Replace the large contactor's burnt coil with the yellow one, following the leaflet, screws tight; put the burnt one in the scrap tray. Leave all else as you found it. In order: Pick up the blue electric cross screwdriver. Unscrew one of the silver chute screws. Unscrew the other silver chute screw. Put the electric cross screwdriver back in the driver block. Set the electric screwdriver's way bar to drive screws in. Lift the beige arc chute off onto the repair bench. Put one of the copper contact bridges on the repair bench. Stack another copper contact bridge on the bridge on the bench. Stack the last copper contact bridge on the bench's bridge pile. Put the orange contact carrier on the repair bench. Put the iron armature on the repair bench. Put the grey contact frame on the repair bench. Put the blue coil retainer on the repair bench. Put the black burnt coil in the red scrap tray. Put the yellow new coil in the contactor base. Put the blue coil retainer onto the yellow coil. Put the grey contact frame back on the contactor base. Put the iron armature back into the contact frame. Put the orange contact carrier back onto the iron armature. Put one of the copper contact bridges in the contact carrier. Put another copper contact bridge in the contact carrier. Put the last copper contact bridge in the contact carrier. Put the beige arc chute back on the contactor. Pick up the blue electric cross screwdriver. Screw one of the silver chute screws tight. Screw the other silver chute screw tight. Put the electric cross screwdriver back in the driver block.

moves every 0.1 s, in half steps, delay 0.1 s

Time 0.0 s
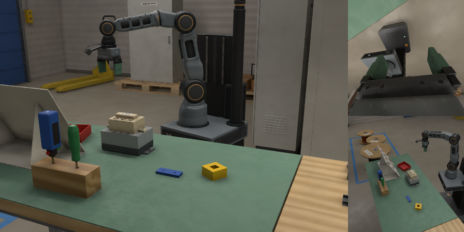C516 R427569671499600500424500565094e510516687

hold
R500496500
R500488500e500488500
R500474500e500474500
R500462500e500462500
R500452500e500458500
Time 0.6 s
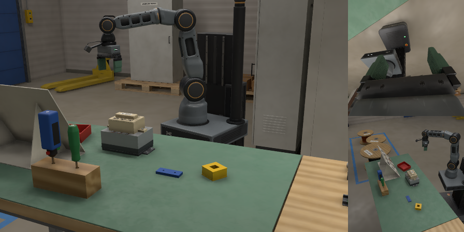C516 R427564671499600500424500565094e510511687

R500448500e500456500
R500452500e500456500
R500456500e500456500
R500458500e500456500
R500458500e500456500
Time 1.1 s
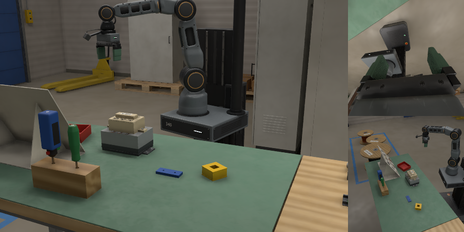C516 R427551671499600500424500565094e510500687

R500456500e500456500
R500456500e500456500
R500456500e500456500
R500456500e500456500
R500456500e500456500
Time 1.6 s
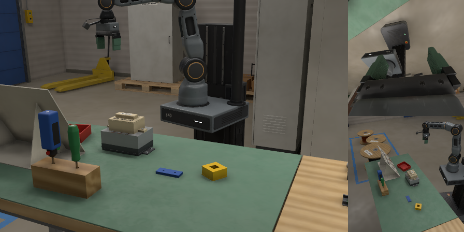C516 R427540671499600500424500565094e510488687

R500456500e500456500
R500456500e500456500
R500456500e500456500
R500464500e500458500
R500474500e498460501
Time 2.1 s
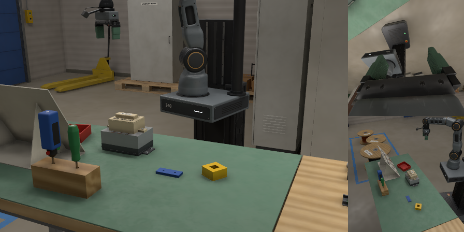C516 R427529671499600500424500565094e510477687

R500486500e498476501
hold
R500500500
hold
hold
B502500500
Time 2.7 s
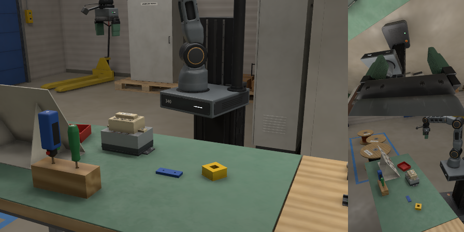C516 R427527671499600500424500565094e510474687

B509500499
B521500496
B535500494
B547500492
B556499490
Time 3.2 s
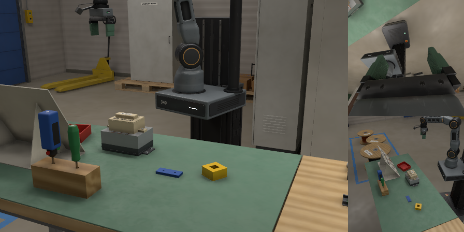C516 R418527663499600500425500566094e501474677

B562499488
B565499489
B565500491
B563499490
B555499490
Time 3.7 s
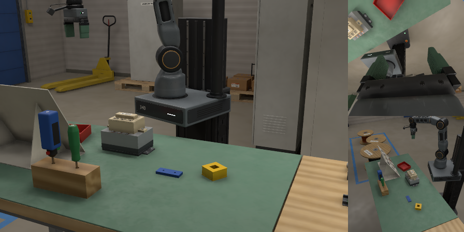C516 R394527643499600500428500569094e479474654

B547500492
B535500497
B522500497
hold
hold
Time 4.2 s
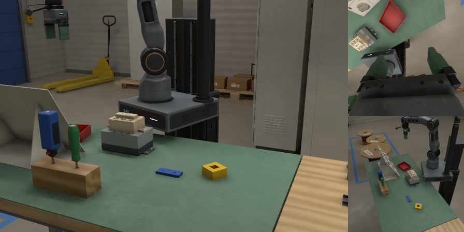C516 R382527633499600500429500570094e467474643

hold
hold
hold
hold
hold
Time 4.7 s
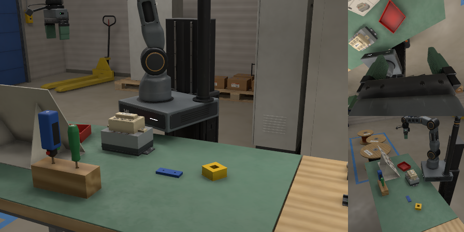C516 R383527634499600500429500570094e467474644

hold
R501482494500502500476
R503466486500504500500
R508474461500510500500
R516498437500516500500
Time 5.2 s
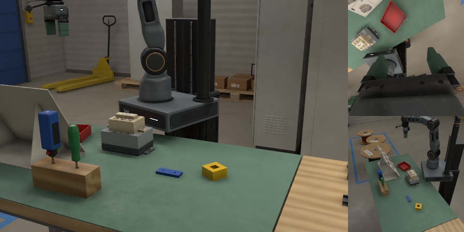C516 R384523631499600500432500573083e468474643

R520516415500522500500
R522524403500526500500
R522526399500528500500
R522528396500528500500
R524528395500526500500
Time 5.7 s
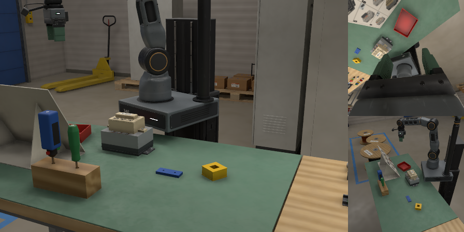C516 R389528606499600501450499587070e467474640

R525528397499526498500
R523526398497528499500
R523526398498528501500
R522526396498528501500
R522528396500528500500
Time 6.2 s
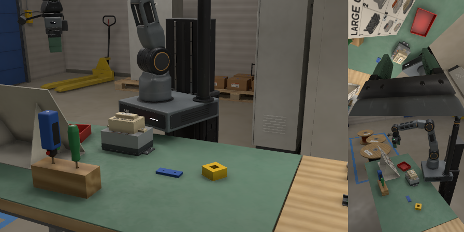C516 R396535579499600500473499596070e462476632

R522528396500526500500
R523528398498526501500
R522528396497528499500
R522528396497528499500
R521528395500528500500
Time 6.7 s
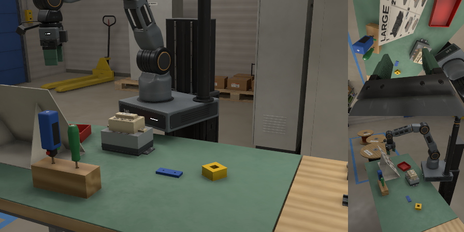C516 R402542553500600500497500600070e455482618

R524528395500528500500
R522528396498528501500
R522528396498528501500
R523528394498528501500
R521528395498526501500
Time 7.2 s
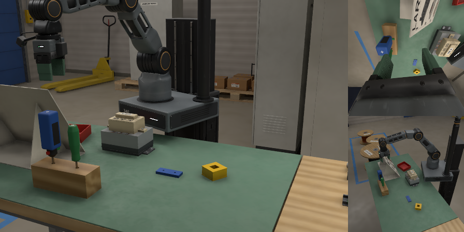C516 R409549526500600501522499598070e451494599

R521528397497526499500
R519528403499524498500
R515538425500520500500
R510548450498514501500
R504542478
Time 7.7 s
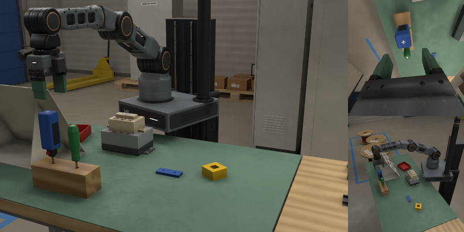C516 R414558504500600501540500592070e448516581

R500530493
R497516499
R498506501
hold
R500500500
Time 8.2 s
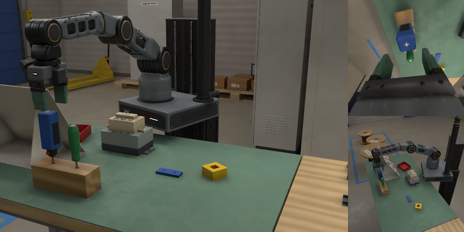C516 R414563503500600500541500591070e449517581

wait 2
R491516508
R485536517499498498500
R485550517
R491554508497498499500
R497558502
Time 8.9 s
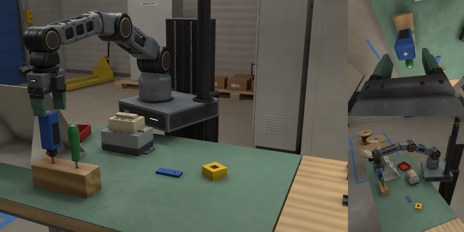C516 R411570506501600499540501592070e447515583

R498556501
R500542500
R500524500500500500460
R501512502500500500460
R500504500500500500460
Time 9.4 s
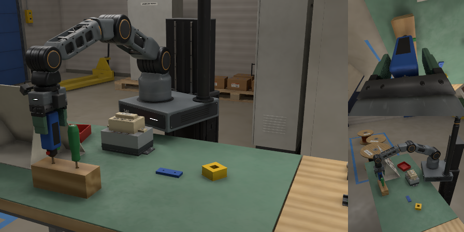C516 R411581506501600498540501592070e447516582

R500500500
R500500500500500500460
R500500500500500500460
R500500500500500500460
R500500500500500500490
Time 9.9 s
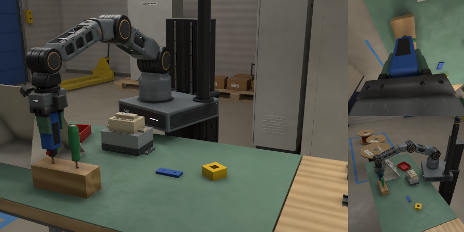C516 R411581506501600498540501592042e447516582

R500500500500500500490
R500500500500500500490
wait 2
R498474501
R498444501
R500412500
R500398500
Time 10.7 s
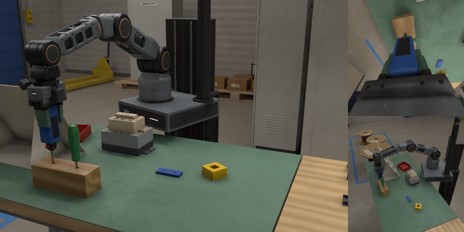C516 R411572506501600499540501592042e447515583

R502400503500498500500
R504420514498494501500
R512446540500484500500
R521466563501474502500
R529478584501468502500
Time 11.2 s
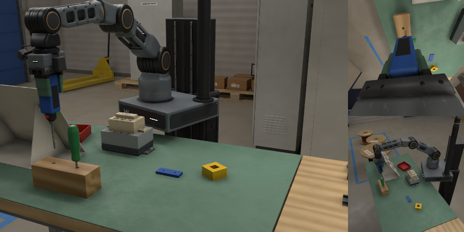C516 R413554513500600499529501596042e451503590

R532484592500466500500
R532486594502464499500
R532486594502462499500
R532486592502462499500
R532486592502464499500
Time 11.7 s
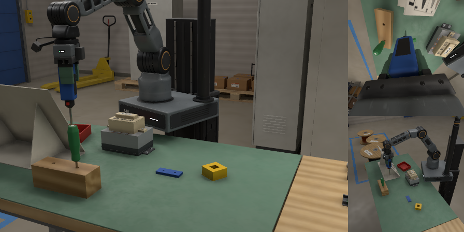C516 R422551537500600499497501600042e460483611

R530486593503464501500
R530484593503464501500
R533484593502462499500
R532486592502462499500
R530486593502462499500
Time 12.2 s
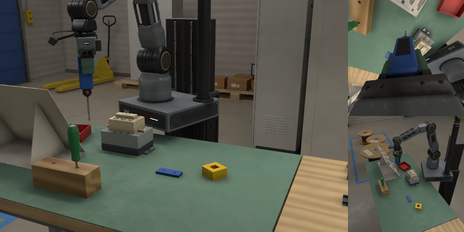C516 R430548561500600500464500593042e471475632

R529484591502464499500
R532484592502464499500
R530486588501464502500
R526492579501468502500
R521502563502474499500
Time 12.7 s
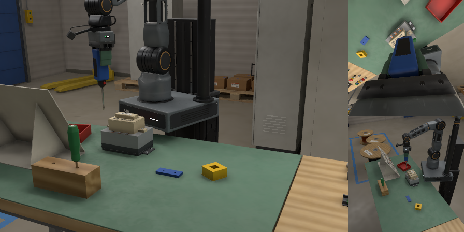C516 R437545585499600500437500577042e483474652

R514526539502484499500
R506544520502492499500
R502542506
R501528502
R500514500
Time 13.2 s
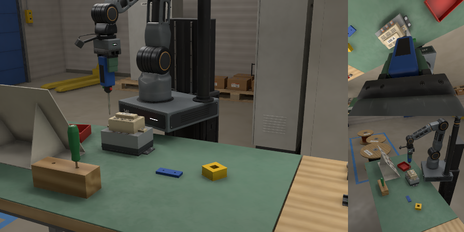C516 R439554590500600501431499572042e485474654

R500504500
hold
R500498500
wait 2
R503506498498498501500
R508512494
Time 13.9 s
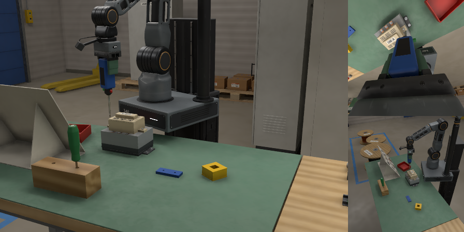C516 R439555590500600501431500572042e485474654

R508512494
R504508495498500501500
hold
hold
hold
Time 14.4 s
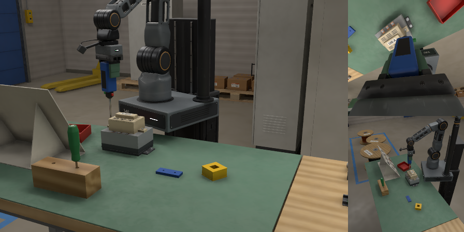C516 R440558589499600500430500572042e484474654

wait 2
R502504499
R502516499
R502526499
R500530500
R501528502
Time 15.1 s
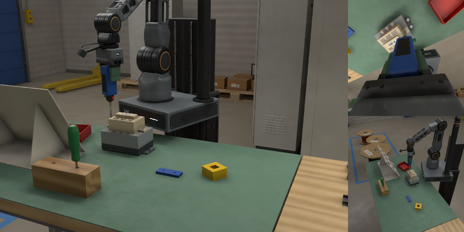C516 R441562589500600500430500572042e483474652

R500524500
R499520498500498500500
R499516498
R500514500
R500512500
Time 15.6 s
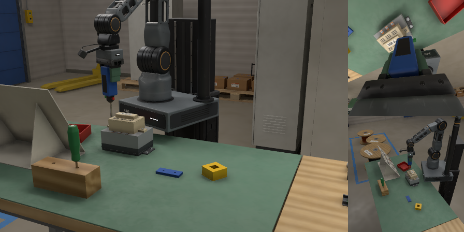C516 R441562589499600500430500571042e483474652

hold
hold
hold
hold
hold
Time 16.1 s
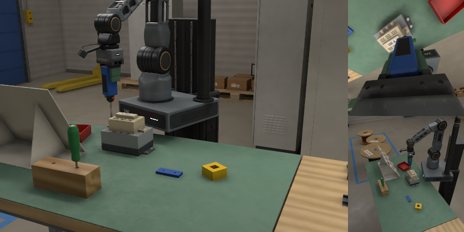C516 R441561589499600500430499571042e483474652

hold
hold
R498514501
hold
R500514500
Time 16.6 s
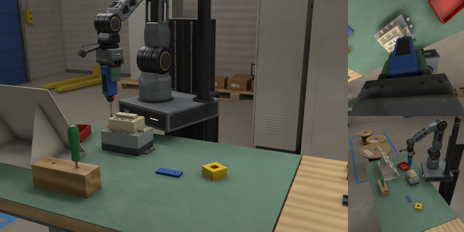C516 R441561589500600500430500571042e483474652

hold
R499512498
hold
hold
R500512500
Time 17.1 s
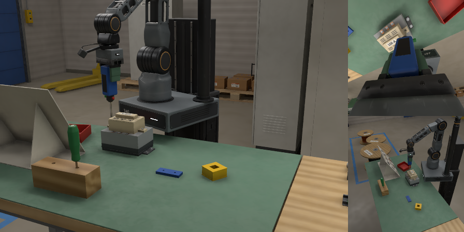C516 R441561589500600500430500571042e483474652

hold
hold
hold
hold
hold
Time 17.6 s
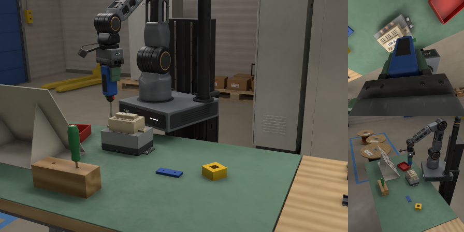C516 R441561589499600500430499571042e483474652

hold
hold
hold
hold
hold
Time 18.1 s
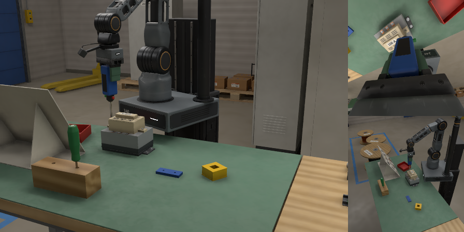C516 R441561589499600500430499571042e483474652

hold
hold
R498514501
hold
hold
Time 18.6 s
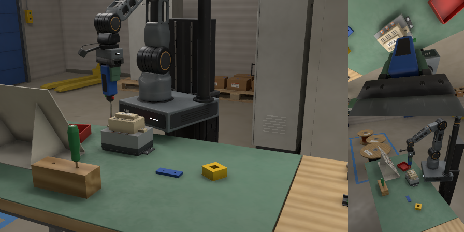C516 R441561589500600500430500571042e483474652

R500512500
hold
hold
hold
hold
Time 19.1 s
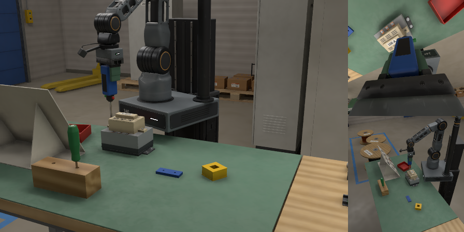C516 R441561589499600500430500571042e483474652

R500506500
R500496500
R500474500
R500446500
R505430497
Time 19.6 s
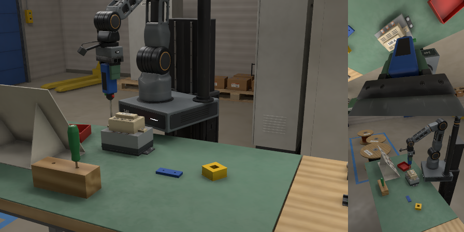C516 R441556589500600500430500571042e485474654

R516434492
R541456478
R569478466
R588492458
R593496455
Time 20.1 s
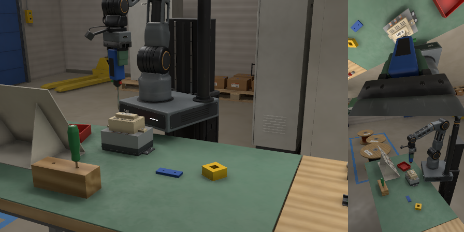C516 R454546583499600500430499571042e484475659

R588506458
R575518465
R551540476
R527556487
R509550496
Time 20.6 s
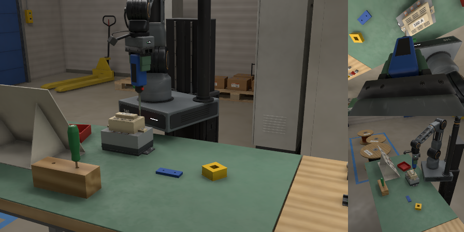C516 R470553575500600500430500571042e479474654

R503534501
R500516500
R498506501
hold
hold
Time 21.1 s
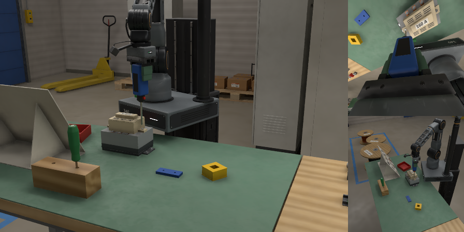C516 R470558575500600500430500571042e479473652

hold
R502504499
R502514499498502501500
R502524499
R500530500
R500528500
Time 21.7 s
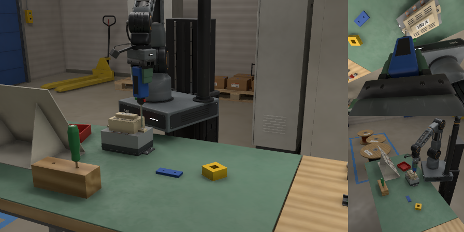C516 R471561574499600499430500572042e479473650

hold
R497522499
R498518501
R496516501
R497514499
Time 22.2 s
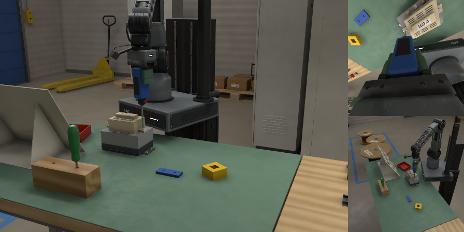C516 R471561575501600500431501572042e479473650

hold
R499514498
hold
hold
R496514498
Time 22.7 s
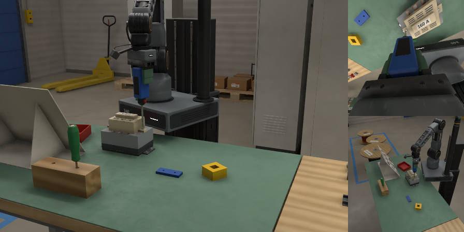C516 R471561575501600500431500572042e479473650

hold
hold
hold
hold
R499514498
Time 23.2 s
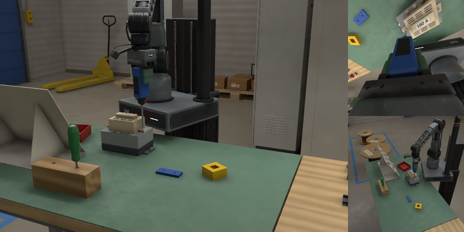C516 R471561575499600500431499572042e479473650

hold
hold
R496514498
hold
R500514500
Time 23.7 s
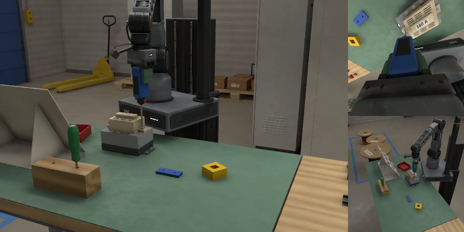C516 R471560574499600499431500572042e479473650

hold
hold
R499514498
R500514500
hold
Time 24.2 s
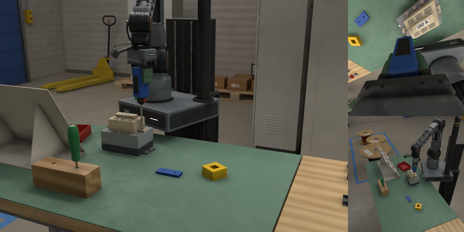C516 R471560574500600499430501572042e479473651

hold
hold
hold
hold
hold
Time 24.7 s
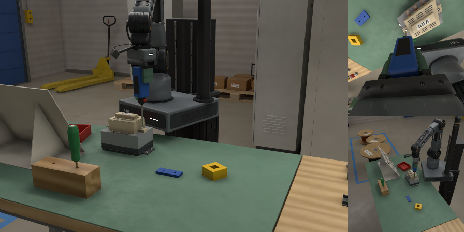C516 R471560575501600500431500572042e479473650

hold
hold
hold
hold
hold
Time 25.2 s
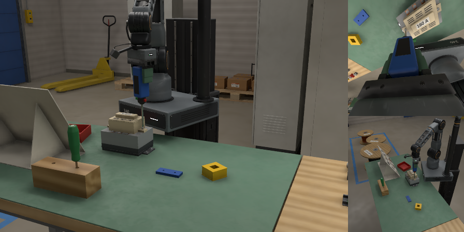C516 R471560575500600500431500572042e479473650

R500512500
hold
hold
R499506498
R500500500
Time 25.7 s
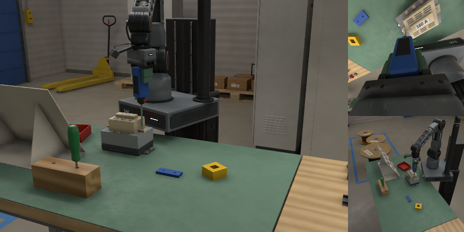C516 R471560574499600499431500572042e479473651

R498490501
R498482501
R500482500
R500490500
hold
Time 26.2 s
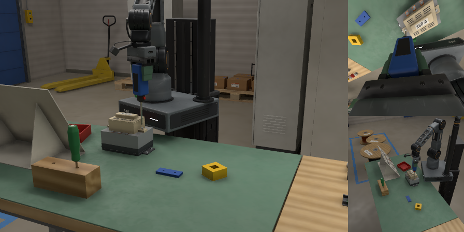C516 R471558575499600499430500572042e479474652

hold
hold
R500504500
R500512500
R501522502501498497500
R500530500
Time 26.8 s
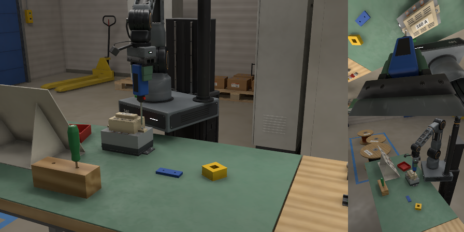C516 R471559575500600499430500572042e479473651

R500528500500500500500
R500526500
R500522500
R498518501
R498516501
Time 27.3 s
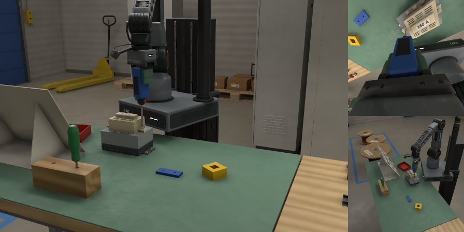C516 R471561575500600500430500571042e479473650

R498514501
hold
hold
R500514500
hold
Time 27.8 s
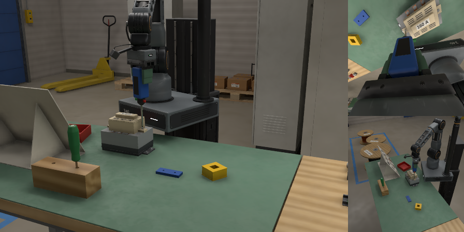C516 R471561575500600499430501571042e479473650

hold
hold
hold
hold
hold
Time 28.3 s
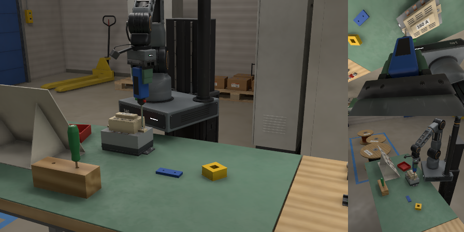C516 R471561575500600500430500571042e479473650

R500512500
hold
R500514500
hold
hold
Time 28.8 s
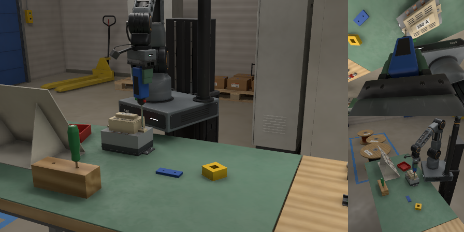C516 R471561575500600499430500571042e479473650

hold
hold
hold
hold
hold
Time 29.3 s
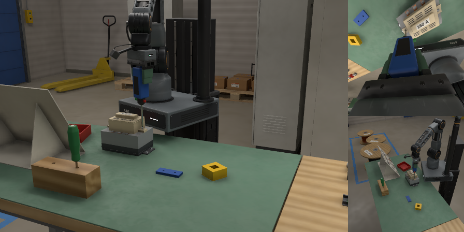C516 R471561575500600499430500571042e479473650

hold
hold
hold
hold
hold
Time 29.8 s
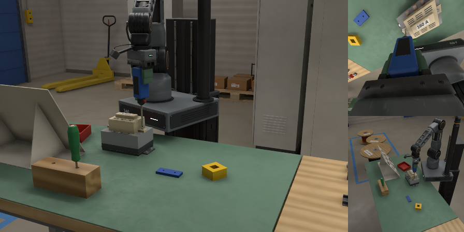C516 R471561575500600499430500571042e479473650

hold
hold
hold
hold
hold
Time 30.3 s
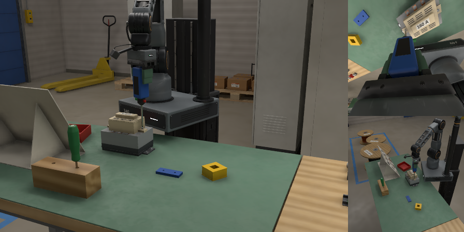C516 R471561575500600500430500571042e479473650

hold
hold
hold
hold
hold
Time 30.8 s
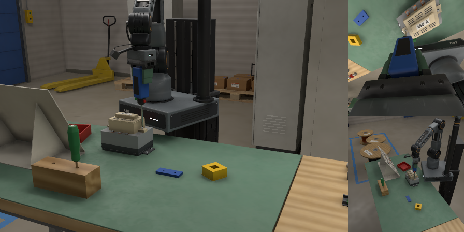C516 R471561575500600500430500571042e479473650

hold
hold
hold
hold
hold
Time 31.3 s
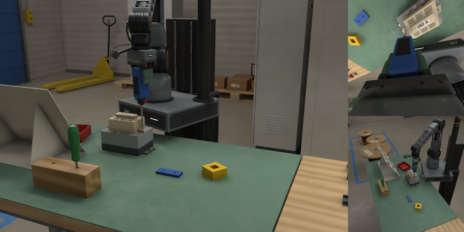C516 R471561575500600499430500571042e479473650

hold
hold
hold
hold
hold
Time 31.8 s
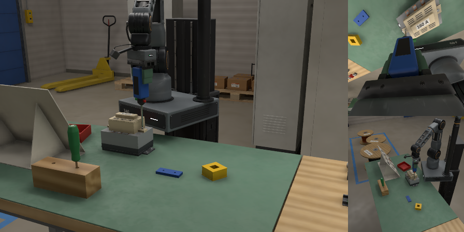C516 R471561575500600499430500571042e479473650

hold
hold
hold
hold
hold
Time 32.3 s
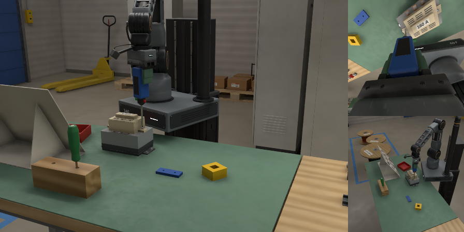C516 R471561575500600500430500571042e479473650

hold
hold
hold
hold
hold
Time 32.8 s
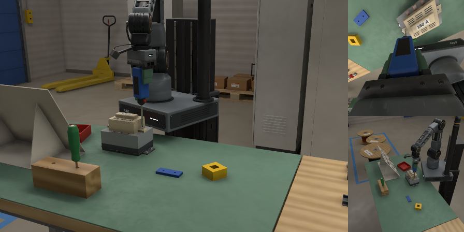C516 R471561575500600500430500571042e479473650

hold
hold
hold
hold
hold
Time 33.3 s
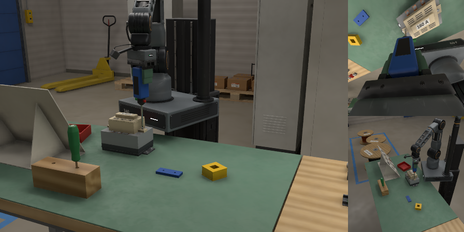C516 R471561575500600499430500571042e479473650

R498508501
R498498501
R500474500
R499446498
R494430494500502500500
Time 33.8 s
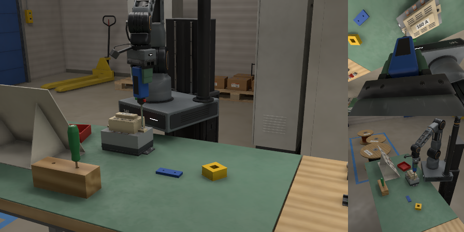C516 R471558575500600499430501571042e479474653

R487436484500508500500
R470462465500518500500
R455488446500526500500
R439502430500532500500
R433508425500536500500
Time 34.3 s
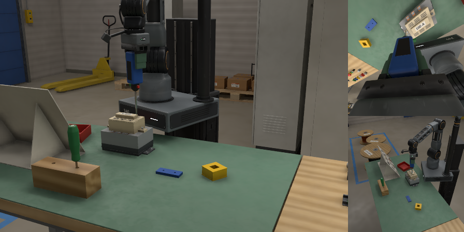C516 R463547566501600500441501581042e478473644

R432508423498538501500
R431510421499540503500
R430510420499538503500
R431510421498538501500
R430508420498540501500
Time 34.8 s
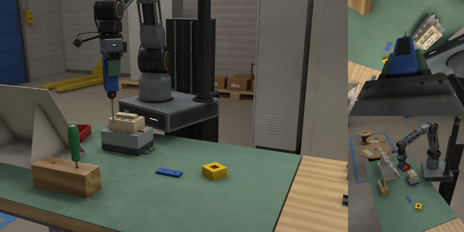C516 R446550546500600500471500596042e470477621

R431508421498540501500
R431508421498538501500
R430508420500538500500
R431510421500538500500
R432510423498538501500
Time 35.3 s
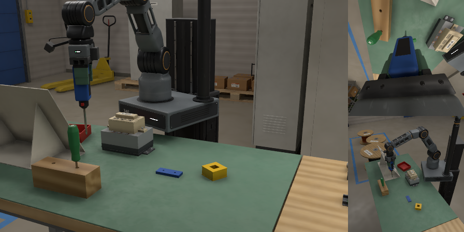C516 R428552525501600501506499600042e459490600

R433508422499538503500
R436508425499536503500
R446520437498530501500
R459528453498522501500
R478530474500514500500
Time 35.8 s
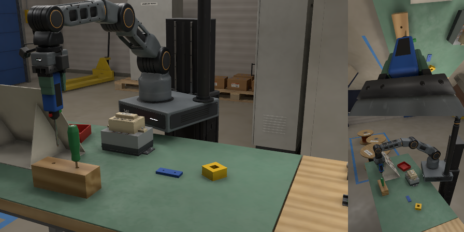C516 R412556507500600500536500593042e448515583

R491526489
R499516498
hold
R500500500
hold
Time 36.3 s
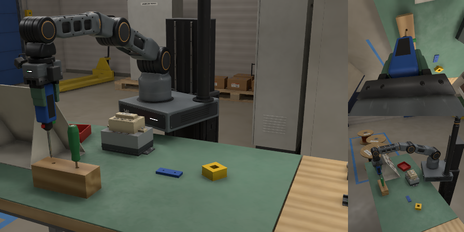C516 R410561505500600500540500592042e446519581

hold
hold
R507508503
R511520505498502501500
R509526506
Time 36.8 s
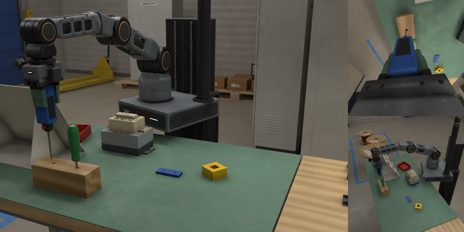C516 R411564505500600500540500592042e447516582

R502528503
R500540500
R500554500
R501556502
R501552502
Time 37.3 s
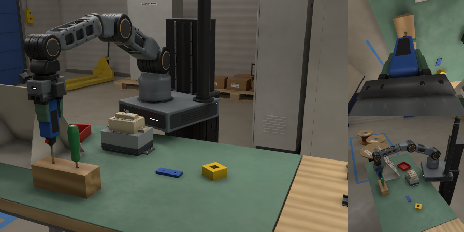C516 R411575506500600500540500591042e447516582

R501538502
R501524502
R500508500
hold
hold
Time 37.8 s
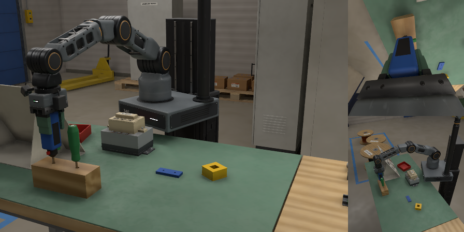C516 R411581506500600500540500591042e447517581

R500500500500500500524
hold
hold
hold
hold
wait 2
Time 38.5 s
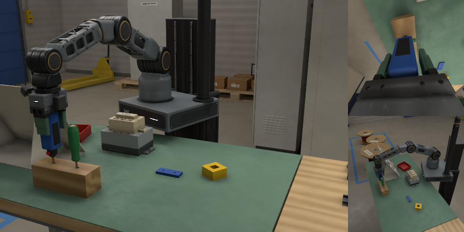C516 R411581506500600500540500591066e447517581

hold
R500486500
R500462500
R499436503
R503416508498500501500
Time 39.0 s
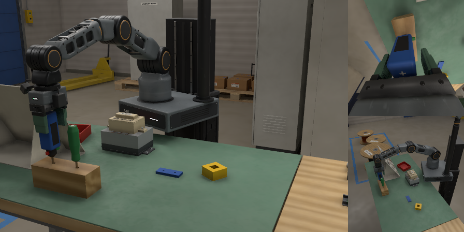C516 R411576506500600500540500591066e448516582

R507420522493500504500
R514440543487500506500
R522472565481500508500
R527502576478500510500
R526534572479500509500
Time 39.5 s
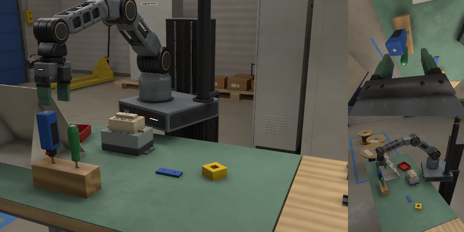C516 R415562516495599489540512591066e455493598

R519564554484500506500
R511586531492500503500
R503600512
R502602503
R501604502
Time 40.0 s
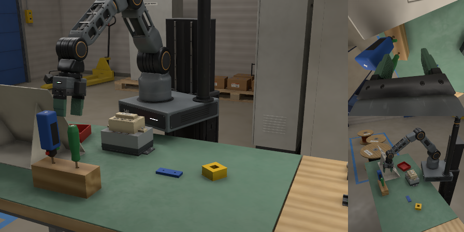C516 R418581525491597479539523589066e455491600

R500592500
R499576498
R497552492
R492528484
R490510478
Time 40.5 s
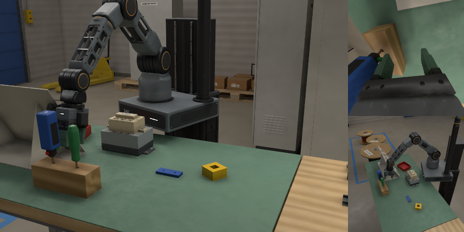C516 R417601524491597480539522589066e451500593

R490502478
R493500483
R495500489
R501500504
R508500519
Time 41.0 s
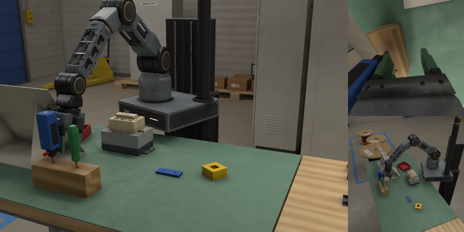C516 R416602520491597479539523589066e450502591

R511500524
R508498516
hold
hold
hold
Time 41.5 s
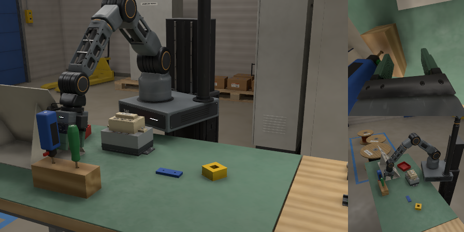C516 R417602523491597479539523589066e451499593

R503478505500500500480
R509458513502500499500
R526452538503500498500
R541462562506500498500
R552468578508500497500
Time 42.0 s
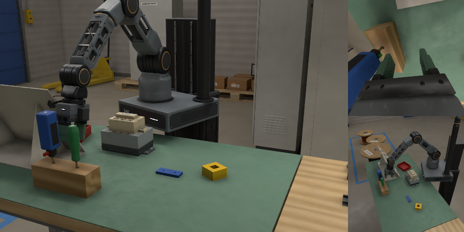C516 R421594529492598481540521589051e455492600

R556470588509502496500
R558472591510502493500
R560472590511502495500
R560474590511502495500
R561472592511502495500
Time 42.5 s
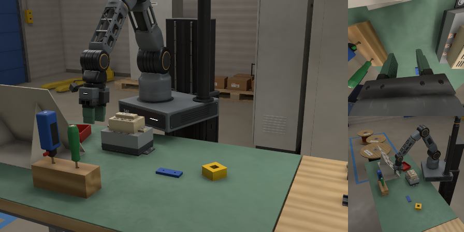C516 R435587551494599489541513590046e465480616

R560472590510500493500
R559472588509500496500
R555476583509502496500
R548480576509502496500
R538500557507500496500
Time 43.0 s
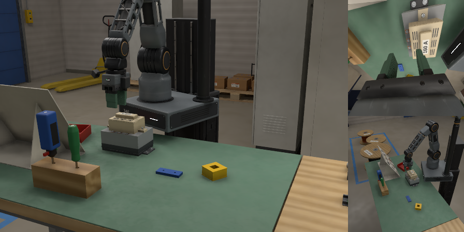C516 R450580574498600496543504590046e475474637

R526520538505500497500
R512530518
R503526505
R501516502
hold
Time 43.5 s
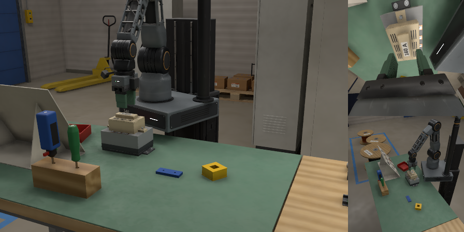C516 R455585580500600499543501590046e475474636

R500502500
hold
hold
hold
R499520498
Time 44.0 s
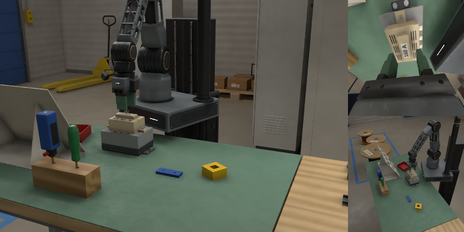C516 R455585581500600499543501590046e475474636

R498538497502502499500
R499542498
R499530498
R499516503
hold
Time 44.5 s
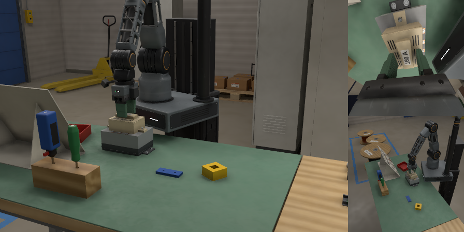C516 R455593580500600500544500590046e472475628

hold
R500500500500500500460
R500500500500500500460
R500502500500500500460
hold
hold
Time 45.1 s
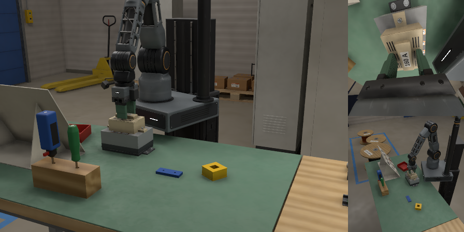C516 R454593580500600500543500590041e472475628

R500500500500500500460
hold
hold
hold
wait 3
R499472498
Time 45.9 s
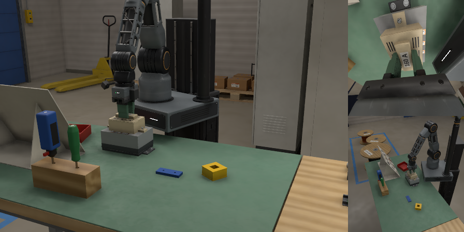C516 R454593580500600500543500590028e472475628

R501442497
R506416498
R516406499
R540418495
R566440494
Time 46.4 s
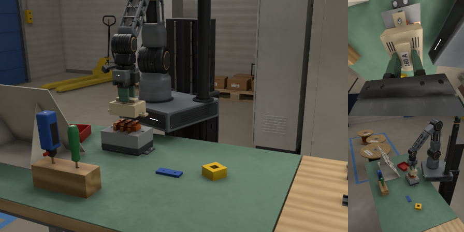C516 R458574580500600499543500590028e478473645

R589472493
R603490492
R610500492
R610502492
R610502492
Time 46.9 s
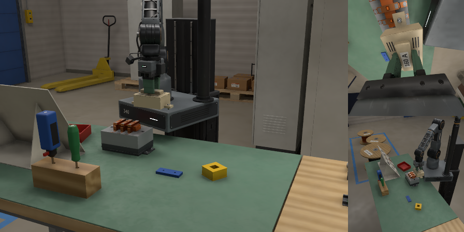C516 R484571578500600500543500590028e478473648

R610504492502500499500
R608514493
R601530493
R583556495
R560580496
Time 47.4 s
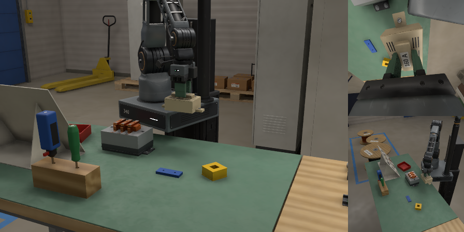C516 R510577576500600501543499590028e482474636

R535600498
R514604500
R503600501
R498586501
R498562501
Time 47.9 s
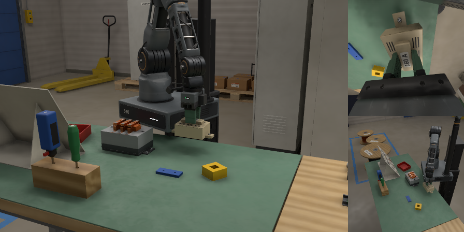C516 R515602576500600501543499590028e494481615

R499538503
R500516500
hold
hold
hold
R498500501
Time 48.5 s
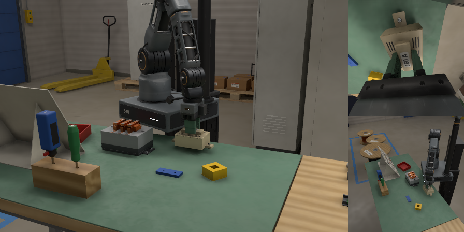C516 R515607576500600501543499590028e496483611

R498504501
R499508503
R501510502
R500510500
R500510500
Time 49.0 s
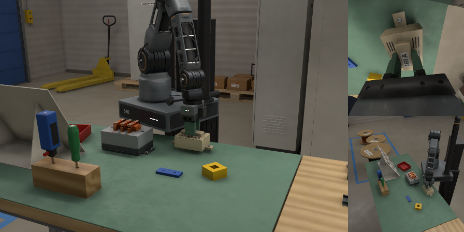C516 R515610576500600501543499590028e497484609

R498510501
R498510501
R498510501
R500508500
R500508500500500500519
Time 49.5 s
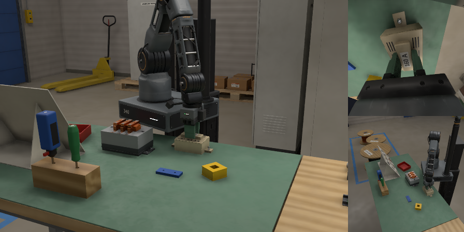C516 R515612576501600500543499590028e498485607

R500500500
hold
hold
hold
hold
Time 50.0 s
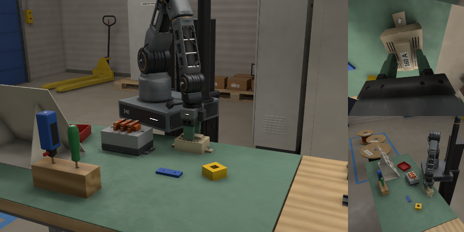C516 R515612576500600501543499590047e498486607

hold
R500474500
R498448501
R489422502
R477412501500500500530
R454418499
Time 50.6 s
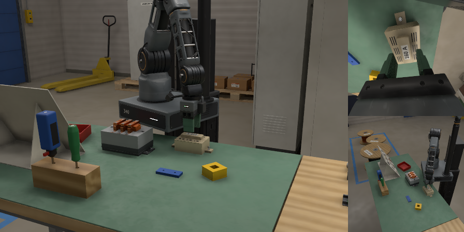C516 R514600576500600500543499590047e491479619

R433432501
R413452503
R403470502
R399482500499500503500
R397488501
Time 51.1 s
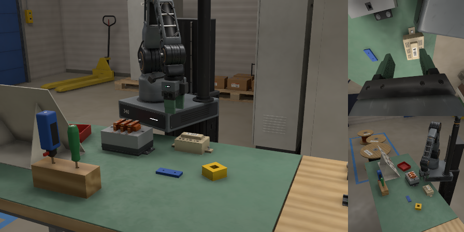C516 R494587576501600500543499590069e480474633

R396488502
R397488504
R406494503498500501500
R419502501
R441524501
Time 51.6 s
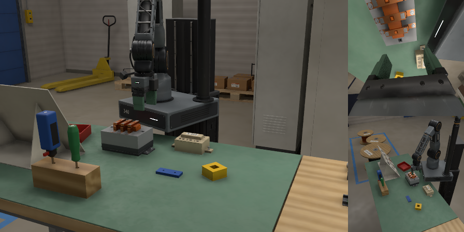C516 R468584577500600499543501590077e476474636

R464542500
R483542499
R494530502
R499514503
R500506500
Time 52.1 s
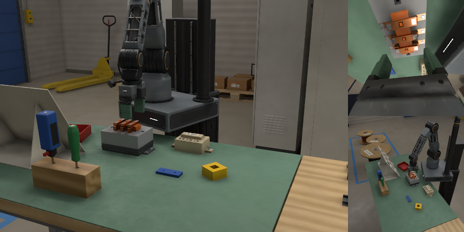C516 R461592577500600499543501590077e474475628

hold
hold
hold
R500518500502498499500
R500534500
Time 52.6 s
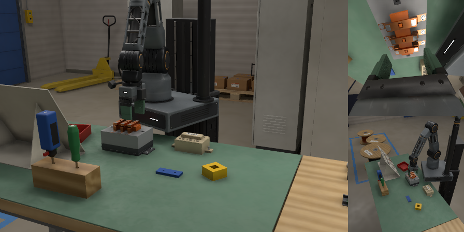C516 R461593577499600499543501590077e473476626

R500536500
R499526503
R499514503
hold
hold
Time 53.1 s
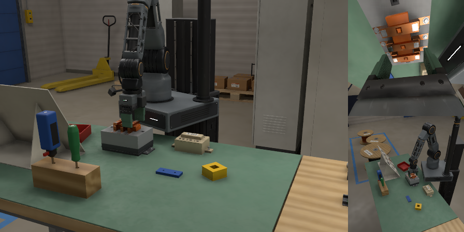C516 R461600577500600500543500590077e472477620

R500500500499500498460
R500500500499500498460
R500502500500500500460
hold
R500500500500500500460
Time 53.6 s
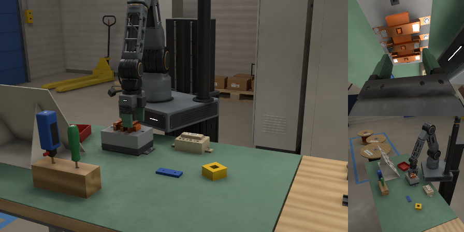C516 R461600577500600500543500591063e472478620

R500498500500500500460
R500500500500500500490
R500500500500500500490
R500500500500500500490
hold
hold
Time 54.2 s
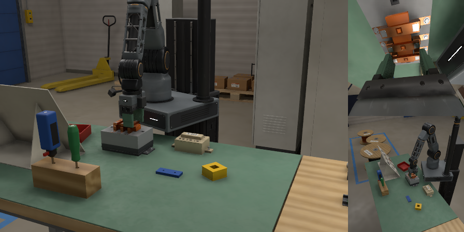C516 R461600577500600500542500591060e472478620

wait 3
R499474498
R498450494
R495450482
R491470465
R483504439
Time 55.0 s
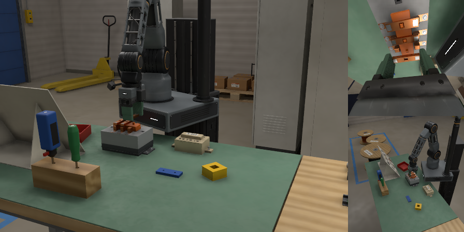C516 R461592575500600499542500591060e473476625

R478532421
R475550408
R476558406500500500500
R478568416
R481580428500498500500
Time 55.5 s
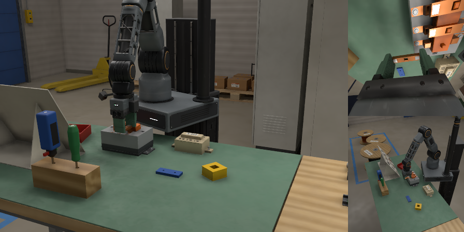C516 R455602553501600501542499591060e467487602

R487584451
R493582471
R497562488
R498540497
R500518500
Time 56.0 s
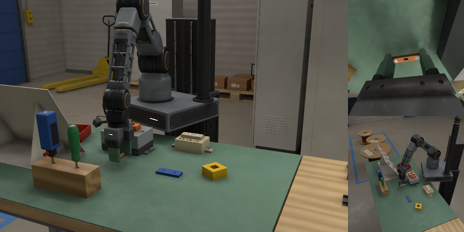C516 R453621544501600501542499591060e463500588

hold
hold
hold
R500500500
R498504501
R497508499499502498500
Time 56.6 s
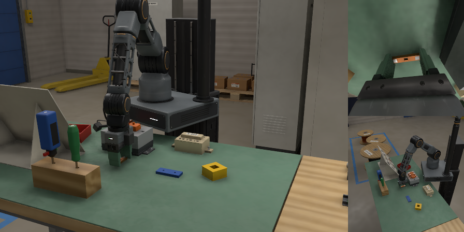C516 R453623544501600501542499591060e463501587

R497510499
R499510498
R500510500
R500500500
hold
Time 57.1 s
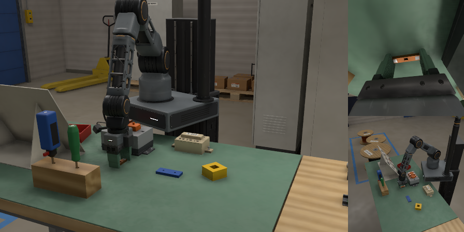C516 R452624544501600500543500590060e463502586

hold
R501500502
hold
hold
R500500500500500500517
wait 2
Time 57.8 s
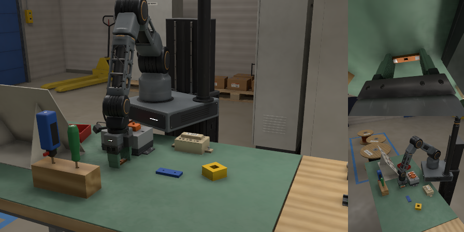C516 R452624544501600500543499590063e463502586

hold
hold
hold
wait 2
R500476500
R501448502
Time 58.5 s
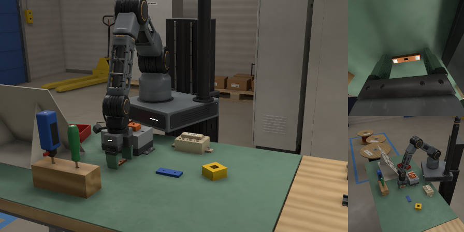C516 R452623544501600500543499590077e463501587

R501422509
R501412519
R502410535
R504418553
R504430572501500502500
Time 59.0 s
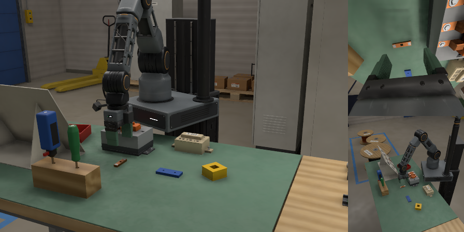C516 R453601551501600500542500591077e467486603

R504442582
R506454588
R506460588500502500500
R504466582
R504474572
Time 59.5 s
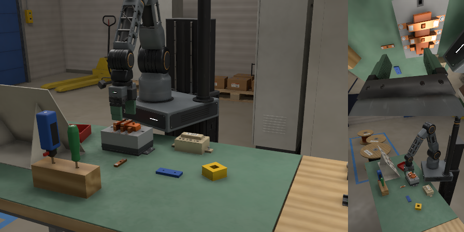C516 R454588572500600499543501590077e472476627

R503498551
R502520532
R500528514501500502500
R502524506
R501514502
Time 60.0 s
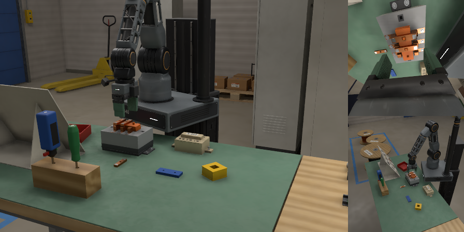C516 R455592580500600499543501590077e472475630

R499506498
hold
R500500500
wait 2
R500518500
R498536501499500498500
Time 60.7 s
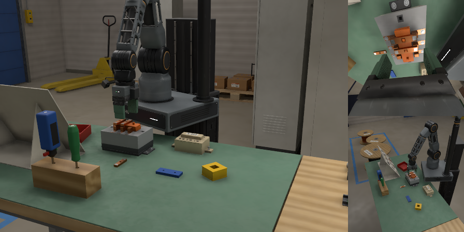C516 R455593580499600499543501590077e472475627

R498538501
R500526500500500500460
R500514500500500500460
R500506500500500500460
hold
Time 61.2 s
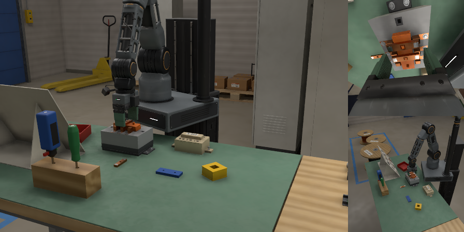C516 R455600580500600499543501590077e469477621

hold
R500500500500500500460
R500500500500500500460
R500500500500500500490
R500500500500500500490
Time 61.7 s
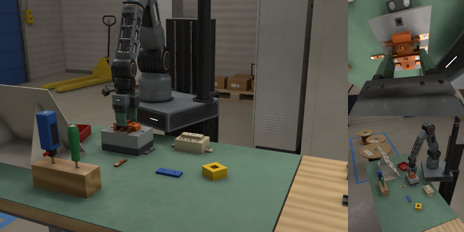C516 R455600580500600499543501590060e469477621

R500500500500500500490
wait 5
R499474498
R497452495
R493450483
R489470466
R480502441
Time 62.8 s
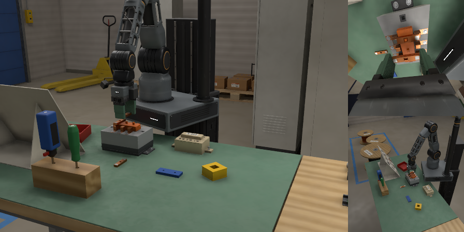C516 R453591577500600499543501590060e471476627

R472532422
R470550412502500499500
R471556409
R472568418
R476578432
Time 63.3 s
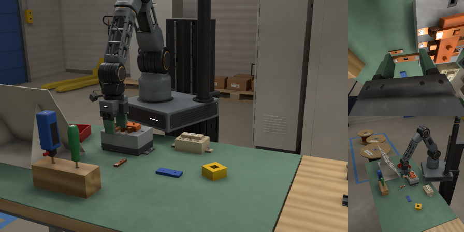C516 R446604555501600501543499590060e463487604

R483584453
R491582472
R497562488
R499538496
R500518500
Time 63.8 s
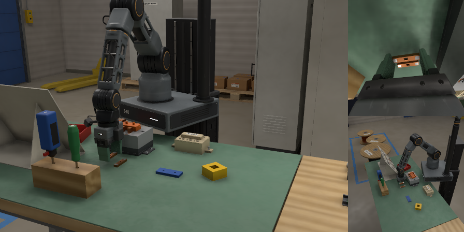C516 R444621548501600500543499590060e458499590

hold
hold
hold
R500502500
R500506500500498500500
R500510500
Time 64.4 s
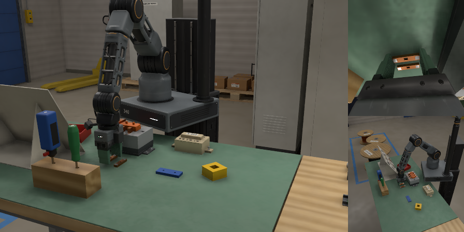C516 R444623548501600500543500590060e458500589

R500510500
R500510500
R500508500
R500500500
hold
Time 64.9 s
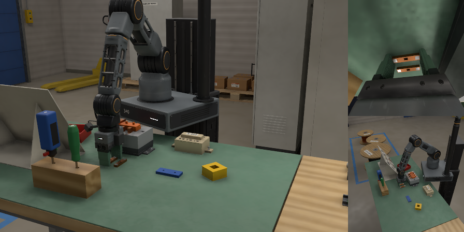C516 R444624548500600500542500591060e458501589

hold
hold
hold
hold
R500500500500500500517
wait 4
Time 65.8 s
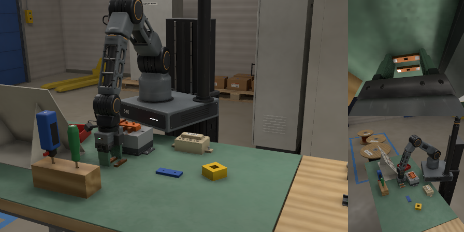C516 R444624548500600500542500591066e458501589

hold
hold
hold
R498474501
R499448503
R501422509
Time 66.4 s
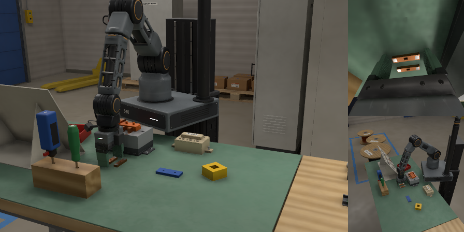C516 R444621548500600500542500591077e459497591

R502410518
R503406534
R506414552
R508426569
R508438581
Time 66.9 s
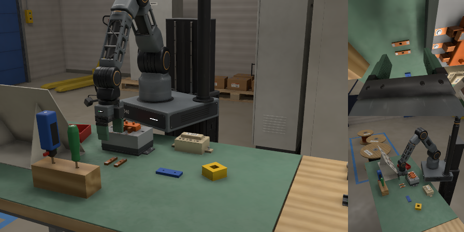C516 R445598556500600499542500591077e465482610

R510446587
R510452587500502500500
R510464580
R509480568
R506506549
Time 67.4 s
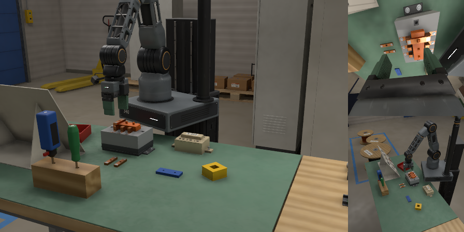C516 R447586578500600499543501590077e472474633

R503530529
R500536514
R501528504
R500514500
R500506500
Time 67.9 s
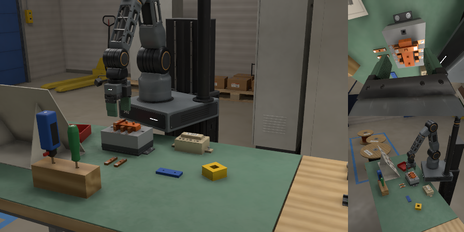C516 R448592583500600500543500590077e470475630

hold
hold
R500518500
R500536500
R500538500
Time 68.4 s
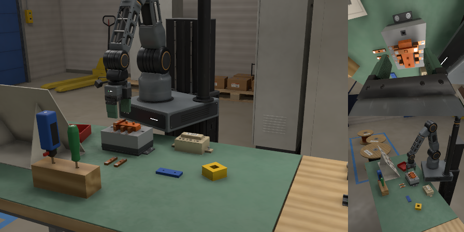C516 R448595583500600499543500590077e469476626

R500526500501500502460
R501514502499500503460
R500506500498500501460
hold
R500500500500500500460
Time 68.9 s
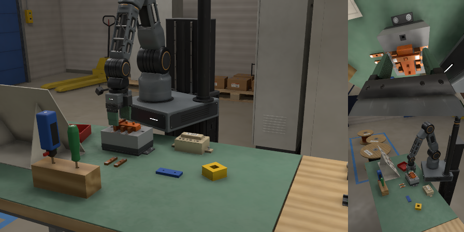C516 R448600583499600499543501590063e467477623

R500500500500500500460
R500500500500500500490
R500500500500500500490
R500500500500500500490
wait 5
R500476500
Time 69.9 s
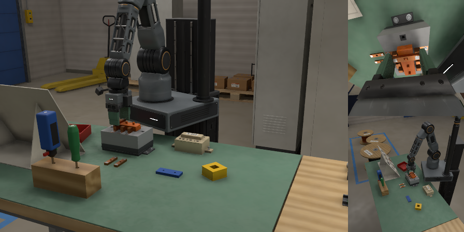C516 R448600583499600499543501590060e467477623

R498452497
R493450486
R485470467
R476502442
R468530423
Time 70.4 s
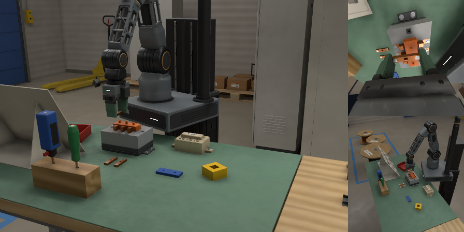C516 R445592577499600499543501590060e468476625

R462548415
R461556413500500500500
R467568421
R472580432
R481584453
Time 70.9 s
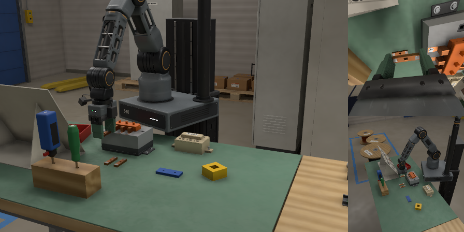C516 R436608556500600500543500590060e457490602

R487582473
R495560489
R499536498
R500516500
R500508500
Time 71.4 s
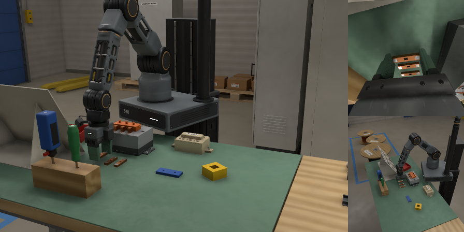C516 R435622553500600500543500590060e453499592

hold
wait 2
R500500500
R500504500
R502508499
R500510500
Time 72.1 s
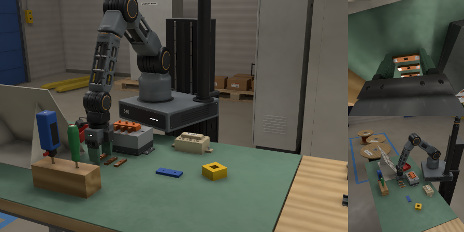C516 R435623552499600500543501590060e453500592

R500510500
R501510502
R500500500
hold
hold
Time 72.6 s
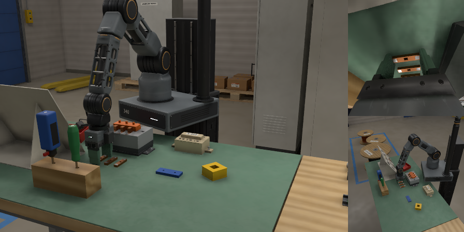C516 R435624552499600499543501590060e452501591

hold
hold
hold
R501500502500500500517
hold
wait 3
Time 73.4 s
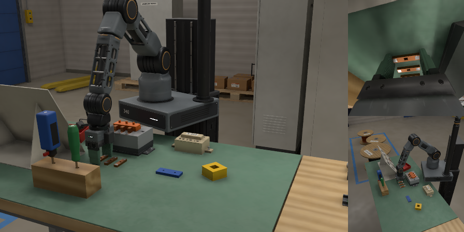C516 R435624552499600499543501590069e453500591

hold
hold
hold
R500470500
R501438502
R508410509500498500500
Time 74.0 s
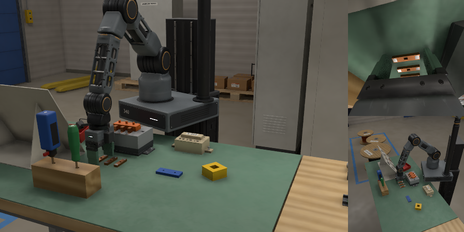C516 R435620552499600499543501590077e454497594

R519402521502498499460
R532402537502500499460
R544414552500500500460
R558428565
R564442570502500499460
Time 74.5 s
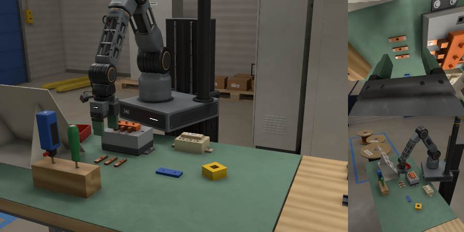C516 R442596561499600499542501591063e465480614

R564450570502500499464
R559460567
R544484552
R529510536
R514526517
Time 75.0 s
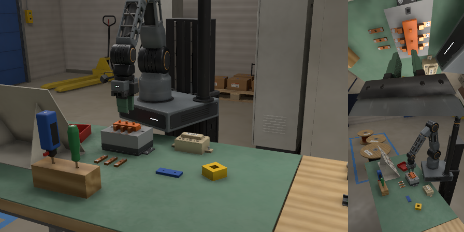C516 R456587577499600499542501591022e474474631

R506526506
R501518502
hold
hold
R500500500
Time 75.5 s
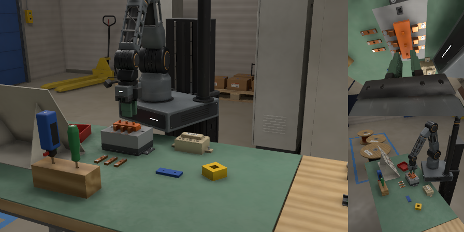C516 R458592578500600500542500591022e473475628

hold
hold
R501520502500502500500
R503538501499504498500
R503540501
R500528500
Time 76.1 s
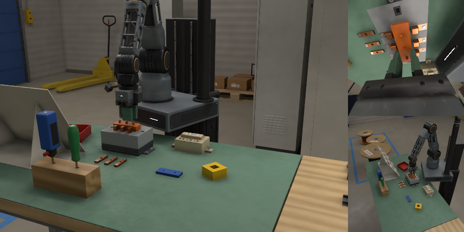C516 R458598578501600499544500590022e471477623

R501516502
hold
R500500500
R498498501500500500478
R500500500
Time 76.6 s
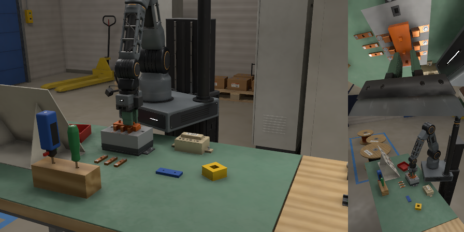C516 R458600579500600499544500590022e471477621

R500502500
hold
hold
hold
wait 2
R500474500
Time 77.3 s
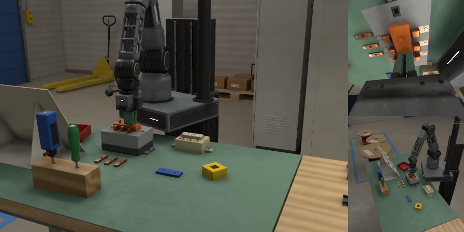C516 R458600578501600499544500590005e470477621

R502452499
R514448493
R532464483
R558486468
R582506460
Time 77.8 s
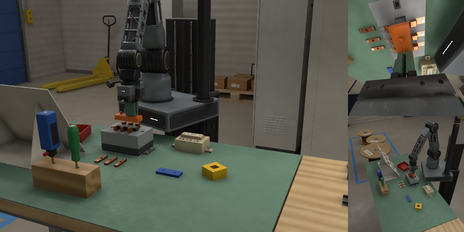C516 R463591576500600499544501590005e475475628

R593516455
R596518453
R596524453
R593534455501500497500
R582554460
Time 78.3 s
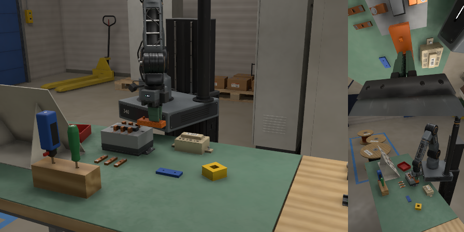C516 R487595565500600500544500590005e482479615

R564574470
R540584481
R521582491
R508560497
R501540502
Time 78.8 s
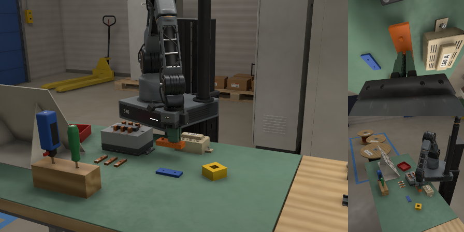C516 R499614559501600500544499590005e489490597

R500518500
hold
hold
R498500501
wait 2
R500502500
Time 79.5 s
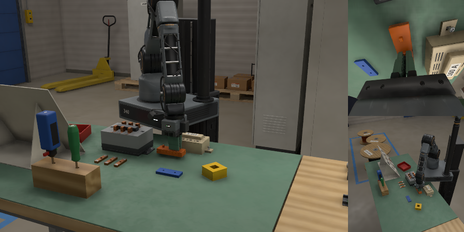C516 R499618559501600500544499590005e489492596

R500504500
R497508499
R497508499
R500510500
R500510500
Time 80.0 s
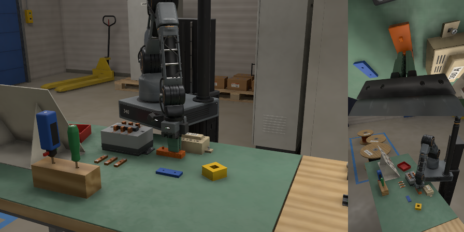C516 R499619559501600500544499590005e490493594

R500510500
R500500500
hold
hold
hold
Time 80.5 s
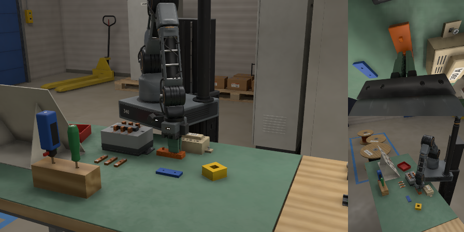C516 R499620559501600500544500590005e490493594

hold
hold
R500500500501500502517
hold
R500500500500500500500
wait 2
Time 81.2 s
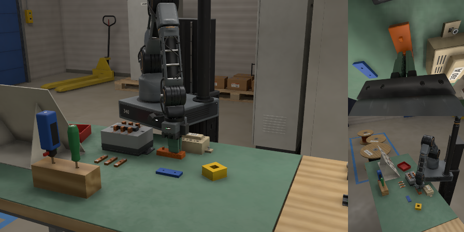C516 R499620559501600500544500590010e490493594

hold
hold
hold
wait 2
R500472500
R498446501500498500540
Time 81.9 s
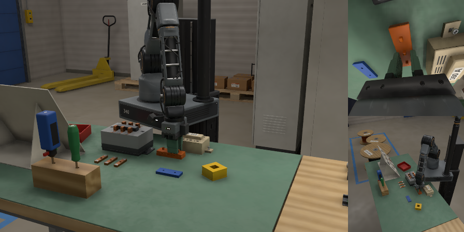C516 R499618559501600500544499590022e489492595

R490438507500490500540
R479448512500480500540
R470464513500470500540
R465474516500464500540
R462482518500462500540
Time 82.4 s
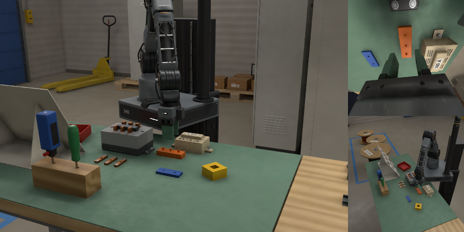C516 R493606562501600500525500597050e485484606

R462484518500460500540
R463484520500460500535
R462484518501460502500
R462484518501462502500
R463484517500462500500
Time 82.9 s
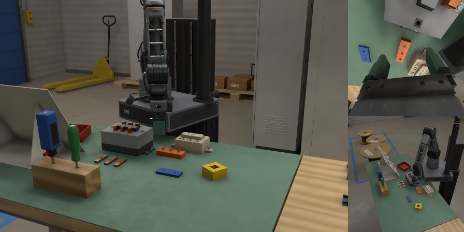C516 R483601566500600500490500599094e480480612

R463484517500462500500
R463484520500460500500
R462484518500460500500
R462484518498462501500
R462484518498462501500
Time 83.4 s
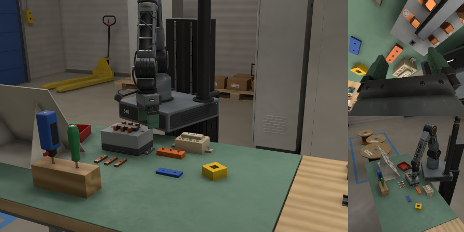C516 R473597571501600500456501590094e476477619

R462484518500462500500
R463484520501462502500
R462484518501460502500
R463484517500460500500
R463486517500462500500
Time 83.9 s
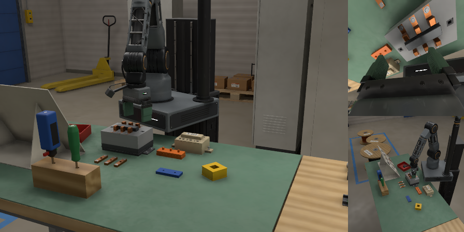C516 R463593576500600499427501568094e474475626

R463488517500462500500
R466490518500464500500
R471504514500470500500
R478520510501478502500
R489528505501488502500
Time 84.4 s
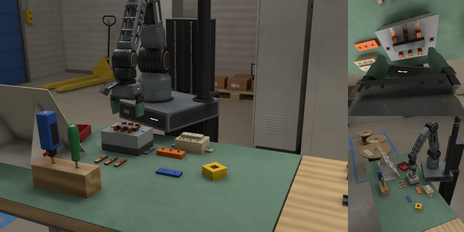C516 R455593580500600499411501545094e472475628

R497526502
R500516500
R500508500
hold
hold
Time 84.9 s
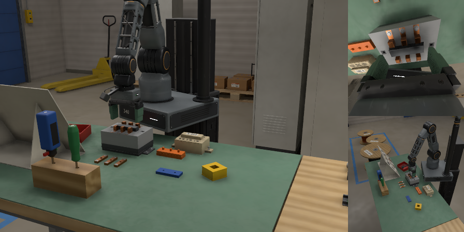C516 R454597580500600500410500543094e470476624

R498512501
R498526501
R500532500
R500528500
R500522500
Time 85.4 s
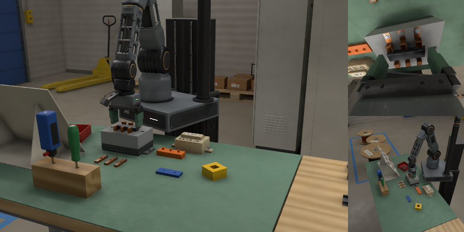C516 R454602580500600500410500543094e468478619

R500516500498500501460
R500510500498500501460
R500504500500500500460
hold
R500500500500500500460
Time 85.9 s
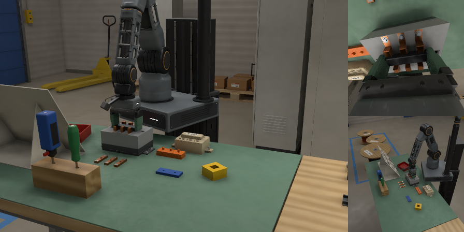C516 R454605580500600499410500543088e467479616

R500500500499500498490
R500500500499500498490
R500500500500500500490
hold
hold
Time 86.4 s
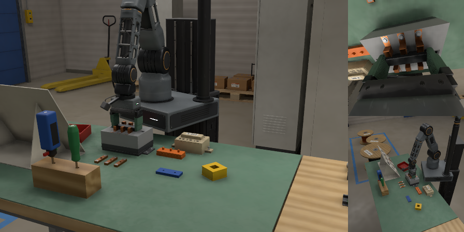C516 R454605580500600499410500543088e467479616

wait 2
R500474500
R500450500
R502428499
R504424495
R517444479
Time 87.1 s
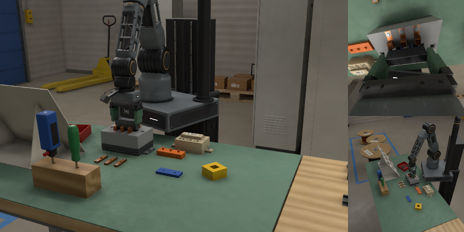C516 R455594580500600499410500543088e472475629

R533472463
R551496447
R564508433
R570514429
R571516426500500500500
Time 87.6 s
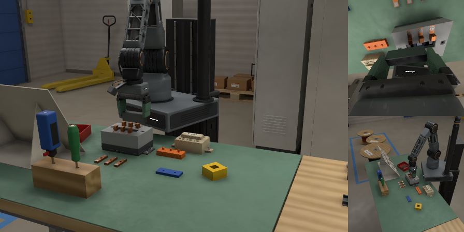C516 R467591568500600499410500543088e475477621

R569524427
R565534432
R556556443
R542572458
R526580473
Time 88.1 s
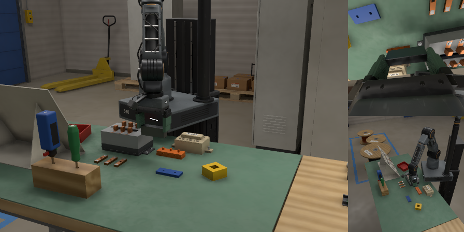C516 R483601551500600500410500543088e481486602

R512572485
R502552496
R500530500
R498512501
hold
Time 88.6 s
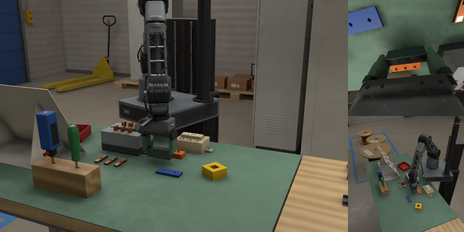C516 R486616549500600499410500543088e482493593

hold
R500498500
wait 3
R498500501
R498504501
R498508501
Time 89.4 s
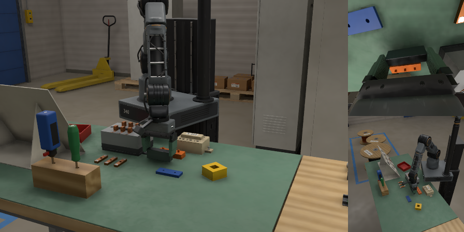C516 R485617549500600499410500543088e482494592

R500506500
R501506502
R501506502
R500496500
hold
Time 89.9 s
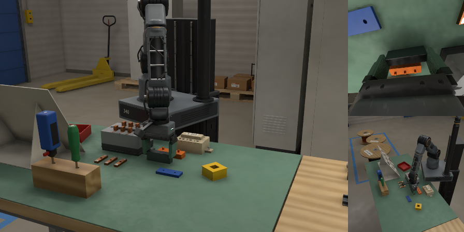C516 R486618549500600499410500543088e482495591

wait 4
R500498500500500500514
R500500500
hold
R501498502503500501500
hold
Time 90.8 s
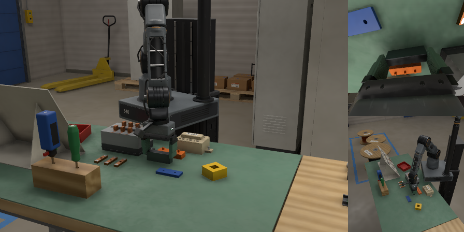C516 R486618549500600499410500543094e482495591

R498500501
hold
hold
hold
R500474500
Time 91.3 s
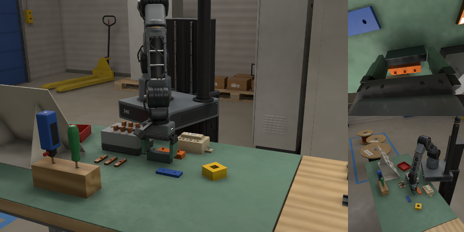C516 R485618549500600501410499543094e482495591

R498446504500504500490
R491432511498514501500
R482436519500526500500
R477448523500534500500
R474462527500536500500
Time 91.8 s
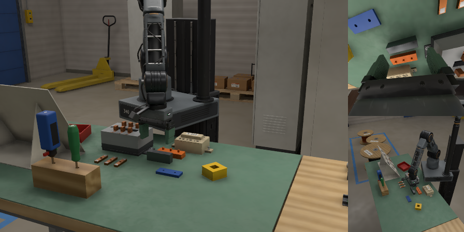C516 R482603552500600500418500557084e480485603

R474474527500538500500
R474480527500538500500
R474484527500538500500
R474486527500538500500
R473488525500538500500
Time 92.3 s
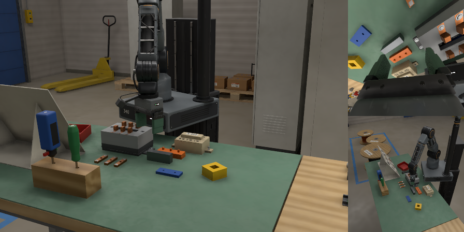C516 R475598559500600499442500582084e477481611

R474488527500538500500
R474488527500538500500
R474488527500538500500
R473488525500538500500
R474488527500538500500
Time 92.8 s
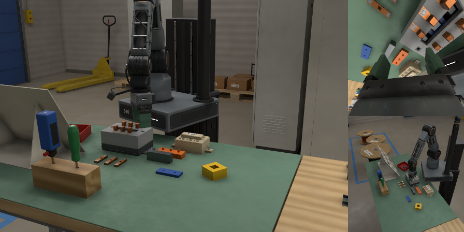C516 R469595566500600499474501596084e475478618

R473488528500538500500
R474488527500536500500
R474488527500536500500
R473488525501538502500
R474488527501538502500
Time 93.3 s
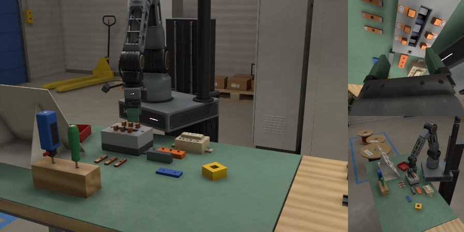C516 R462592573500600499508501600084e473476625

R474488527500538500500
R476490526500536500500
R475496524500534500500
R479508519500528500500
R486522514500522500500
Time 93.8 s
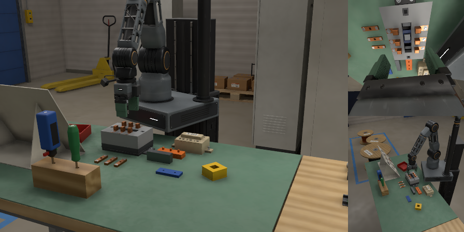C516 R455590579500600498538501592084e473475630

R494528509
R497526502500504500500
R500516500
R500506500
R500502500
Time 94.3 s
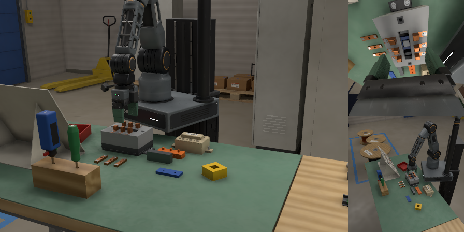C516 R454596580500600499543501590084e471476626

hold
hold
hold
R501512502501500502500
R501526502
R501534502
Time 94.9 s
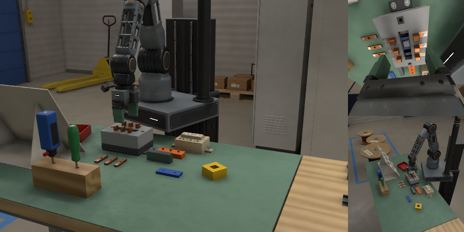C516 R454598580500600499543501590084e470477623

R500532500
R500524500
R500516500500500500460
R500508500500500500460
R500504500500500500460
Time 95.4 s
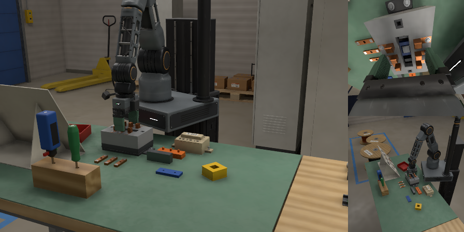C516 R454604580500600499543501590083e468479617

R500500500500500500460
R500500500500500500460
R500500500500500500490
R500500500500500500490
R500500500500500500490
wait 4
R500472500
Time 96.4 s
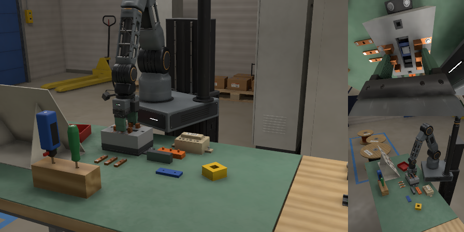C516 R454604580500600500543501590068e468479617

R500442500
R501418497
R502418492
R506440469
R511470445
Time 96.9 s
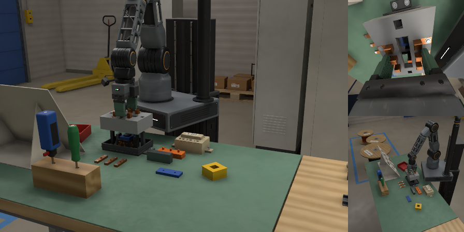C516 R455588578500600499543501590068e473474631

R519500417
R524514400
R526518391500500500500
R525518390
R527518389
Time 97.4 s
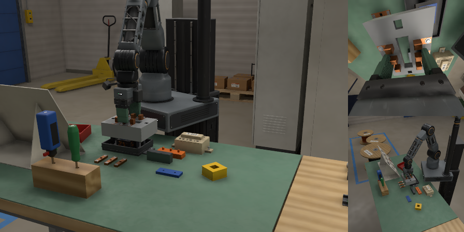C516 R461591553500600501543500590068e472481612

R527520389
R526518391
R526518391
R526518391
R526518391
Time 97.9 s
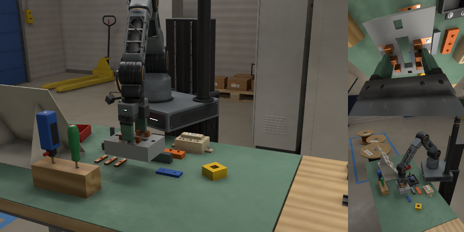C516 R469596525500600501543500590068e474494591

R525518390500500500500
R526522394
R520536415
R513548441
R506544469
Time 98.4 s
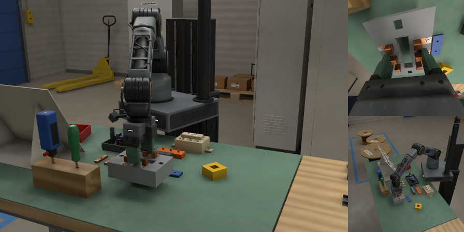C516 R474605501500600501543499590068e476515576

R502530489
R499514498
hold
hold
hold
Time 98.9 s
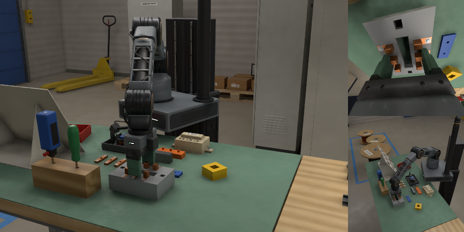C516 R475610500500600501543499590068e476518574

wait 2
R500498500
R500502500
R500504500498500501500
R498506501
R499506503
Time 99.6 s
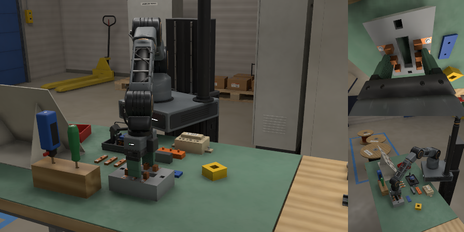C516 R475611500499600500543501590068e476519574

R499508503
R500496500500500500500
hold
hold
hold
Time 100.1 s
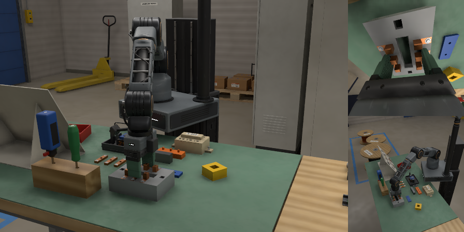C516 R475611500500600499543501590068e476519574

hold
hold
R500500500500500500516
hold
R499498503
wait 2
R500500500
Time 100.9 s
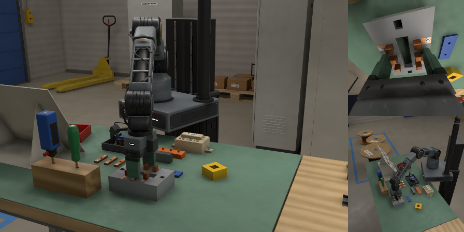C516 R475611500500600499543501590084e476518574

hold
hold
hold
R499476503
R497454509501500502475
R492452534
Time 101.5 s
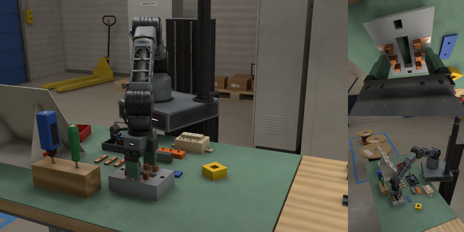C516 R475608500500600500543501590084e476515575

R485468560
R480482585
R476490600
R474494609502500499500
R472494610
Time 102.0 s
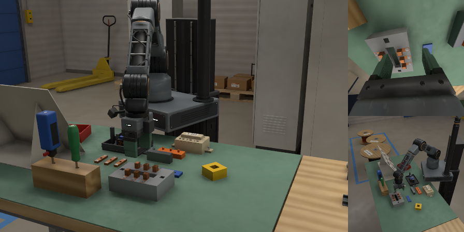C516 R470602519499600499543501590062e474498588

R473494611
R473494611
R473494611
R473494611
R472494610
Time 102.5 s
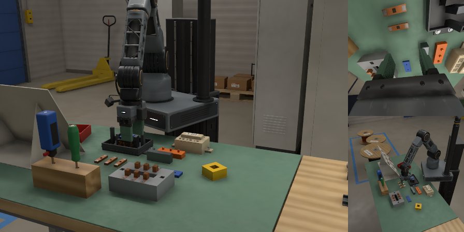C516 R463600548500600500543501590059e471485604

R473494611500500500500
R473494607
R476498600
R482512577
R488528551
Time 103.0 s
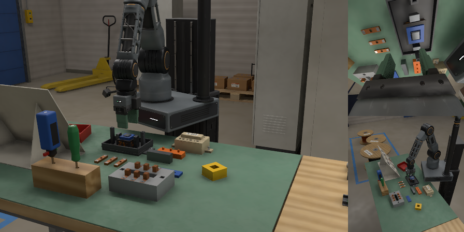C516 R456599576500600499543501590059e470478620

R494534523
R497530509
R498516501
R500506500
hold
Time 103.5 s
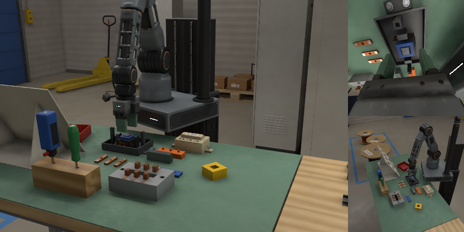C516 R454606580499600500543501590059e467480615

hold
hold
R499520498
R499538498
R499540498
R500530500499500498460
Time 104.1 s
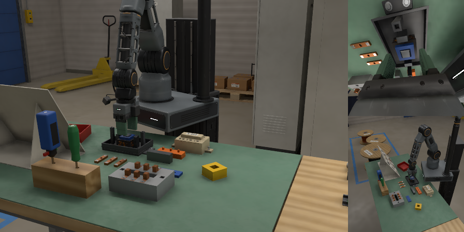C516 R454612580499600500543500590059e465483609

R500516500499500498460
R500506500500500500460
R499500498500500500460
R500500500500500500460
R500500500500500500460
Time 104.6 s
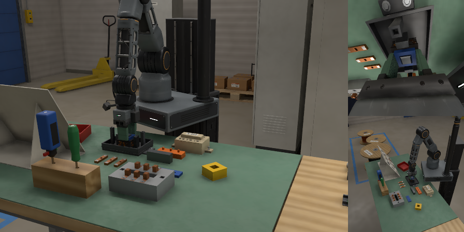C516 R454614580500600500543500590042e464484607

R500500500500500500490
R500500500500500500490
R500500500500500500490
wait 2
R500474500
R499450496
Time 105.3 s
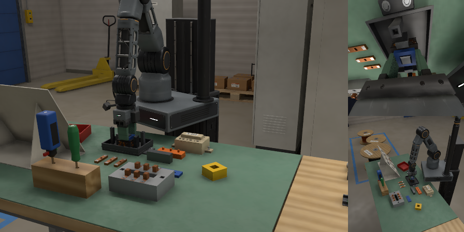C516 R455614580500600500543500590042e465483609

R504450481
R511470462
R519498435
R525518411
R528528397
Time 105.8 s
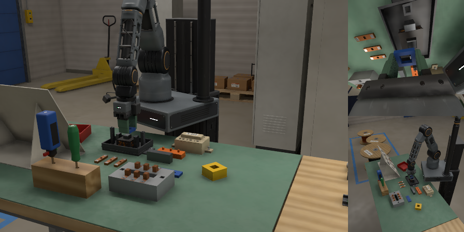C516 R457606570500600500543500590042e468483607

R530530394500500500500
R531530395
R529532396
R524536414
R517542436
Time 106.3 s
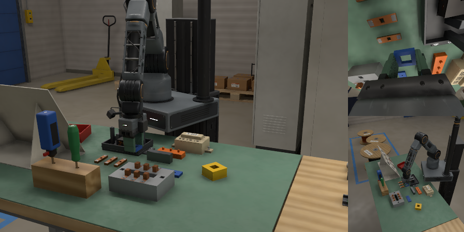C516 R465614543500600501543499590042e471496590

R510538465
R503530486
R501518497500500500500
hold
hold
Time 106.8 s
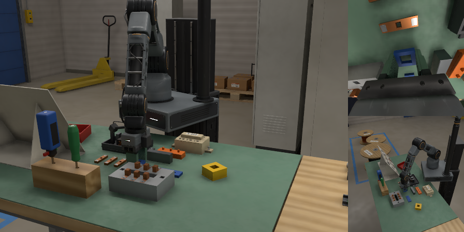C516 R467622536500600501543499590042e472502584

hold
R498500501
hold
hold
R498500501
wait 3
R500502500
R503506501
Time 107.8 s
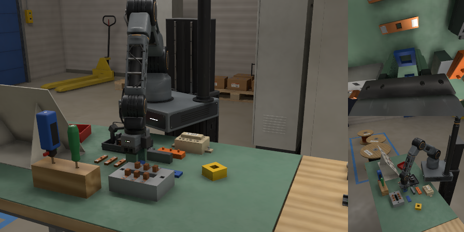C516 R467622537500600501543499590042e472502584

R503508501
R500508500
R500508500
R500510500
R500500500
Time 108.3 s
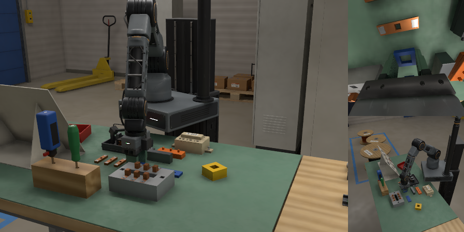C516 R467624537500600500543500590042e472503583

hold
hold
hold
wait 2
R500500500500500500518
hold
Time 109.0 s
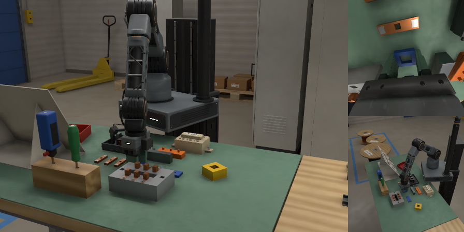C516 R467624537500600501543499590042e472503583

hold
hold
hold
hold
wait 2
R499476503
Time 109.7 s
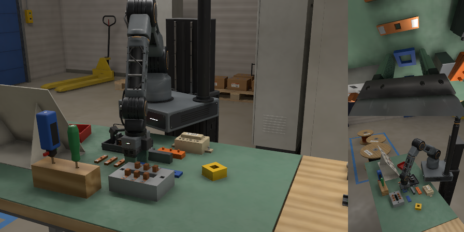C516 R467624537500600501543499590060e472503583

R497450507500500500514
R494430523
R488430544
R479440567499500498500
R473456583
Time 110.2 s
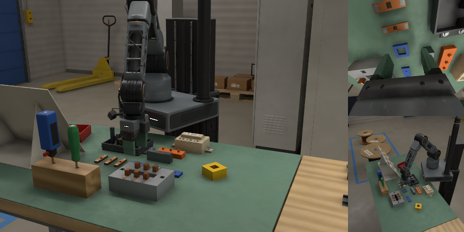C516 R465609545500600500543500590074e471491596

R473466593500500500500
R473468593
R473470593
R473472593500500500500
R476484583
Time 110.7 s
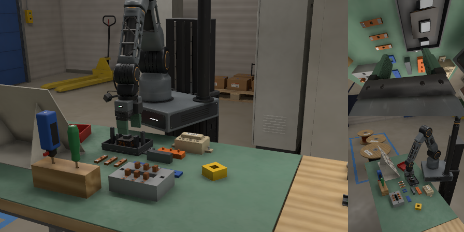C516 R458600569500600499543501590074e470480615

R480502571
R486528548
R492546527
R498544511
R499530503
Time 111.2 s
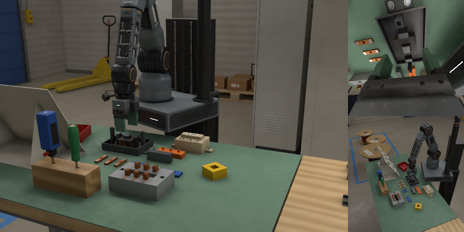C516 R454607580500600499543500590074e467480614

R500514500
R500506500
hold
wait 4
R500498500
hold
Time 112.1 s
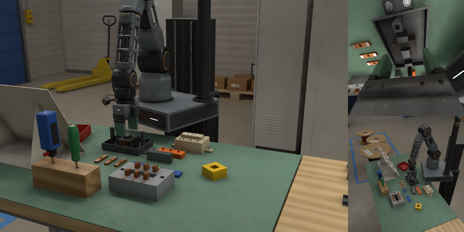C516 R454609580500600499543501590074e466481612

hold
hold
R500516500
R500532500
R500540500
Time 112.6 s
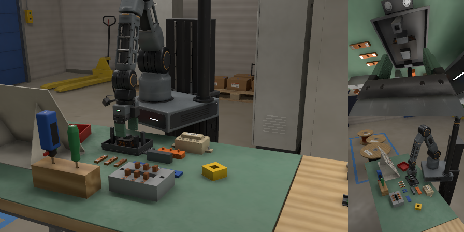C516 R454612580500600499543500590074e465483609

R499536498
R500530500
R500520500500500500460
R500510500500500500460
R500504500498500501460
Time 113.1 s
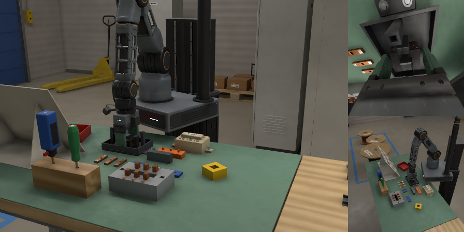C516 R454619580500600500543500590074e462487603

R500502500
hold
R501500502502500499460
R500500500500500500460
R500500500500500500490
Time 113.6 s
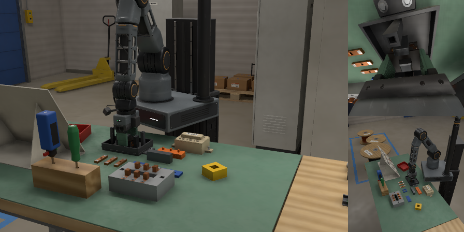C516 R454619580500600499543501590056e462488602

R500500500500500500490
R500500500500502500490
hold
hold
R500472500
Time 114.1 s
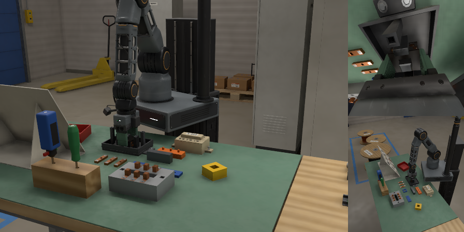C516 R454619580500600499544501590056e462488602

R500442500
R496418501500498500500
R489412505
R468428517500496500500
R445452529500492500500
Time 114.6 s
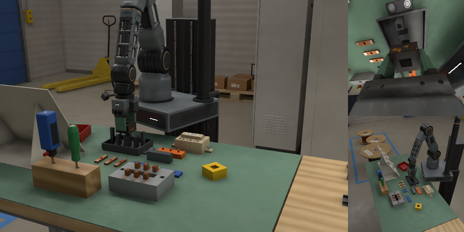C516 R452601581500600499542501591056e468477621

R423476539502488499500
R410492545500486500500
R403498550500486500500
R400498552501486502500
R399498550501486502500
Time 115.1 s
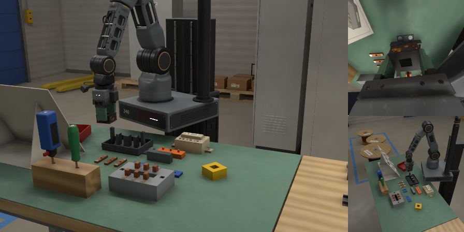C516 R429598593501600499531501595056e461477627

R402498551501486502500
R402498551501486502500
R400498552501486502500
R402498551500486500500
R410500545500488500500
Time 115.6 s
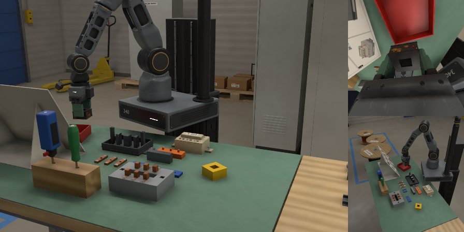C516 R403597607501600499519501598056e449480631

R431516534501490502500
R455532523501492502500
R477536513
R492528506
R498514501
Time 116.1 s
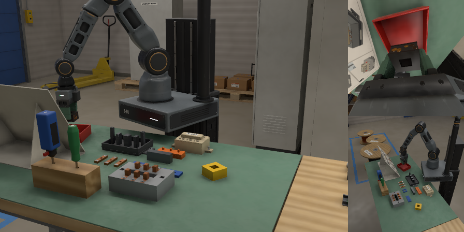C516 R393604612500600499514501599056e439485630

R499504498
hold
R500500500
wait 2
R496516501
R493536500
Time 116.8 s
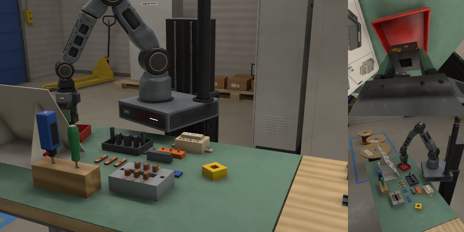C516 R392605612500600499514501599056e437486630

R494550499
R497550499
R500544500
R500536500
R500524500
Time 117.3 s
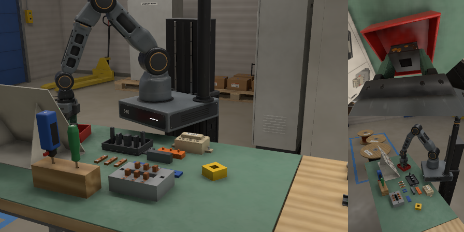C516 R391618612500600499514501599056e428494627

R501516502500498500514
R501508502500498500512
hold
hold
hold
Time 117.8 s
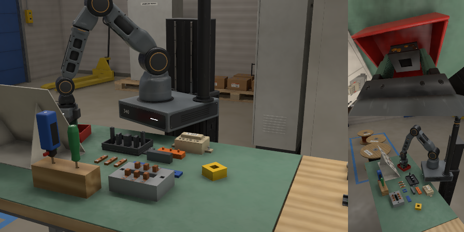C516 R391621612500600499513501599068e427495626

hold
hold
hold
R500474500
R502446499500502500505
R510428493
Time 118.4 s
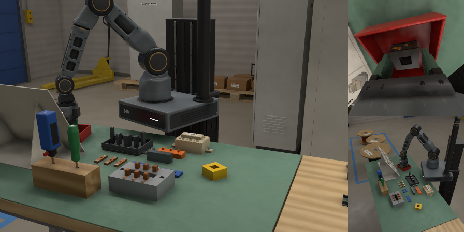C516 R391615612500600499514501599068e431492627

R522430483500504500500
R547452466502508499500
R570474451502512499500
R584488442500516500500
R589494438500518500500
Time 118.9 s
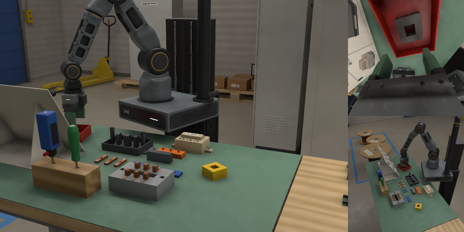C516 R405604603500600500522500598073e445483626

R592496439500518500500
R590496437500516500500
R590494437499516498500
R590494437499518498500
R590496437499518498500
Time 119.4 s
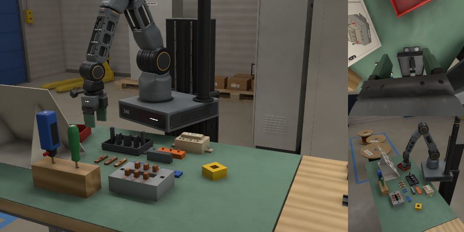C516 R429603586500600500537500593073e457480620

R589496436500516500500
R588496437500516500500
R589496436499518498500
R591496435499518498500
R589496436499516498500
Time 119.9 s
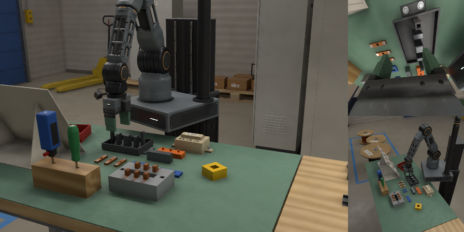C516 R452602570500600500550500586073e467480614

R589496436499516498500
R589496436499518498500
R591496435500518500500
R591496435500518500500
R591496435499516498500
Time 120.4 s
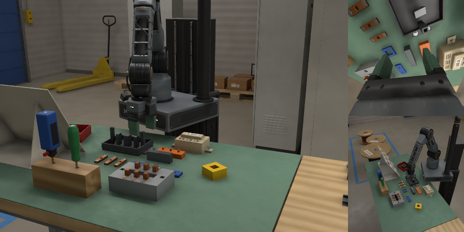C516 R476600554499600501563500578073e477484606

R591496435499516498500
R591496435499516498500
R591496435499518498500
R591496435499518498500
R591496435500518500500
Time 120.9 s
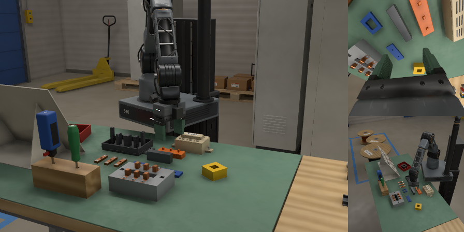C516 R500599538500600500574500567073e487490597

R591496435500516500500
R591496435500516500500
R588496437497516499500
R581498441497516499500
R560514457499512498500
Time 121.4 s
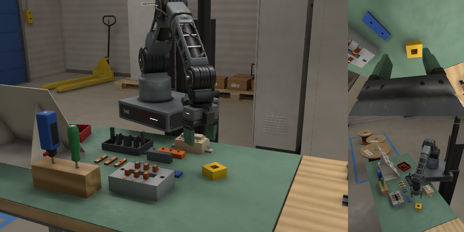C516 R523598522500600500583500556073e498501588

R537530473
R517536486500502500500
R507528496
R502516499
R500508500499500498500
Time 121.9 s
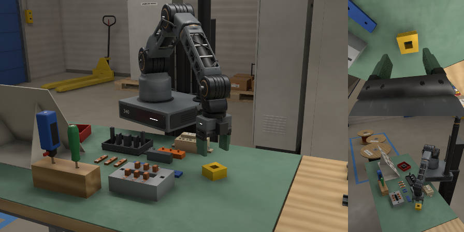C516 R528604518500600500585500553073e502508584

hold
hold
hold
R500482500500496500500
R500466500500492500500
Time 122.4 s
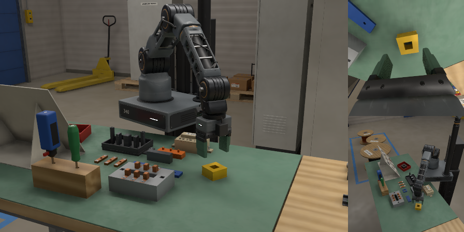C516 R528604518500600500584500554073e501508584

R500466500500482500500
R501482502500472500500
R501496502500466500500
R501502502500464500500
R500502500500462500500
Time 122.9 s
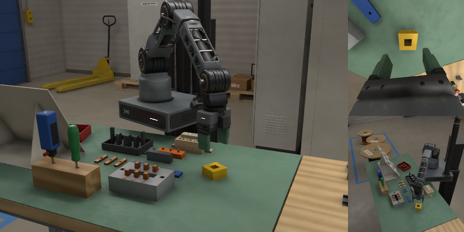C516 R528599518500600500569500573073e501506586

R502504499500462500500
R501504502500462500500
R501504502500464500500
R501504502500464500500
R501504502500462500500
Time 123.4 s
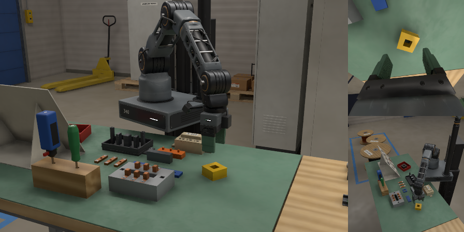C516 R529600518500600500540500591073e501506585

R501504502500462500500
R500504500500462500500
R500506500502464499500
R503504501502464499500
R503504501500464500500
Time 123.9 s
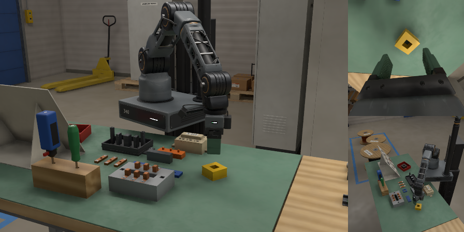C516 R529602518500600500508500600073e502507585

R501502502500462500500
R500504500500462500500
R500504500500464500500
R501504502500464500500
R501504502500462500500
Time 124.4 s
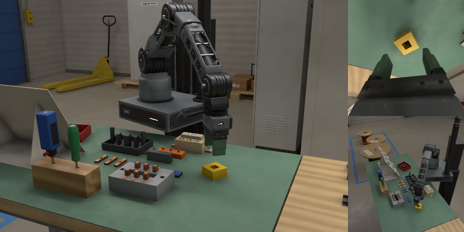C516 R529603519500600500474500597073e502507585

R501506502499462498500
R502510499499466498500
R500522500500472500500
R500532500500480500500
R501534502500488500500
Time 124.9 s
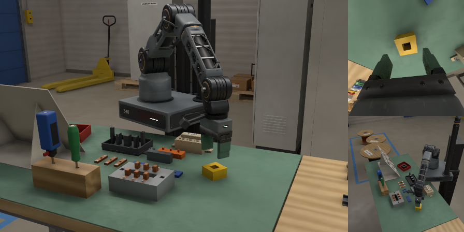C516 R530607519500600500448500586073e503509583

R500528500
R498516501
R500506500
R500500500
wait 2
R498516501
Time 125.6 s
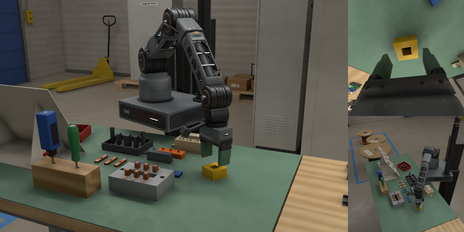C516 R530611519500600499447500585073e503511582

R499530503
R499540503
R500538500
R500530500
R500520500502500499460
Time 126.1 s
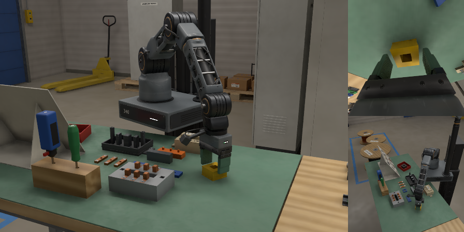C516 R530619519500600500447500585073e504516580

R498512501500500500460
R498506501500500500460
hold
R500498500500500500460
R500498500500500500460
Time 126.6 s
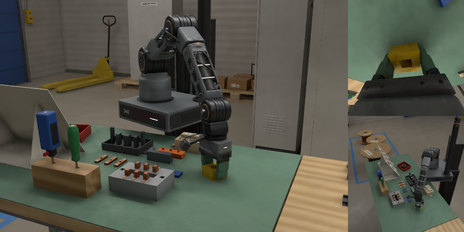C516 R529622519500600500447500585056e504517579

R500498500500500500490
R500498500500502500490
R500498500500500500490
R500498500500500500500
hold
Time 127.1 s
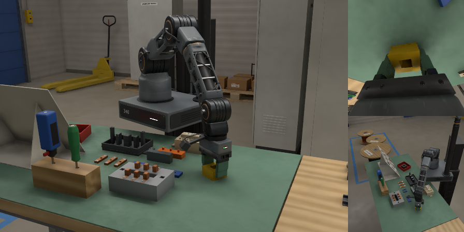C516 R529622519500600500447500585056e504517579

hold
hold
R497470502
R490444507500504500500
R471430524500512500500
R448438544500520500500
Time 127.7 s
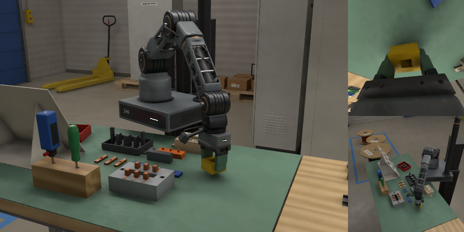C516 R527613521500600500450500587056e502510583

R429456559500528500500
R418474569500532500500
R413482575501534502500
R412482573501534502500
R412482573500534500500
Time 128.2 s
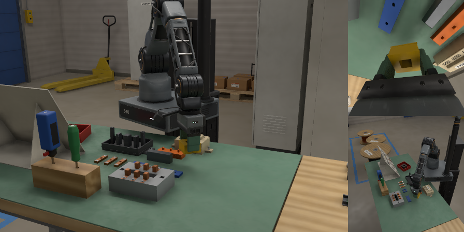C516 R506605538500600499476501597056e491493594

R412484573500534500500
R410484574501534502500
R412484573503534501500
R412482573502534499500
R413482575500534500500
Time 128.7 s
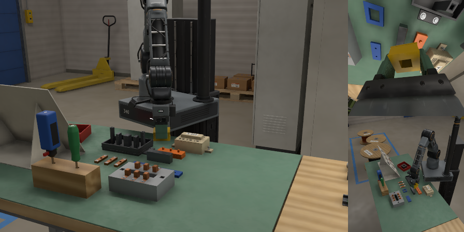C516 R483602557501600500506500600056e480483607

R413484575501534502500
R412484573501534502500
R412484570501534502500
R417488567501532502500
R437510554501526502500
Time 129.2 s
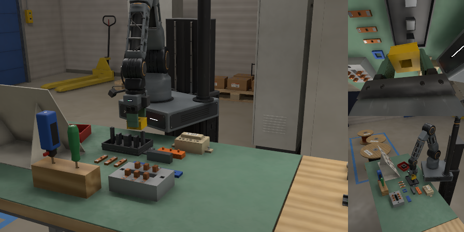C516 R461598575501600499536500593056e472477621

R457530536501518502500
R477536520
R490528507500502500500
R497516502
R500506500
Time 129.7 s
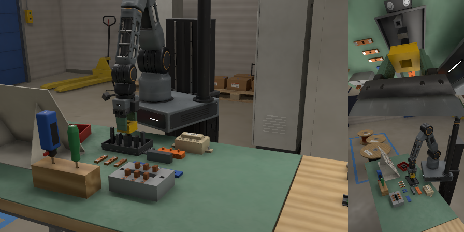C516 R455605580500600500543500590056e467479616

hold
hold
hold
R497514499
R497530499
R500538500
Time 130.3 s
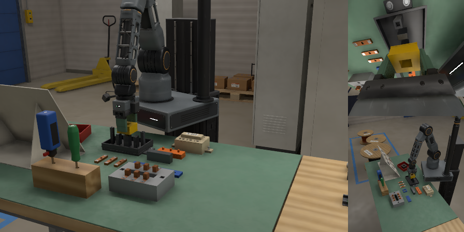C516 R454607580500600500543500590056e466481613

R500536500
R500536500
R500536500
R500530500
R500520500
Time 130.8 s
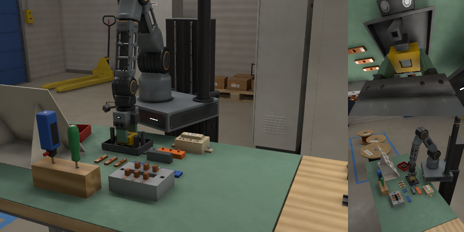C516 R454618580500600500543500590056e462487603

R500508500
hold
hold
R500502500500500500517
hold
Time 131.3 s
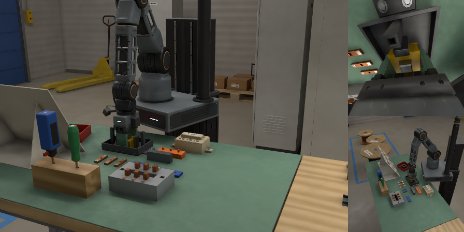C516 R454620580500600499543501590056e462488602

hold
hold
hold
hold
hold
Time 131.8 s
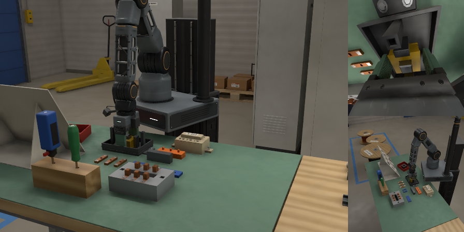C516 R454620580500600499543500590073e462488602

hold
R500486500
R500462500
R501440494500500500486
R505426482
R511432459
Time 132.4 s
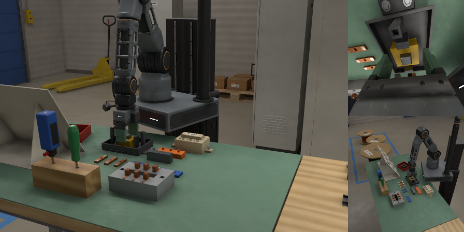C516 R455611579500600499543500590073e466481612

R518454433
R523478415
R527496403
R528504402500502500500
R527506400
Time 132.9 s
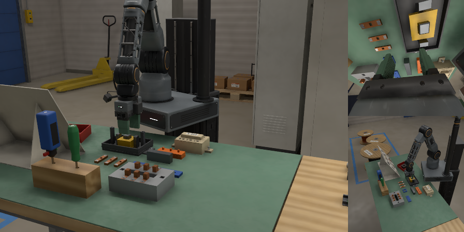C516 R460602560500600500543500590059e470484606

R525512404
R525522411500500500500
R519538432
R512554456
R504556481
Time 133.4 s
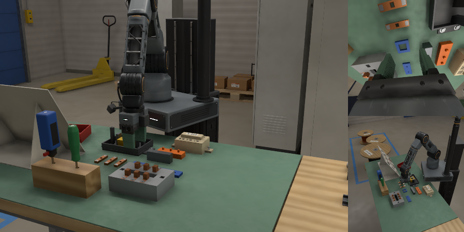C516 R467608538500600501544499590059e472495591

R501542494
R502522499
R500508500
hold
hold
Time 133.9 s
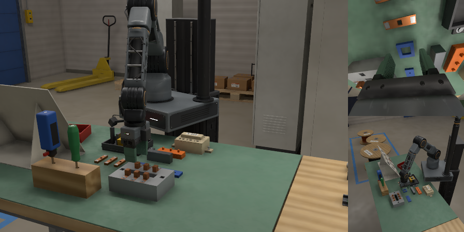C516 R467616537500600500544500590059e472499587

hold
R500520500
R500536500498498501500
R500540500
R500528500500500500460
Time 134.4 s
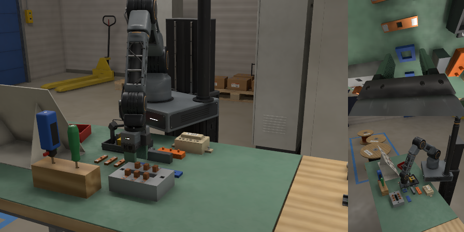C516 R467623536500600500543501590059e472502585

R500516500500500500460
R500506500500500500460
R500500500500500500460
R501500502500500500460
R500500500500500500490
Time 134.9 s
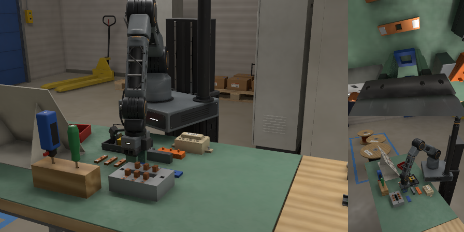C516 R467624536500600500543500590042e472503583

R500500500500500500490
R500500500500500500490
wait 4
R499476506
R497454514
R489448538
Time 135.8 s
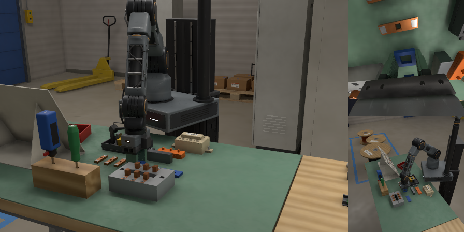C516 R467619538500600500543501590042e472500586

R480458564
R474462584500500500500
R472464595
R471464601
R473466600
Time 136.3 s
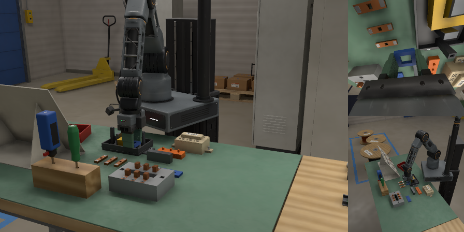C516 R460609559500600499543501590042e469486602

R474468594
R475472589
R481488568
R486508548
R493520526
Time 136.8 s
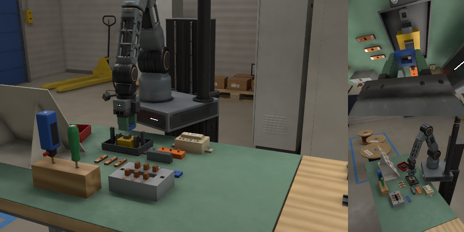C516 R455605579500600499543501590042e468479616

R498522511
R499516503
R499508498498500501500
hold
hold
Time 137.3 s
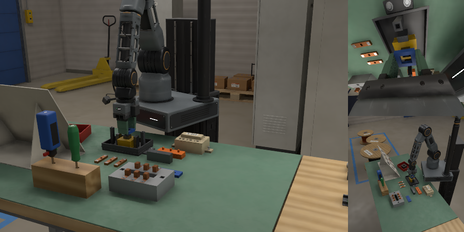C516 R454608580499600499543501590042e466481613

R500510500
R501520502502500499500
R501526502
R500522500
R499518498
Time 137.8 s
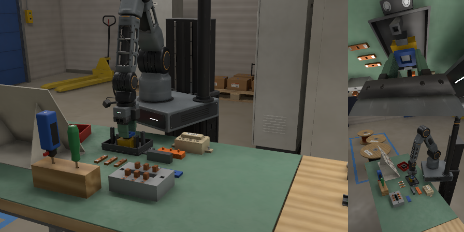C516 R455613580499600500543501590042e465483608

R500512500
R500506500
hold
hold
R500500500
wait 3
R500500500500500500518
hold
hold
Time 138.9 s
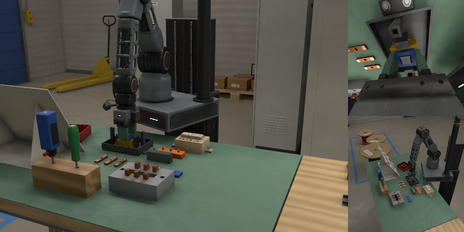C516 R454614580499600500543501590042e464484607

hold
hold
hold
hold
hold
R500490500
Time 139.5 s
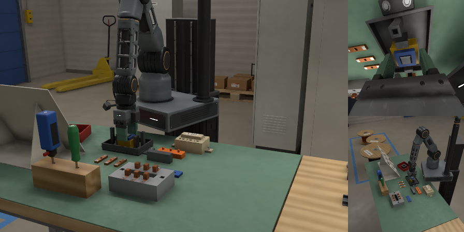C516 R454614580499600500543501590060e464484607

R501466497
R504448485500500500525
R509448460
R516460430
R522474406
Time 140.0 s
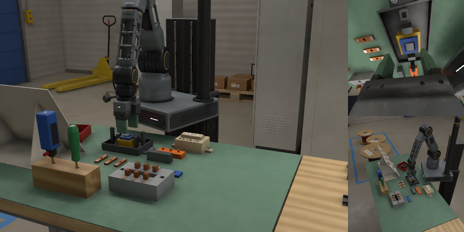C516 R456604572499600500543501590073e469480613

R526484394
R525488390
R524488388
R527488389
R527488389
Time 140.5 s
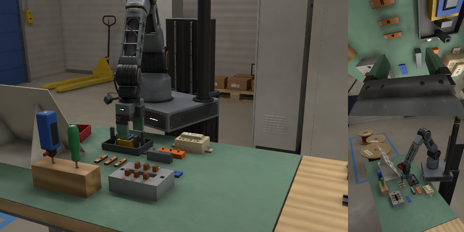C516 R463600544499600500543500590085e472487601

R526488391
R525488390
R527490389
R528490390499500498500
R524490395
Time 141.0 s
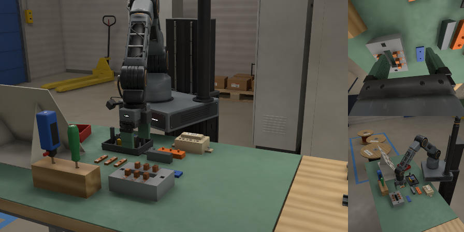C516 R471596515500600500543500590085e474500586

R521496409
R517514431
R512528456
R504532481
R500526493
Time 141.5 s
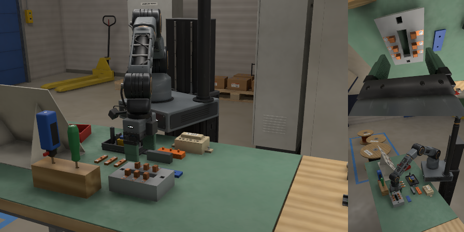C516 R475600500500600500543500590085e476513576

R499514498
R498506501
hold
hold
hold
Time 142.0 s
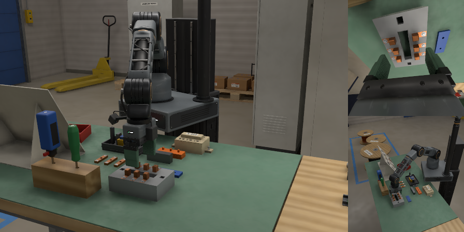C516 R475602500500600500543500590085e476514576

R500514500
R501526502
R501536502
R500532500500502500500
R500526500
R500516500500500500460
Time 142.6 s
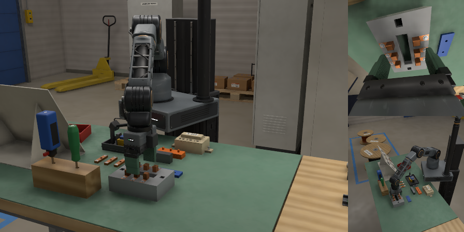C516 R475609500500600500544500590085e476518574

R500508500500500500460
R500504500500500500460
hold
hold
R498500501500500500460
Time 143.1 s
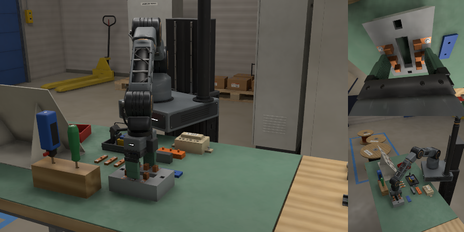C516 R475611500500600500544500590072e476519573

R498500501500500500460
R498500501500500500490
R500500500500500500490
R500500500500500500490
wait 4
R499476506
R496454515
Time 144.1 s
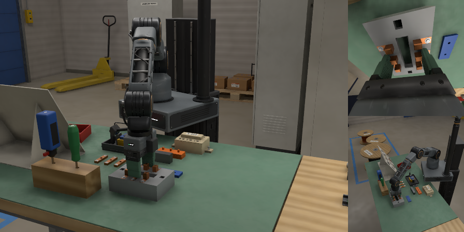C516 R475611500500600500544500590068e476518574

R489444541
R484452570
R479462591
R475466603
R473470607
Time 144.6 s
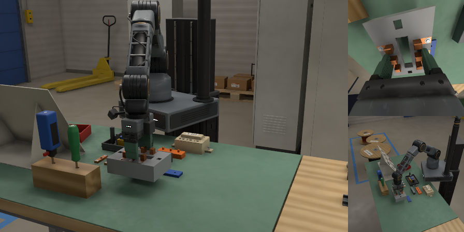C516 R471600515500600500544500590068e474499587

R474470609
R474470606
R474470606
R474470606
R474470606
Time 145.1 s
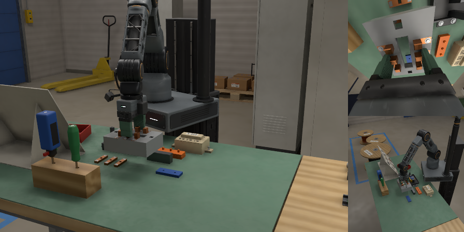C516 R464593543500600500544500590068e472484606

R474470606
R474470606
R475472603
R478476597
R482490577
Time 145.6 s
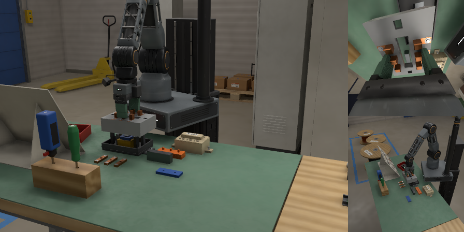C516 R457586570500600499544500590068e473475629

R486506555
R493518529
R498520511
R499514503
hold
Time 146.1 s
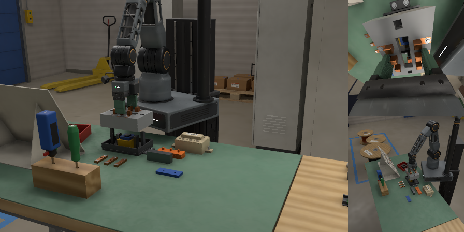C516 R455589580500600500544500590068e473475631

hold
hold
R499514498
R497530499
R498538501
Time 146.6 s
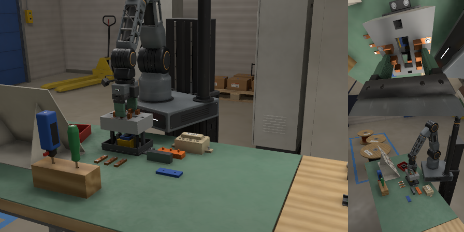C516 R454593580500600500544500590068e472475628

R500538500
R500538500
R500536500
R500528500
R500520500
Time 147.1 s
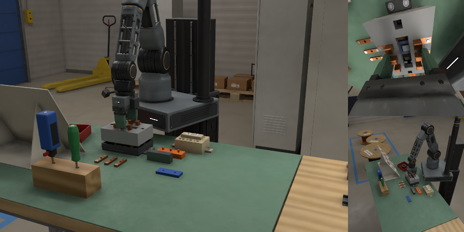C516 R454603580500600500544500590068e468479618

R500510500
hold
hold
R500498500
hold
hold
hold
R500500500500500500516
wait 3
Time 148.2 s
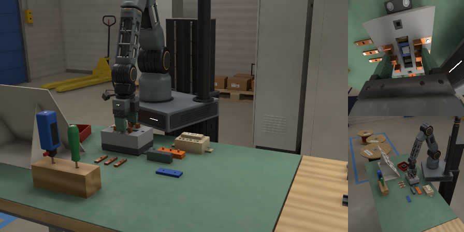C516 R454604580500600500544500590071e468479617

hold
hold
R500492500
R502472499500498500500
R504458495500492500510
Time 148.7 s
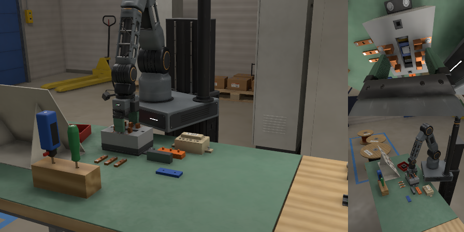C516 R454603580500600500544500590084e469478619

R511462488500482500500
R518478481500474500500
R522492476500468500500
R524500474500464500500
R526504473500462500500
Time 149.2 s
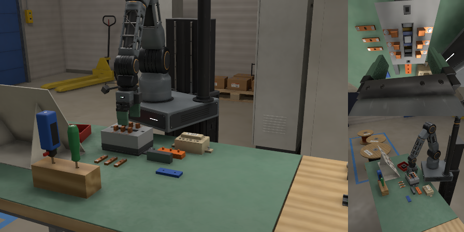C516 R459597576500600500524500597094e472477622

R526504473499462498500
R524504474499462498500
R524504474500462500500
R526504473500462500500
R527504472500462500500
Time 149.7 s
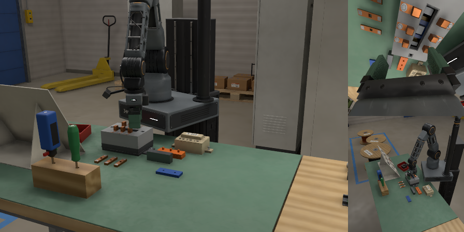C516 R465598569500600500489500599094e474479617

R526502473500462500500
R526502473500462500500
R524504474499462498500
R526504473499462498500
R526504473500462500500
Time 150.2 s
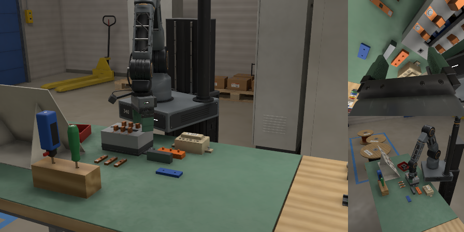C516 R472599562500600500456500590094e476480612

R527502472500462500500
R524504474502462499500
R524504474500462500500
R526504473500462500500
R526506473499464498500
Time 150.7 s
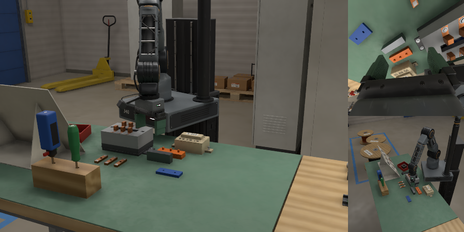C516 R479600555499600500428500569094e479483607

R526512473499464498500
R522522476500466500500
R518536481500472500500
R513544487500480500500
R506538494
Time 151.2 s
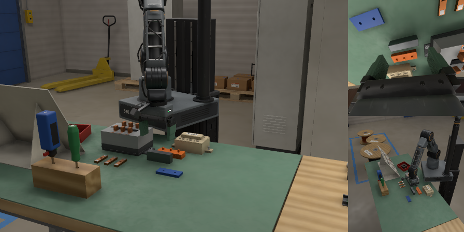C516 R485606549500600500411500546094e481488599

R502526499
R498512501
R498504501
hold
hold
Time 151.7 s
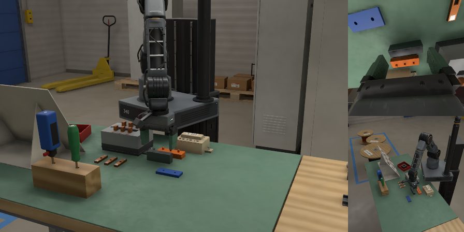C516 R485610549500600500410500544094e481490596

R500512500
R503526501499500498500
R503532501
R501528502
R500522500
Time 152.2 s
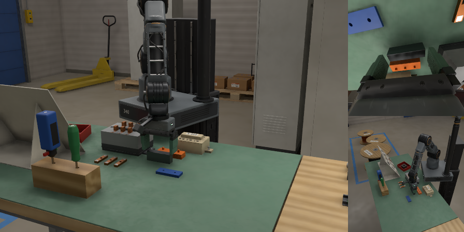C516 R486616549500600500410500544094e482493592

R500516500500500500460
R499510498500500500460
R500504500500500500460
hold
R500500500500500500490
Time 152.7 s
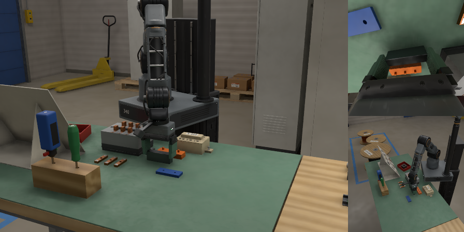C516 R486619549500600500410500544088e482495591

R500500500500500500490
R500500500500500500490
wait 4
R500476500
R498448501
R491420508
R482406519
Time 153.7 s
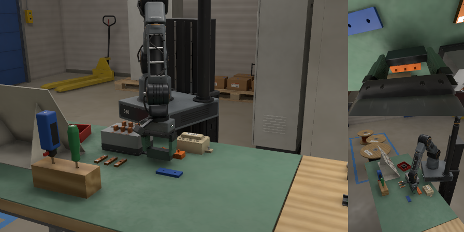C516 R485612549500600500410500544088e481489597

R466410535
R451426549
R440448562
R433464569500500500500
R430474571
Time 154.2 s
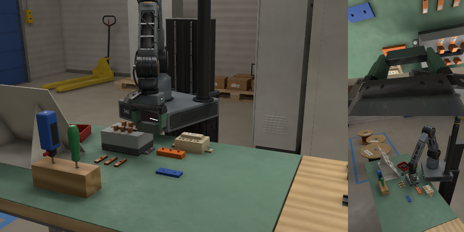C516 R474593560501600499410501544088e476478617

R428478572500498500500
R433484569
R442492560
R458514545500500500500
R471532529
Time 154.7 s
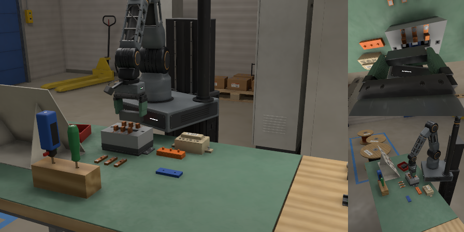C516 R457590577501600499410501543088e473475629

R487536513
R496526505
R498512501
R499502498
R500498500
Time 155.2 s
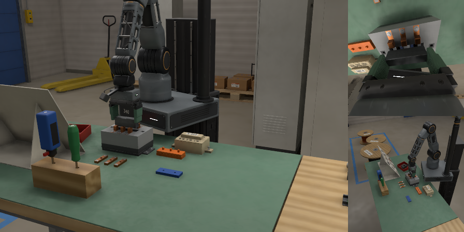C516 R454597580501600499410501543088e470476624

hold
hold
hold
R500510500
R501522502
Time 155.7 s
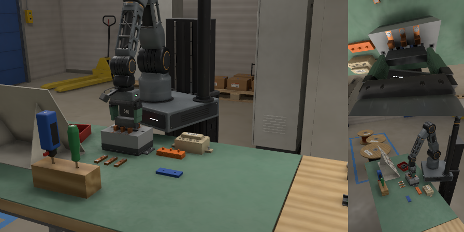C516 R454598580501600499410501543088e470477623

R501530502
R501528502
R500520500
R500512500
R500504500
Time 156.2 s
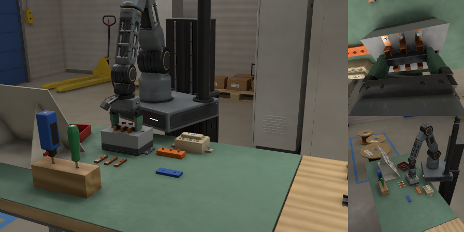C516 R454605580501600499410501543088e467479616

hold
hold
R500496500500500500500
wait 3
R500500500500500500514
hold
hold
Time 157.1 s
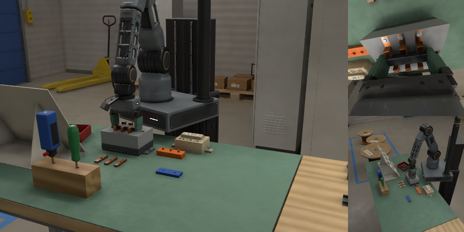C516 R454605580500600499410500543088e467479616

hold
R500492500
R500470500
R504454499500504500460
R514452496500514500460
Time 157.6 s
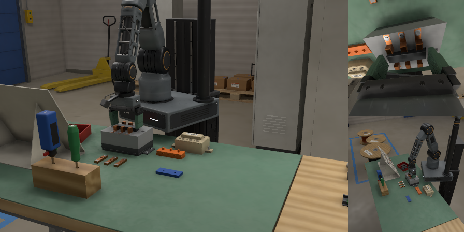C516 R455600580500600499410501544094e469477622

R524466489500524500460
R531484482500532500460
R536498481500538500460
R537506483502538499460
R537508483500538500460
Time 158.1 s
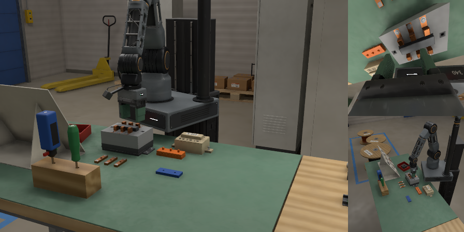C516 R463596576500600499426500567053e473476624

R537508483500540500500
R538508482500540500500
R537510480499538498500
R536510481499538498500
R537510483500540500500
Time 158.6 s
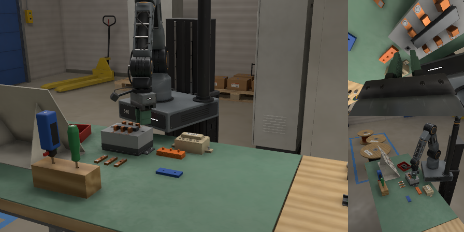C516 R473598571500600499454501589022e476478619

R537508483500538500500
R537508483500538500500
R537508483500538500500
R537510483500538500500
R537510483499538498500
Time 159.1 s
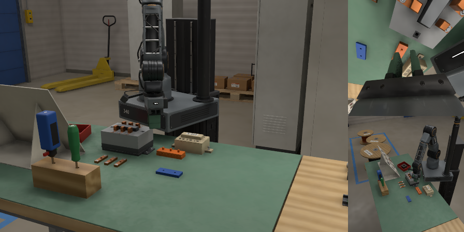C516 R483601567499600500487500599022e480480613

R536508481499538498500
R537508480500540500500
R538508482500540500500
R537510483500538500500
R537512483500538500500
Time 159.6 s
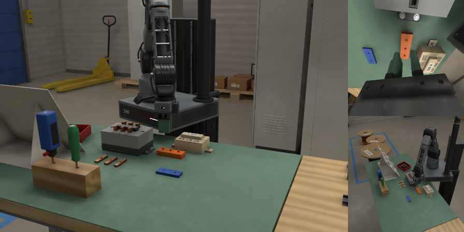C516 R492603562500600500522500597022e484482609

R535518484500534500500
R527528487499528498500
R518534491499520498500
R508532494500510500500
R502526499
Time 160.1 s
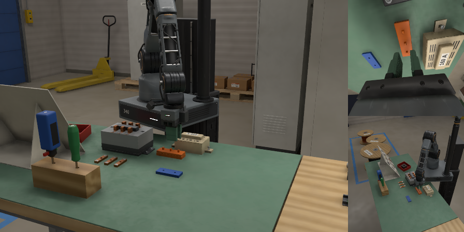C516 R499610559500600500543500590022e488487601

R498514501
R500504500
hold
hold
hold
R500518500
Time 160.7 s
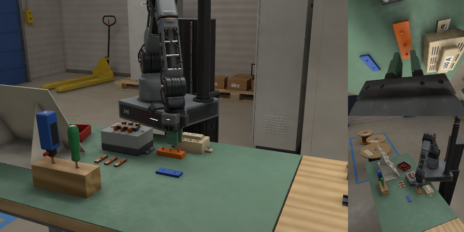C516 R499612559500600500543500590022e489488600

R501536502501502497500
R500538500
R500528500500500500478
R500516500
hold
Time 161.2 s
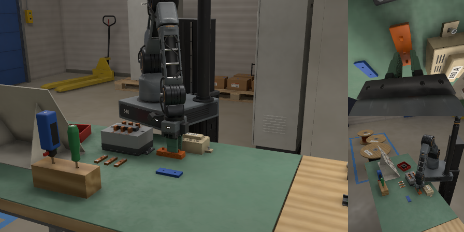C516 R499619559500600500544500590018e490493594

hold
hold
R500500500
hold
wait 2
R498476501
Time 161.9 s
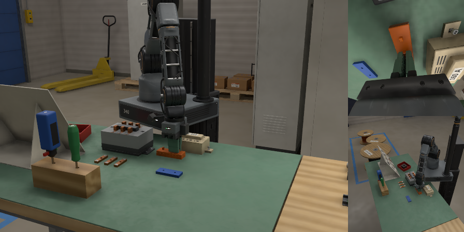C516 R499620559500600500544500590005e490493594

R497448502
R484424508
R468416517
R447422525
R433436533
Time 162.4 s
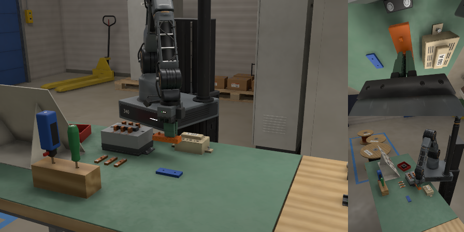C516 R492602562501600500543500590005e484482609

R422450538500500500500
R415458542
R413464543
R415466542
R418470540
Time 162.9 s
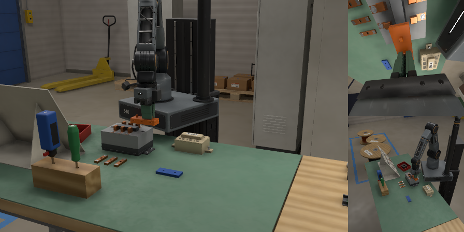C516 R471591572501600499543500590005e476475627

R425478535
R444502528
R463524517500498500500
R481532508
R492526503
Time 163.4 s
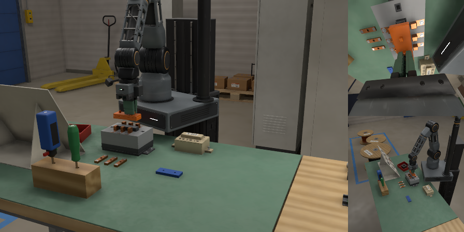C516 R458592578501600499543500590005e473475629

R498514501
hold
hold
R500500500
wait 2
R502510499
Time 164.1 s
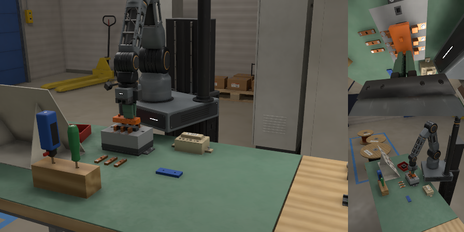C516 R458594579501600499543500590005e472476627

R503520498
R502526499
R500524500
R501520502
R502514499500500500500
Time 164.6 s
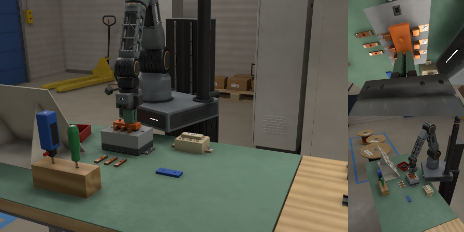C516 R458600578501600499543500590005e471477621

R500506500
hold
hold
R500500500
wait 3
R500500500500500500517
hold
hold
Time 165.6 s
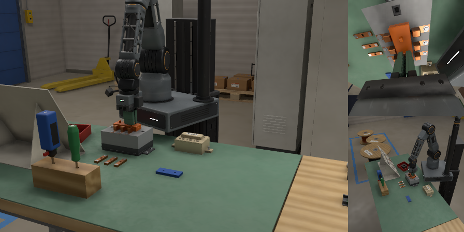C516 R458600578500600500543500590006e471477620

hold
hold
hold
R499492498
R499472498
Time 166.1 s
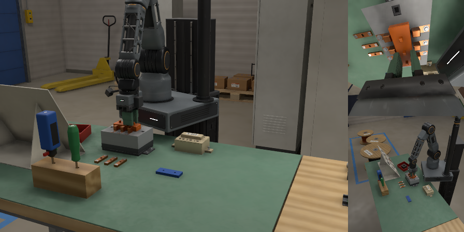C516 R458600578500600500543500590022e471477621

R498458489500500500540
R497464473500500500540
R491482451500500500540
R487506427500502500540
R483524410500502500540
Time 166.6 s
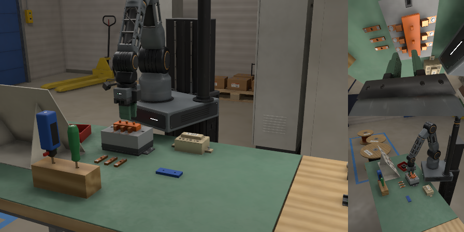C516 R457593569500600499543500590037e471477620

R483534403500500500540
R483540406
R485554416500500500500
R489566433
R493574457
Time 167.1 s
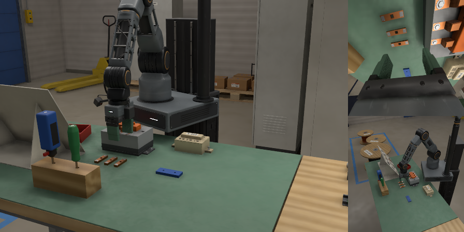C516 R453606546501600501543499590077e466490598

R497568481498500501500
R499548496
R502526499
R500512500
R500504500
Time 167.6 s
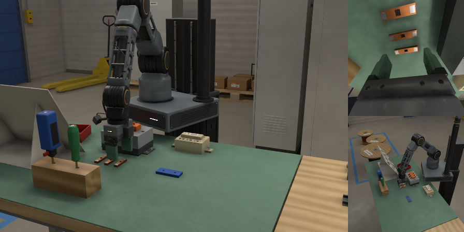C516 R453617544500600500543500590077e464497590

hold
hold
R500518500
R498534501
R498536501
R500524500500500500460
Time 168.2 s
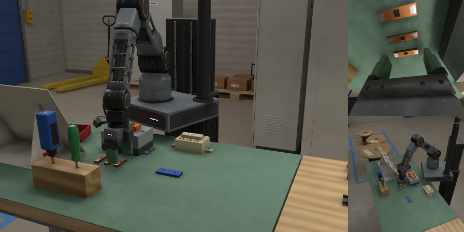C516 R452621544500600500544500590077e463500587

R501514502500500500460
R500506500500500500460
hold
hold
R500500500500500500460
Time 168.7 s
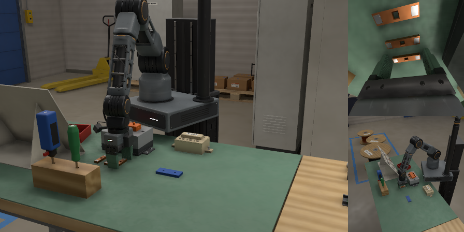C516 R452624544500600500544500590064e463501586

R500500500500500500460
R500500500500500500490
R500500500500500500490
R500500500500500500490
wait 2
R501474502
R502444506
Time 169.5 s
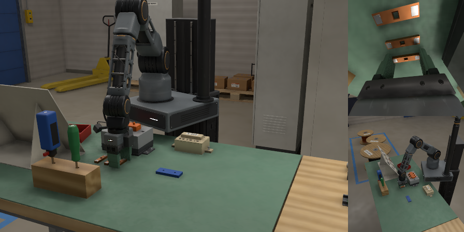C516 R452622544500600500544500590060e463500587

R505418518
R508408533
R514412553
R520422570
R524434583
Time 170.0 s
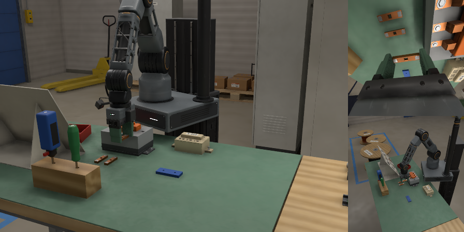C516 R455601554500600500544500590060e468484606

R523442585
R522450584500498500500
R519460576
R517486561
R511514541
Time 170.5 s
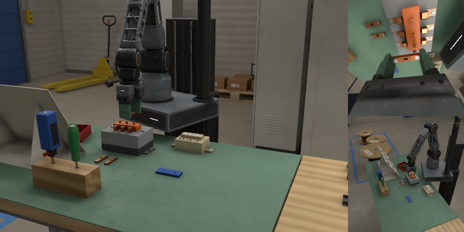C516 R461589574500600499543501590060e474475628

R504528521
R502526506
R501516502
R500506500
hold
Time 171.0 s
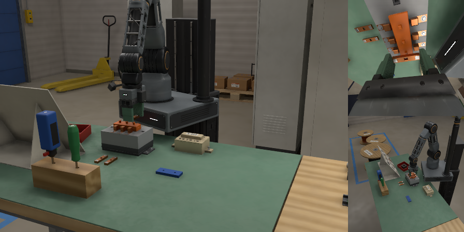C516 R461595577500600500543500590060e473476625

hold
R500516500
R501528502502500499500
R501530502
R500520500
R498510501
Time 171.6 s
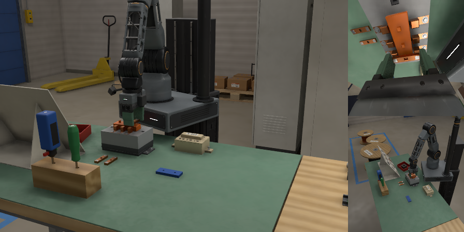C516 R461600577500600500543499590060e472478620

hold
hold
R500500500
hold
hold
hold
R500500500500500500517
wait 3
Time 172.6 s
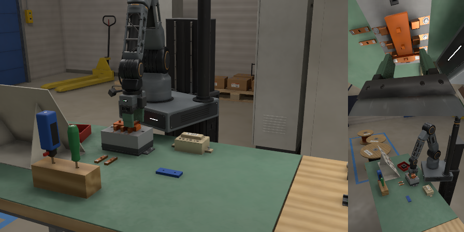C516 R461600577500600500543500590060e472478620

hold
hold
hold
hold
R499494498
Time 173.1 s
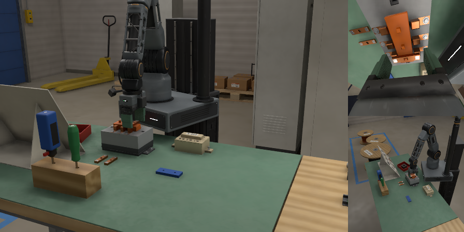C516 R461600577500600500543500590077e472478620

R498476497
R492464488
R480470470
R467484447
R455496429
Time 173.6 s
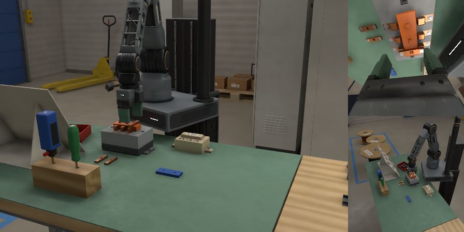C516 R458594571500600500543500590077e471477621

R449506416
R447520413
R452538421
R462562439
R475578459
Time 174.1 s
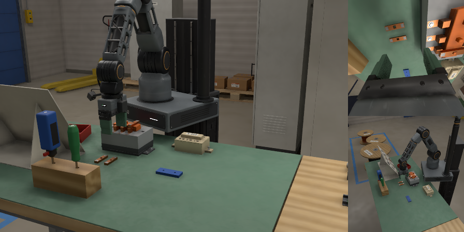C516 R446601551501600501543499590077e463487603

R487582480
R496570493
R500548500
R500528500
R500512500
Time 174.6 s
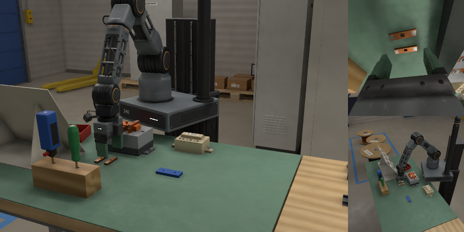C516 R444616548500600501543499590077e459496593

hold
hold
R502518499
R501534497498502501500
R501536497
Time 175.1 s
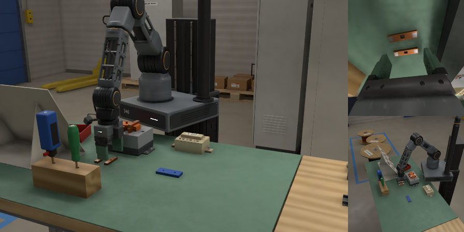C516 R444620548500600500543500590077e458499590

R500524500500500500460
R501514502500500500460
R500506500500500500460
R500502500
R500500500500500500460
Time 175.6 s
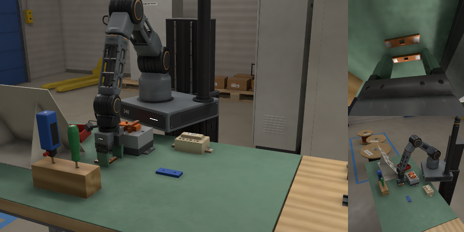C516 R444624548500600500543500590063e458501588

R498500501500500500460
R500500500500500500490
R500500500500500500490
R500500500500500500490
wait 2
R500474500
R501446502
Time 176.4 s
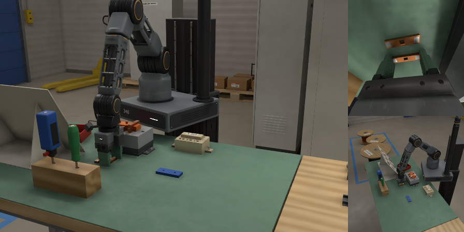C516 R444624548500600500543500590060e458500589

R503418512
R509408525
R514408543
R522420562
R528436578
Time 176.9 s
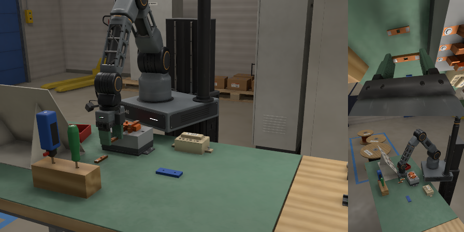C516 R446602554500600499543501590060e464484607

R532450587500500500500
R530460588
R529468584
R522488565
R516508545
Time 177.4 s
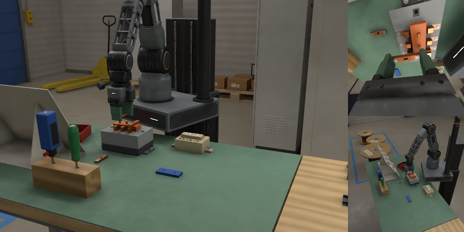C516 R453591576499600499543502590060e472475628

R509520525
R504522509
R501516502
hold
hold
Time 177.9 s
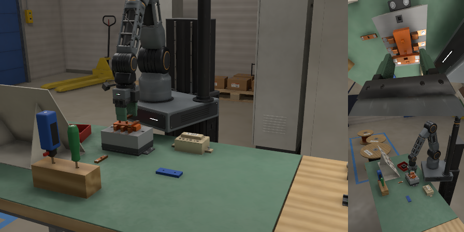C516 R455595580500600499543501590060e471476626

hold
R498514501499498498500
R498526501
R500528500
R500520500
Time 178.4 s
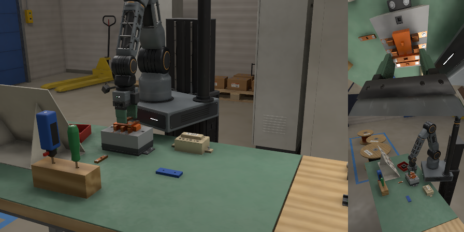C516 R455599580500600499543501590060e470477622

R500510500
hold
hold
R500500500
hold
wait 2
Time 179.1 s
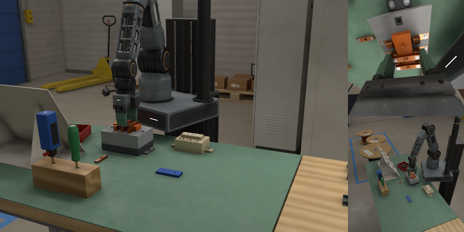C516 R455600580500600499543501591060e469477621

R500500500500500500517
hold
hold
hold
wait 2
R499492498
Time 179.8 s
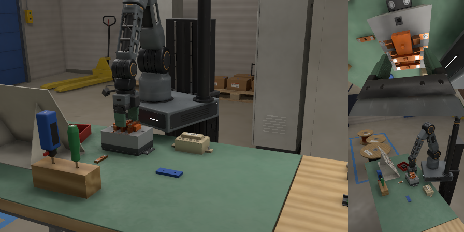C516 R455600580500600499543501590077e469477621

R496476498
R491464489
R478468471
R464482450
R449494431
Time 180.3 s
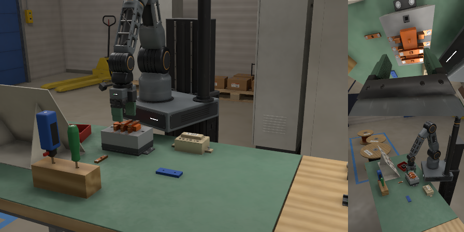C516 R449593573500600499543501591077e469477623

R442506421
R441518419
R446536426501502502500
R456560441
R470578458500500500500
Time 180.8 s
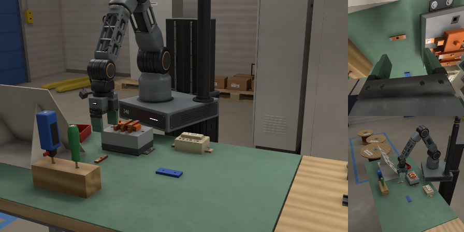C516 R437600555500600500543500590077e460486606

R484584477
R494572492
R500548500
R501528502
R500512500
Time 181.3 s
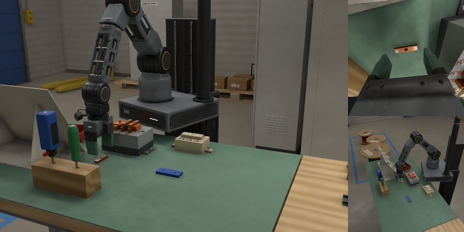C516 R435616552501600500543500590077e454496595

R500504500
hold
hold
hold
R500518500500502500500
R500534500
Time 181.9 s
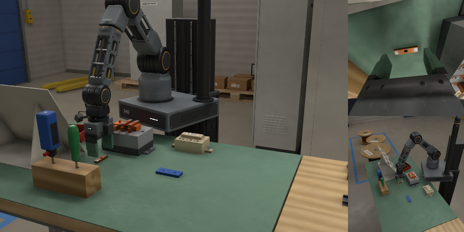C516 R435617552500600500543500590077e454497594

R500536500501502502500
R499524498500502500460
R500514500500500500460
R498506501500500500460
hold
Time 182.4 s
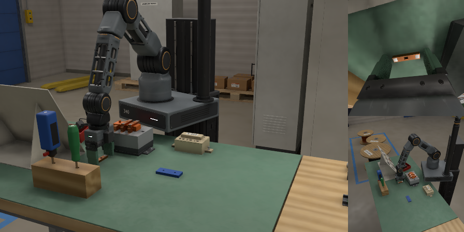C516 R435624552500600500544500590074e452501591

R500500500500500500460
R500500500500500500460
R500500500500500500490
R500500500500500500490
R500500500500500500490
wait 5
R501474502
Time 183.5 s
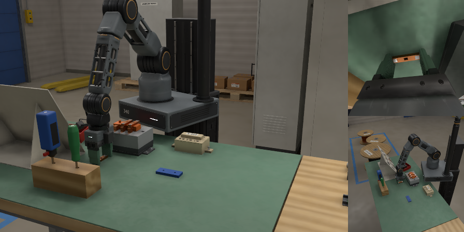C516 R435624552500600500544500590060e452501591

R502446503
R507420517
R514410532
R522410550
R529422565
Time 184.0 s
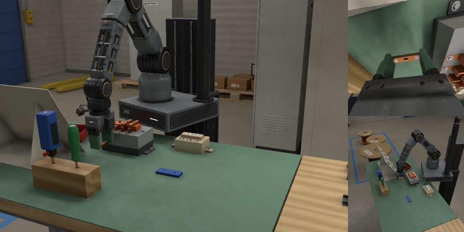C516 R437607557500600500544500590060e459487605

R534434576
R535440582
R534450580500498500500
R530462571
R524488554
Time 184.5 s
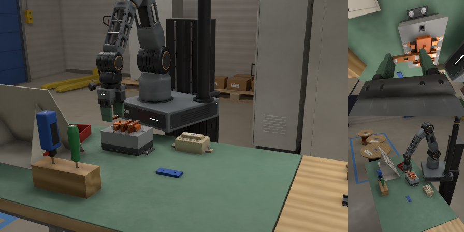C516 R446590578500600499543501590060e470475628

R516514538
R508526519
R503524508
R501516502
R500508500
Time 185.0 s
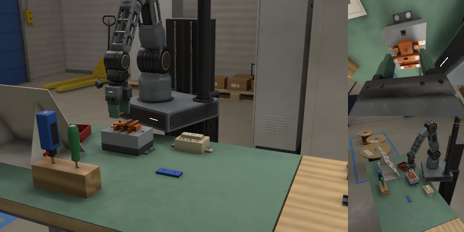C516 R448594583500600500543500590060e470476628

hold
hold
R498514501501500497500
R499528503
R498528501
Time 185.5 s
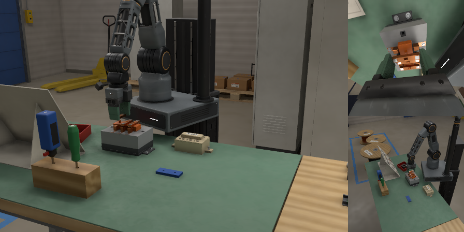C516 R448597583501600500544500590060e468477625

R501520502
R500510500
hold
hold
R500500500
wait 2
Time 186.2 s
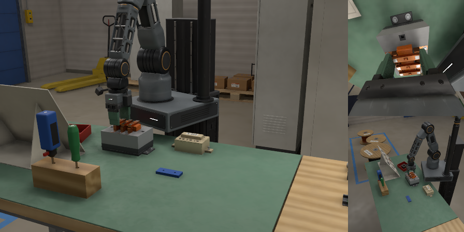C516 R448600583501600500543500590060e467477623

hold
R500500500500500500517
hold
hold
hold
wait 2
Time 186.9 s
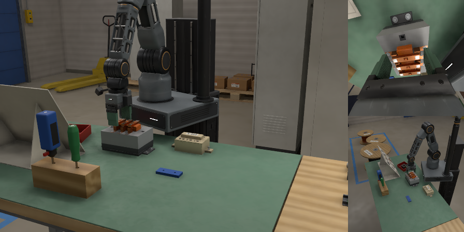C516 R448600583501600500543500590077e467477623

R500490500
R503466501
R515444497500500500470
R537436494
R563444489
R589468486
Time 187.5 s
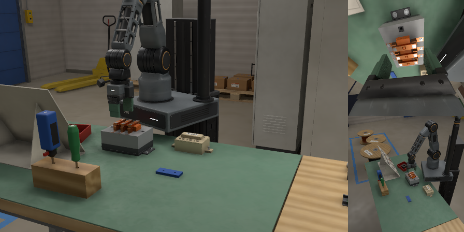C516 R453588582501600500543500590069e474474635

R606490482
R612500483
R614502484
R614502487500500500500
R615504488
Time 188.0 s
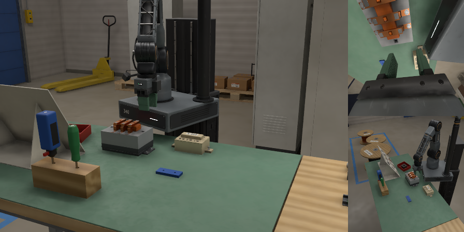C516 R481586579500600500543500590047e479474636

R613504489
R611512491
R604528493
R588550494
R560570496
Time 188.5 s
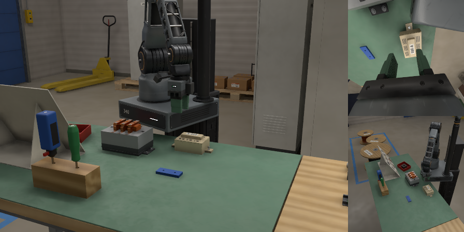C516 R509590577500600500543500590047e487476625

R532574498
R512558499
R503536501
hold
R498506501
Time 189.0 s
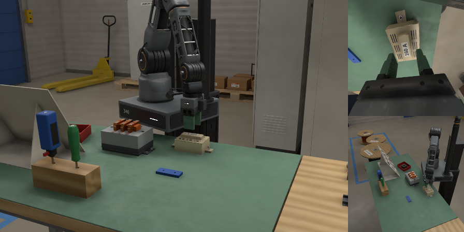C516 R515604576500600500543500590047e494481614

hold
hold
hold
R500514500
R500528500
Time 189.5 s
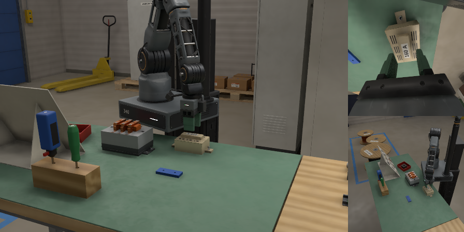C516 R515605576501600500543500590047e495482613

R502536499
R502534499
R500526500
R498516501498500501460
R500508500498500501460
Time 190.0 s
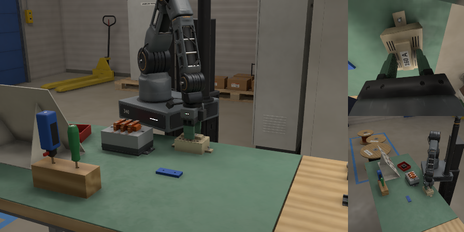C516 R515613576500600500543500590047e498486607

R501504502500500500460
R500500500500500500460
hold
hold
hold
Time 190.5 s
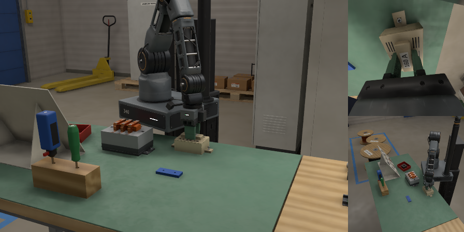C516 R515613576500600499543500590028e498486607

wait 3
R500474500
R500446500
R500420500
R500404500
R500396500
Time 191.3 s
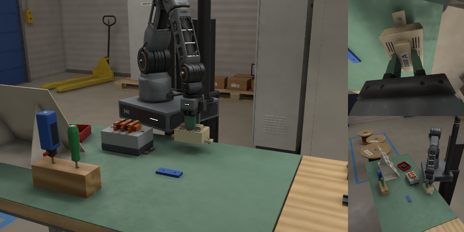C516 R515598576500600499543501590028e492479619

R497394499
R488400501
R473406499
R446430502
R424454505
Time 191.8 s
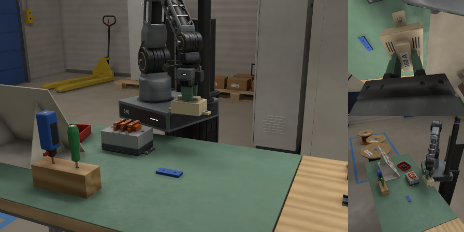C516 R509574577500600499543501590028e481473639

R406482507
R399500507
R397512508
R396514507
R396516507
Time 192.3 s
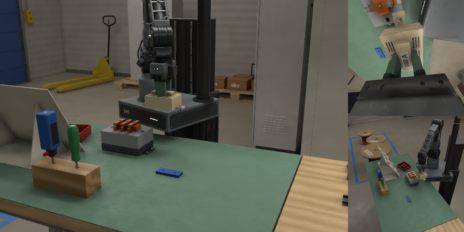C516 R484573578501600499543500590028e478473647

R397516508
R397516508
R403516507
R423524503
R445534503
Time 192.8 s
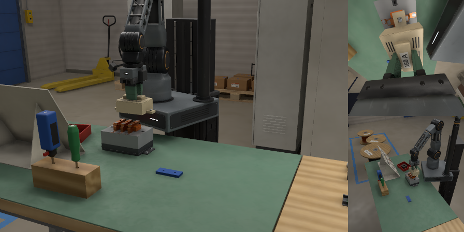C516 R459578580500600499543500590028e477473642

R469534501
R488526501
R498514501
R500506500
hold
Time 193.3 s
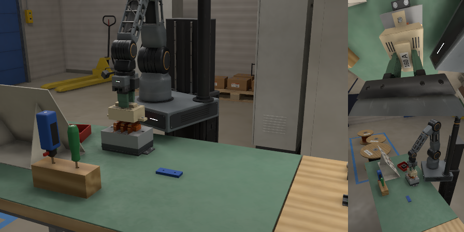C516 R455584580500600499543501590028e475474637

hold
hold
R500512500
R498524501
R498530501
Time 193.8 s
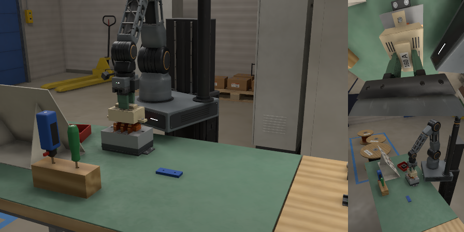C516 R455586580500600499543501590028e474474634

R501530502499498498500
R501530502
R500526500500500500500
R500520500
R500514500
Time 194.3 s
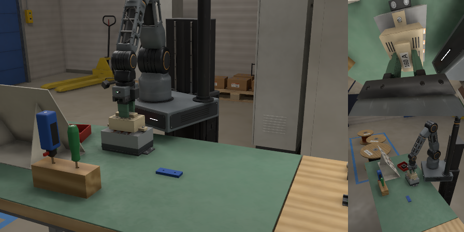C516 R455594580500600499543501590028e472475627

hold
hold
hold
R500498500
hold
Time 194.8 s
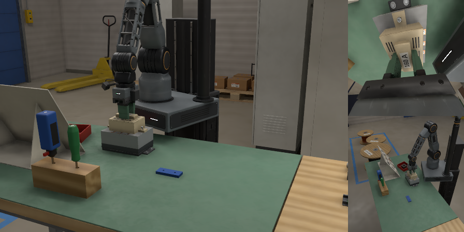C516 R455594580500600499543501590028e472476627

hold
hold
R500500500500500500519
hold
hold
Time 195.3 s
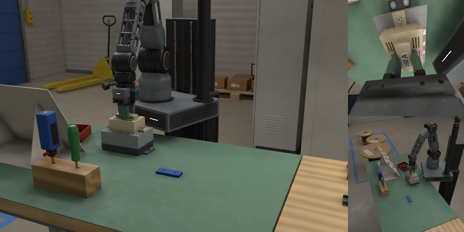C516 R455594580500600499543501590028e472475627

hold
hold
hold
R500498500
R499480498
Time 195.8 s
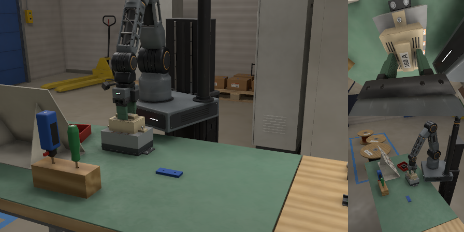C516 R455594580500600499543501590047e472475627

R497458492500500500524
R488446474
R475450452
R461458427
R452464414
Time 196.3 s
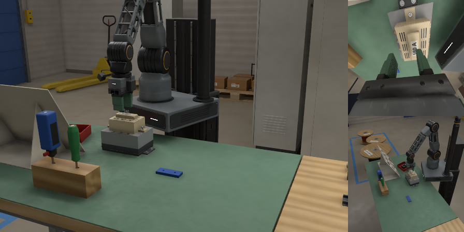C516 R450582571500600499543501590054e472475630

R449466409500498500500
R450464406
R451464408
R451466408
R450466406500498500500
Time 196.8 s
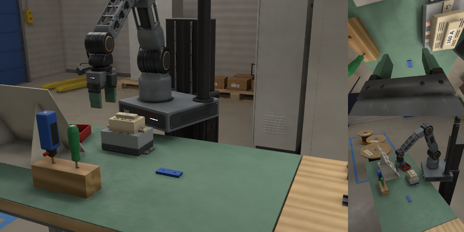C516 R438573547500600500542500591071e465480615

R450464406
R451464408
R451464408
R451466408
R451466408
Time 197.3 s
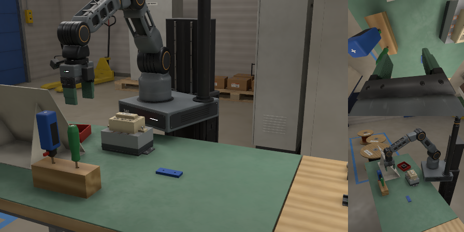C516 R425564523500600500541500591071e457492598

R454468413498498501500
R457472421
R467492440
R477514458
R487526477
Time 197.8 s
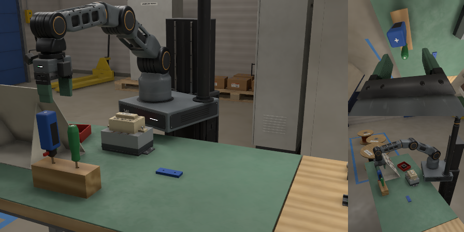C516 R416560505500600500540500591071e450513583

R494526492
R499518498500500500500
R500510500
hold
hold
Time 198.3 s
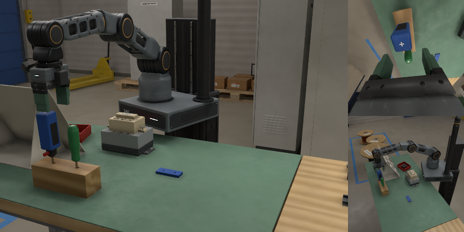C516 R415564504500600500540500591071e449515582

hold
hold
R485512503501500497500
R473526506
R473544506502500496500
R485552503501500497500
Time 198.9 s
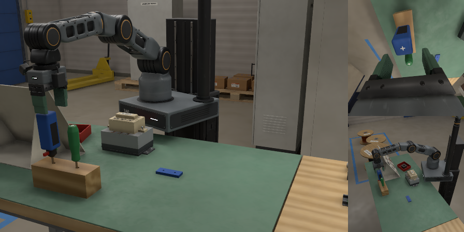C516 R411568505502600500540499591071e447518581

R494556502
R499554503
R501540502
R502524499500500500460
R500512500500500500460
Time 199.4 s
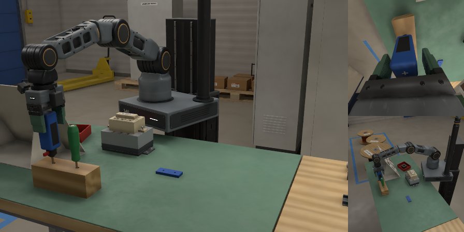C516 R410580505503600501540498591071e446520580

R500504500500500500460
hold
R500500500
R500500500500500500460
R500500500500500500460
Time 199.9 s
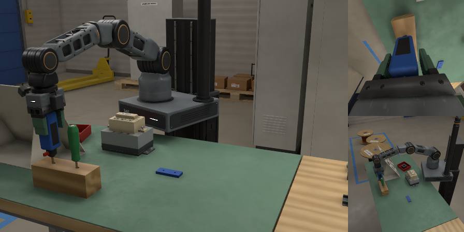C516 R410581505503600501540498591049e446520580

R500500500500500500460
R500500500500500500490
R500500500500500500490
R500500500500500500490
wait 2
R498472501
R498440501
R500408500
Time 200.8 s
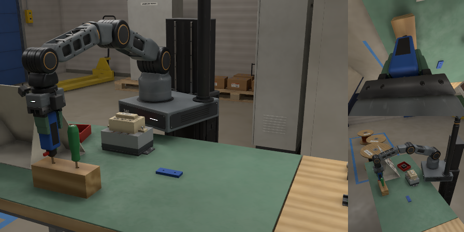C516 R410578505503600501540498591042e446519581

R501400502
R511412512500494500500
R523436528500486500500
R541460547498476501500
R554478563498470501500
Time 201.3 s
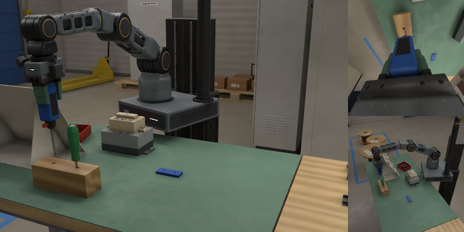C516 R413558509503600501534498594042e450507587

R563486573500466500500
R567486578500462500500
R568486580500460500500
R569486582500460500500
R570486580500462500500
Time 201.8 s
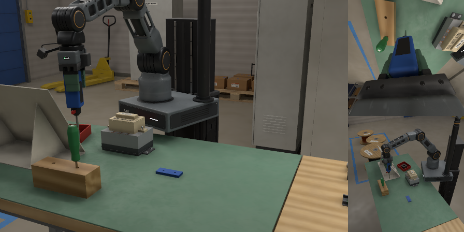C516 R430555528502600500502500600042e462485607

R569486579500462500500
R568486577501462502500
R567486578501460502500
R568486577500460500500
R567486578500462500500
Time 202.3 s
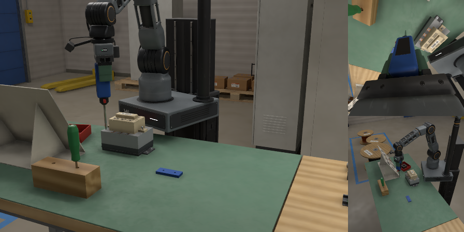C516 R448552549500600500467500595042e473475628

R568486577500462500500
R568486577500462500500
R564486575502464499500
R560490568502466499500
R546508551500474500500
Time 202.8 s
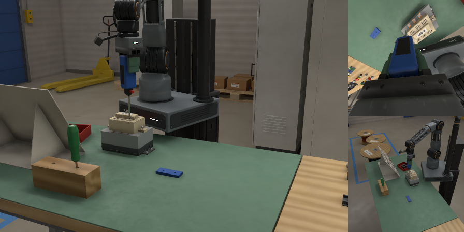C516 R465549569500600499438500579042e479473651

R528530532500484500500
R513536513502492499500
R505532504
R500518500
R500506500
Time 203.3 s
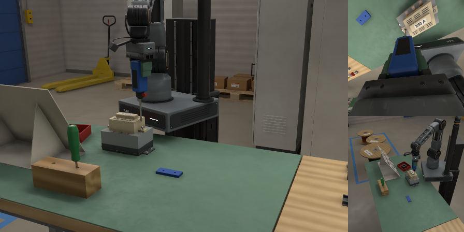C516 R470556575500600500430500571042e479474653

hold
R500498500
hold
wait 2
R501504502498500501500
R502510503498498501500
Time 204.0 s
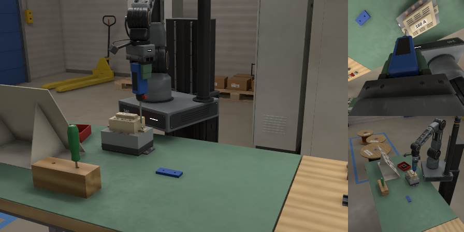C516 R470557575500600499430500571042e479474653

R501512504
R499510503
R500508500
R500504500
R500502500
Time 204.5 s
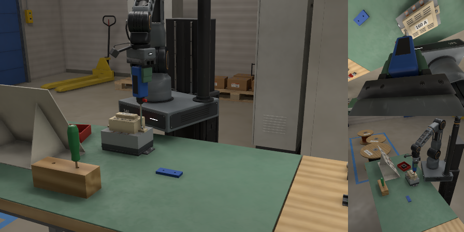C516 R470560575500600499429500571042e479473652

hold
hold
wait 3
R502500499
hold
R503500498
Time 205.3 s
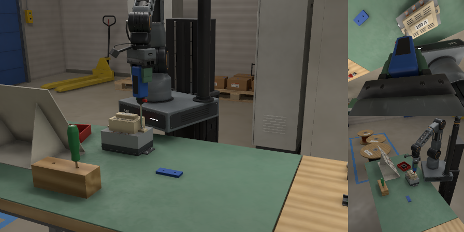C516 R470560575499600499429500571042e479473652

R503500498
R503500498
R503500498
hold
R502498499
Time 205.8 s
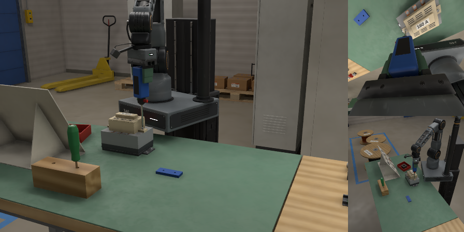C516 R471560575500600499429500571042e479473651

hold
hold
R500500500
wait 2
R500502500
R498504501
R498508501
R498514501
hold
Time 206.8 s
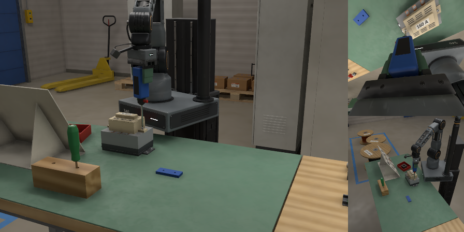C516 R471560575500600499429500571042e479473651

hold
hold
hold
R499512498
hold
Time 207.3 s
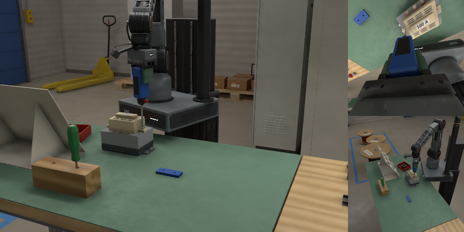C516 R471561575500600499429501571042e479473651

hold
hold
hold
hold
R498512501
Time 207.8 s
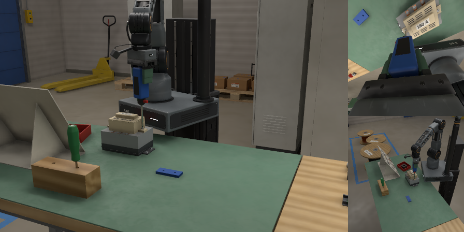C516 R471561575500600499429500571042e479473651

hold
hold
hold
R499512498
hold
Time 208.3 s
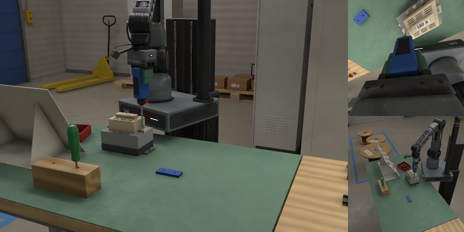C516 R471561575500600499429501571042e479473651

hold
R500512500
hold
hold
R497512499
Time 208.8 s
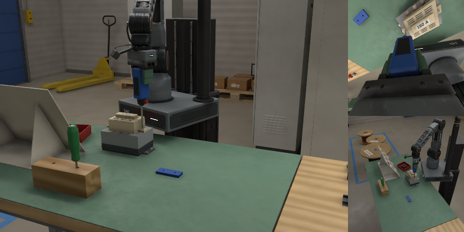C516 R471561575500600499429500571042e479473651

hold
hold
R500512500
hold
hold
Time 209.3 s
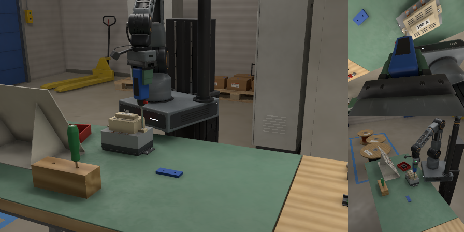C516 R471562575500600499429501571042e479473651

R500512500
hold
hold
hold
hold
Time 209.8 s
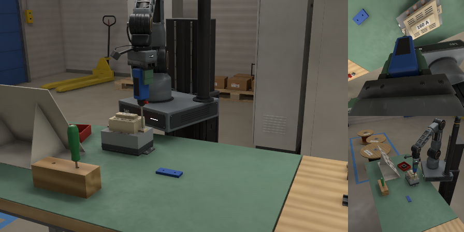C516 R471562575499600499428500570042e479473650

hold
R497512499
hold
R498514501
hold
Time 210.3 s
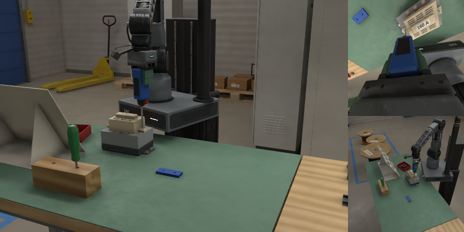C516 R471562575500600499428500569042e479473650

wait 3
R499510498500500500500
R499506498500498500500
R499504498500498500500
R498498501
R498474501
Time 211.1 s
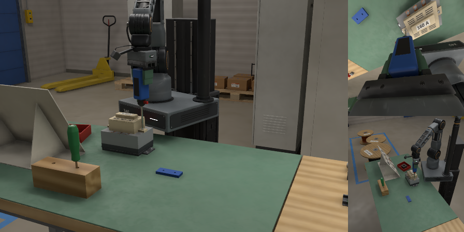C516 R471562575500600499427500569042e479474651

R498448501
R494428502
R484432506
R461452517
R436474530500502500500
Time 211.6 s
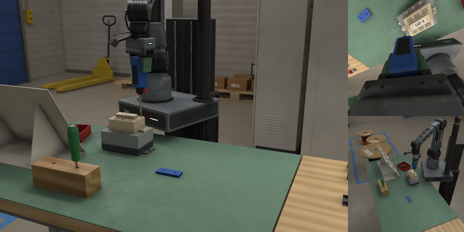C516 R469548576500600499427501569042e480474658

R417490541500504500500
R409496544
R411504543500504500500
R422514538
R446536527
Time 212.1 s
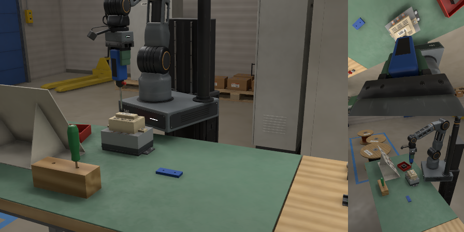C516 R447547586501600498429502571042e486475658

R469552516
R489550505
R497532502
R500516500
R500506500
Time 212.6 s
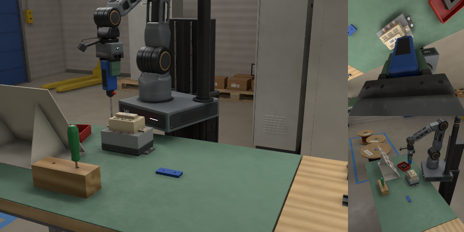C516 R441557589500600499429501571042e484474654

hold
hold
hold
R498504501
R498514501501502502500
R498524501
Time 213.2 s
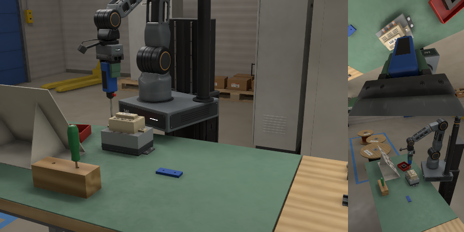C516 R441558589500600499429501571042e484474653

R500528500
R500528500
hold
R500522500
R500516500
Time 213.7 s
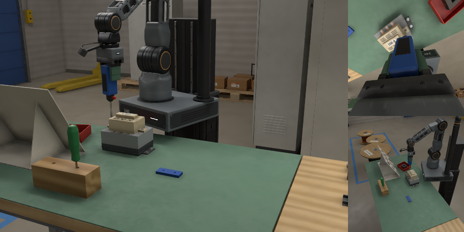C516 R441561589499600499430500571042e483474652

R500514500
hold
hold
hold
hold
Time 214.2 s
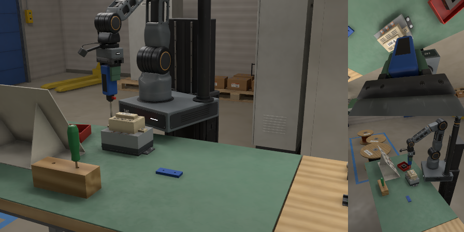C516 R441561589499600499430500571042e483474653

hold
hold
hold
R500514500
hold
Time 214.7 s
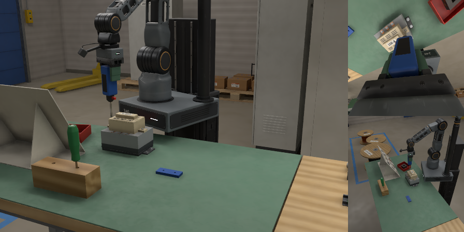C516 R441561589499600499430500571042e483474652

hold
hold
hold
R500514500
hold
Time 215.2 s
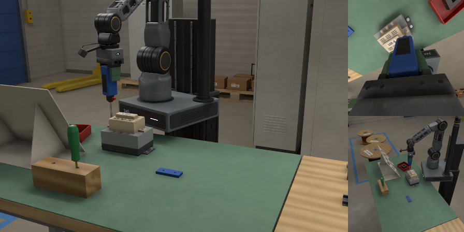C516 R441561589499600499430500571042e483474652

hold
hold
R500514500
hold
hold
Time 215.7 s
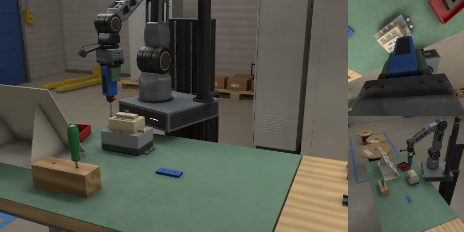C516 R441561589499600499430500571042e483474652

hold
R500512500
hold
R500514500
hold
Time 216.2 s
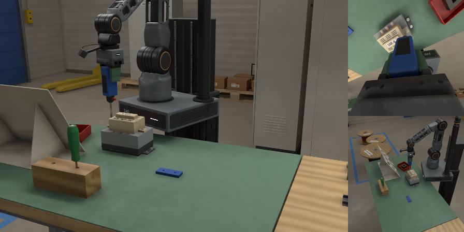C516 R441562589499600499429500571042e483474652

hold
hold
hold
hold
hold
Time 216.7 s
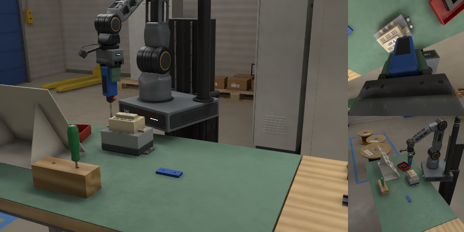C516 R441562589499600499428500570042e483474652

hold
hold
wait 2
R499510498499500498500
R499508498499496498500
R500504500
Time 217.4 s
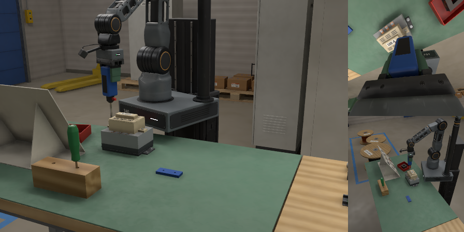C516 R441562589499600500428500569042e483474652

R500498500
R500472500
R501444497
R497428492500502500500
R492436481500506500500
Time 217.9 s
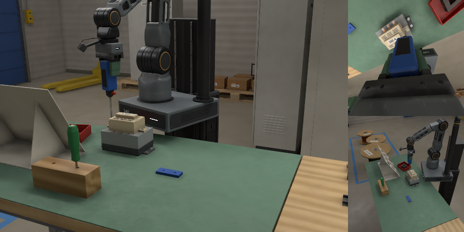C516 R441553589500600499428501569042e485474655

R483460456500518500500
R476486432500528500500
R471504416500536500500
R466508410500538500500
R465508408500540500500
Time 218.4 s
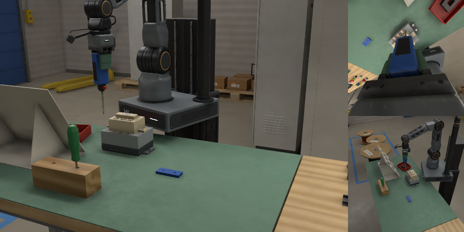C516 R435548571500600500447500585042e476473641

R465508408498540501500
R467508407498540501500
R467506407498540501500
R467508407498540501500
R466508405498540501500
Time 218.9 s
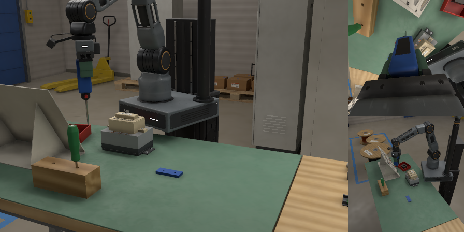C516 R426551547500600500480500598042e465479620

R464508406500540500500
R464508406500540500500
R467508407498540501500
R467508407499540503500
R467508407499540503500
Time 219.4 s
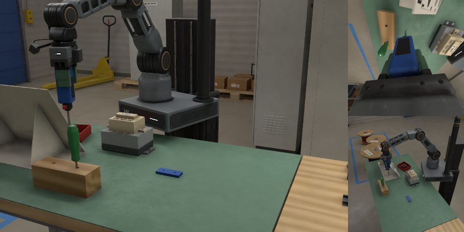C516 R418553523500600501516499599042e455493598

R465510408498538501500
R471518423498532501500
R478526442498524501500
R489528469498514501500
R494526487
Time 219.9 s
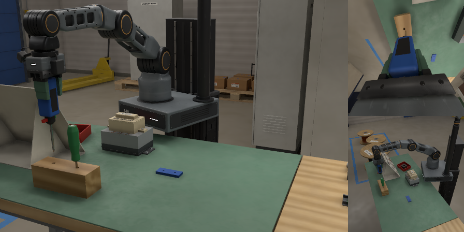C516 R411559506500600500540500592042e448515582

R499516498
hold
R500498500
hold
hold
R501510502
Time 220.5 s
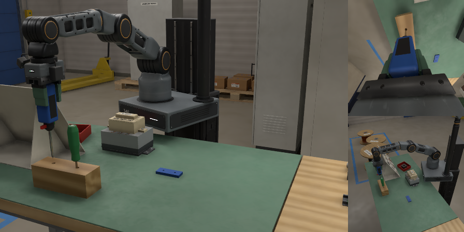C516 R411561505500600500540500591042e448516582

R501522502
R501530502502500499500
R500530500
R501542502
R501552502
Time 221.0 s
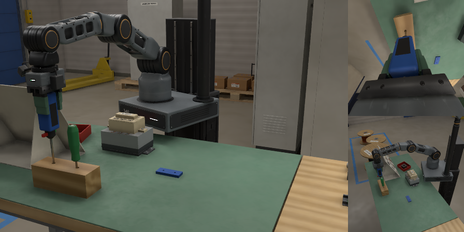C516 R411569505500600501540499591042e447516582

R501556502
R500550500
R501538502
R501522502
R501508502
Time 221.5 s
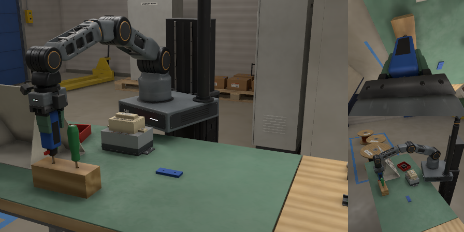C516 R411581506500600500540500591042e447518581

hold
hold
R500498500500500500500
hold
hold
hold
R500500500500500500524
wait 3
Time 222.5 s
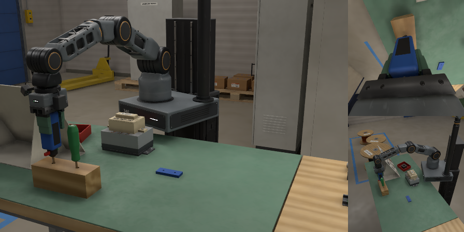C516 R411581506500600500540500591049e447518581

hold
hold
hold
hold
R500492500
R500472500
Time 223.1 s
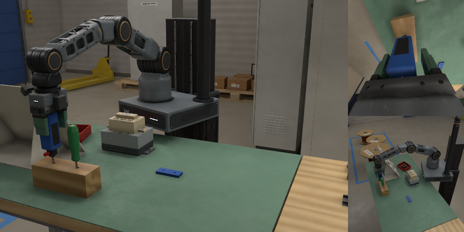C516 R411581506500600500540500591066e447518581

R498444501
R498420501
R501406504500500500528
R507402514
R517412532
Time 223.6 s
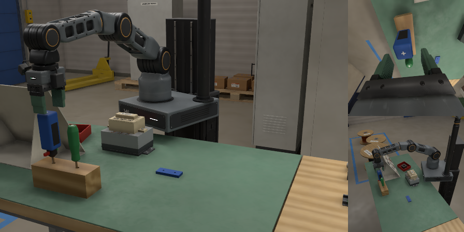C516 R412561507500600500540500591068e448513584

R528430556
R535452570
R536468572
R529482562
R521490542
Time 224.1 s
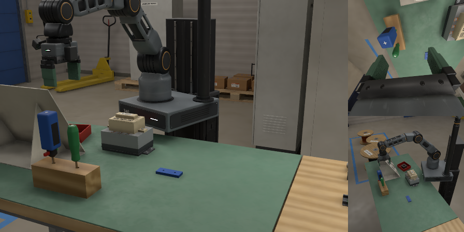C516 R420549523499600500540501591094e456492599

R511494524
hold
R502500503
hold
R500500500
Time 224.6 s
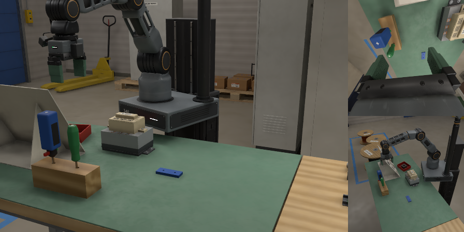C516 R421548526500600500540500591094e457489602

hold
hold
hold
hold
hold
hold
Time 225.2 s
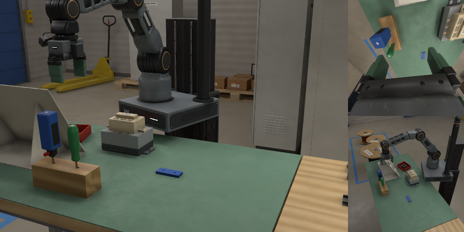C516 R421548526500600500540500591094e457489602

hold
hold
hold
hold
hold
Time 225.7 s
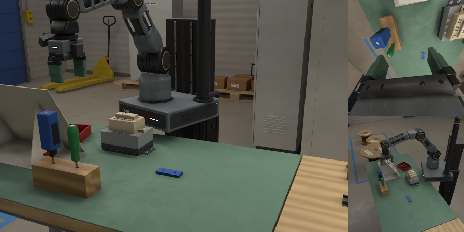C516 R421548526500600500540500591094e457489602

done
